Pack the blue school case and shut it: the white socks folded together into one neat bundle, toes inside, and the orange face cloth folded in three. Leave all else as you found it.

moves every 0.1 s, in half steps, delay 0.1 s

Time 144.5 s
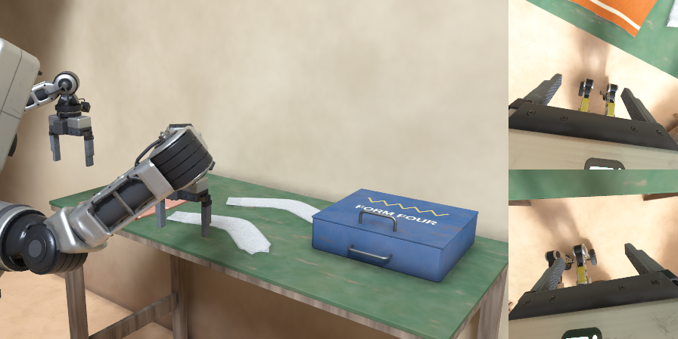C516 R456621547500600500589500455110e466560475 L372601619500600500589500455110e308575601

hold
R500498500 L500498500
R500490500e500490500 L500490500e500490500
R500480500e500480500 L500480500e500480500
R500470500e500470500 L500470500e500470500
R500464500e500464500 L500464500e500464500
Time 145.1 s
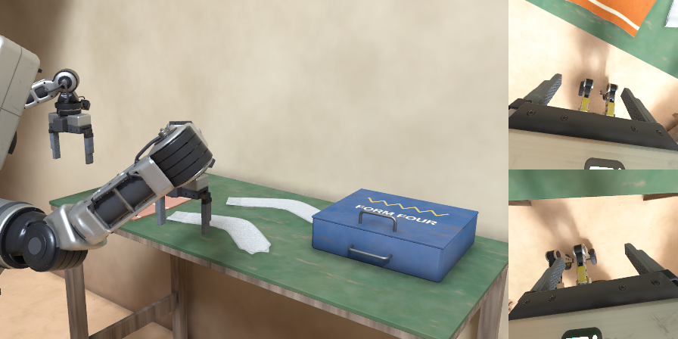C516 R456619547500600500589500455110e466558475 L372598619500600500589500455110e308573601

R500454500e500458500 L500454500e502458499
R500446500e497454499 L500446500e503452498
R500452500e497456499 L500452500e502454499
R500460500e500458500 L500460500e500458500
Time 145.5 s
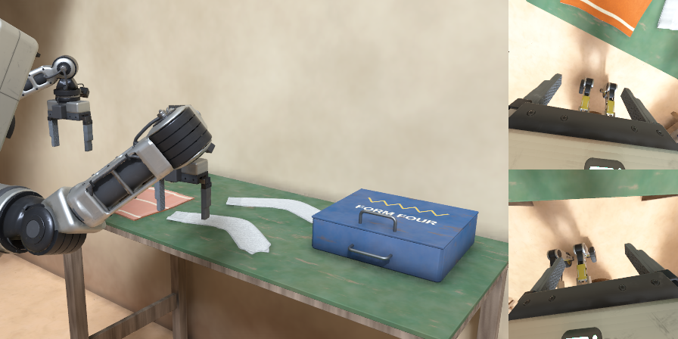C516 R457608547500600500589500455110e465547475 L372587619500600500589500455110e309561601

R500462500e500458500 L500462500e498460501
R500458500e500458500 L500458500e500458500
R500456500e500458500 L500456500e500458500
R500456500e500458500 L500456500e500456500
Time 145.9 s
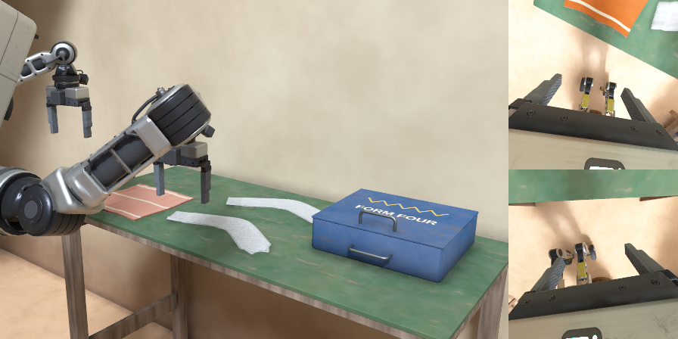C516 R456599547500600500589500455110e465538475 L372579619500600500589500455110e309552601

R500460500e500458500 L500458500e500458500
R500462500e500460500 L500462500e500460500
R500462500e500460500 L500462500e500462500
R500458500e500460500 L500460500e500460500
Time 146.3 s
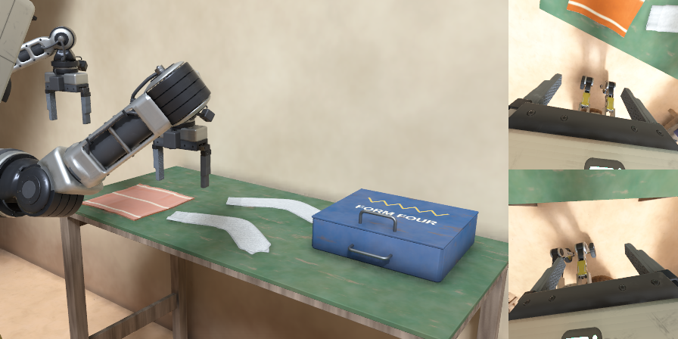C516 R456590547500600500589500455110e465529475 L372570619500600500589500455110e309544601

R500460500e500460500 L500460500e500460500
R500462500e500460500 L500462500e500460500
R500460500e500460500 L500460500e500460500
R500458500e500460500 L500458500e500460500
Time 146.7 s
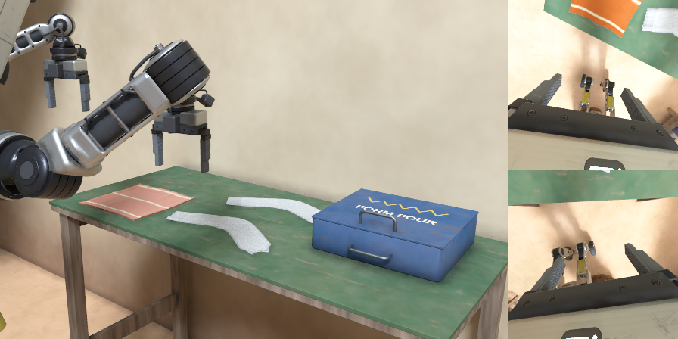C516 R456582547500600500589500455110e465521475 L372561619500600500589500455110e309535601

R500462500e500460500 L500460500e500460500
R500462500e500460500 L500462500e500460500
R500460500e500460500 L500460500e500460500
R500458500e500460500 L500458500e500460500
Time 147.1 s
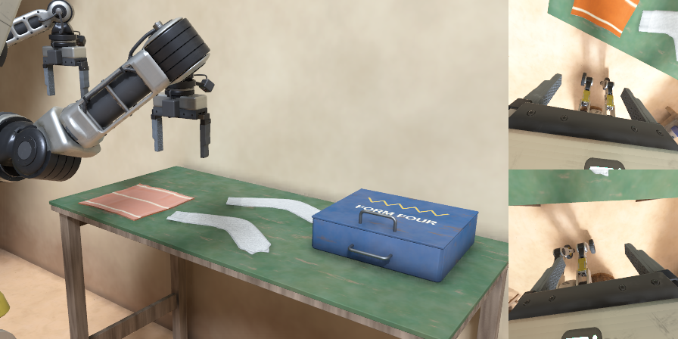C516 R456573547500600500589500455110e465512475 L372553619500600500589500455110e309526601

R500460500e500460500 L500460500e500460500
R500462500e500460500 L500462500e500460500
R500462500e500460500 L500462500e498460501
R500466500e503462501 L500466500e498462501
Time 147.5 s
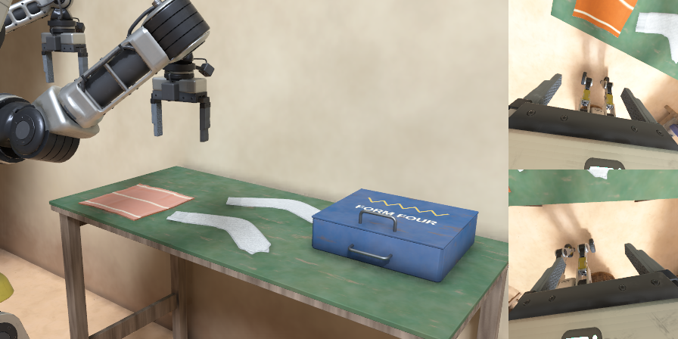C516 R456566547500600500589500455110e465506475 L372545619500600500589500455110e309520601

R500474500e504466502 L500474500e497468502
R500484500e503478501 L500484500e497480502
hold
hold
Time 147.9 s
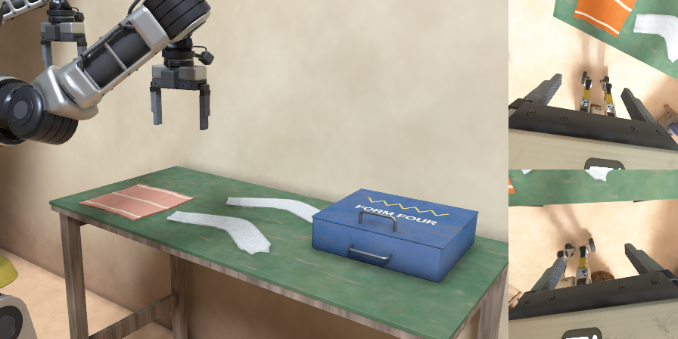C516 R456560547500600500589500455110e466499475 L372539619500600500589500455110e308513601

hold
hold
hold
B501500496
B502500488
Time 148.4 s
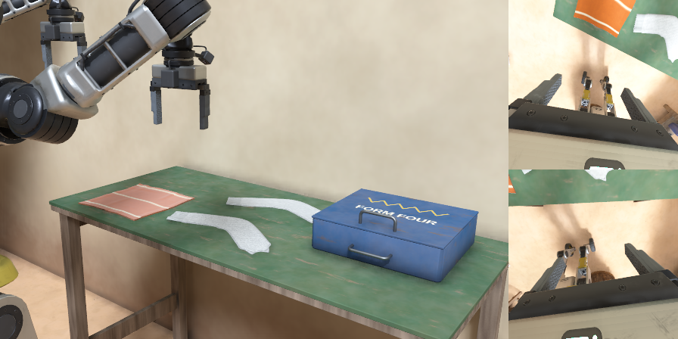C516 R456560547500600500589500455110e466499475 L372539619500600500589500455110e308513601

B504500480
R502500499 L502500499 B506500472
B507500465
L503500501 B508500458
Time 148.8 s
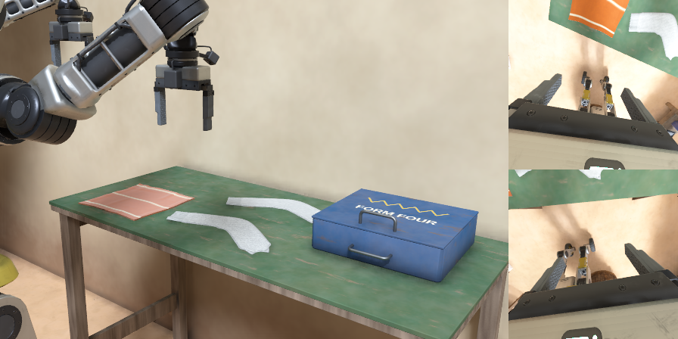C516 R460560541500600500586500449110e465499468 L381539619500600500586500449110e318513607

B510499451
L502500499 B511499445
R502500499 B512499439
B513499434
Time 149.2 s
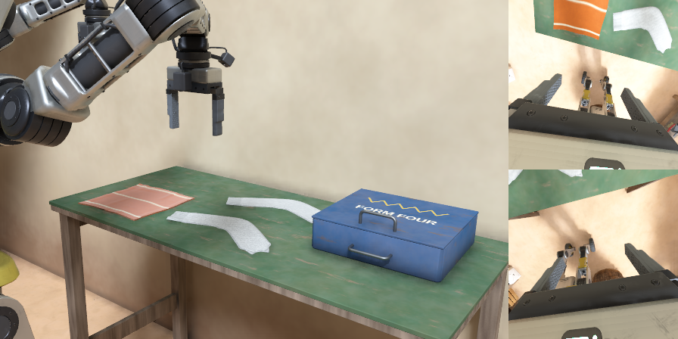C516 R467560530500600500579500438110e463499458 L398539617500600500579500438110e333513612

B514499429
L502500499 B515499425
B516499421
B516499419
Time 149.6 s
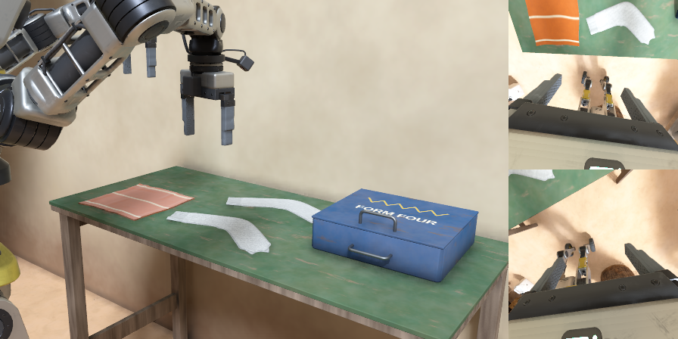C516 R475560510500600500564500423110e455499440 L426539610500600500564500423110e360513619

B516499417
R499500498 B517499416
B517499415
B517499415
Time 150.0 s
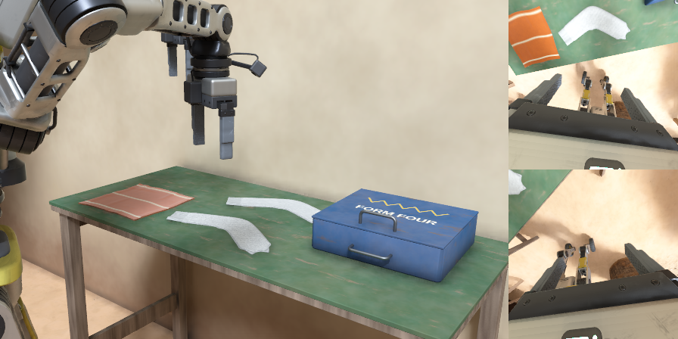C516 R478560485500600500544500410110e442499423 L455539594500600500543500410110e394513619

B516499416
B516498418
B516498421
B516499424
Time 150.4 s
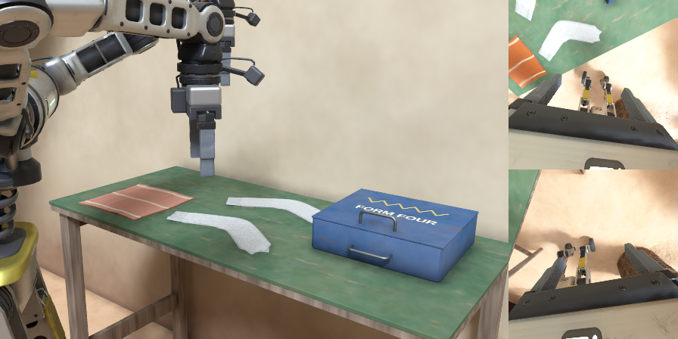C516 R475560460500600500520500402110e425499408 L480539571500600500520500402110e427513610

B514500428
B513499432
B512499438
B511499443
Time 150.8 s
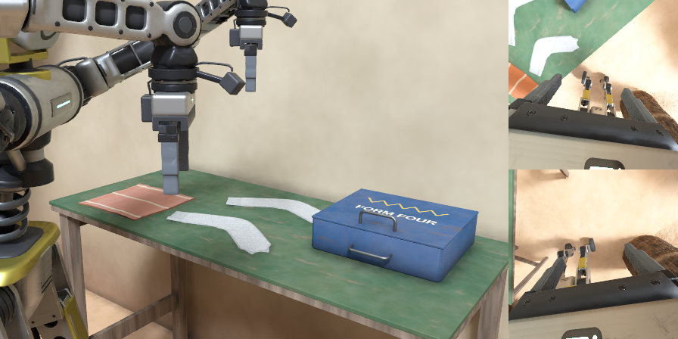C516 R467560439500600500498500400110e407499400 L496539547500600500498500400110e453513597

R503500501 B510500450
B509500456
L499500503 B508500463
B506500471
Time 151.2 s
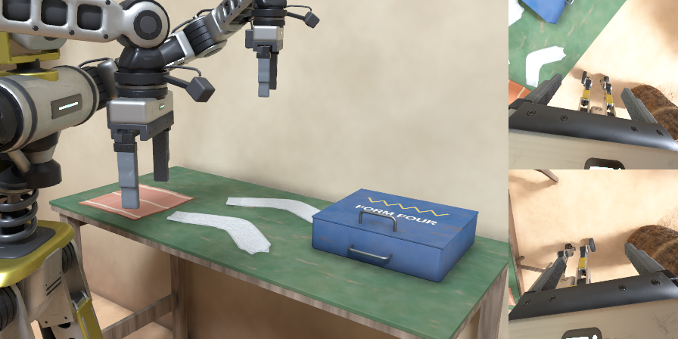C516 R459560425500600500482500402110e392499396 L505539526500600500481500402110e472513581

B504500479
R499500503 B502500486
L499498503
R501500502 B502500502
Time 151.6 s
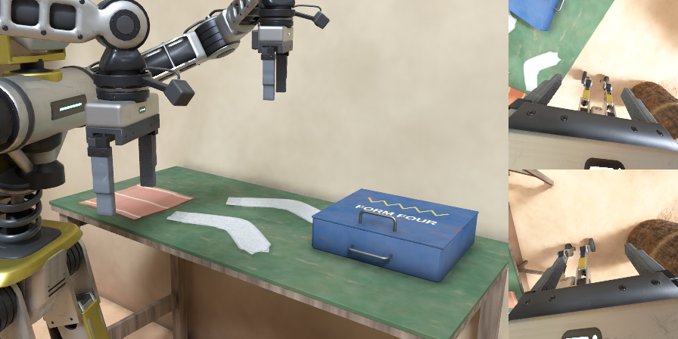C516 R455560420500600500476500403110e388499395 L507539519500600500476500403110e476513577

B506500511
B510500520
B514500529
R503500501 L501502502 B518501537
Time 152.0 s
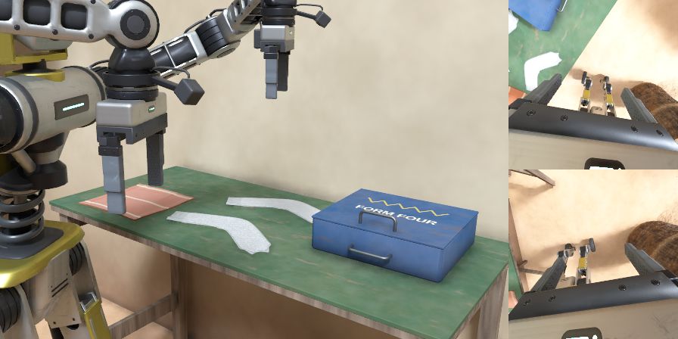C516 R460560422500600500479500402110e394499395 L508539522500600500479500402110e476513579

B522501544
L502502503 B525501552
B528501558
B531502564
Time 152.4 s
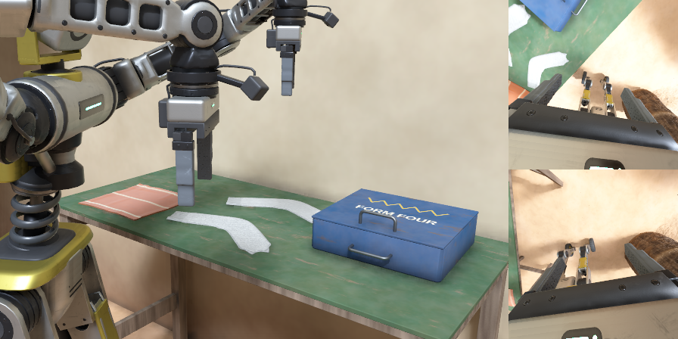C516 R480560431500600500492500400110e417499396 L515539537500600500491500400110e475513589

R501500502 B534502570
B536503575
L501500502 B537503578
B539503580
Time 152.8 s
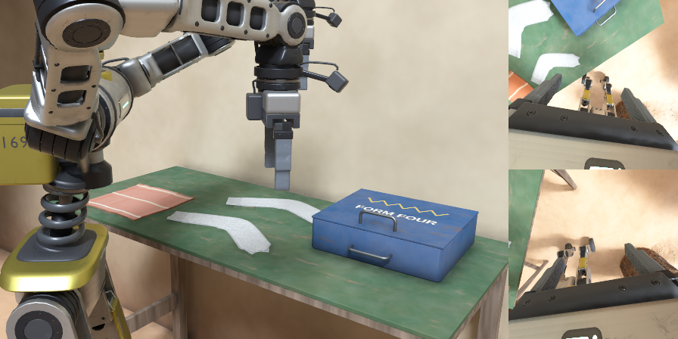C516 R512560454500600500515500401110e465499407 L522539564500600500515500401110e470513609

B540503583
B540503584
B540503584
B540503583
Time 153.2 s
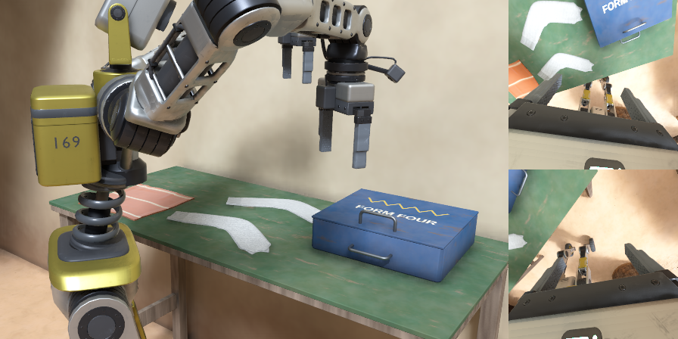C516 R537560481500600500536500407110e496499422 L522539591500600500536500407110e463513621

B539503582
B538503579
B536502575
B534502571
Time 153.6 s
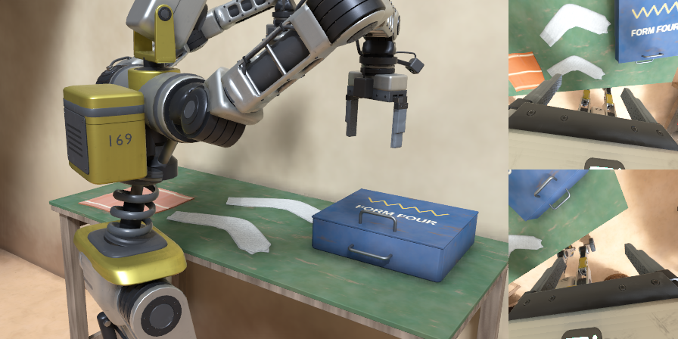C516 R556560517500600500557500418110e531499450 L515539620500600500557500418110e451513635

B532502566
B529502560
B526501553
B522501546
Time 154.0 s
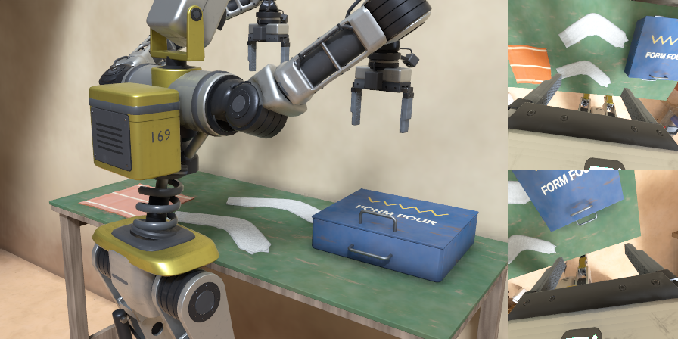C516 R566560549500600500572500431110e554499478 L505539642500600500572500431110e439513644

B518501538
B514500531
R499500498 L501500497 B511500522
R501500497 B507500514
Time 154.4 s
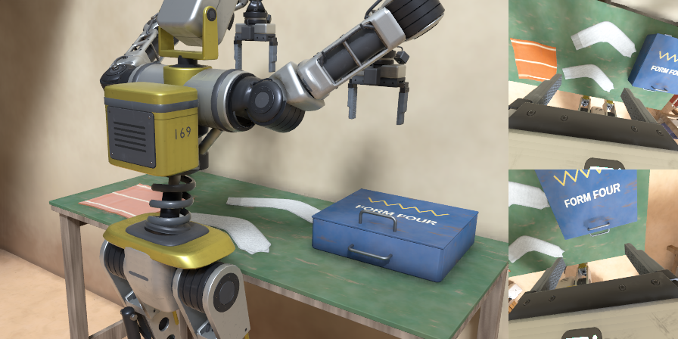C516 R568560569500600500580500440110e565499497 L497539654500600500580500440110e431513648

R501500497 L503500498
hold
hold
hold
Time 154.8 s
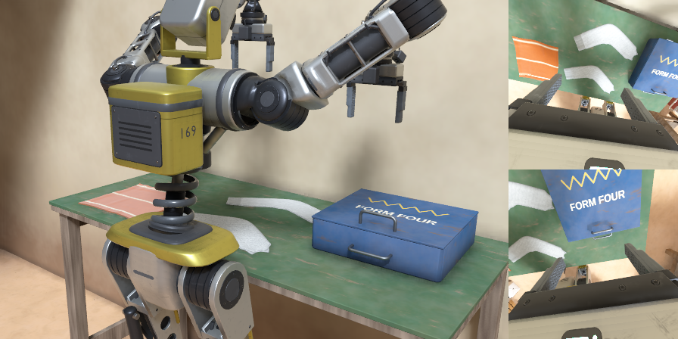C516 R568560573500600500582500442110e567499501 L495539656500600500581500442110e430513649

hold
hold
R502500499
R505498497502502499500
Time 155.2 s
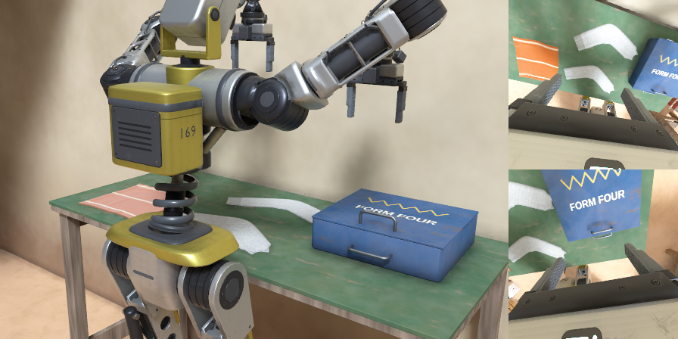C516 R568560573500600500582500442110e567499501 L495539656500600500581500442110e430513649

R509496492503506501500
R514494488505510501500
R519494485507512500500e497510471
R521496484509514499500e495510468
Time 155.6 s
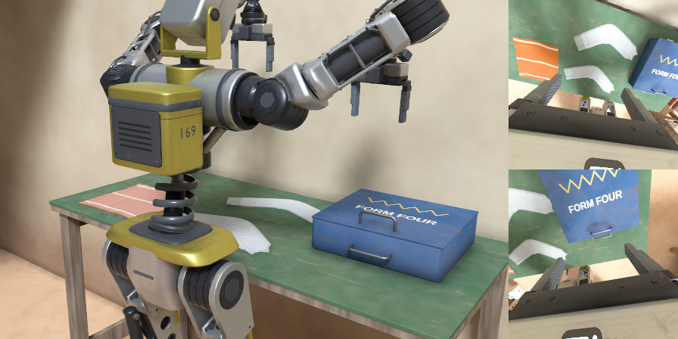C516 R570559571500600503578502438110e567500498 L495539656500600500581500442110e430513649

R524494482510516501500e497516463
R525494479511516503500e499524459
R526498478514518504500e500530456
R525500476515520505500e499536454
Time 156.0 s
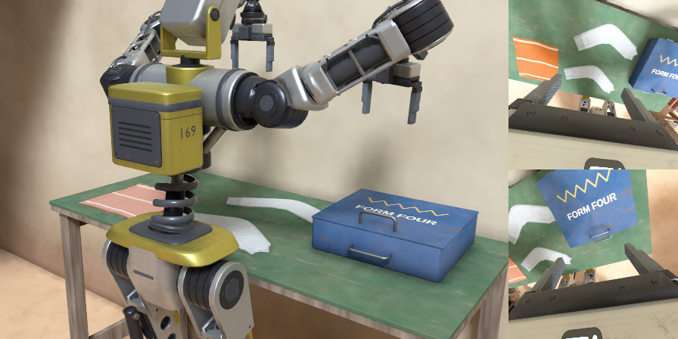C516 R576558566499599513569510429110e567506488 L495539656500600500581500442110e430513649

R524502477516520507500e500542456
R521506481517520509500e501550458
R518510487518518511500e504556463
R512514493518516511500e507562468
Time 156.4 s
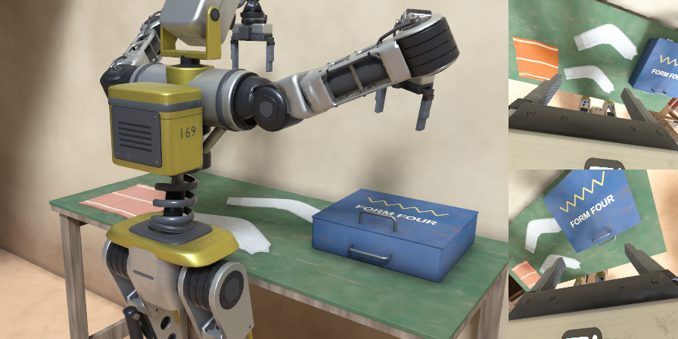C516 R581559562496597524559522422110e567513480 L495539656500600500581500442110e430513649

R507516500519514512500e508566474
R502518511520512514500e512570484
R494520522520508514500e514570496
R487518533518506515500e519570510
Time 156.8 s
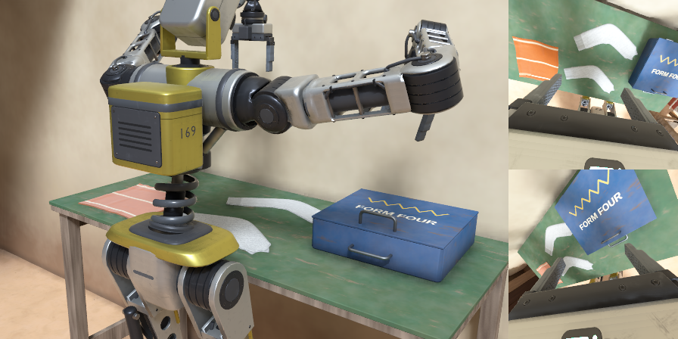C516 R581563564488591540547541422110e570531475 L495539656500600500581500442110e430513649

R481516543518502515500e524570518
R473512553517498513500e527570531
R463508560516492512500e528564544
R457502569513490511500e528552553
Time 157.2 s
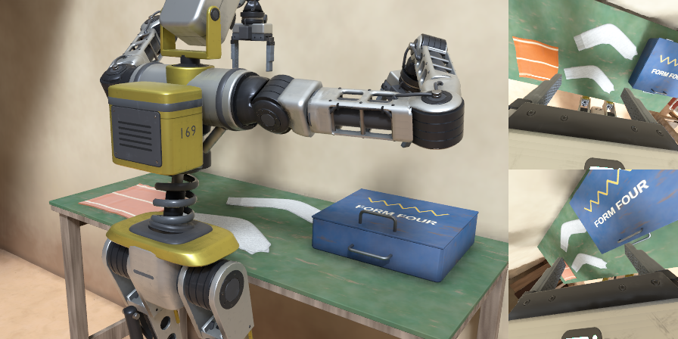C516 R576565575478583551543555428110e575546481 L495539656500600500581500442110e430513649

R451500575510488510500e528546565
R446502579507488512500e528536581
R439508583501488513500e526528589
R438518584491490512500e524514602
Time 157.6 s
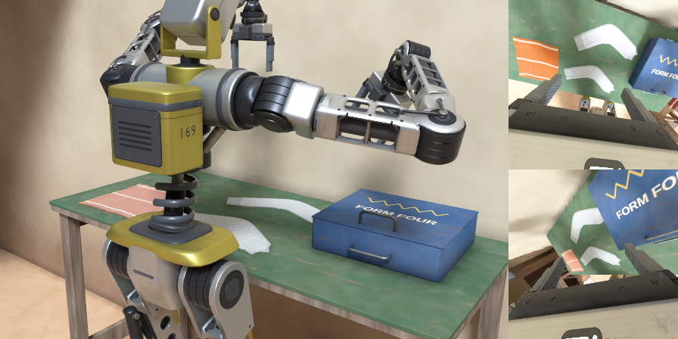C516 R564566592467579552544562434110e580554498 L495539656500600500581500442110e430513649

R436528581483490510500e518504607
R441536573478492506500e511494607
R443540565475496501500e503488602
R448542558473498497500e498480596
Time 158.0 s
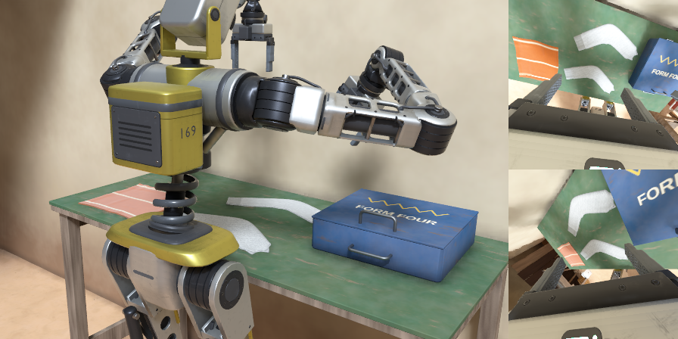C516 R551574608460584537545552428110e583554521 L495539656500600500581500442110e430513649

R452542549473500493500e492472590
R459542542474500487500e486470584
R467538535476502482500e481468580
R476534530476502479500e479464572
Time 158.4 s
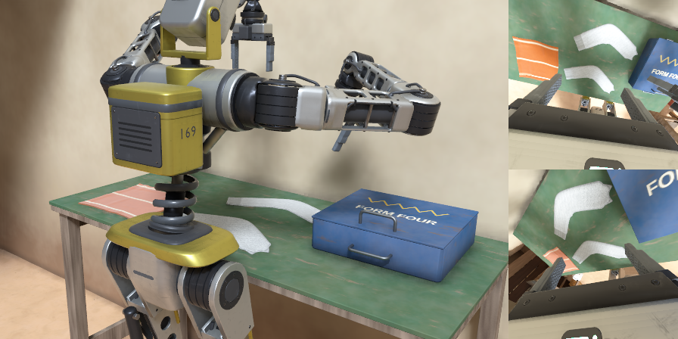C516 R543581616466592521548536420110e581549535 L495539656500600500581500442110e430513649

R482528524480504477500e479466563
R490524522483504478500e476466555 Le500500500
R494520517487504477500e478468545
R499516514490504478500e477470541
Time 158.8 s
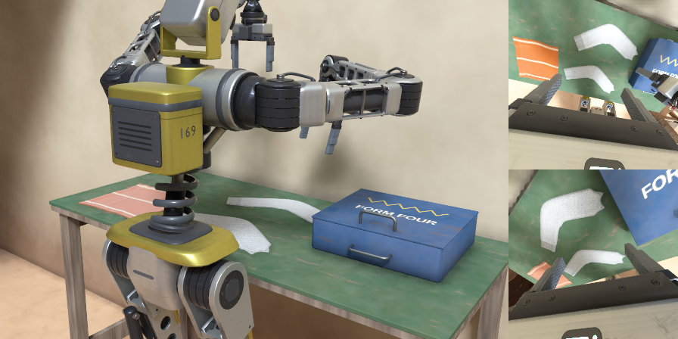C516 R539588622485599506550513415110e575540552 L495539656500600500581500442110e430513649

R503510512491504480500e480472533
R504508511493504483500e481474527
R504506507495504487500
R503504505497502490500
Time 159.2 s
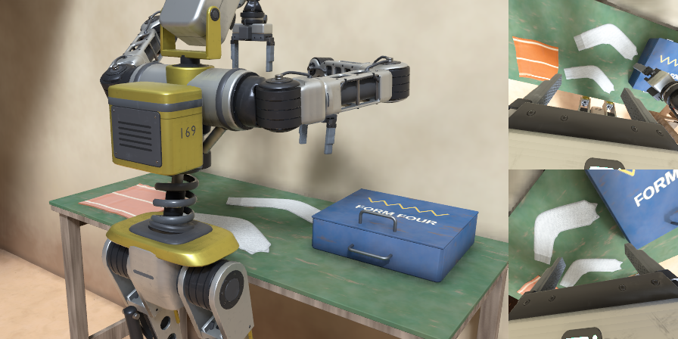C516 R540590624496600501549503413110e572536557 L495539656500600500581500442110e430513649

R502500503
R501500502499500498500
hold
hold
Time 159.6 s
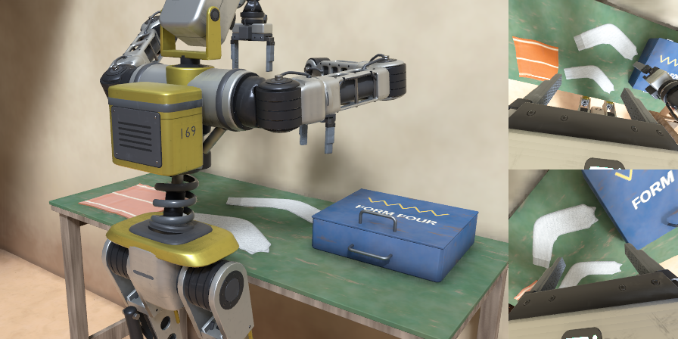C516 R540590625500600500548500412110e570535559 L495539656500600500581500442110e430513649

R506510506500500500485 L487550514500488500485e471502505
R512520514500500500470 L474600531500476500470e447512512
R514526520 L466624541500470500500e444534519
R515524522502500499485 L466622538499470498485e452550521
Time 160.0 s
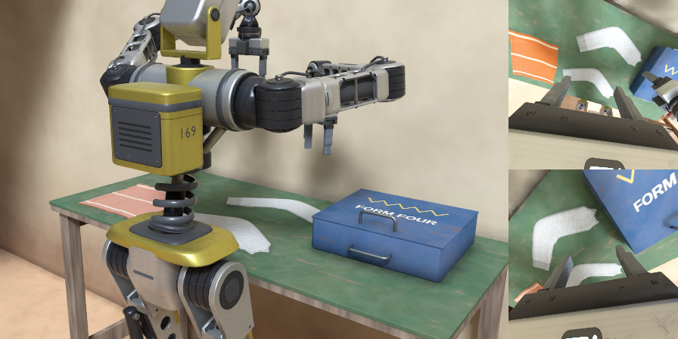C516 R542593627500600500548500412080e570536560 L491556662500600500589500454080e421517651

R515524519 L467622535500472500500e459550517
R514524517500500500485 L467620535500472500484
R512526516 L470620536500470500500
R512526516500500500486 L470620536500470500487
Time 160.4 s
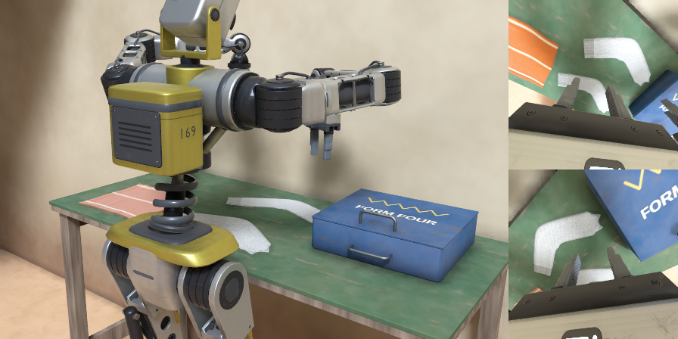C516 R545598630500600500548500412050e569539562 L485579668500600500596500471049e415525653

R512530514 L472620532500472500500
R511536512 L477618525500476500500
R509558511 L485610518502486499500
R505578509 L490598510
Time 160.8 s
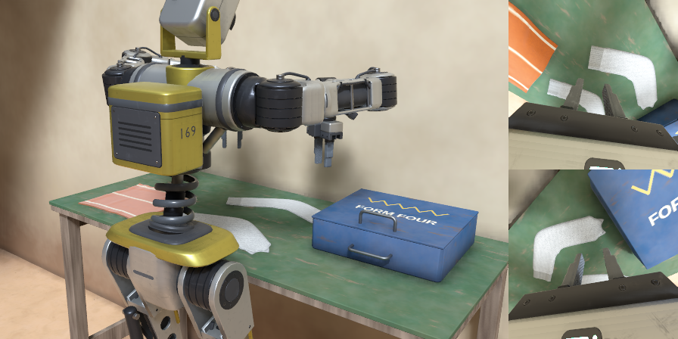C516 R547605633500600500548500412036e567542564 L480604674500600500600500490036e411536655

R503590505 L496592505e508532502
R501592502 L500590500
R500592500 L500592500
R500586500 L500586500
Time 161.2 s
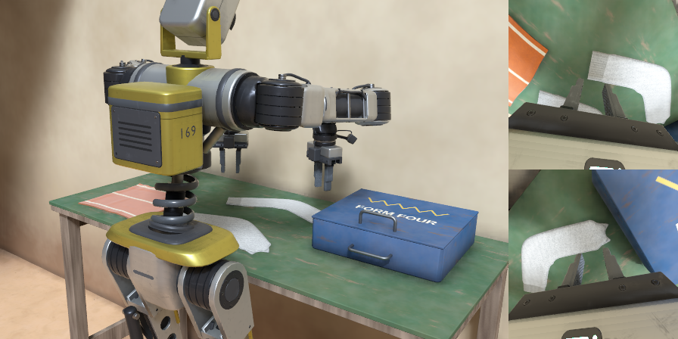C516 R548627634500600499548500412036e564554566 L479627675500600500600500491036e414547656

R500554500 L500554500
R500520500
hold
L500498500
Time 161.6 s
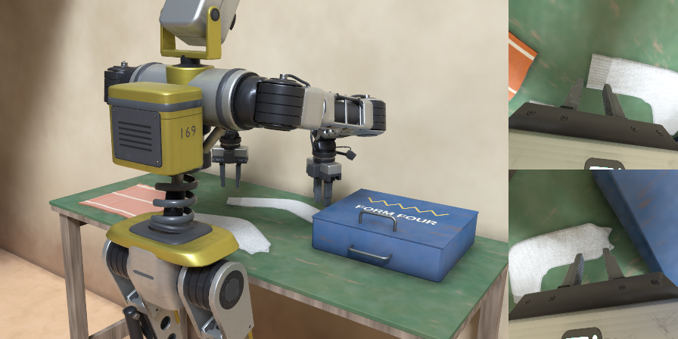C516 R548634634500600500548500412036e563558567 L479634675500600500600500491036e415550655

R502504499 L501504502
R504524495 L498524504
R506546494 L496546505
R506552494 L496554505
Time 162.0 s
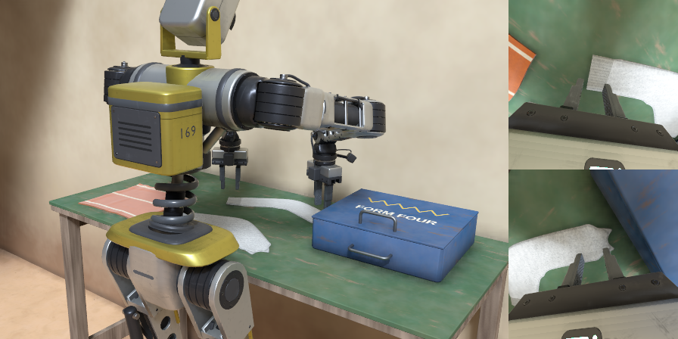C516 R548637634500600500548500412036e563559567 L478637676500600500600500491036e416551655

R504548495 L496550505
R502540496 L499540503
R500532500 L501530502
R501518502 L500518500
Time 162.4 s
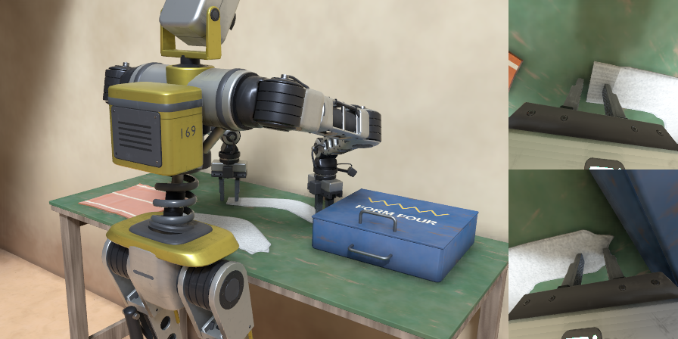C516 R549647633500600500548500412036e560564567 L478647676500600500600500491036e418557655

R501512497500500500500
L497510499498500501500
hold
hold
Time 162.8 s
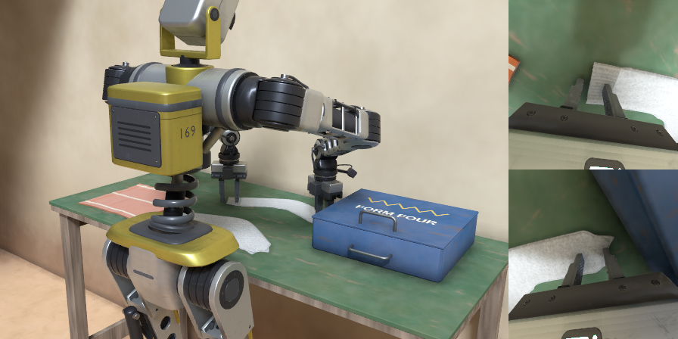C516 R549647633500600501548501412036e560565567 L478647676501600500600499491036e418558654

R499508503 L502506499
R495506507498500501490 L509504499499500503489
R493506511 L513504499
R493506511500500500490 L512504497499500503490
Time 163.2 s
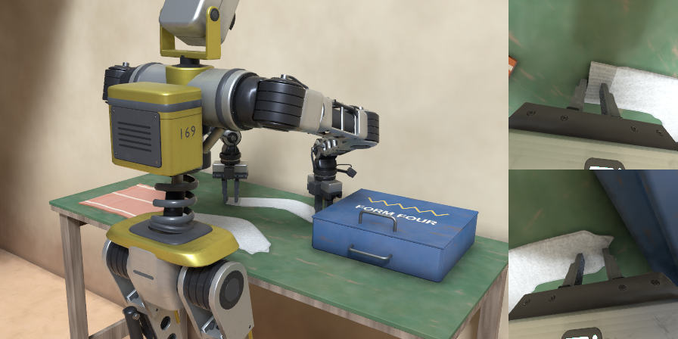C516 R549647634500600501548501412026e559565568 L479647676501600500600499491025e419558654

R493506511499500498490 L512504497
R494506510500500500490 L511504498500500500493
R495506507500500500492 L508504498500500500493
R496506505500500500493 L505504497500500500495
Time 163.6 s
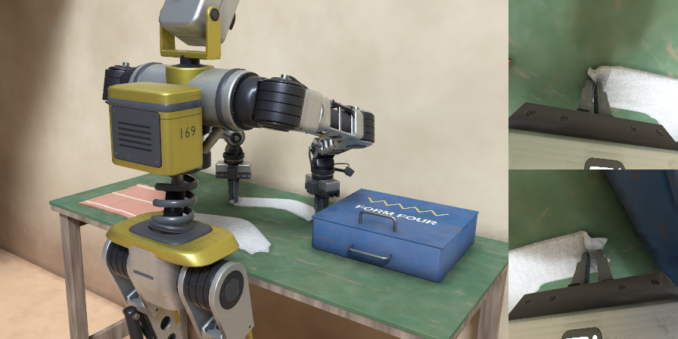C516 R547647636500600501548501412006e557565570 L482647676501600500600500491005e422558654

R498504501
R499500498498500501495 L500500500
R498488501 L502486499
R499472503 L502470499
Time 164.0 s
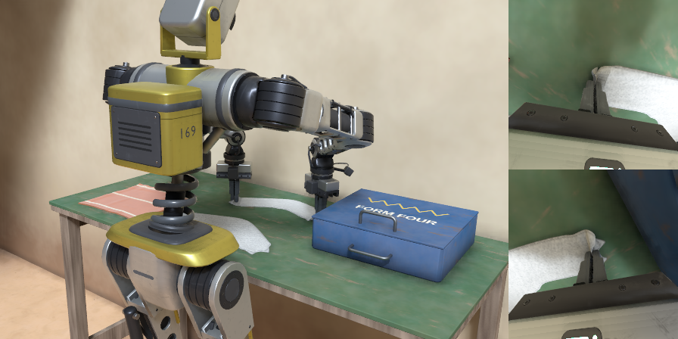C516 R547647637500600500548500412003e557565570 L482647676500600500600500491002e422558654

R499460503 L504460500
R498460501 L504460500
R498476501 L503476501
L500492500
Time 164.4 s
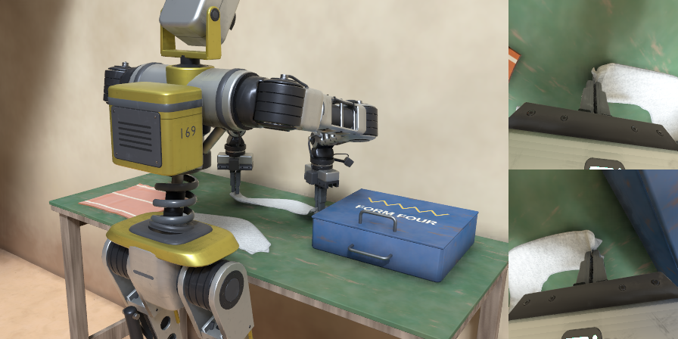C516 R547639637500600500548500412003e559561570 L483639676501600500600499491002e420554655

R500500500
hold
R496494498 L496496498
R484470484500502500500 L486470487500502500500
R468442468500504500500 L475440477500504500500e461458504
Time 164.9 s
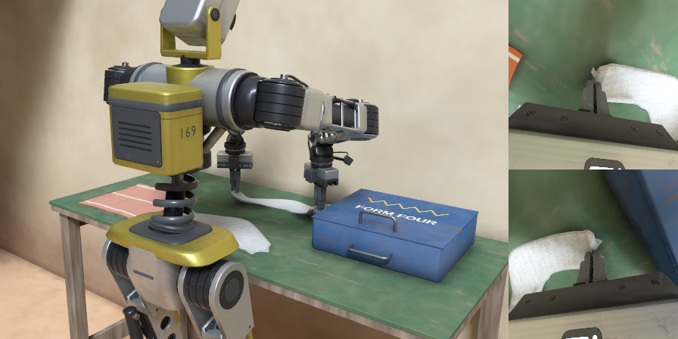C516 R546638637500600500548500412003e559561570 L482638675500600500600500491002e420554655

R454428457500506500500 L466428469500506500500
R449434451500506500500e530454476 L461434465498508501500
R442450443498508501500 L456452460498508501500
R433466435498510501500 L452466456498510501500
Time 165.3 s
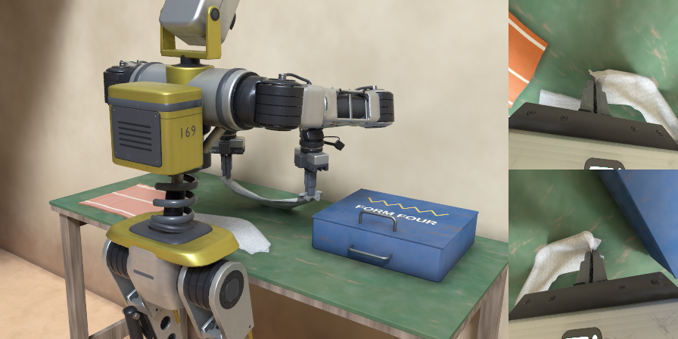C516 R535623626500600501543501410003e567550563 L474623668501600500599499485002e406544655

R425482430498512501500 L446482450499512503500
R424492428498512501500 L446492450500512500500
R424498428498512501500 L445498449498510501500
R426498427498512501500 L443498450498510501500
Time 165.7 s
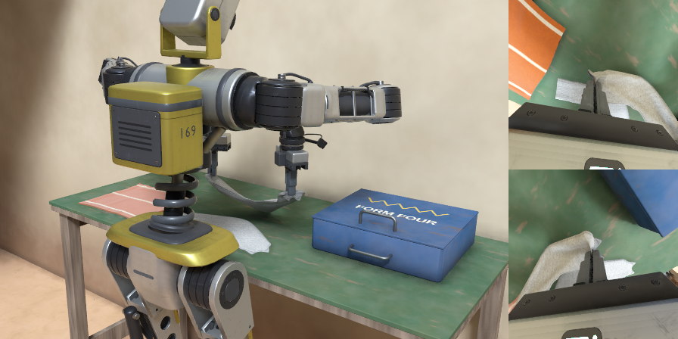C516 R519620611500600501535501406003e569549561 L462620657501600500597499477002e393543651

R426504427498510501500 L443502450500512500500
R429514433498510501500 L446512450500510500500
R440536444 L452536456
R456556456 L458558464
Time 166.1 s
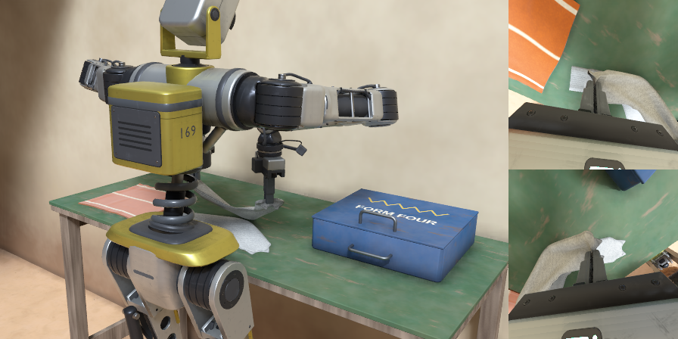C516 R504624596500600500529500404003e567553563 L451623646500600500596500471002e382545646

R469566467500500500500 L467566471e489516493
R478564474 L474564478500502500500
R484560479e485532506 L478560482
R486558480 L480558486
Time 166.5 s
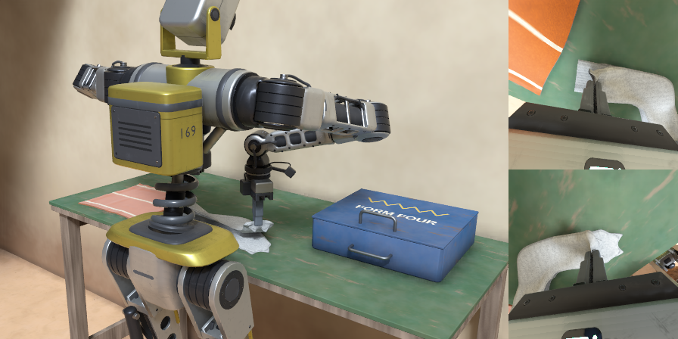C516 R499637590500600500529500404003e563561565 L445637641500600500596500470002e381548645

R488554484 L484554488
R491544489 L490546490
R494526494 L494526494
hold
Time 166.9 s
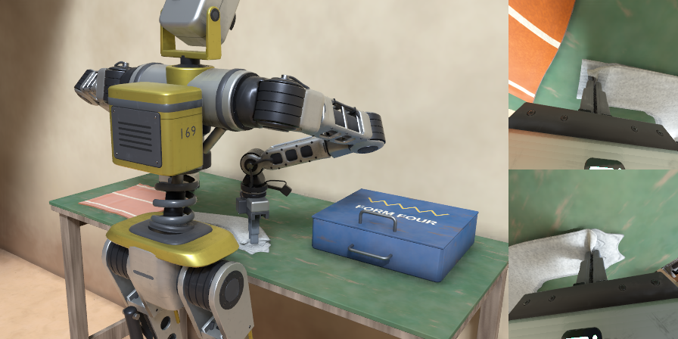C516 R497646588500600500529500404003e561566565 L442646639500600500596500471002e382551646

hold
hold
hold
R503502494500500500515 L494502501500500500514
R504502486500500500511 L487502505500500500512
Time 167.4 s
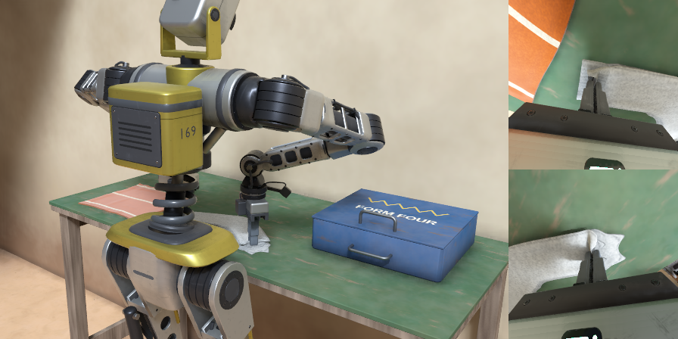C516 R497646588500600501529501404003e561567565 L442646639500600500596500471002e382552646

R504502484 L484502505
R504502484499500498512 L484500505500500500514
R504500486 L487498505
R503496489498500501520 L489494504501500502521
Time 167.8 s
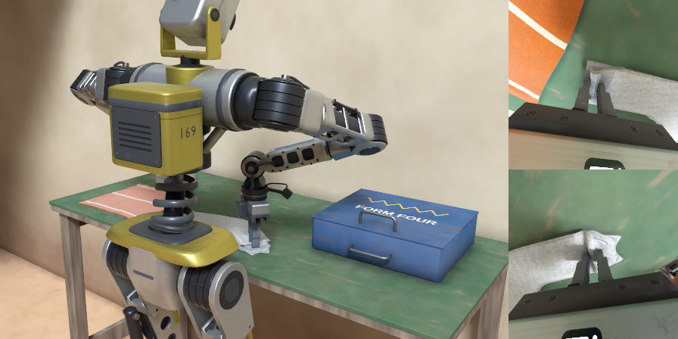C516 R498646584500600501529500404028e563567563 L439646640501600500596499471027e378551643

R501486495 L495486503
R502468499 L498472501
R501430502 L500450500
R503398501500502500500 L503432498
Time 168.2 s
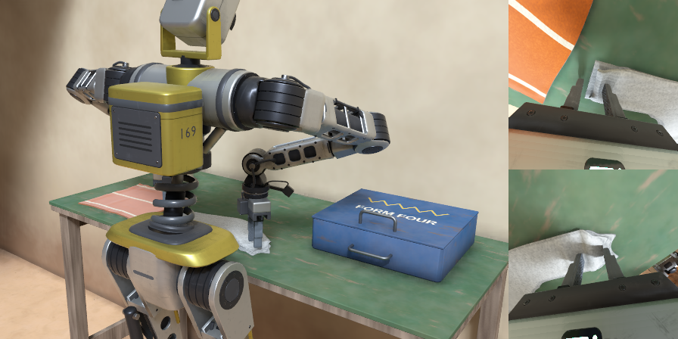C516 R498643583500600500529500404036e564565563 L438643641500600500596500470035e376550642

R516390500499506498500 L514430485500506500500
R535402496498510497500 L532440468500514500505e519484512
R551428496496518498500 L558462444501526502500
R563456496496526498500 L577484426502536503500
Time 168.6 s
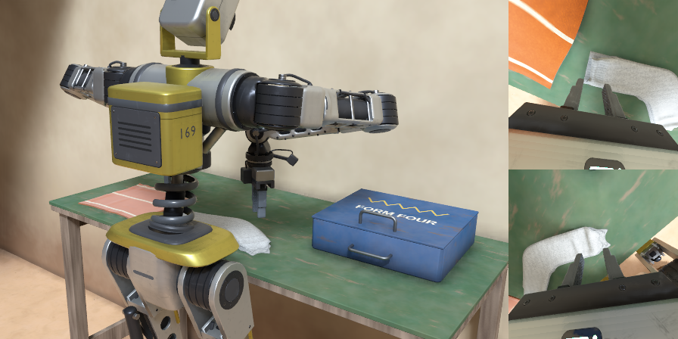C516 R502622583501600500526500403036e569553561 L441629637500600500594500466041e374546641

R571472496495530496500 L586496413502540503503
R573476495495530496500 L588498412501540502506e649514550
R575478494495530496500 L588498412501540502500e661514534
R576478496495530496503 L588498412501540502503e664514516
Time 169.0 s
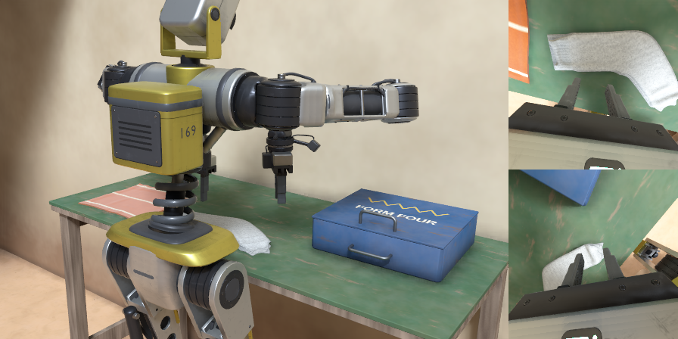C516 R516614582503600497505497400036e577546549 L458627620498600502581503441046e400548653

R576478496495530496500 L588498412501540502500e661520495
R576478496495530496500 L586496413501538502503e653520477
R573478495495530496500 L588496412501540502500e646516462
R573478495495528496500 L588498412503540501503
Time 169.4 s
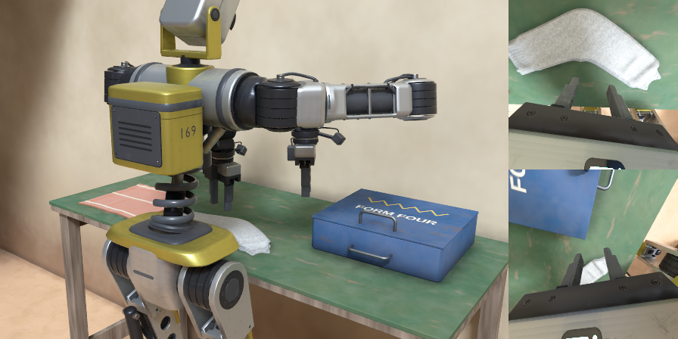C516 R534608581504600492480493402039e582542533 L479626600497600504558505419052e443552651

R575480489494528494500 L588498412503540501500
R576484484496530493500 L583500415501538502500
R586492469497530495500 L558514441500526500500
R599498452495528496500e502492416 L530528469500514500500
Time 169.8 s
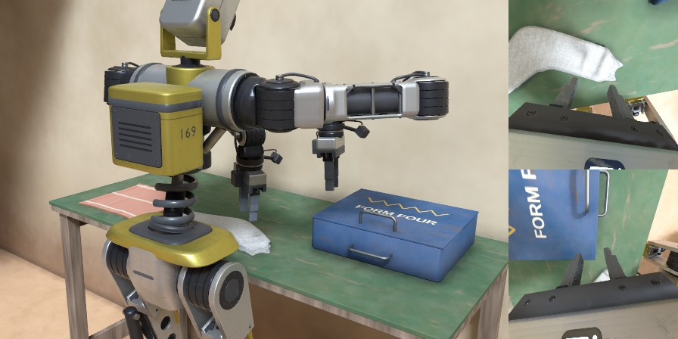C516 R550605578505599488459491409039e584541521 L497626582497600507533508406055e465555638

R602504437495526496500 L510538490
R592508435495524496500 L503540498499502498500
R557508455496516498500 L501526502
R521504484499506498500
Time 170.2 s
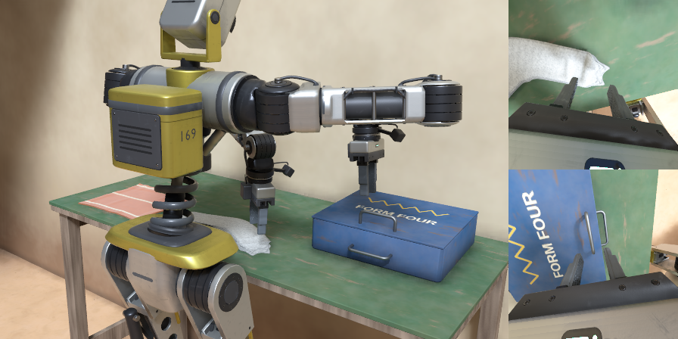C516 R569605567505599484444490418039e583541506 L500633579498600507529508405055e467559636

hold
hold
hold
hold
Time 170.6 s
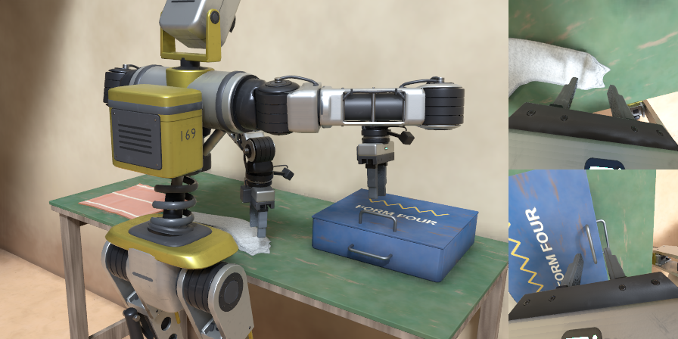C516 R572606565505599484442490419039e583541504 L500634580498600507529507405055e467560636

L498522497500498500500
L497542495500496500500
L497548495500496500500
L500542496500496500500
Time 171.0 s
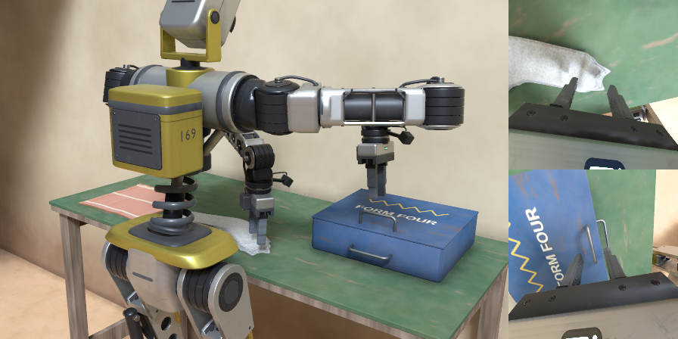C516 R572606565505599484442490419039e583541504 L499641579498600507531507405055e467564635

L500534496
L499528498
L499516505
L497506511503500501490
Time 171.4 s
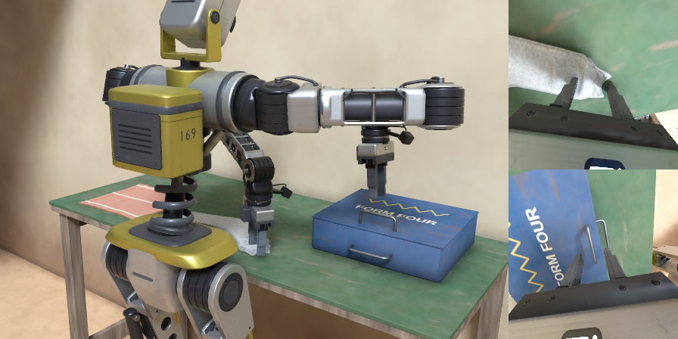C516 R572606565505599484442490419039e583541504 L499647578498600507532507405055e467567633

L495502515505500501500
L495502515506500503479
L495502515506500503500
L496502514508500502490
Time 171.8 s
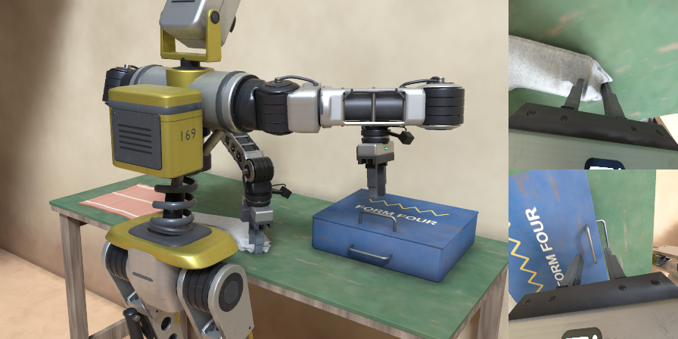C516 R572606565505599484442490419039e583541504 L499647580497599510532510406035e467566634

L496502516511500503500
L496502514511500503490
L496504516
L496504514503500501493
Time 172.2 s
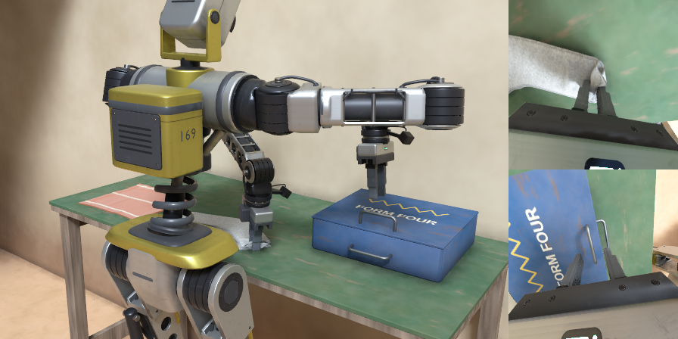C516 R572606565505599484442490419039e583541504 L498647583495599516531517406015e468565633

L496504514501500502492
L497504506
L498504504
L498500504499498498500
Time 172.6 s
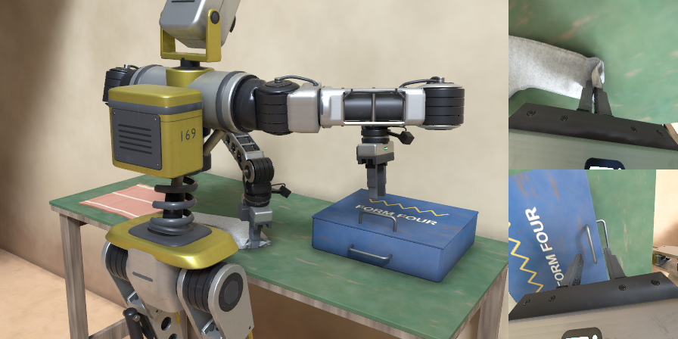C516 R572606565505599484442490419039e583541504 L497647584494599516531517407006e468565634

L497488506491498496500
L496476509483498494500
L494468510479498491500
L496468509480498493500
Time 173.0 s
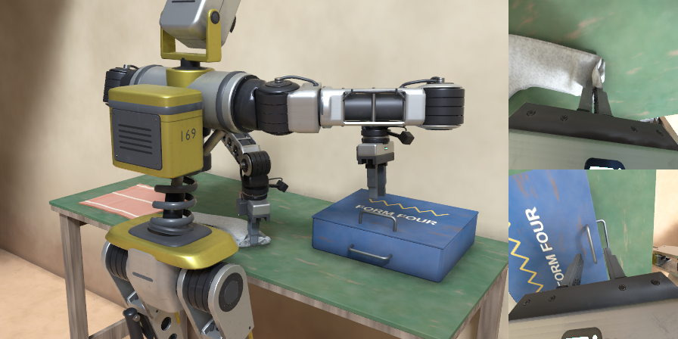C516 R572606565505599484442490419039e583541504 L497644586498600508533508406005e464563638

L498478504486498496500
hold
hold
hold
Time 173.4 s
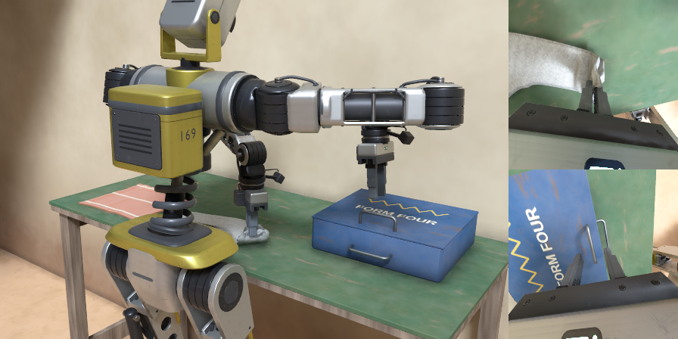C516 R572606565505599484442490419039e583541504 L496640587500600500534500406005e457561643

hold
L489476520497494499500
L477452541494488497500
L472448551488484495500
L472460551484484493500
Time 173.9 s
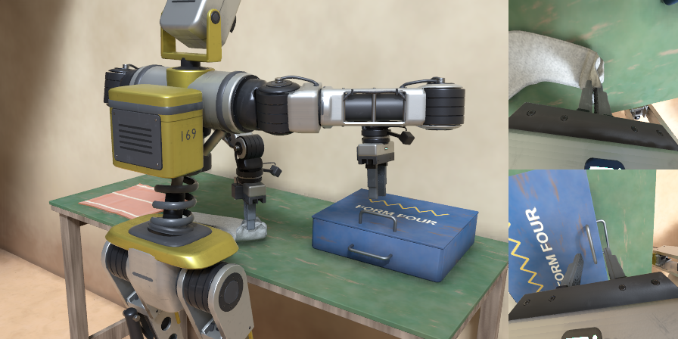C516 R572606565505599484442490419039e583541504 L494635591501600498538498408005e452557647

L472472551480484489500
L472482551475484489500
L473494550473484485495
L474504547475486484500
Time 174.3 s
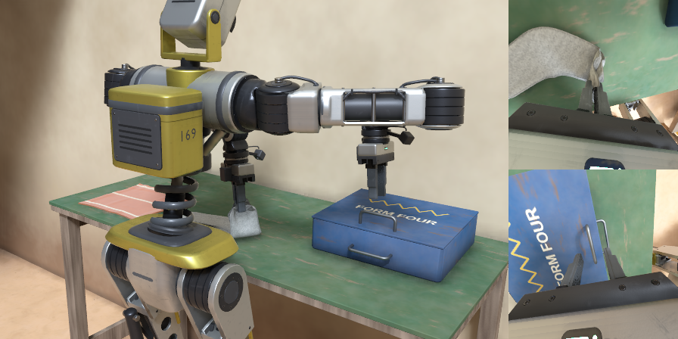C516 R572606565505599484442490419039e583541504 L488628602509598484548481414005e429553655

L477512543474486483500
L478518542474486483500
L477526541474488483500
L478534538474488483500
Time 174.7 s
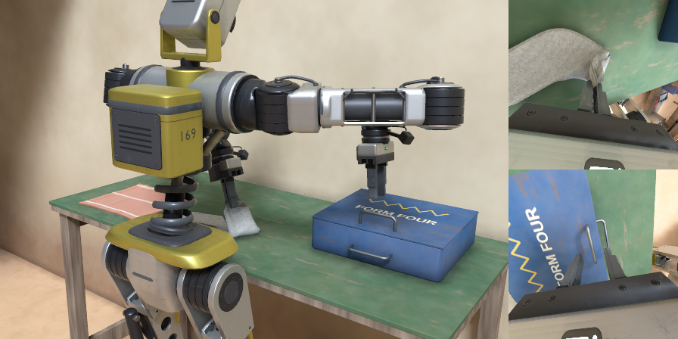C516 R572606565505599484442490419039e583541504 L482631613526590465553457427004e402557653

L482540536476488482500
L483542531481490483500
L486542524486492487500
L490538519490494490514
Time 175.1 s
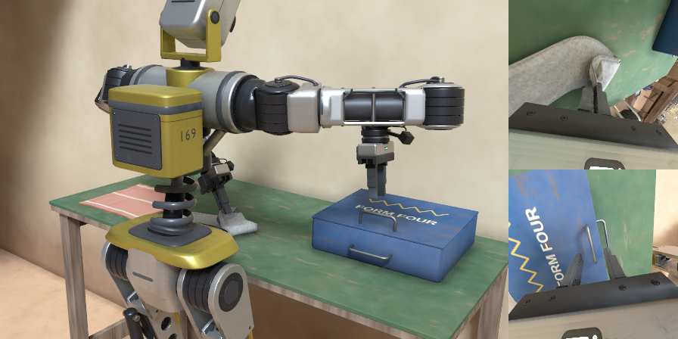C516 R572606565505599484442490419039e583541504 L478639620539580454552440439004e392562649

L494524510494498494510
L496506505499500498514
L496494505500500500500
L493486508
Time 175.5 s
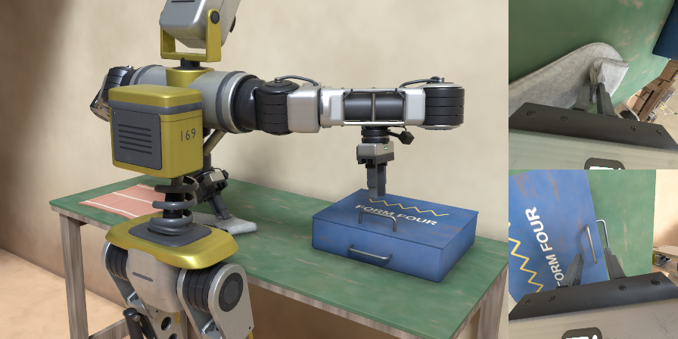C516 R572606565505599484442490419039e583541504 L477643622543577452551436443024e391564648

L481462520
L467440531501498502507
L447444535508486514500
L427464533517472529508
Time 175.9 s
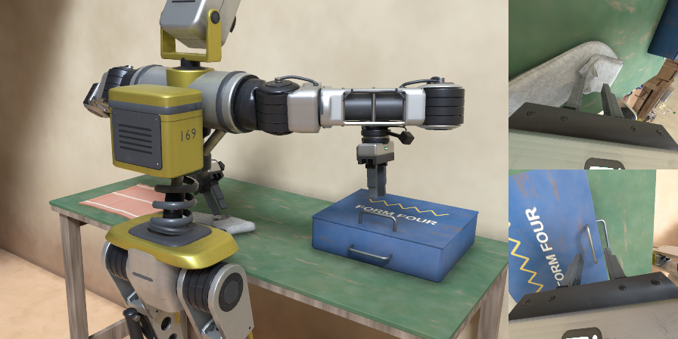C516 R572606565505599484442490419039e583541504 L473636626543577453551436443031e385560646

L412482532525462539500
L405490532527456542509
L400492530528454544500
L401494529528456544504
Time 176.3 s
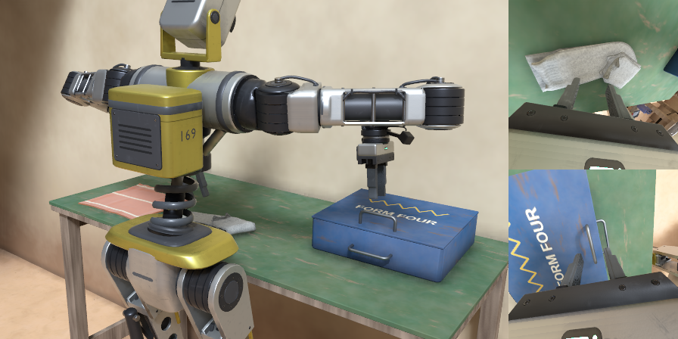C516 R572606565505599484442490419039e583541504 L452630633528594479582466454048e369550637

L421516523523466535500
L447536517514476524500
L473532509507488512500
L490512503503496505500
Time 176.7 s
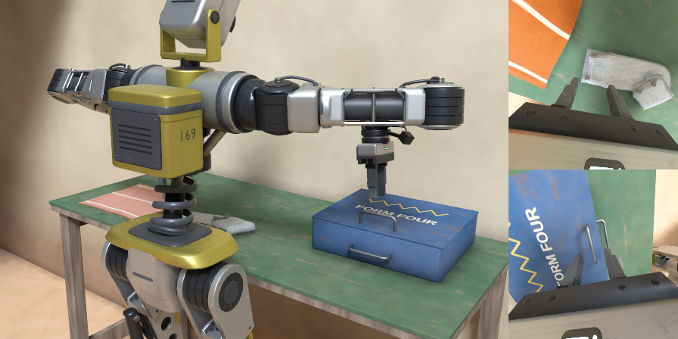C516 R572606565505599484442490419039e583541504 L438633637510599496595490470052e367550635

hold
hold
L503522505500504500500
L507544508500508500500
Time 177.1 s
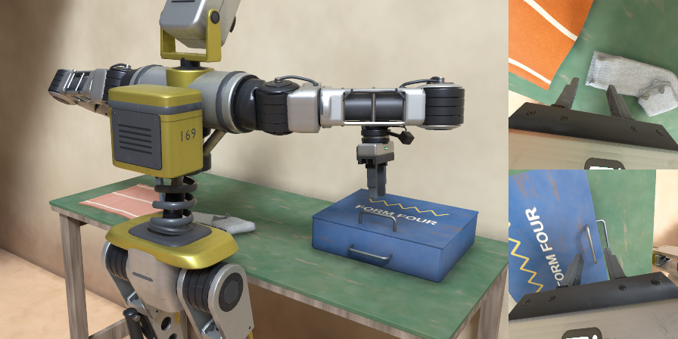C516 R572606565505599484442490419039e583541504 L437634638508600498596492472052e367550635

L507550508e526512522
L504542507500504500500e522508518
L501532506
L500528500500502500500
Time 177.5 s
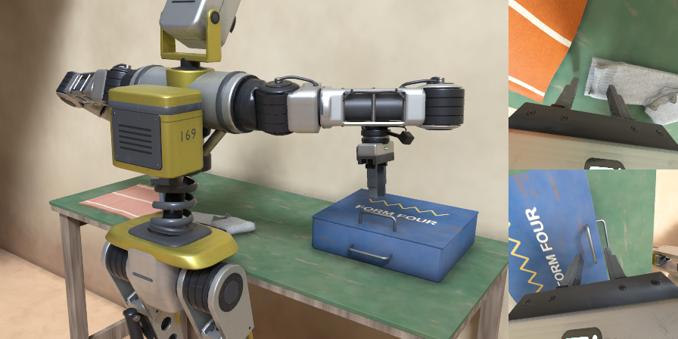C516 R572606565505599484442490419039e583541504 L438644640507600498594492468052e372552639

L505516497499502498500
L511506496498500497488
L516502495498500492500
L516502495498500492488
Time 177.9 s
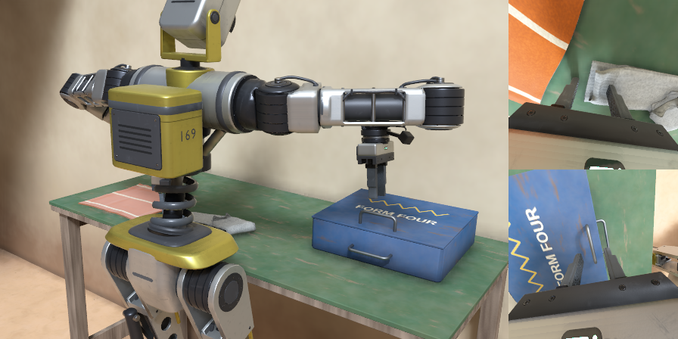C516 R572606565505599484442490419039e583541504 L439647639508600497594491468041e373554640

L518502494496500489500
L516502495496500489488
L516504495497500490500
L513504495498500497492
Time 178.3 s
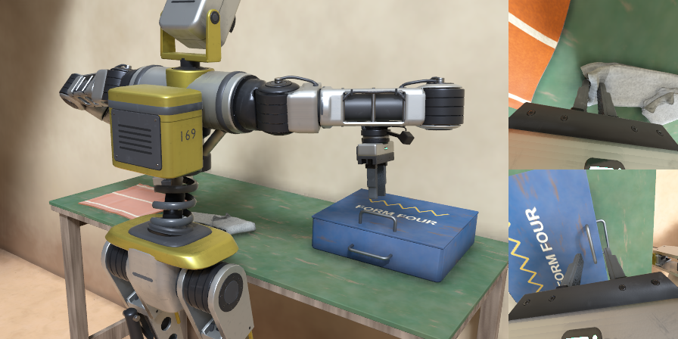C516 R572606565505599484442490419039e583541504 L442647638515599495593484468017e373554640

L511506496499500498492
L505504497500500500495
hold
L499500498
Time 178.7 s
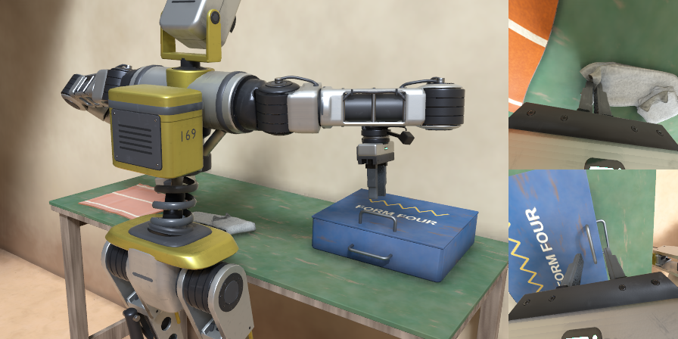C516 R572606565505599484442490419039e583541504 L444647638517598494593482468005e374554640

L502486496503500510500
L509472495507502519500
L513460495508504521500
L511462496508502521500
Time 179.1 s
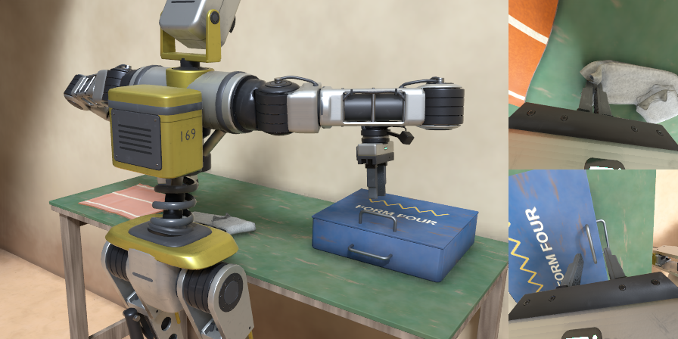C516 R572606565505599484442490419039e583541504 L445643637508600497594491466005e378554643

L505476497505502513500
hold
hold
L500500500
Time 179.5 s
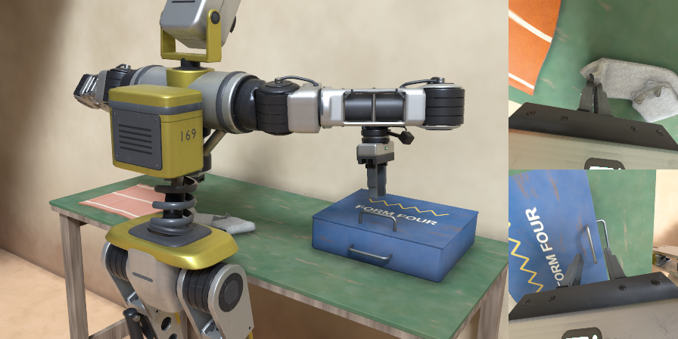C516 R572606565505599484442490419039e583541504 L446639636500600500594500465005e381554645

hold
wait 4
L521472488502506503500
L543446475502512508500
L555440468505514513500e580488539
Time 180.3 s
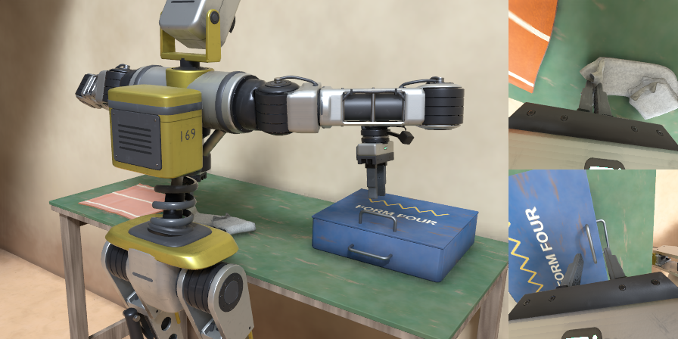C516 R571606565505599484442490419039e583541504 L449635635499600501593501462005e382554646

L557450467507516517500
L559464466512518521500
L561478465515518526500
L560492468517516529500
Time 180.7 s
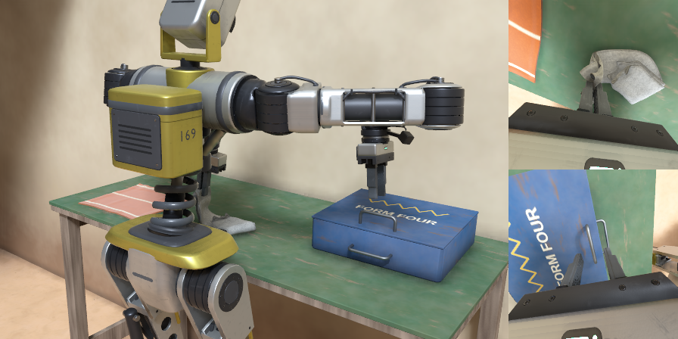C516 R572606565505599484442490419039e583541504 L463625627484598510585519451005e411553655

L555502468517516529500
L551512468519516528500
L550520471520514527500e636518463
L549528472520514527500e633506451
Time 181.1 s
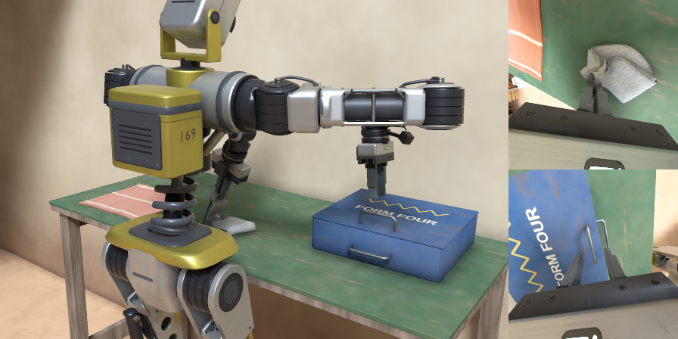C516 R572606565505599484442490419039e583541504 L473626621467591524574541447005e435555653

L545534474520514527500e629494440
L542538476520512523500e612500433
L536540479518510520500e587518434
L529544483514508517500
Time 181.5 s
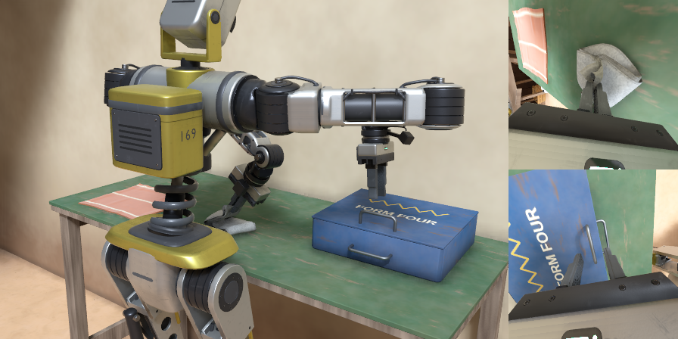C516 R572606565505599484442490419039e583541504 L483634616454579540560562449004e462556641

L523542487511506512500
L512526493506504506500
L503508498
hold
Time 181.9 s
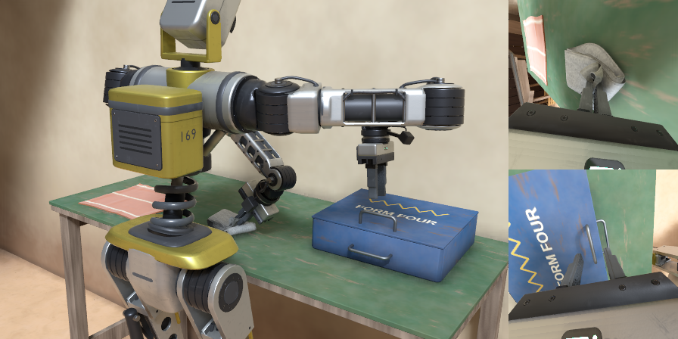C516 R572606565505599484442490419039e583541504 L487641614449572547553569451004e471563631

hold
hold
hold
R503530498 L502500499500500500515
R505560497500500500497 L502498499500500500519
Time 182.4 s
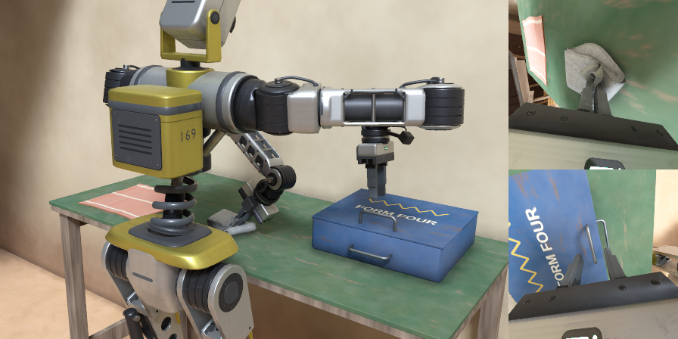C516 R572606565505599484442490419039e583541504 L487641614449572547553569451006e471563631

R503570494 L504494495
R502560492500500500479 L509486492
R501536495 L521462481
R501514497500500500484 L530438471500498500507
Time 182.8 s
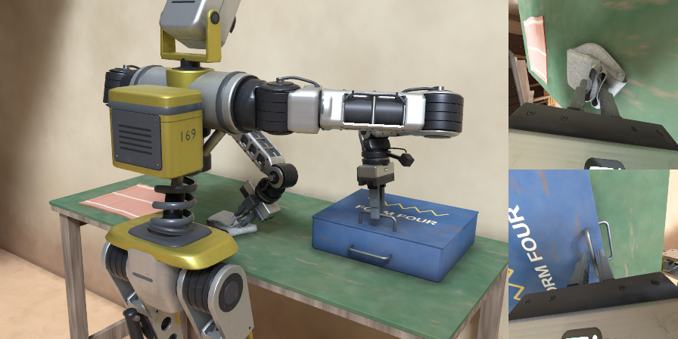C516 R572620564505598483442489419016e583546505 L489637612449572547553569451023e473561630

L526430473500490496500e518450492
R502498499 L515436482501480490508e510440501
R501492497 L505444493503472485500e496436514
R497482495502500499500 L494452501502468483507e486440524
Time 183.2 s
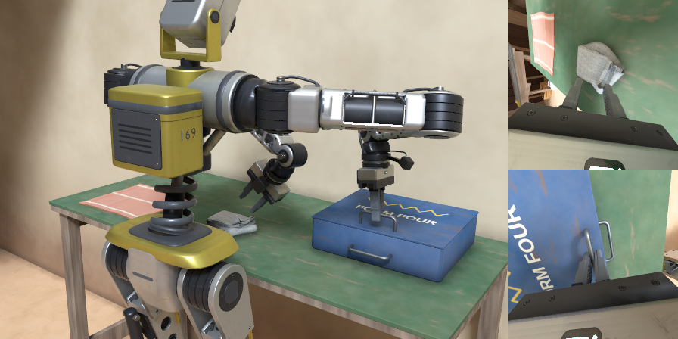C516 R572620564505598483442489419008e583545505 L493623607449575541564565459038e475549630

R495462491 L477466513502466483500
R491446489502500499500 L463480524502466483506
R491432489 L450494533502466483500
R493426492503500498500 L443504542502466483507
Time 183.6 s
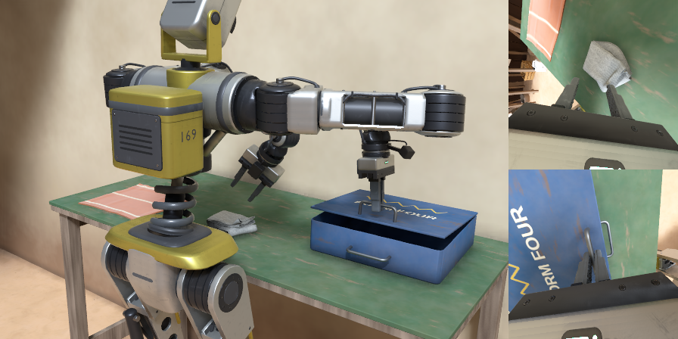C516 R572612562506599485442491419008e582544502 L487618611450581531578558475051e469543637

R495418496505500497500e493474481 L440508544502466483500
R497416499504500495500 L442508543501466481506
R502418503504500495500 L442508543501466481500
R507422508505500497500 L442508543502466483506
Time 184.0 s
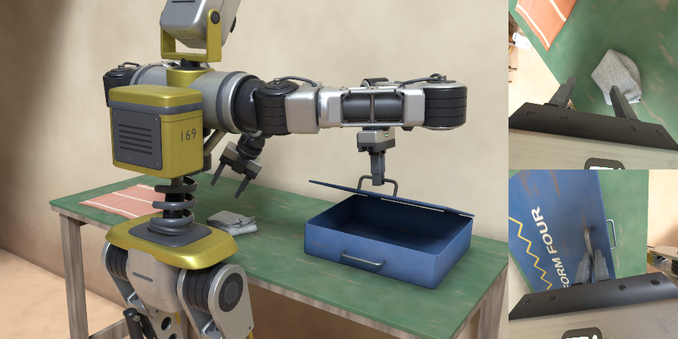C516 R571593562508599488442495419008e581539498 L473620621456588518590545500064e446540651

R510426513507500496500 L442508543502468483500
R514428520506500494500 L443506545502468483507
R526430538508500493500 L443506545502466483500
R539432556508500493500 L443506545502466483506
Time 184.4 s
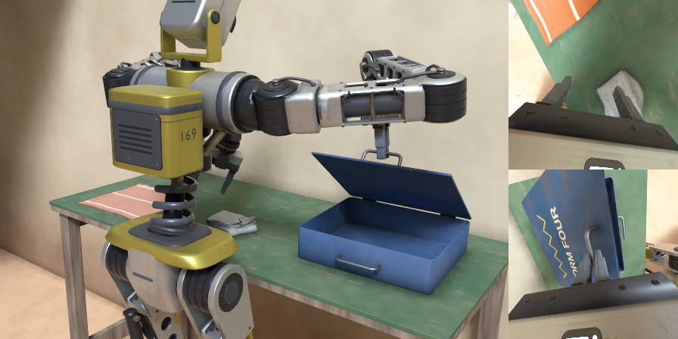C516 R574580565511599491442499419008e581536499 L463621630463592510592534520077e429539655

R548438567509500492500 L444508544502466483500
R554444573511500491500e502468552 L444508544502468483507
R557454578511500491500 L443506545502468483500
R559462582511500491500 L444506546502466483506
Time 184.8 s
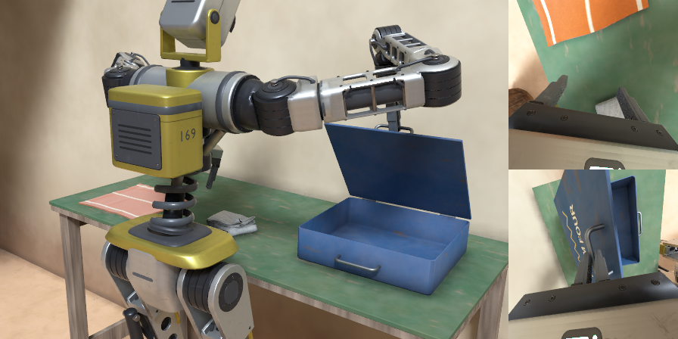C516 R584567579515599498442507419008e582530509 L451623639474597504588522543090e404539654

R561472582511500491500 L446506547502466483500
R561480582511500491500 L446506547503466482507
R560490581511500491500 L444506546503468482500
R558496577511500491500 L445506545502468483506
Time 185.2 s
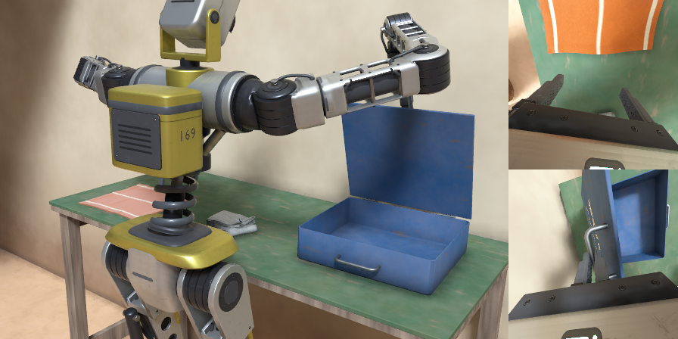C516 R598560599521598506442517420008e581525526 L437624650489599500574508566103e376542643

R553502569511500491500 L450508545502466483500
R546508559509500492500 L455518542503468485500
R539510547508500493500 L468544528501480490500
R534512538506500494514 L483564514501492497500
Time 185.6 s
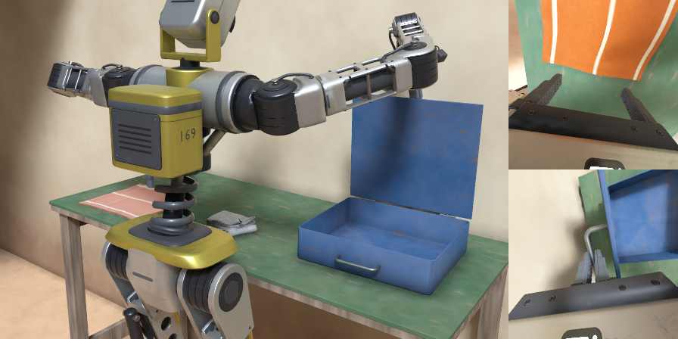C516 R606560611525596511443524421008e579525535 L428627658499600500560500580109e366545635

R527508531505500497508 L494548506500498500500
R517500522503500498500 L498518501
R506478506504500495500
R500462496508498493500
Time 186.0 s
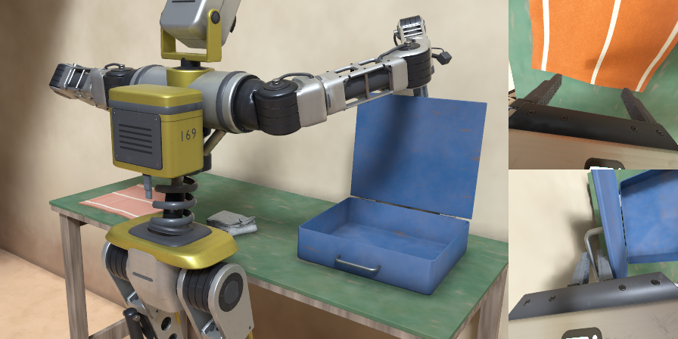C516 R611559616528595515444528422016e577525541 L426635659500600500558500581109e367546635

R507466505515500489500e503484477
R518480524520500486500
R526494541523500484500
R531500547523500484500
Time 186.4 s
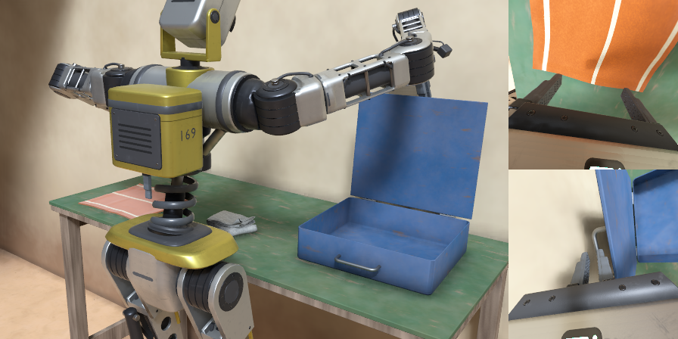C516 R613554619535590525447541426016e578523538 L426635659500600500558500581109e367546635

R530502545520500486500
R524500537516500488500
R511488519509500492500
R496472500502500496504
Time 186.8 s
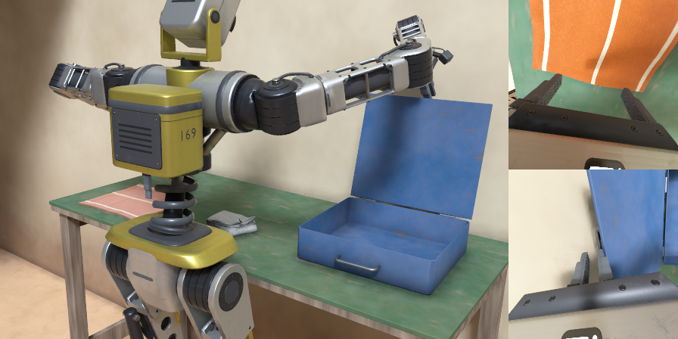C516 R619554628543583537451555433016e578526540 L426635659500600500558500581109e367546636

R480452486
R474446478
R481464483
hold
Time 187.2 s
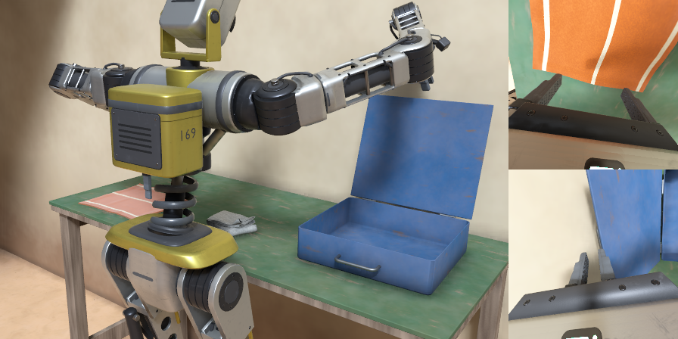C516 R615544625544582537452556433020e577522537 L426635659500600500558500581109e367546636

R500500500
hold
hold
hold
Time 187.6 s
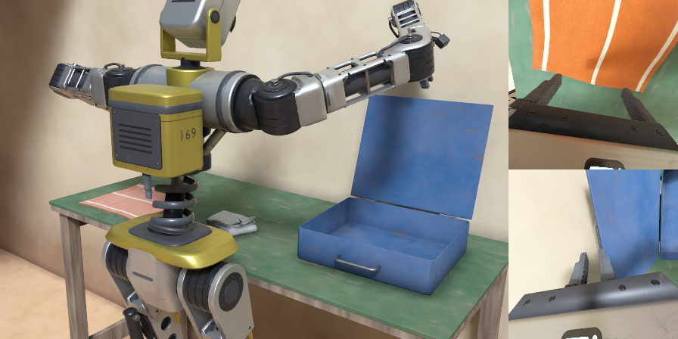C516 R614544625544582537452556433020e577522537 L426635659500600500559500581109e367546636

hold
R455502470498502508510
R411504441493502516519
R391506427492504518500
R388516438490504519509
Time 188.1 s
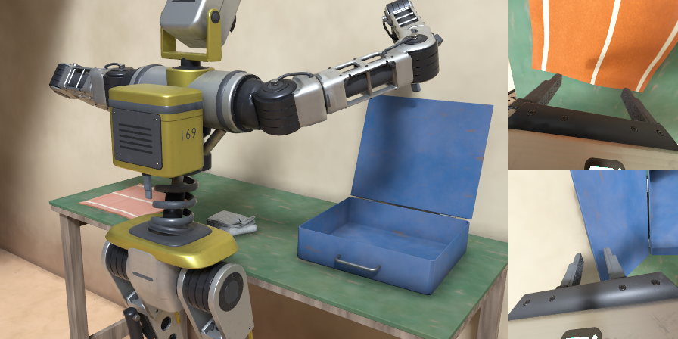C516 R605544619540585535448552432039e579521532 L427635659500600500558500581109e367546636

R386534457490504519500
R385550476491504517508e500502493
R388564493492502514500e499502510
R391570503492502514507
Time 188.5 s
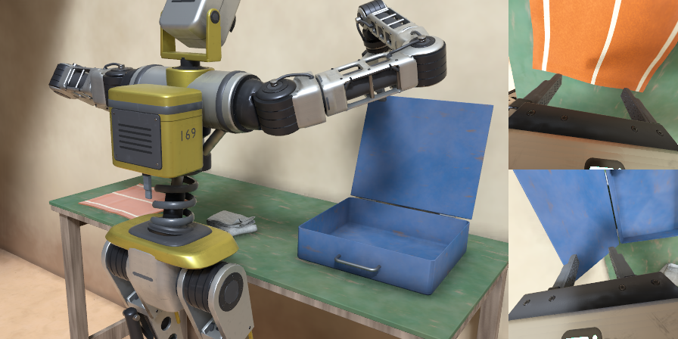C516 R582551609530591529441541431056e580522526 L426635659500600500558500581109e367546635

R392574509493502516500
R392574509493502516508
R392572509493502516500
R392572509494502513508
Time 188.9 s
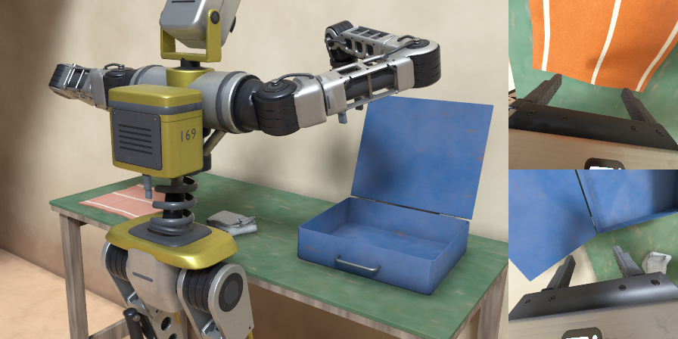C516 R559566610521595524436532430071e579524533 L427635659500600500558500581109e367546635

R395572510494502513500
R395572510494502513508
R395570510495502515500e473520569
R393570511495502515507
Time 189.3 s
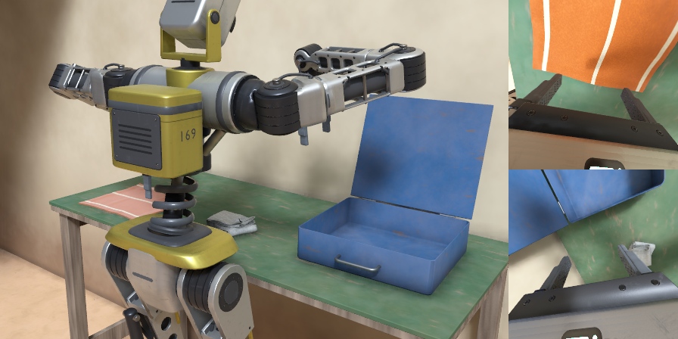C516 R536581612512598518432522430087e576529547 L426635659500600500558500581109e367546635

R393570511495502515500
R395572510495502515508
R395570510494502513500
R394570508494502513508
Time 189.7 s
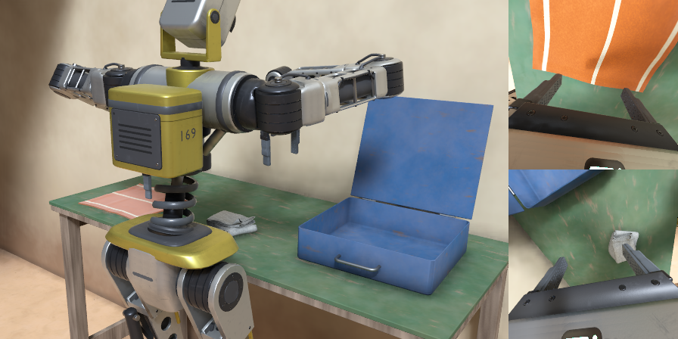C516 R510599615501599513429510430102e565538566 L426635659500600500559500581109e367546636

R395572510496502514500
R403576512495502512500
R426578515496502509500
R448578518
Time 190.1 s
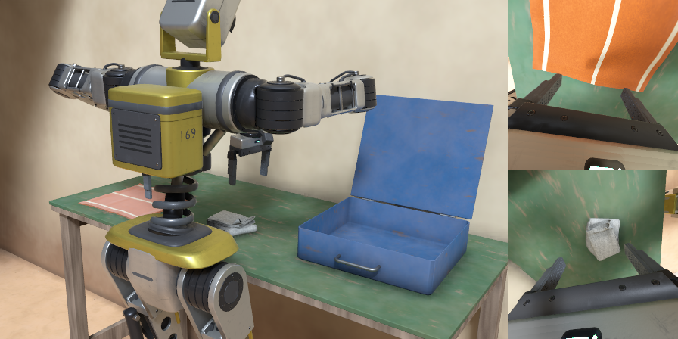C516 R491612616494599509427502431110e556546575 L426635659500600500559500581109e367546636

R464578521
R472574519
R485548511
R496518505
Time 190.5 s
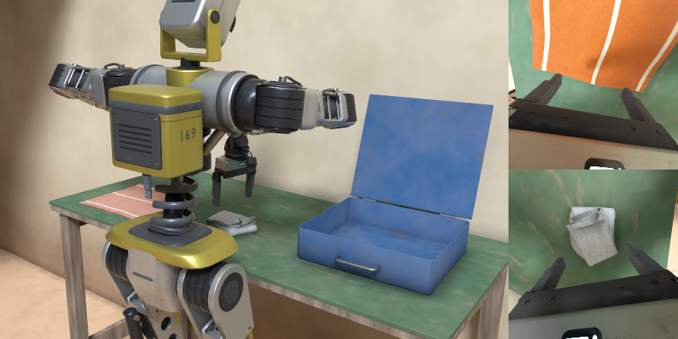C516 R481629620492599508427500432110e546557580 L426635659500600500559500581109e367546635

hold
hold
R503534498499500498500
R505568497
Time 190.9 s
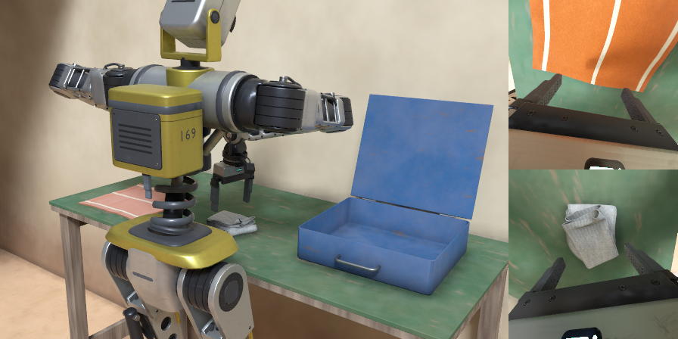C516 R481632621492599509427500432110e545560581 L426635659500600500558500581109e367546635

R502576496
R502560499500500500485
R500536500
R500514500500500500467
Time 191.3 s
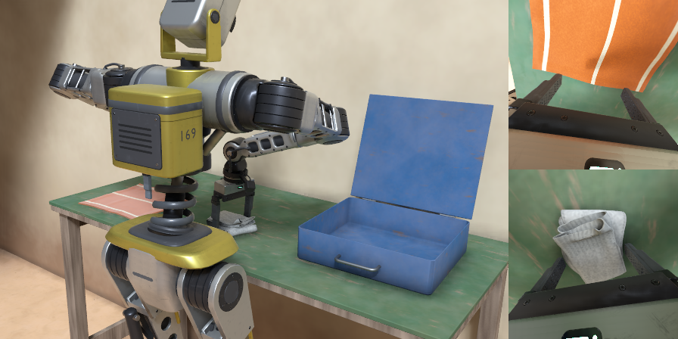C516 R482645620493599508427500432098e543566580 L426635659500600500559500581109e367546635

hold
R499502498500500500490
R499502498500500500490
R499502498498500501490
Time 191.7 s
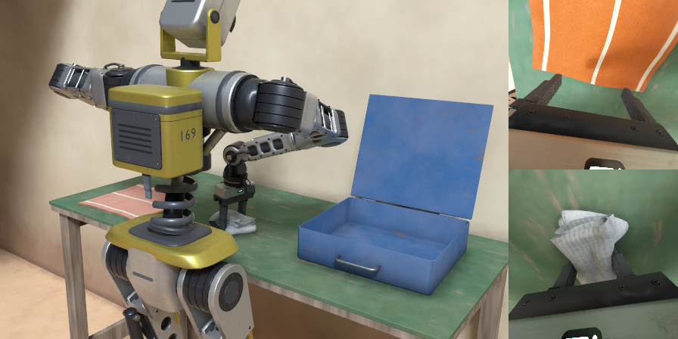C516 R482647621493599509427501432055e543567580 L426635659500600500558500581109e367546635

R499502498498500501490
R499496498498500501490
R499468498500500500490
R502436499500500500490e515458505
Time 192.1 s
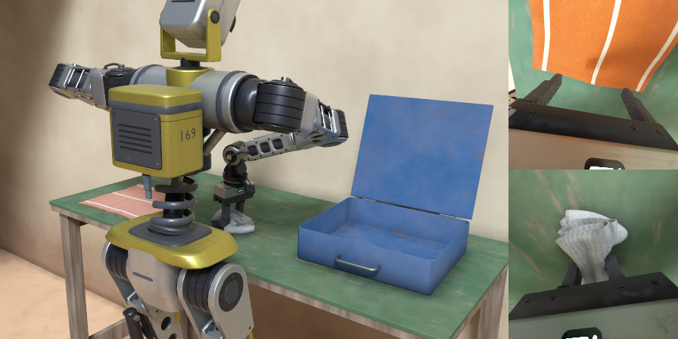C516 R481646620493599508427500431036e542566580 L426635659500600500558500581109e367546635

R509418495500496500490
R515412489500492500492
R526410481498486501500
R538408474498480501500
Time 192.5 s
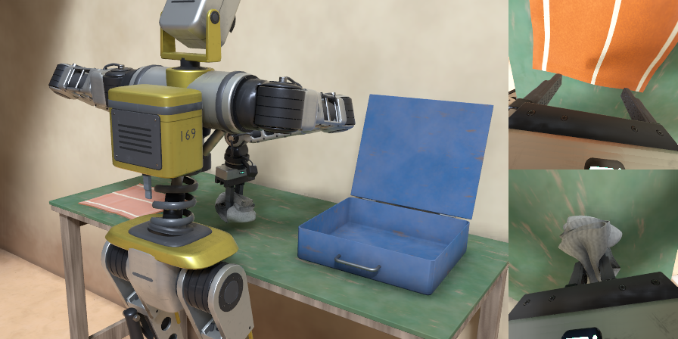C516 R483631619493599508429501429020e547557580 L426635659500600500559500581109e367546635

R542406469500478500500
R539412471499478498500
R524446482499486498500
R510482494
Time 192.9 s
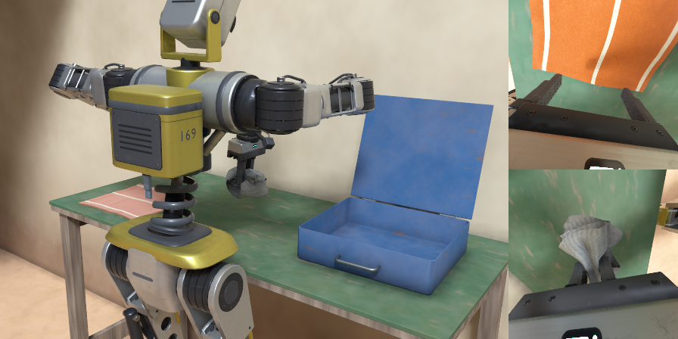C516 R492609613492599507442501419020e558544573 L427635659500600500559500581109e367546635

hold
R500500500498500501500
hold
hold
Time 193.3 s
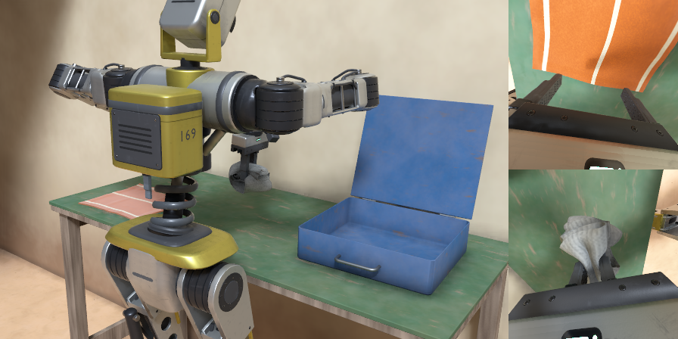C516 R492609612491599506442500418020e559544573 L426635659500600500558500581109e367546635

hold
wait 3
R541500472499500498500
R586500441498500497500
R608500426498500497500
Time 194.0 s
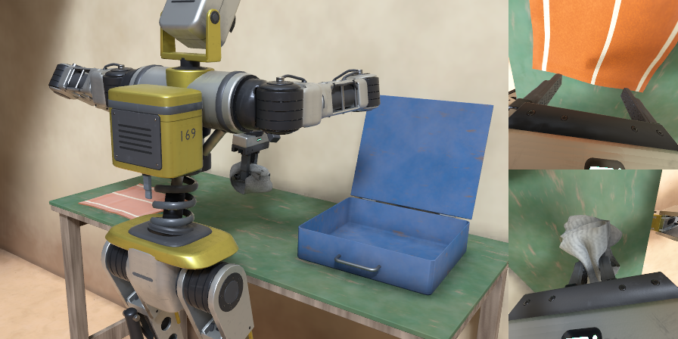C516 R495609610492600506442500418020e561544570 L426635659500600500558500581109e367546635

R606502427498500497500e568488398
R602502429495500496500e562490391
R601500428e550494383
R605500426496500498500e541492375
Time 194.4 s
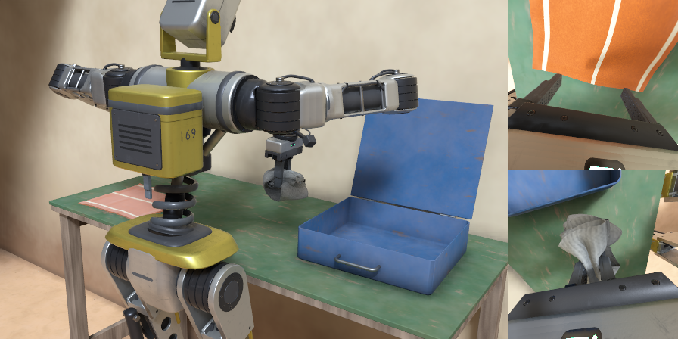C516 R518609595494600505442501418020e577542549 L426635659500600500558500581109e367546635

R605500426497500495500
R604500428497498495500
R602502429495498496500
R604504428495500496500
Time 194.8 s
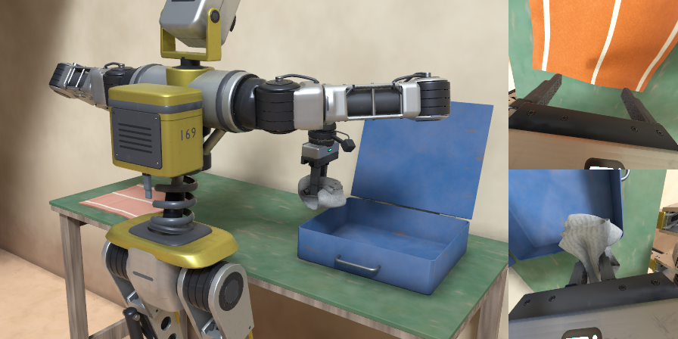C516 R543609578497600503443501418020e584541514 L426635659500600500559500581109e368546636

R601508430
R589526437498500497500
R572550449498500497500
R553568465
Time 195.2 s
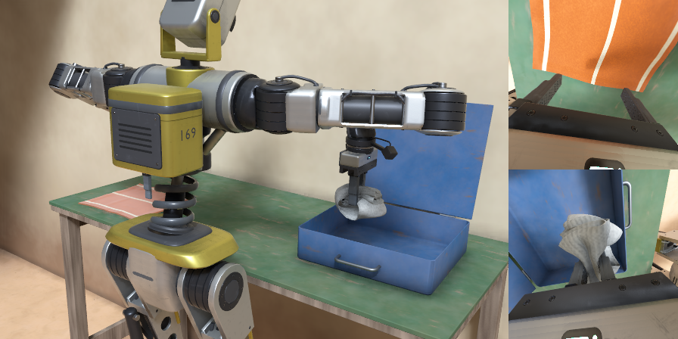C516 R561611566499600501442500418020e581543496 L426635659500600500559500581109e368546636

R535578477
R524582482
R519580485499500498500
R513568490
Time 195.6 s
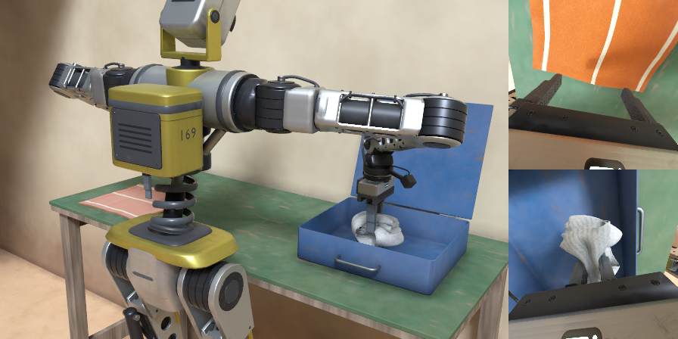C516 R570628559500600500442500418020e580547492 L426635659500600500558500581109e367546636

R505558497e507510519
R502552499e507508524
R501546502
R500530500
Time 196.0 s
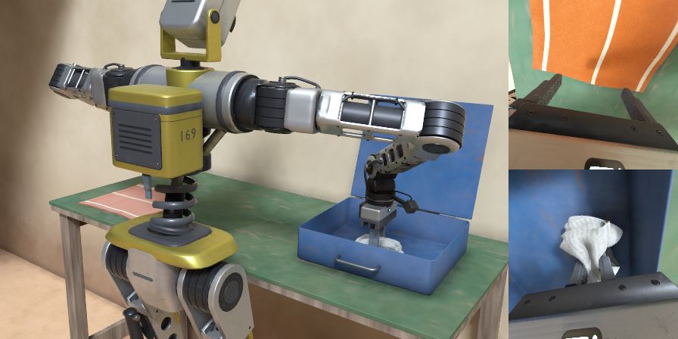C516 R572641558500600500442500418020e581550496 L426635659500600500558500581109e367546635

hold
hold
hold
hold
R500500500500500500540 L497530502
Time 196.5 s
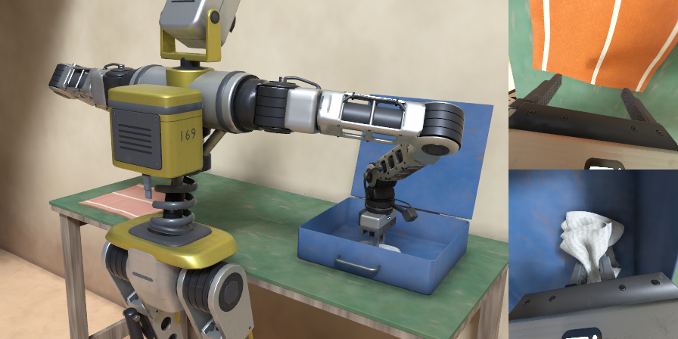C516 R572645558500600500442500418020e581551498 L426635659500600500558500581109e367546635

R500498500500500500540 L494558501
R500498500500500500540 L494564501
R500494500500500500540 L500548500
R500488500500500500540 L518526492
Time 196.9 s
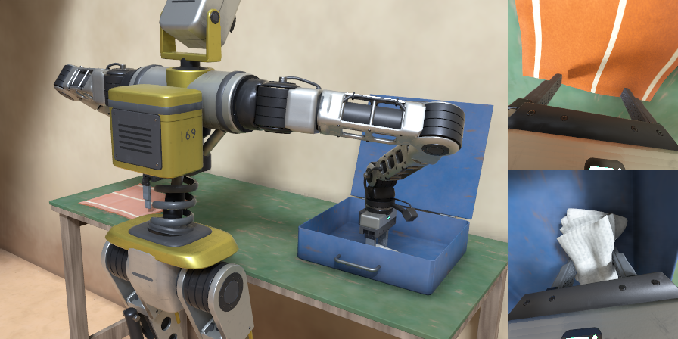C516 R572644558500600500442500418077e581551498 L425646659500600500558501581109e372548639

R500478500 L536508482
R501462502 L551508476
R501444502500500500496 L559508471
R500436500 L565508465
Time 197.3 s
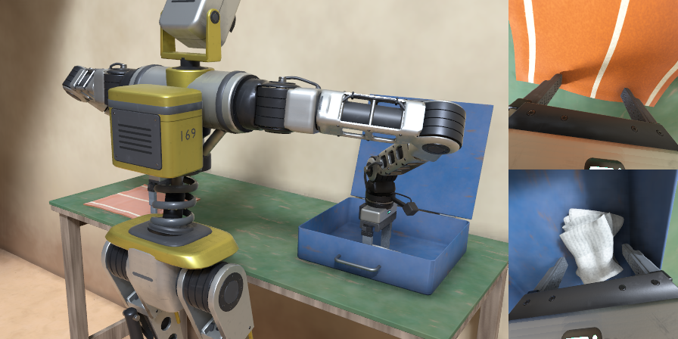C516 R572640558500600500442500418102e580549496 L432647657500600500558500581109e376549642

R500436500500500500492 L570508462499502498500
R501436502 L577508461
R501438502498500501496 L580508459
R499438503 L583508457
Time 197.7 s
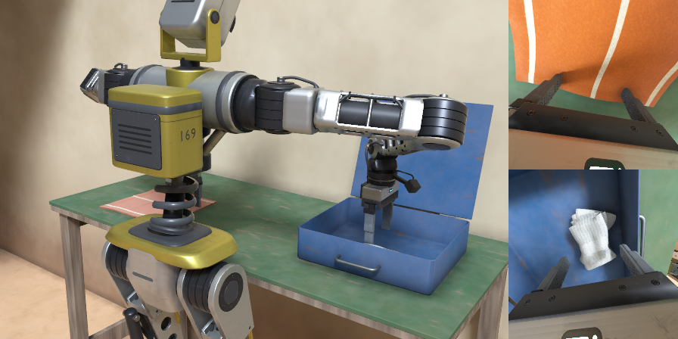C516 R572626558500600501442501418094e579547490 L446647650500600500559500581109e387551649

R500442500 L585508456
R500462500 L590508455500502500500
L591508454
L591508454
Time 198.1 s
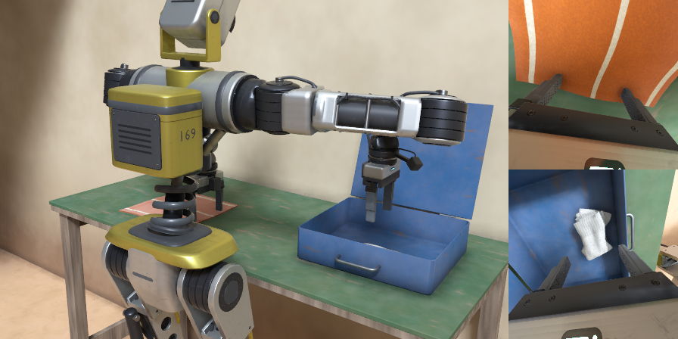C516 R572614558500600500442500418090e578545487 L464647641500600500559500580109e404555654

L591508454
L590508455499502498500e592518495
L588508456e591516489
L586508457
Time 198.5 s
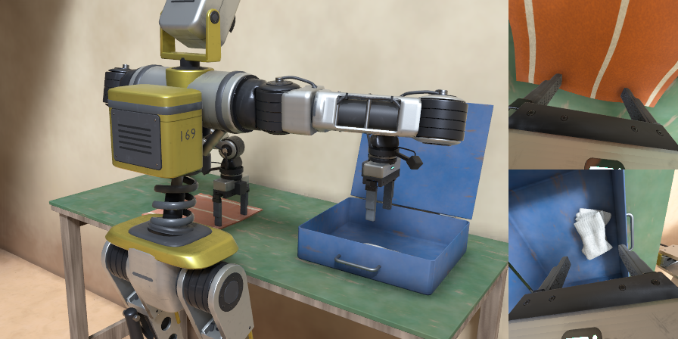C516 R572614558500600500442500418090e578545488 L483647632500600500560500580109e423559654

L583508459
L577506461
L573506463
L568508466
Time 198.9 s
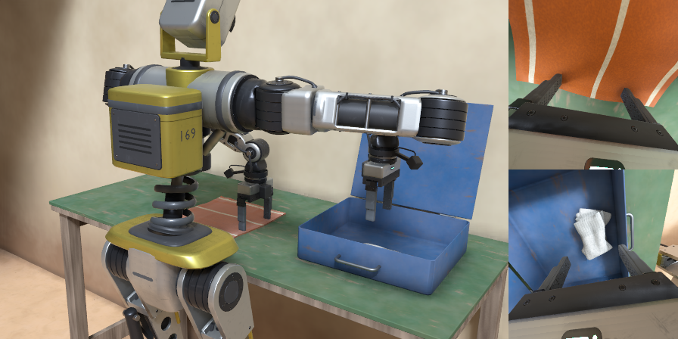C516 R572614558500600500442500418090e578545488 L502647623500600500560500580109e444563649

R495500503500500500492 L563508469
R462500517 L554506474
R425502534501502502486 L544504477500502500500
R407502542e522492566 L527496487e522508485
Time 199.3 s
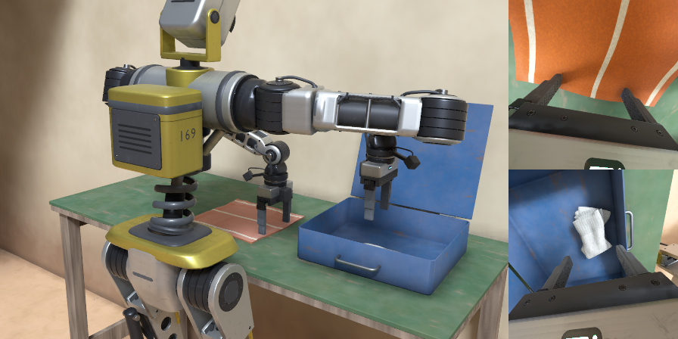C516 R568614559500600500442500418082e579545489 L514647617500600500560500580109e453564645

R406500540501502502492e521490576 L505478497499500498490e502486503
R406500540504502502500e515494586 L473448513499500498490
R403502540502502503492 L442426524501500497470
R403500540 L409446522
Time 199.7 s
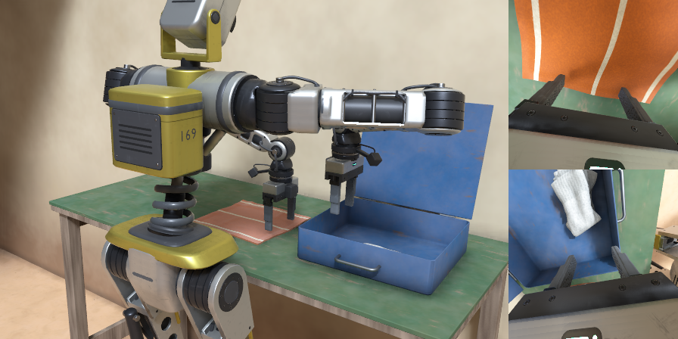C516 R546615569499600502441500419057e584544511 L513639617500600500561500579099e449558648

R404500541501502502492 L386480515499500498464
R406502540504502502500 L376498509498500497500
R404502541504502502491 L374500510500500496487
R403502540e468506620 L374500510
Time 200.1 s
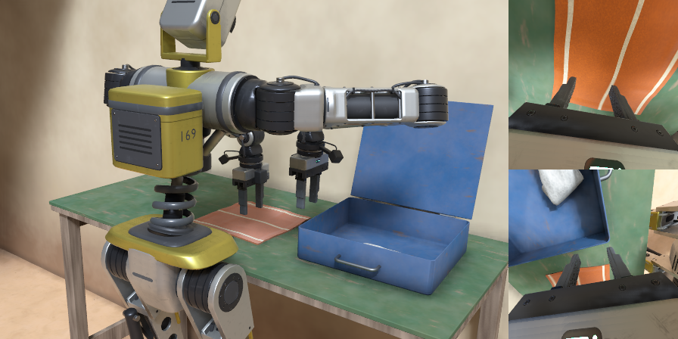C516 R528615577498600502440500420050e583545529 L493635620503600500561499579061e432555654

R406506540501502502495 L376502509499500498487
R415520540 L377502511499500498500e364482488
R425536538503502501500 L385502509499500498500e370482475
R439554535504500500500 L429500504499500498500
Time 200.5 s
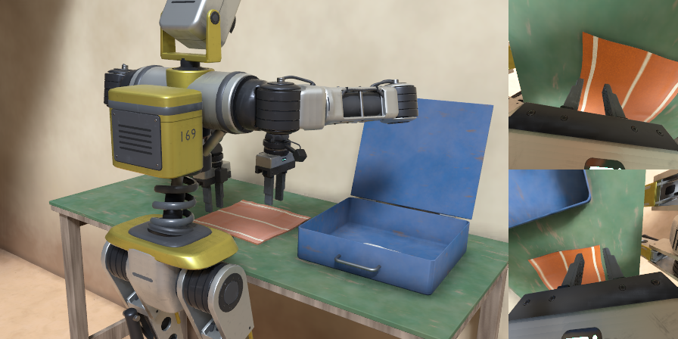C516 R508617585497600503439500421036e574548554 L466635622506600500561497579035e404553654

R452564530504500500500 L475500501
R463570528504500500500
R467568526
R478542515502500499500
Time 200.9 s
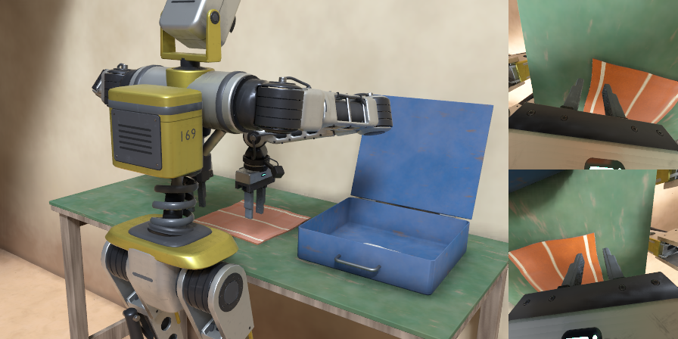C516 R497630592498600505439503421036e564557566 L457635623507600499561497579035e393551651

R491514505
hold
hold
R503522501 L506522499
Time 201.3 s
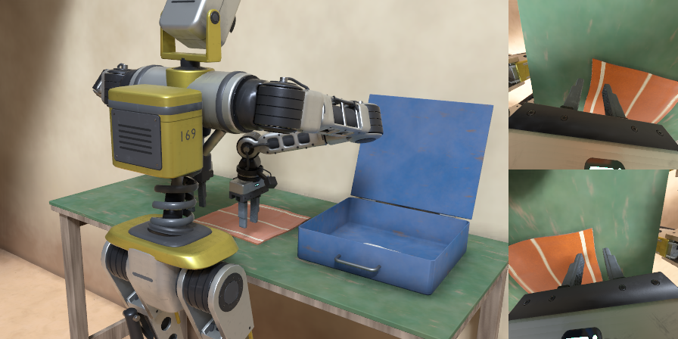C516 R494635594498600506439504421036e561561568 L457635623506600499561497579035e393551651

R503542505500498500500 L510544497
R503548505 L511550496
R502540503 L508542498
R498534501 L505534497
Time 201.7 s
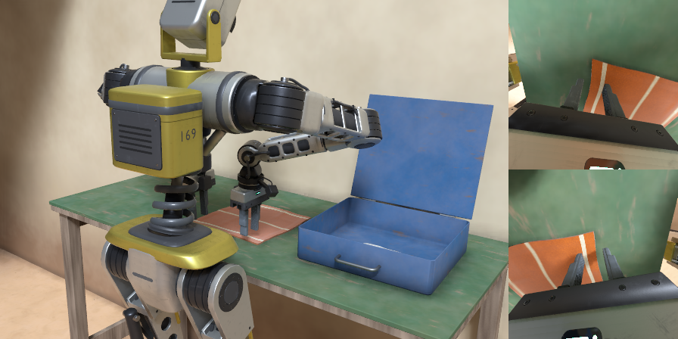C516 R495642595498600506439503421036e560565568 L459642622506600499561497580035e397555652

R499526503 L502528499503500501500
R501516506 L504516502
R505506509501500497490 L504506507503500501490
R507506512502500496500 L506506510505500501500
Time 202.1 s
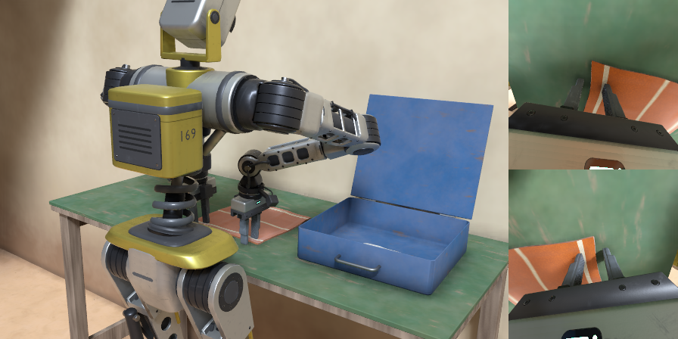C516 R495647595498600506439504421035e559568567 L459647622508600499560496580035e398558652

R510506513502500496484 L507504512507500500481
R510506513506500494500 L507504512509500499500
R509506511508500493493 L506504510511500498493
R506504510506500494493 L504504507509500499493
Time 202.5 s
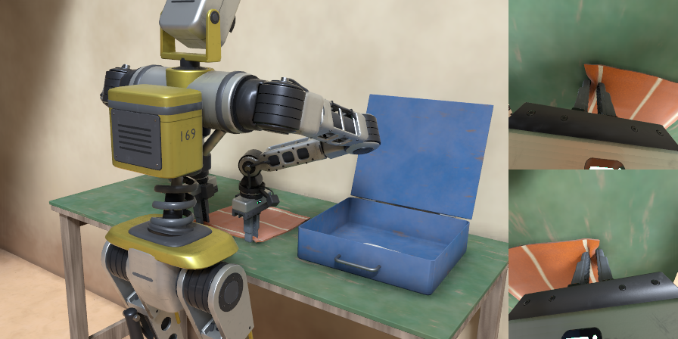C516 R496647597501599511439510421006e559568567 L461647625512599503560491579006e398559651

R503506505502500496500 L500504504507500500495
R503504505
R503500505498500501500 L500500504501500506500e516496504
R507484508488500507500 L502484508492500514500e522478510
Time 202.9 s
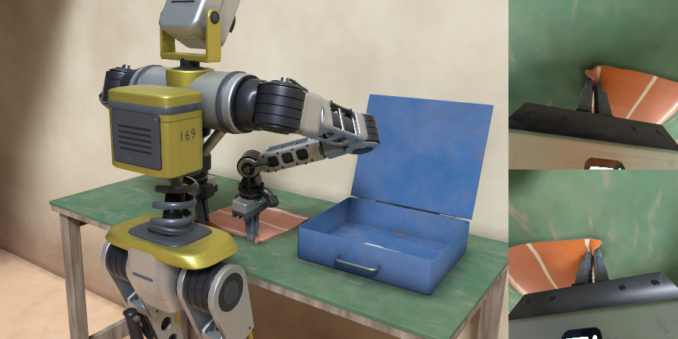C516 R497647598503599513440512421006e559568568 L462647625514599505560487579006e397559651

R509468511480500514500 L506468510483500519500e526466513
R505472509485500511500e510474501 L506472506487500514500
R502486503
hold
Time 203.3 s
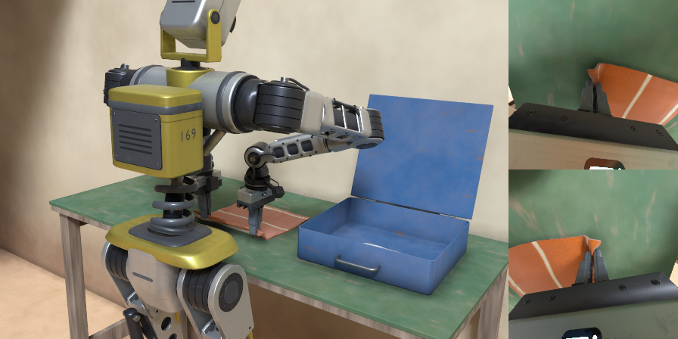C516 R498643599496600504440501420006e561564567 L463642627506600496560499580003e400554653

hold
hold
hold
R513474518497500502500 L513476518499502505500
R527452535491500505500 L525454536493502508500
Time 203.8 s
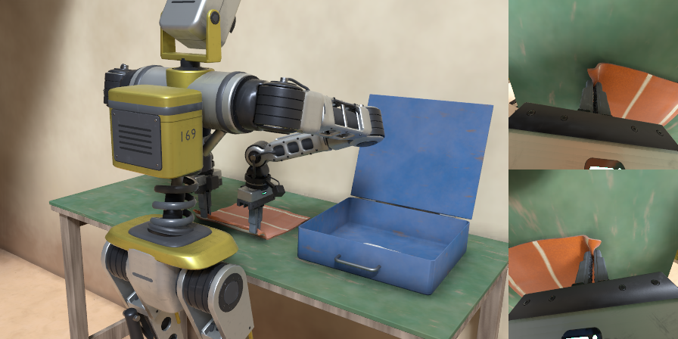C516 R498642600495600504440500420006e561563567 L463642627505600496560500580003e400554653

R534454543483500510500 L532456544486502515500
R530472540475500517500 L530474540480500521500
R529488539473500520500 L528490537476500523500
R527500535473500520500 L526502533475502524500
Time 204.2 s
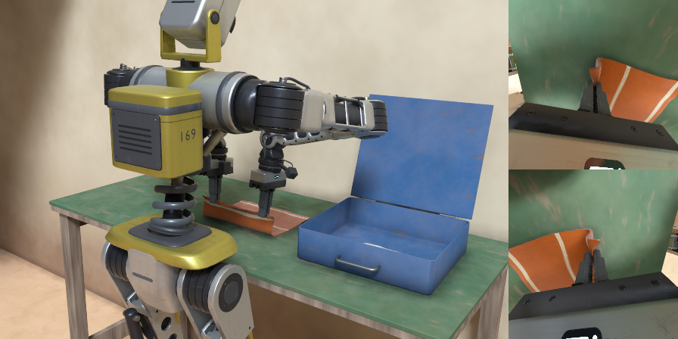C516 R506634609484598488441481422006e563559567 L470634637493598481558519579003e408550655

R523508533473500520500 L523510533475502524500
R522514531473500520500 L522518531474502522500
R521524529472500519500 L520526527474502522500
R520530527472500519500 L518532527476502523500
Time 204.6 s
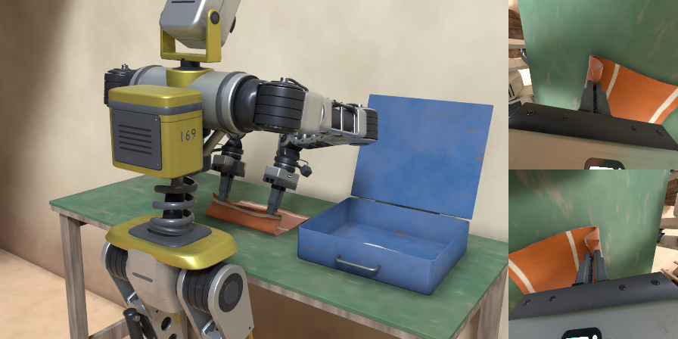C516 R510636615471591471445459427005e559564569 L475636642481591463555541573003e419553655

R518536524477500516500 L517536522480504518500
R514536517484500512505 L513538515486504512514
R509524508491500505500 L507524508493504508506
R505506504496500500506 L500508504500504504509
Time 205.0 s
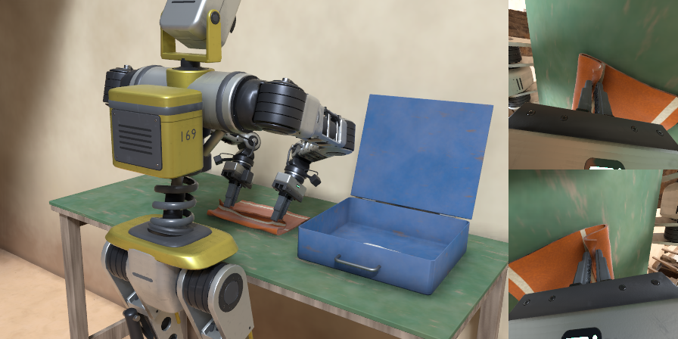C516 R513643620461582459451443434010e547571576 L478643647471582450549557565016e433562652

R505494504 L500496504
R507486508 L502488508
R514466517 L510468517
R524450525502502496506 L516452528506502499506
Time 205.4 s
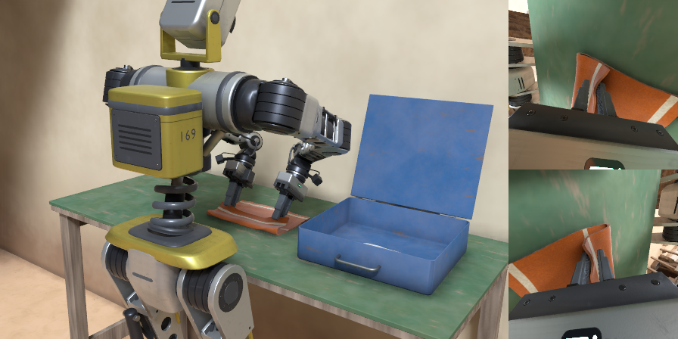C516 R515640621461582458451443434016e545570577 L479640649470581450549558565016e436562652

R534458538514502488500 L528460541517502490500
R542476552528500477507 L537478552532502479507
R545492562538500469500 L547492561540502470500e485464511
R547498565541500467507 L550500563544500468507
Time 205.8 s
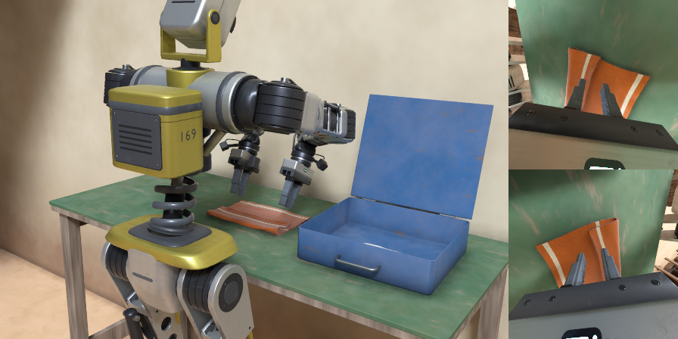C516 R521634630470591470445458427029e547565578 L485634657479591463554542573029e436557653

R550502566543500466500 L551502565546500467500
R545502562539500468500 L548502560542502469500
R527500540525500479500 L531500538527502480500
R511500515509500492500 L512500514
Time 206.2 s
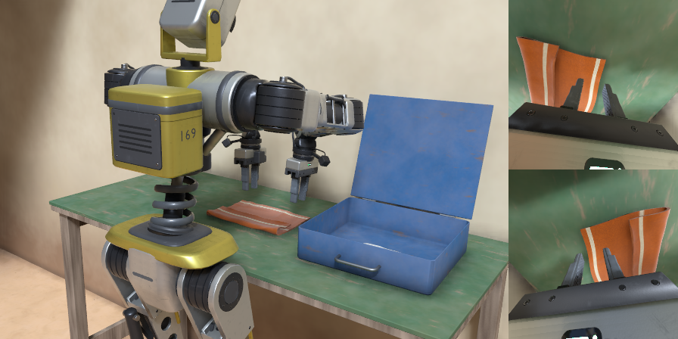C516 R531634643492600499440494420036e552559577 L495634670501600491560507580036e432552654

R501500502
hold
R500504500 L500506500
R500522500 L497524499
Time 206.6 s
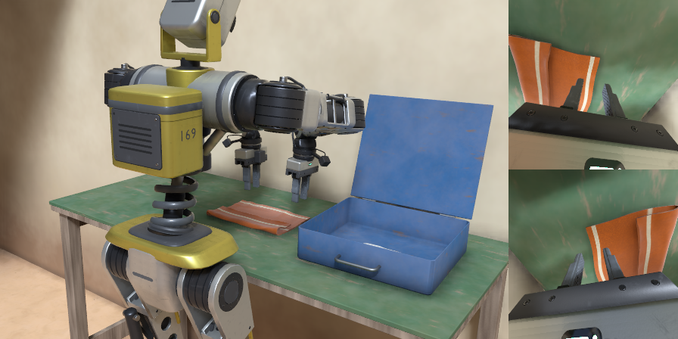C516 R532635644493600501440497420036e552559576 L496634671503600493560504580036e431552654

R503542501499498498500 L496544500
R504548502 L497552502503500501500
R504544502 L497546502503498501500
R501536502 L497538502
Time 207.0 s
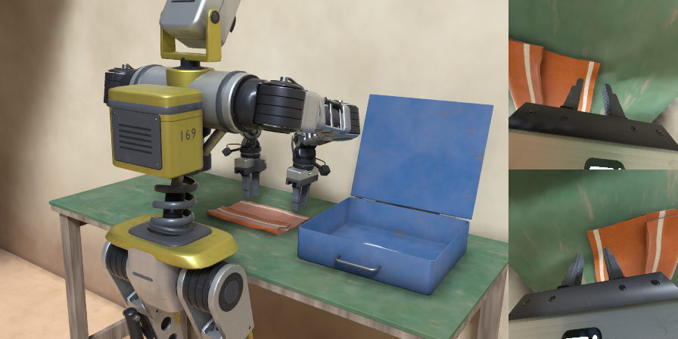C516 R532643644494600501440497420036e549562577 L496643671503600493560504580036e432556654

R499528498 L498528501
R497516495498500501500 L498516497
R495506491498500501489 L495506491499500503489
R491506489497500502500 L491504489498500504500
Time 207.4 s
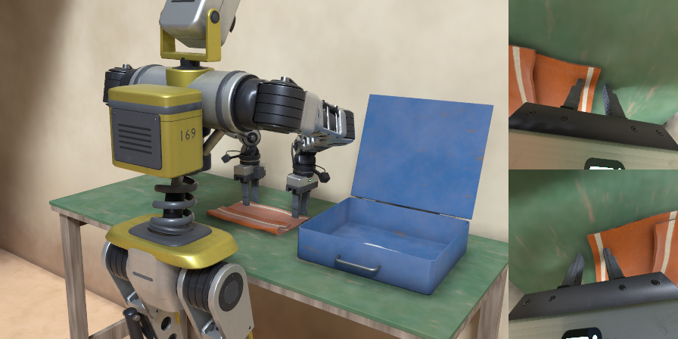C516 R532647644493600500440496420036e547566578 L495647671503600494559503580036e433559653

R490506487495500503479 L491504489496500505479
R491506489493500504500 L492504491494500506500
R491506489492500507492 L492504491492500507493
R492506491492498507492 L492504491492500507493
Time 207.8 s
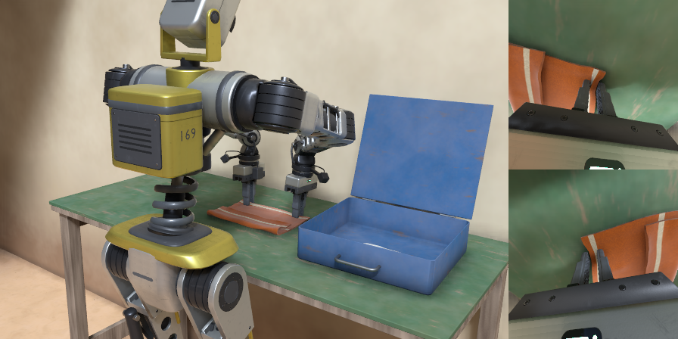C516 R530647642491600497440492420007e547566578 L494647669500600490559508580008e433559653

R496506493495498503495 L495504496494500506500
hold
R498500497501500497500 L497498499501500502500
R495484491509500492500 L493482495510500494500
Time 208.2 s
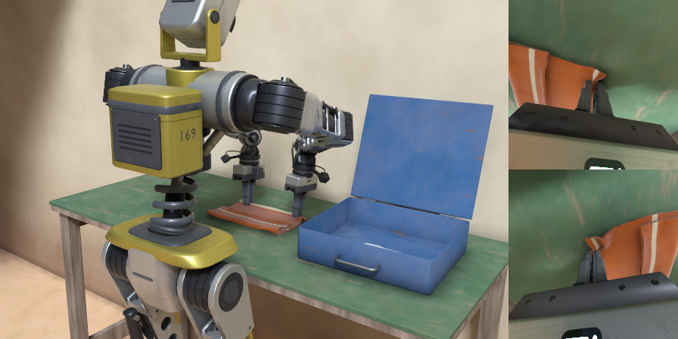C516 R530647641489599494440488421003e546567578 L493647668498599487559511580008e434560653

R490468487519498485500 L490466490518500487500
R493472488 L492470491516498491500
R497488495504500495500
L500502500500500500500
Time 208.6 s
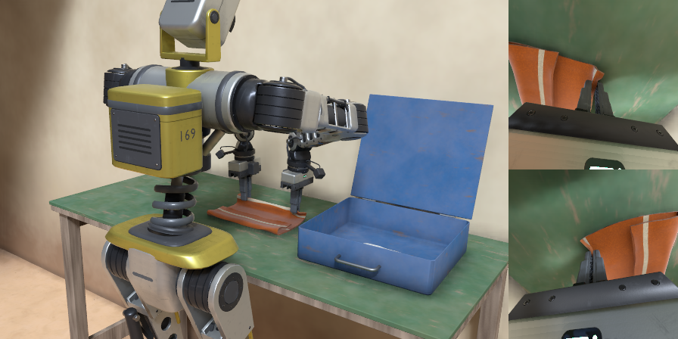C516 R528642639495600503440500420003e554562574 L491642666505600497559500580008e426554655

hold
hold
R502500499 L500498500501500502500
hold
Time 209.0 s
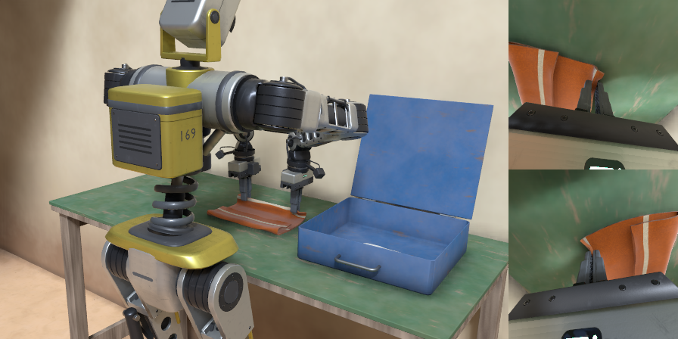C516 R528642639496600503440500420003e554561574 L492642666505600496560500580008e426554655

R502502499
hold
hold
R502500499
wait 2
R486478480503500498500 L485480481502500499500e480476505
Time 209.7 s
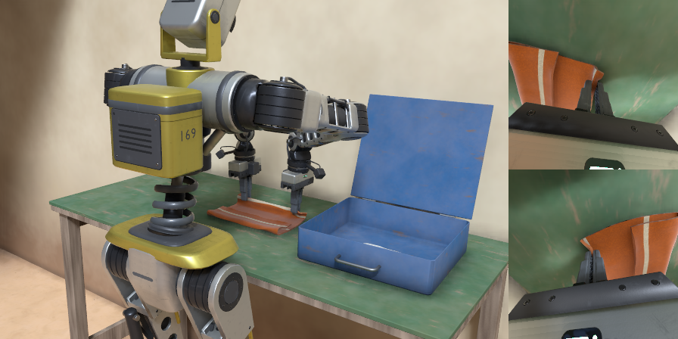C516 R529642639496600503440500420003e554561574 L492642666504600497560500580008e426554655

R473460460507500496500 L469460462505500497500
R464456449513500490500 L460458451514500492500
R460470447517500486500 L459470450520500486500
R461486449522500483500e516464491 L459486450522500483500
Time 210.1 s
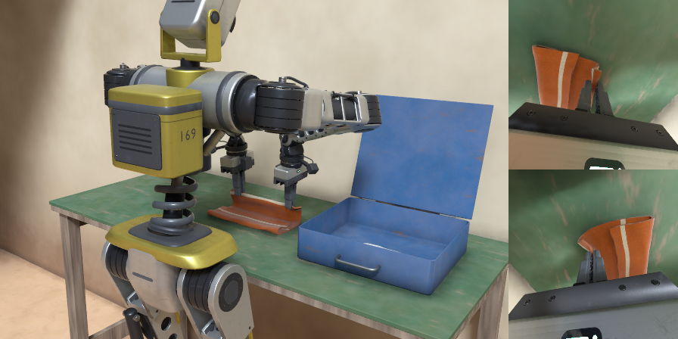C516 R523635631501599510440509420003e560556570 L486635658509600504560492580009e418548656

R463498448523500480500e507480496 L460498451525500483500
R465508451524500482500e500500500 L463508452525500483500
R467518454524500482500e489514509 L465516455526500481500
R470524460525500479500 L468526461526498481500
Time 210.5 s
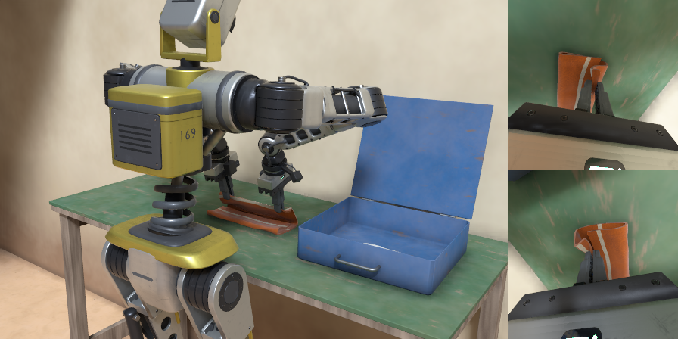C516 R515635620513595528443530423003e562552569 L478635648522595521557470576009e406547655

R473528465526502481500 L473528465524498482500
R480528473518502487500 L481526474518500487495
R487522482511500491500 L492522482511500491495e482542489
R491520489508500493500 L497520488506500494500e464566474
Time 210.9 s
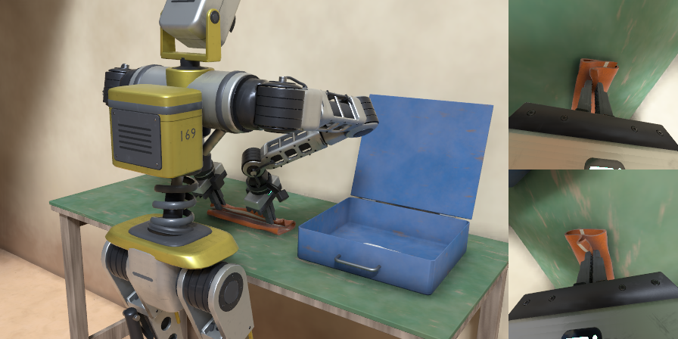C516 R510641613525587542448549430002e557559572 L473641640534587536552451570004e399558652

R492516491505500497514 L493514495503500498506e454564469
R495506496503500498507 L491506501503500501500e472534479
R498496497502500499510 L496498500503500501506
R498490497500500500500 L498492497
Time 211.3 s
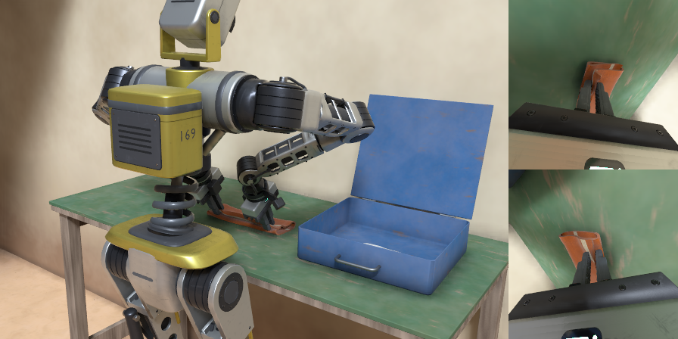C516 R508643612527585545449552432009e556562573 L472642640534586537551449569016e393567648

R494474490 L491476489502500499500
R489450481 L483452482
R489450481490500506513 L484450484491500505513
R495472491472500519500 L493472492474500519500
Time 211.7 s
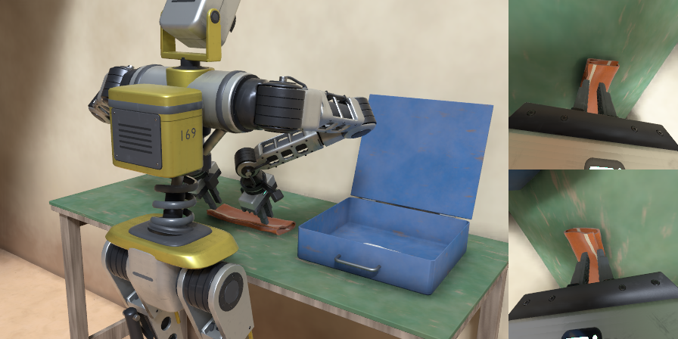C516 R507636609526586544449551431028e557559573 L469635637534586538551449569028e390565647

R500494500460500530513 L502494499460500530513
R501502506455500535500 L506502503454500536500
R500502507463500528500 L505500501463500528500
R499500505481500515500 L503498498480500514500
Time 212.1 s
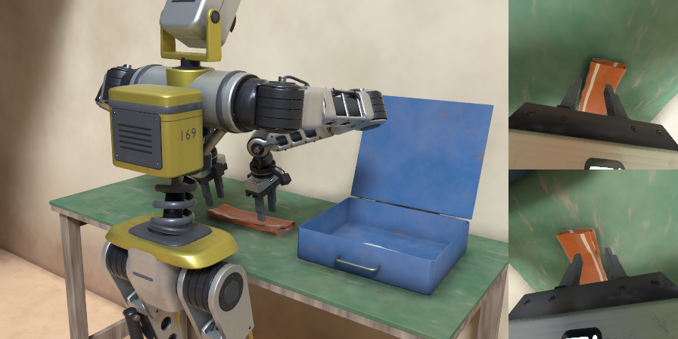C516 R507634609507598518441518421042e562554569 L469634637514598512559482579042e394559650

L501500497
hold
hold
R502500499 L500502500500500500500
R502502499 L500504500
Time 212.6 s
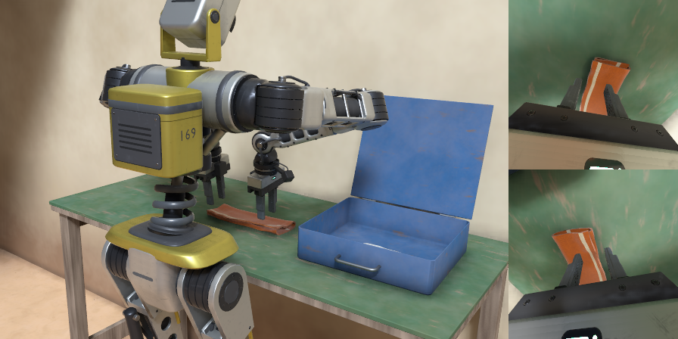C516 R506634609503599513441512420042e563554568 L470634637511599507559488580042e397558651

R505522497500498500500 L498522497500498500500e505504501
R508542493500496500500 L497542495500496500500
R508548493e496520500 L498548497
R507544496500498500500e496518500 L500544496500498500500
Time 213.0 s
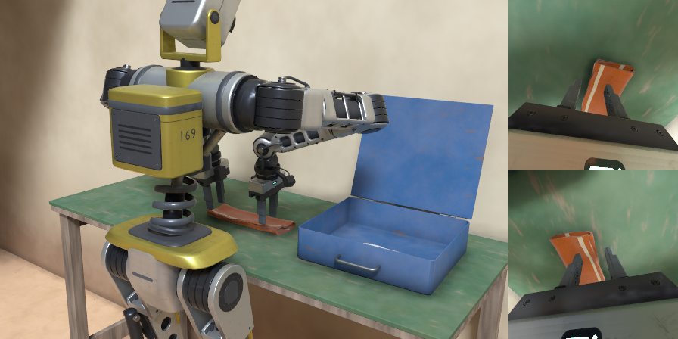C516 R508640608502599513442512419042e563557567 L469640636511599507558488581042e398561651

R502536499 L498536497
R502530499 L499528498
R502516503503500498500 L502516503503500498500
R504508507505500497491 L505506509505500497491
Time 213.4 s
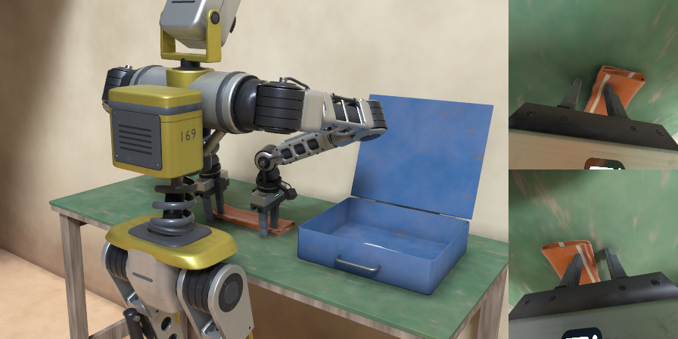C516 R508646608503599513443512419042e562560567 L469646636511599507557488581042e399563651

R508508509505500497500 L506504510504500495500
R507508508502500496490 L508504509504500495486
R508508509502500496500 L506506510
R508510509500500500490 L506508510500500500490
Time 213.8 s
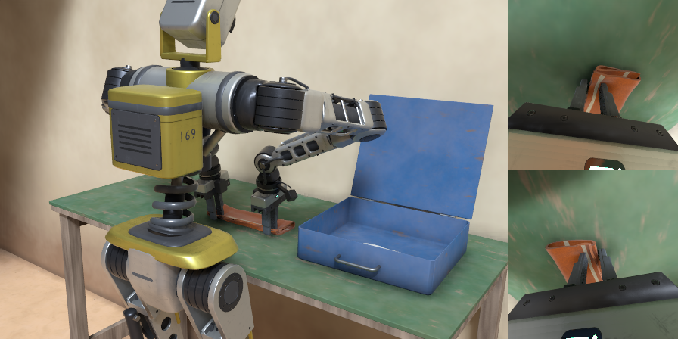C516 R509646610505598517443517420023e562560568 L470646637514598511557483581022e399564651

R510510510 L507508512
R509512508498500501493 L506508510498500501493
R509512508499500498493 L505508509501500502493
L500510507
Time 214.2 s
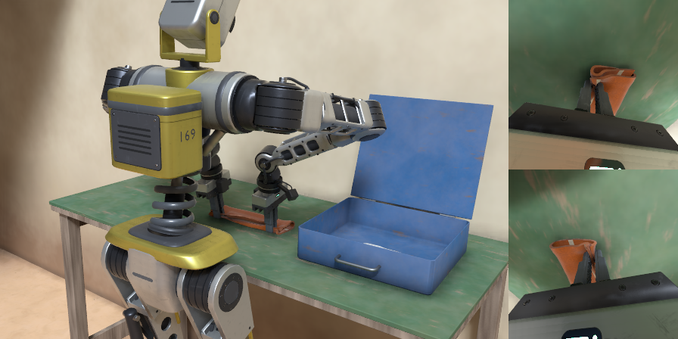C516 R510646612505598518443518419009e562560568 L472646639515598511557482580009e400564651

L499510505
R508508502497502502500 L499506505497498502500
R511494507488502507500 L502490511489498509500
R515476514479500512500 L507474517481500515500
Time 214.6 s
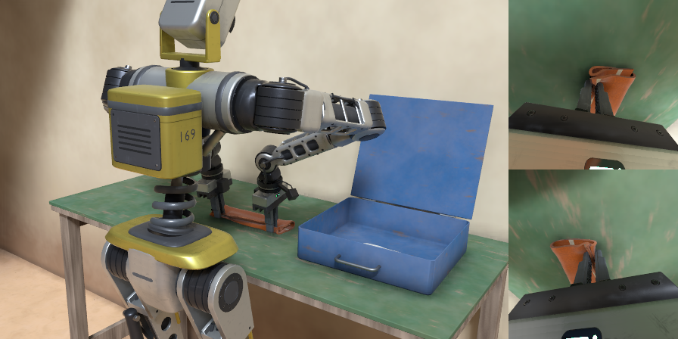C516 R510646612505598517443516419008e562559568 L472646639514599510557484581008e401563651

R518462520480500514500 L513458523478500515500
R518454524484500512500 L518450527484500512500
R521450529 L522450531
R523452533497500502500 L523454533e518472508
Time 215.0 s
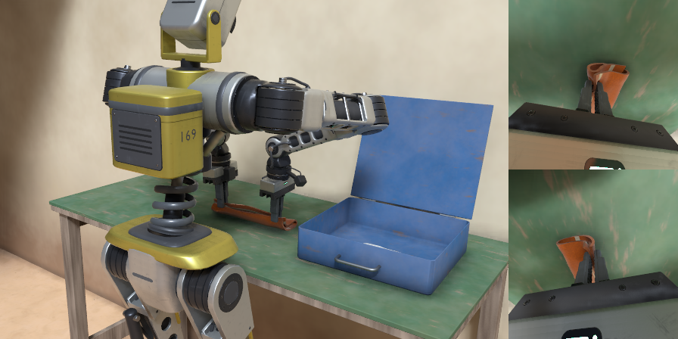C516 R514637617496600504442501418007e563554567 L475637644505600497558500582007e405558653

R517470522 L515470522
R507490508 L505490509500500500500
hold
hold
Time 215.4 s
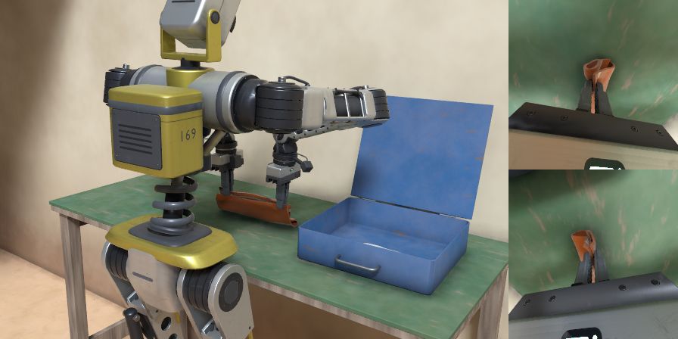C516 R517632621496600503442500418007e564552568 L478632648504600497558500582007e407555654

R500500500 L500500500
hold
hold
R498500501
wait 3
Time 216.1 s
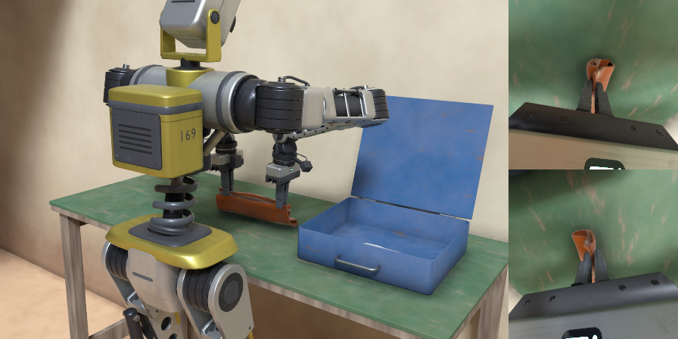C516 R517632621496600503442500418007e563552568 L478632648504600497558500582007e407556654

hold
R505462504 L506462506
R514424508 L512424509
R526402501503500498500 L524402502503500498500
R534400492505500497500 L534400492505500497500
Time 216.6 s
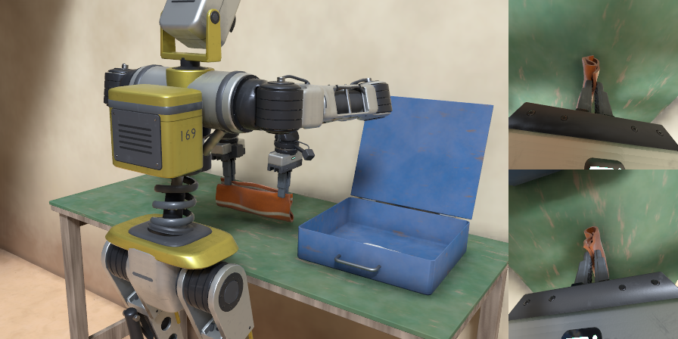C516 R519622622496600504442501418007e565548567 L480622649505600497557499582007e407552654

R550404483507500496500e531438454 L550404483505500497500
R564416475506500494500 L564416475506500494500
R586446462506500494500 L586446462508500493500
R606474451508500493500 L606472451508500491500e600484498
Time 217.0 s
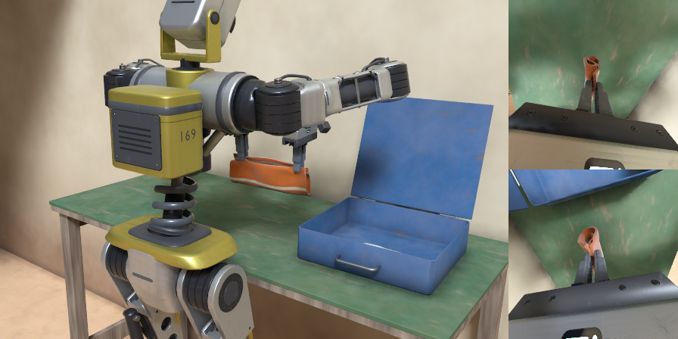C516 R530602617499600509443507418007e571536557 L492602645509600502557493582007e414545656

R618492444509500492500 L616490445507502489500e611492489
R618496444509500492500 L619496446507502489500e611492480
R616500445509500492500 L619500446507500489500e610498471
R618502444509500492500 L619500446507500489500
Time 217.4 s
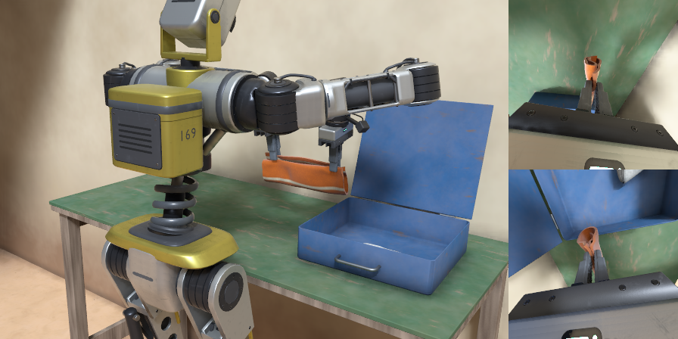C516 R555600606504599516443516419007e581534535 L516600633515599507557485581007e436543654

R618500444509500492500 L618500444507502489500
R616500445509500492500 L618500444509502488500
R616500445509502492500 L619500446508500486500
R618500444509502492500 L619502446508500486500
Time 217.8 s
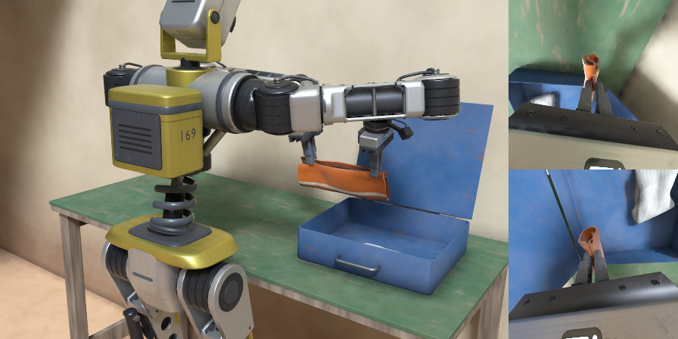C516 R580601594509597523444524421007e583538513 L541600621523596513556476579007e459543644

R619504446511500491500 L617504447509502488500
R612514450511500491500 L612514450509502488500
R585542463509500492500 L586544464507500489500
R554574481508500493500e496514489 L555576482507500492500
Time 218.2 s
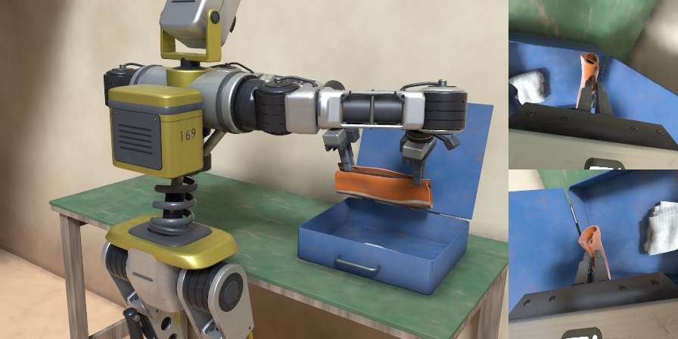C516 R604603583515594531445533423007e581542497 L565602610531593518554467577007e478545626

R526594497506500494500e502512508 L528594500506500494500
R509596504504500495500 L511600507506500494500
R501592502506500494500 L501596506508500493500
R496584498508500493500 L497586499508502493500
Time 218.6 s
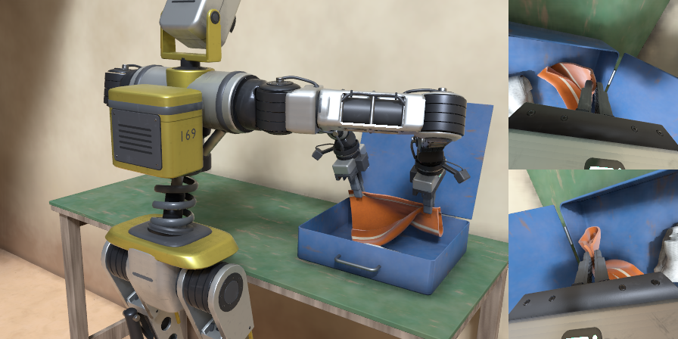C516 R609622582518592534447538424007e581545498 L571621609534591522553462576007e484555616

R491570489509500492500 L492572491509502492500
R486558483511500491500 L486560483511500491500
R482548476514500492500 L482550476513500490500
R480542470514502492500 L479542471511500491500
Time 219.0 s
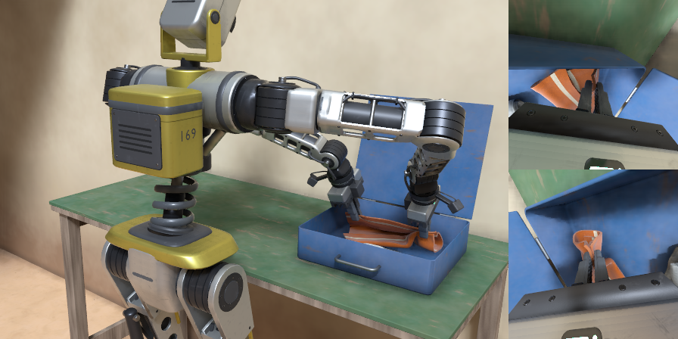C516 R607637579523588541449546427007e581550498 L568636607539587528551454572007e483563614

R479534468511500491500 L479534468510500494500e493528492
R480524473509500492500 L480526473509500495500e493528495
R487512485505500497500 L488514484505500497500e494520497
L492512491
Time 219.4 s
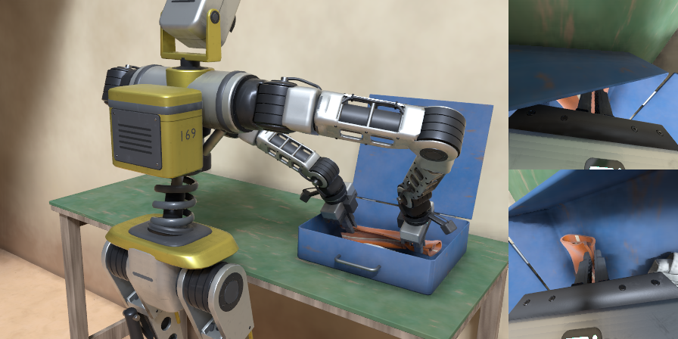C516 R603643573528584547452555432007e579552492 L565641602544583535549446568007e482568613

hold
hold
R501500490 L500500484497498495500
R501498478497500499500 L501492474494500494500
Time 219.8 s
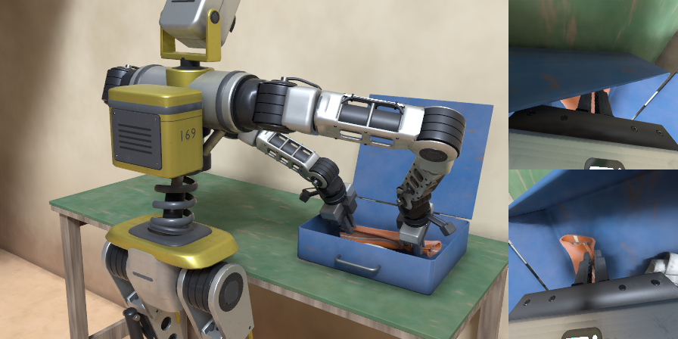C516 R603643573527584547452555432007e579552491 L564642601542584534550447568007e482569613

R502498471 L503488468494500494500
R502496471497502499500 L501486474494500497500
R498500473496502500500 L498496473494502497500
R498502476 L497504474495502499500
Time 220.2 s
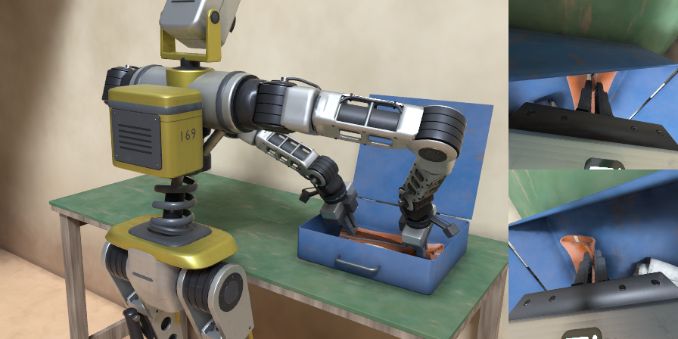C516 R603643567528585545451553431007e577551487 L564640594545585530549449571007e482568613

R498502476497502499500 L496512472495502499500
R499502478 L495512475495502499500
R499502487 L496508486
L500502496
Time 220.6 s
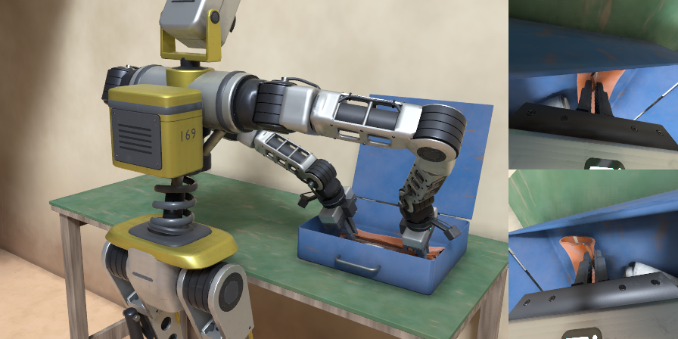C516 R602643562529585544451552430007e576550484 L563642589546585526550451572007e482570612

R500500500498500501500
R500500500
hold
R500500500500500500507 L500500500500500500506
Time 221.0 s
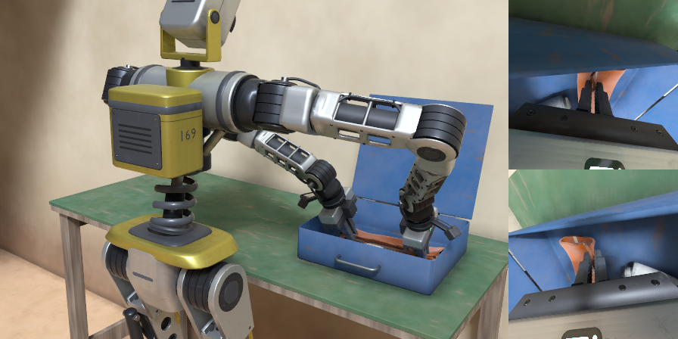C516 R602643562528586543451551430007e576550484 L563642589546585526550451572007e482570612

hold
R499498498500500500510 L497498499500500500508
R498492497 L495492499
R496484493 L492484498
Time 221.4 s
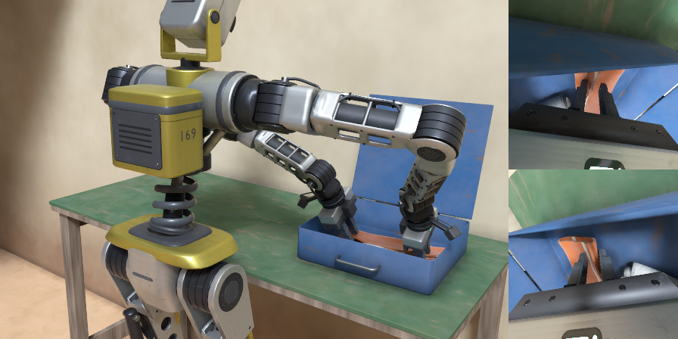C516 R602643562528586543451551430022e576550483 L563641589546585526550451571022e481569613

R489460485 L483458491
R485434481 L475430484
R487416498 L476406486
R493408525501502497497 L481394495499500503503
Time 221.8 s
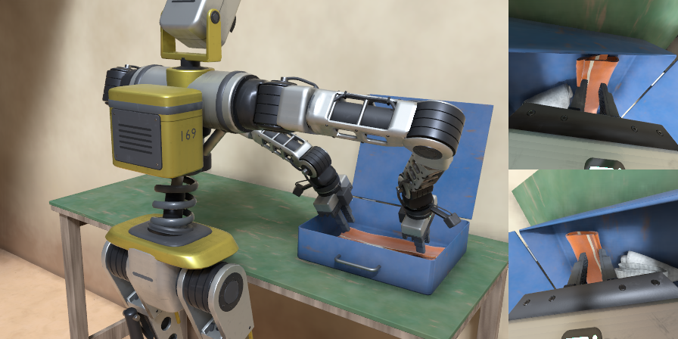C516 R600630559528586543451552430022e571546475 L558628586546585526550451571022e481562618

R501406550500502496500 L477392509498500504503
R506404563497504495500 L462400526497500506504
R507404572497504495500 L434436550495500512500
R507404572499504494500 L410472568491498517505
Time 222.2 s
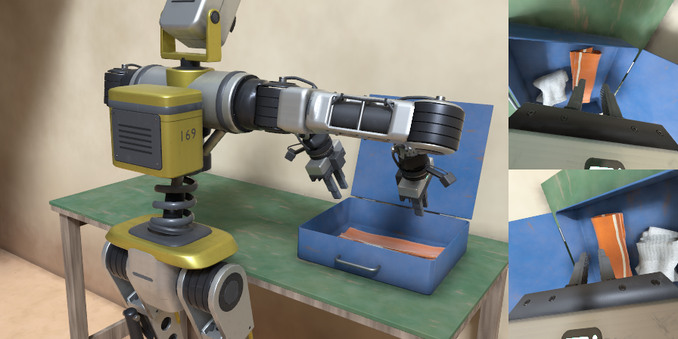C516 R600609572533585541451553431019e574546479 L550608591542587524552455572029e476551629

R507406572499502494500 L399494577489498518500
R506404570500502496497e530480564 L395498579490498519506e448496546
R508404569500504496500 L394500577490500519500e402488570
R509404568499504494500 L393500578488500519505e395488563
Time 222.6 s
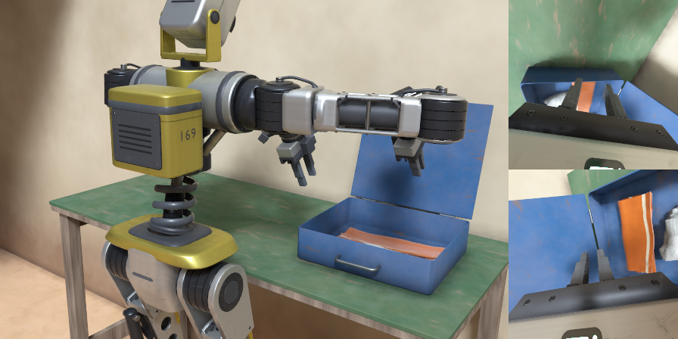C516 R602591585536584541451554431016e578544489 L531607605531593519556466575040e463550641

R506406570499504494500 L394500580488500519500
R507404572499504494500 L395498579490500519505
R509406571499502494500 L394498577490498519500
R511406572499502494497 L394498577489498520505
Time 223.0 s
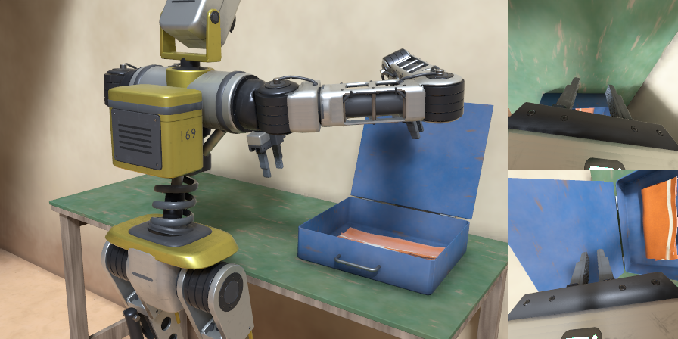C516 R603571600541583538452555432016e583537505 L508606622520597511560479577050e440547653

R519418570 L394500577488500519500
R526430566501502497500 L394498577489500518505
R535444561 L396498576490500519500
R538450559 L402498570492498518500
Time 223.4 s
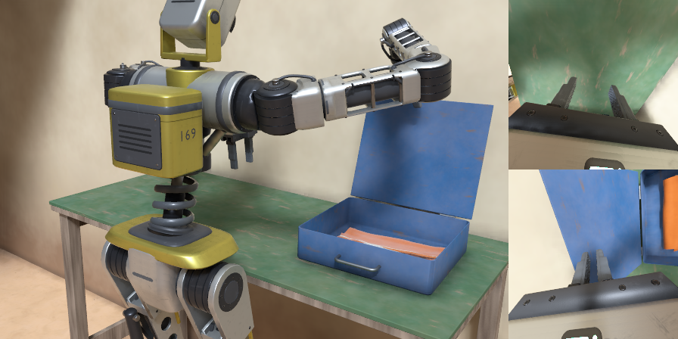C516 R608553616543582537452556432013e581528526 L483605640505600503561495579060e410546655

R543456558 L438498545494498510500
R541458555 L478498517498500504500
R527474535 L499500503
hold
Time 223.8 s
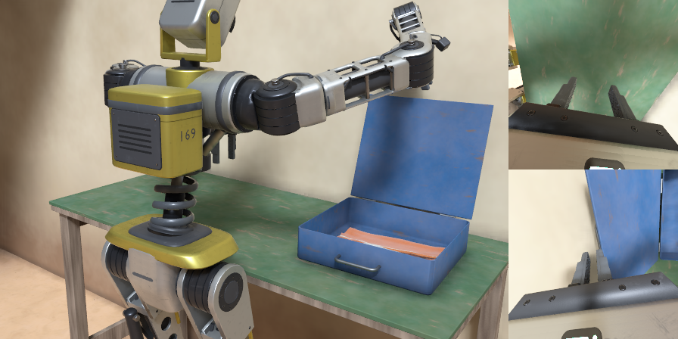C516 R615545626543582537452556432013e578525538 L475605646501600500561500579060e403546654

hold
R502500499
hold
R504506502
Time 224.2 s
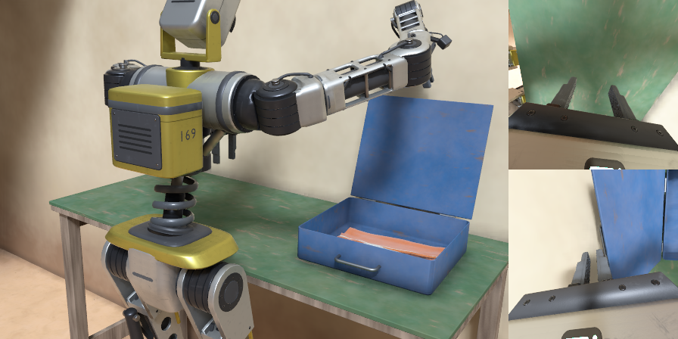C516 R616545627543582538452556432013e577524540 L475605646500600500561500579060e403546654

R512522509
R522540518
R522546518
R512538509498500501500
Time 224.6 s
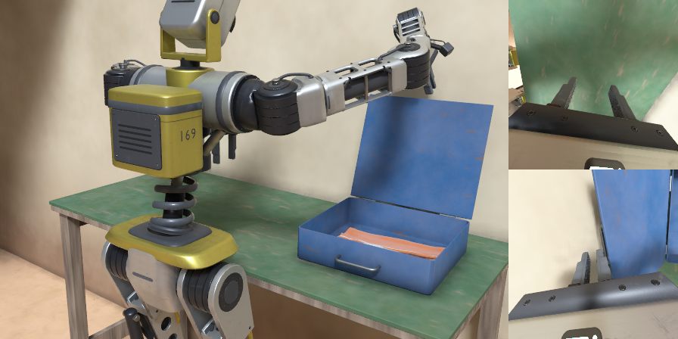C516 R620551630543582538452556432013e577527542 L475605646500600500561500579060e404546654

R495524487493500504500
R481510467488500507509
R472504456482500513500
R471510454478500517516
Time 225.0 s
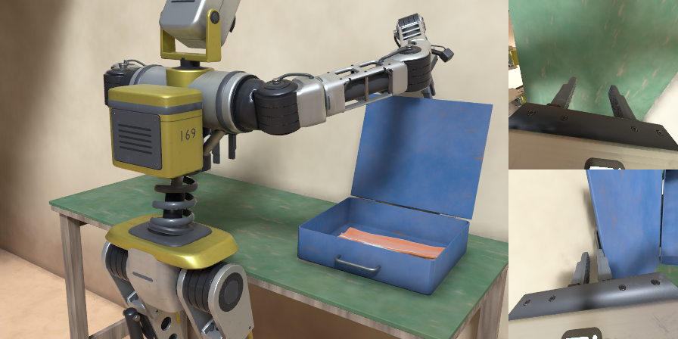C516 R617553626540585533451551430021e578528541 L475605646500600500561500579060e404546654

R475522457476500518500
R478516462478500515500e498490497
R470508452477500513500
R466508446478500515500
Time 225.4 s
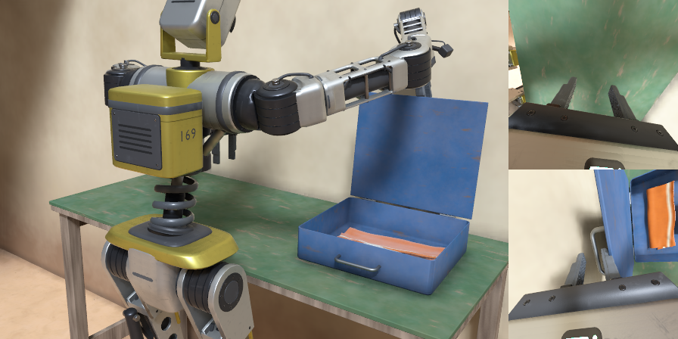C516 R611555617530593519446533423030e577525540 L475605646500600500561500579060e404546654

R463512443478500515500
R462512441477500516500
R461514440475500517500
R460516442477502516500e504496479
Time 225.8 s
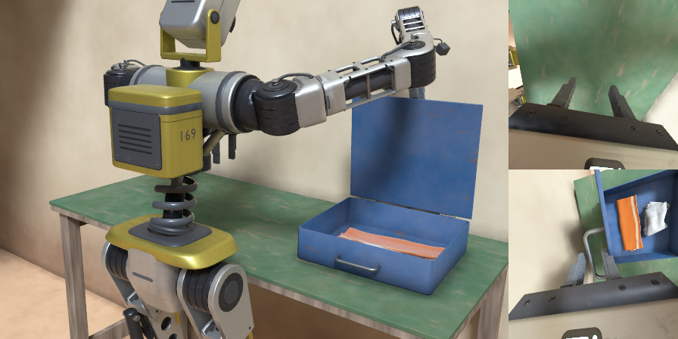C516 R603557605519598504443514419030e578525536 L475605646500600500561500579060e404546654

R463520452478502515500e501490481
R470524464484500512470e501490486
R480516477491500508500e500490488 L500500500
R488508486e500492488
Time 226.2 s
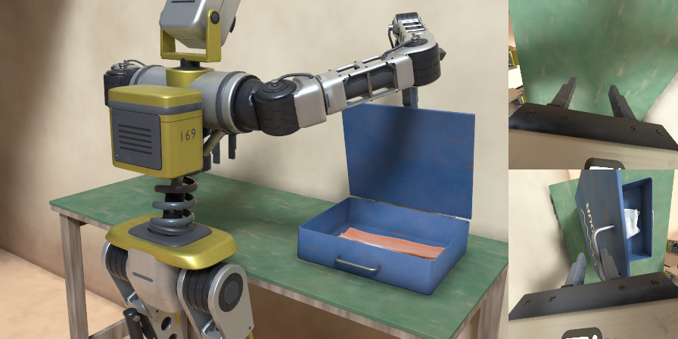C516 R596561596510599490443498418012e579523532 L475605646500600500561500579060e404546654

hold
hold
hold
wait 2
R487506482
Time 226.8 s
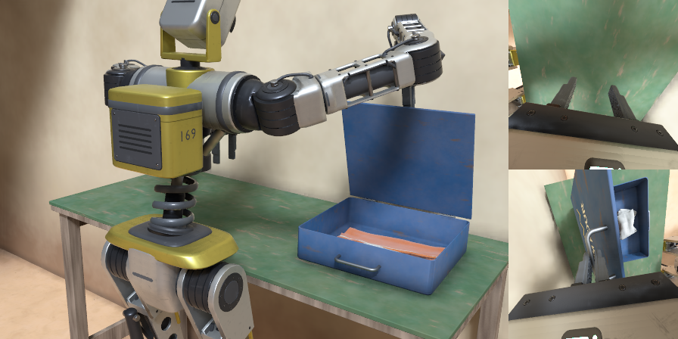C516 R595561595510599490442497419008e579522531 L475605645500600500561500579060e404546654

R473512460498498501500
R460520442
R452528433497498502500
R448538426
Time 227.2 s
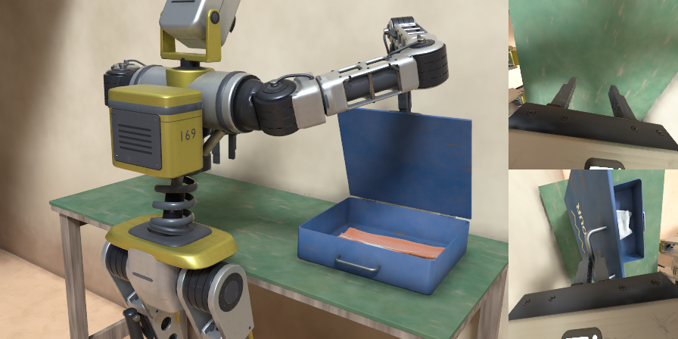C516 R589564586510599489442497419008e581525519 L475605645500600500561500579060e404546654

R445546425497498502500
R446554427498498504500
R452560433496498505500e497526439
R464566449
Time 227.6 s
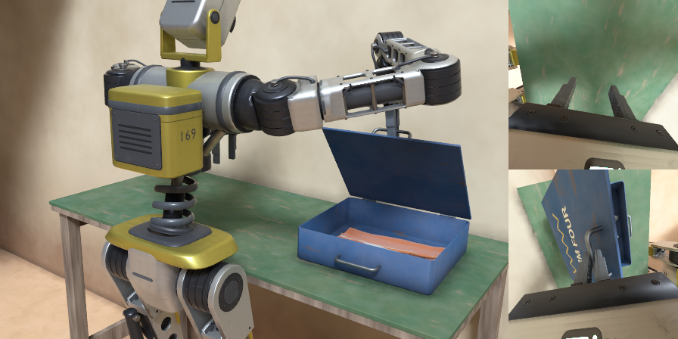C516 R578574570508599488442495418008e582532505 L475605645500600500561500579060e404545654

R477572467497500502500
R487580482
R494582490497500502500
R496582493
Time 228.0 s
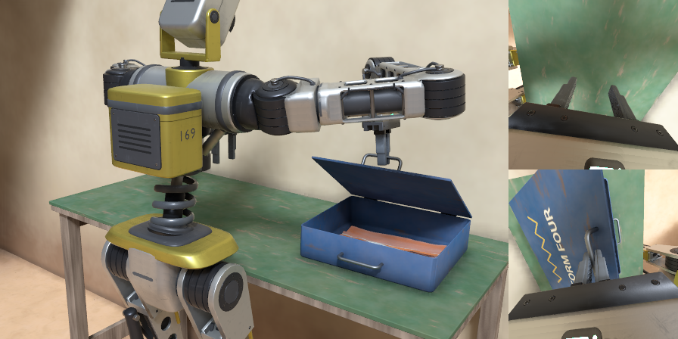C516 R574587564507599486442493419008e581536500 L475605645500600500561500579060e403545654

R498580497498500501500
R501576502
R503570505498500501500e504510519
R504560507
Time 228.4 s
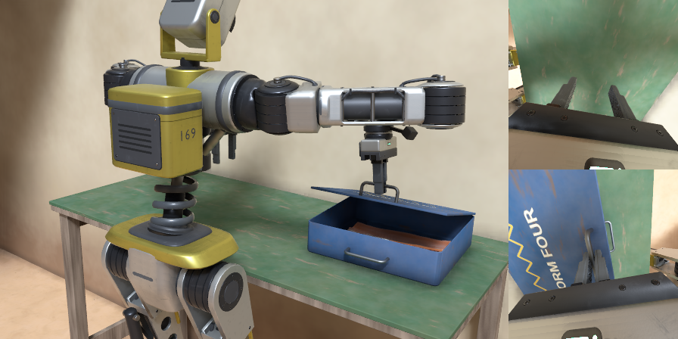C516 R573604563507599485443491419008e582541501 L475605645500600500561500579060e404545654

R504548507
R502538503
R500528500
R499520498
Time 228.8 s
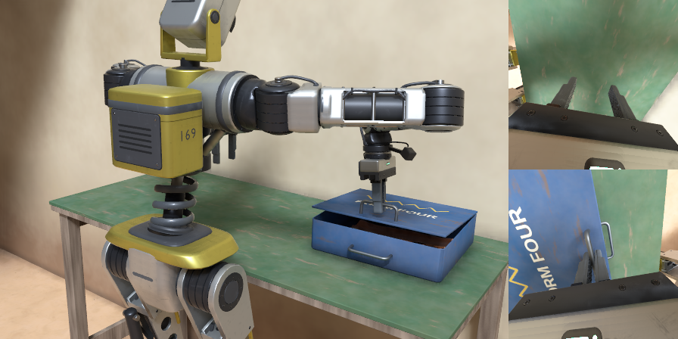C516 R573616564506599484443490419008e583542504 L475605645500600500561500579060e404545654

R500514500498500501500
R500508500
R501504502
R501502502
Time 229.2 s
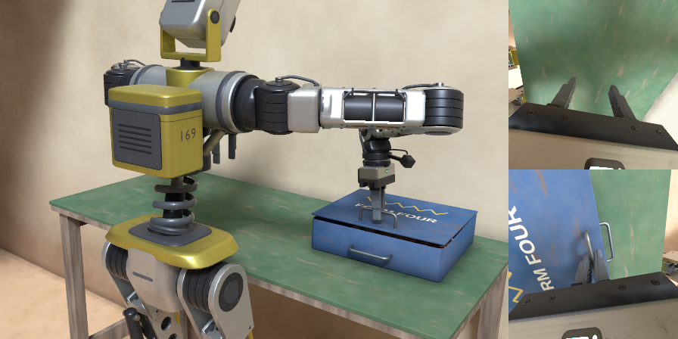C516 R573619563506598483443490419008e583544505 L475605645500600500561500579060e404545654

R501502502
R501502502
R501502502
hold
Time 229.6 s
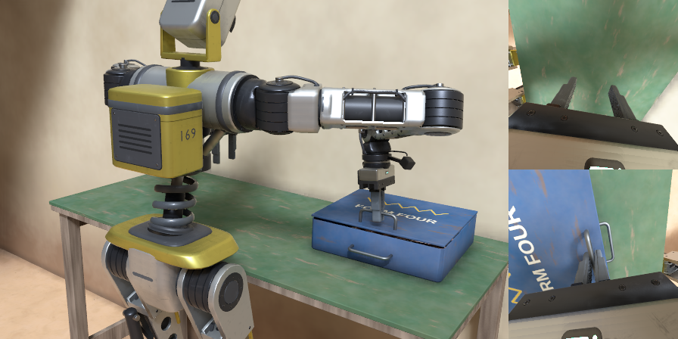C516 R573620563506598484443490419008e583544505 L475605645500600500561500579060e404545654

hold
hold
R501496502500500500518
R502494503500500500533
R500484504
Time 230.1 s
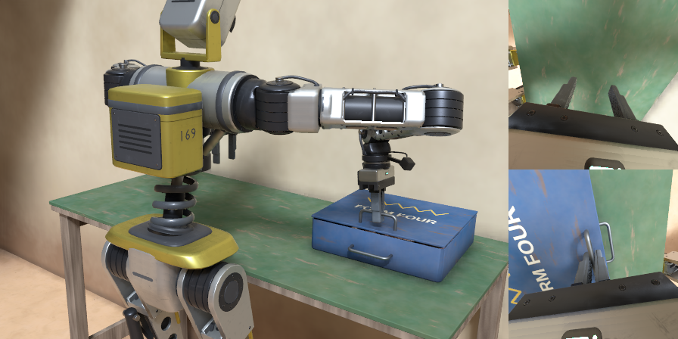C516 R573620563506599484443490419028e583544505 L475605645500600500561500579060e404545654

R498472504
R497444506
R493422508500500500518
R486412504
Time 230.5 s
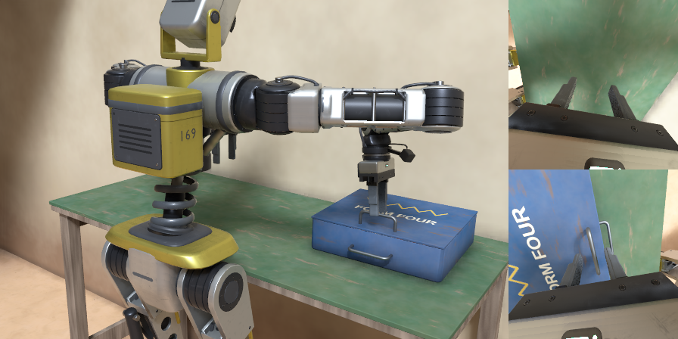C516 R573611565506599484443490419055e583541504 L475605646500600500561500579060e404545654

R481412495500500500522
R477412488e495472487
R476418486e495470487
R484450488e496482493
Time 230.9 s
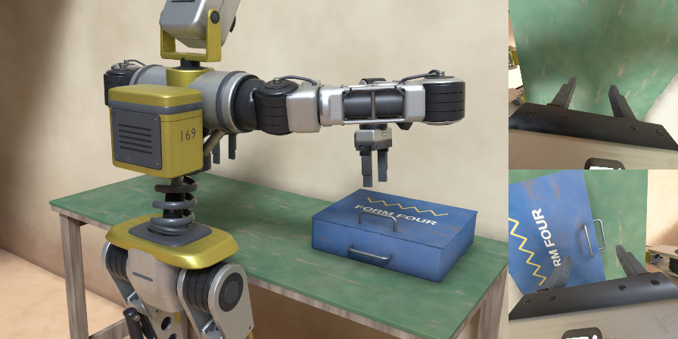C516 R569595564506599484443491418081e582537502 L475605645500600500561500579060e404546654

R495484496e499496498
R500500500
hold
hold
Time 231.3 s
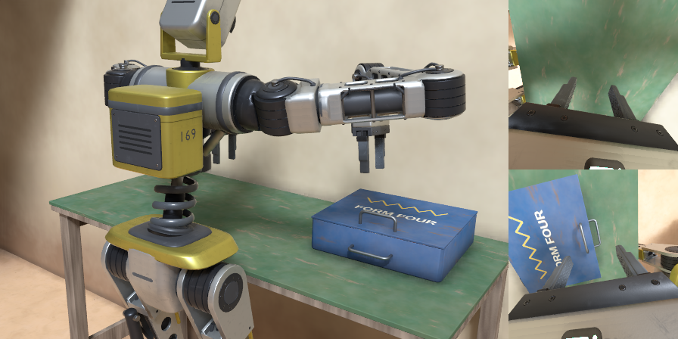C516 R567588562506599484443490418081e581535501 L475605645500600500561500579060e404546654

hold
hold
hold
hold
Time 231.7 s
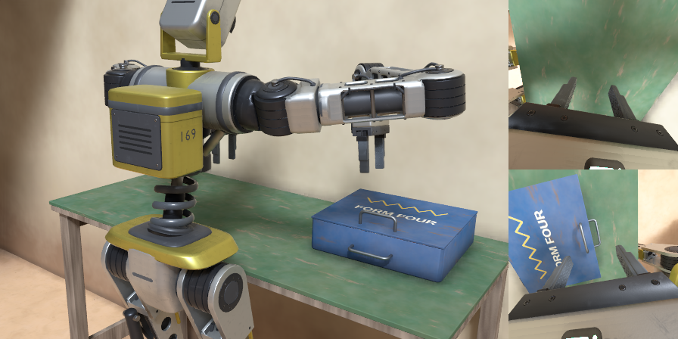C516 R567588562506599484443490419081e581535501 L475605646500600500561500579060e404546654

hold
hold
hold
hold
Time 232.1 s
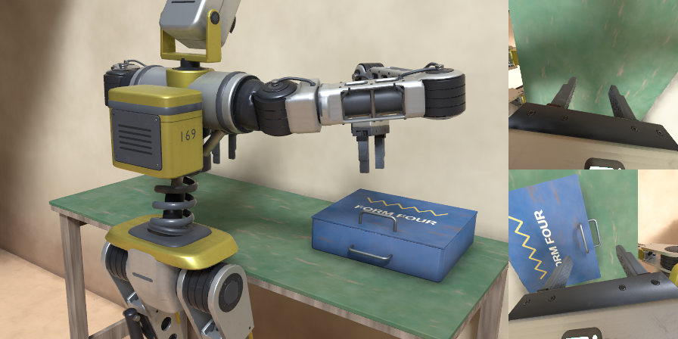C516 R567588562506599484443490419081e581535501 L475605646500600500561500579060e404546654

done
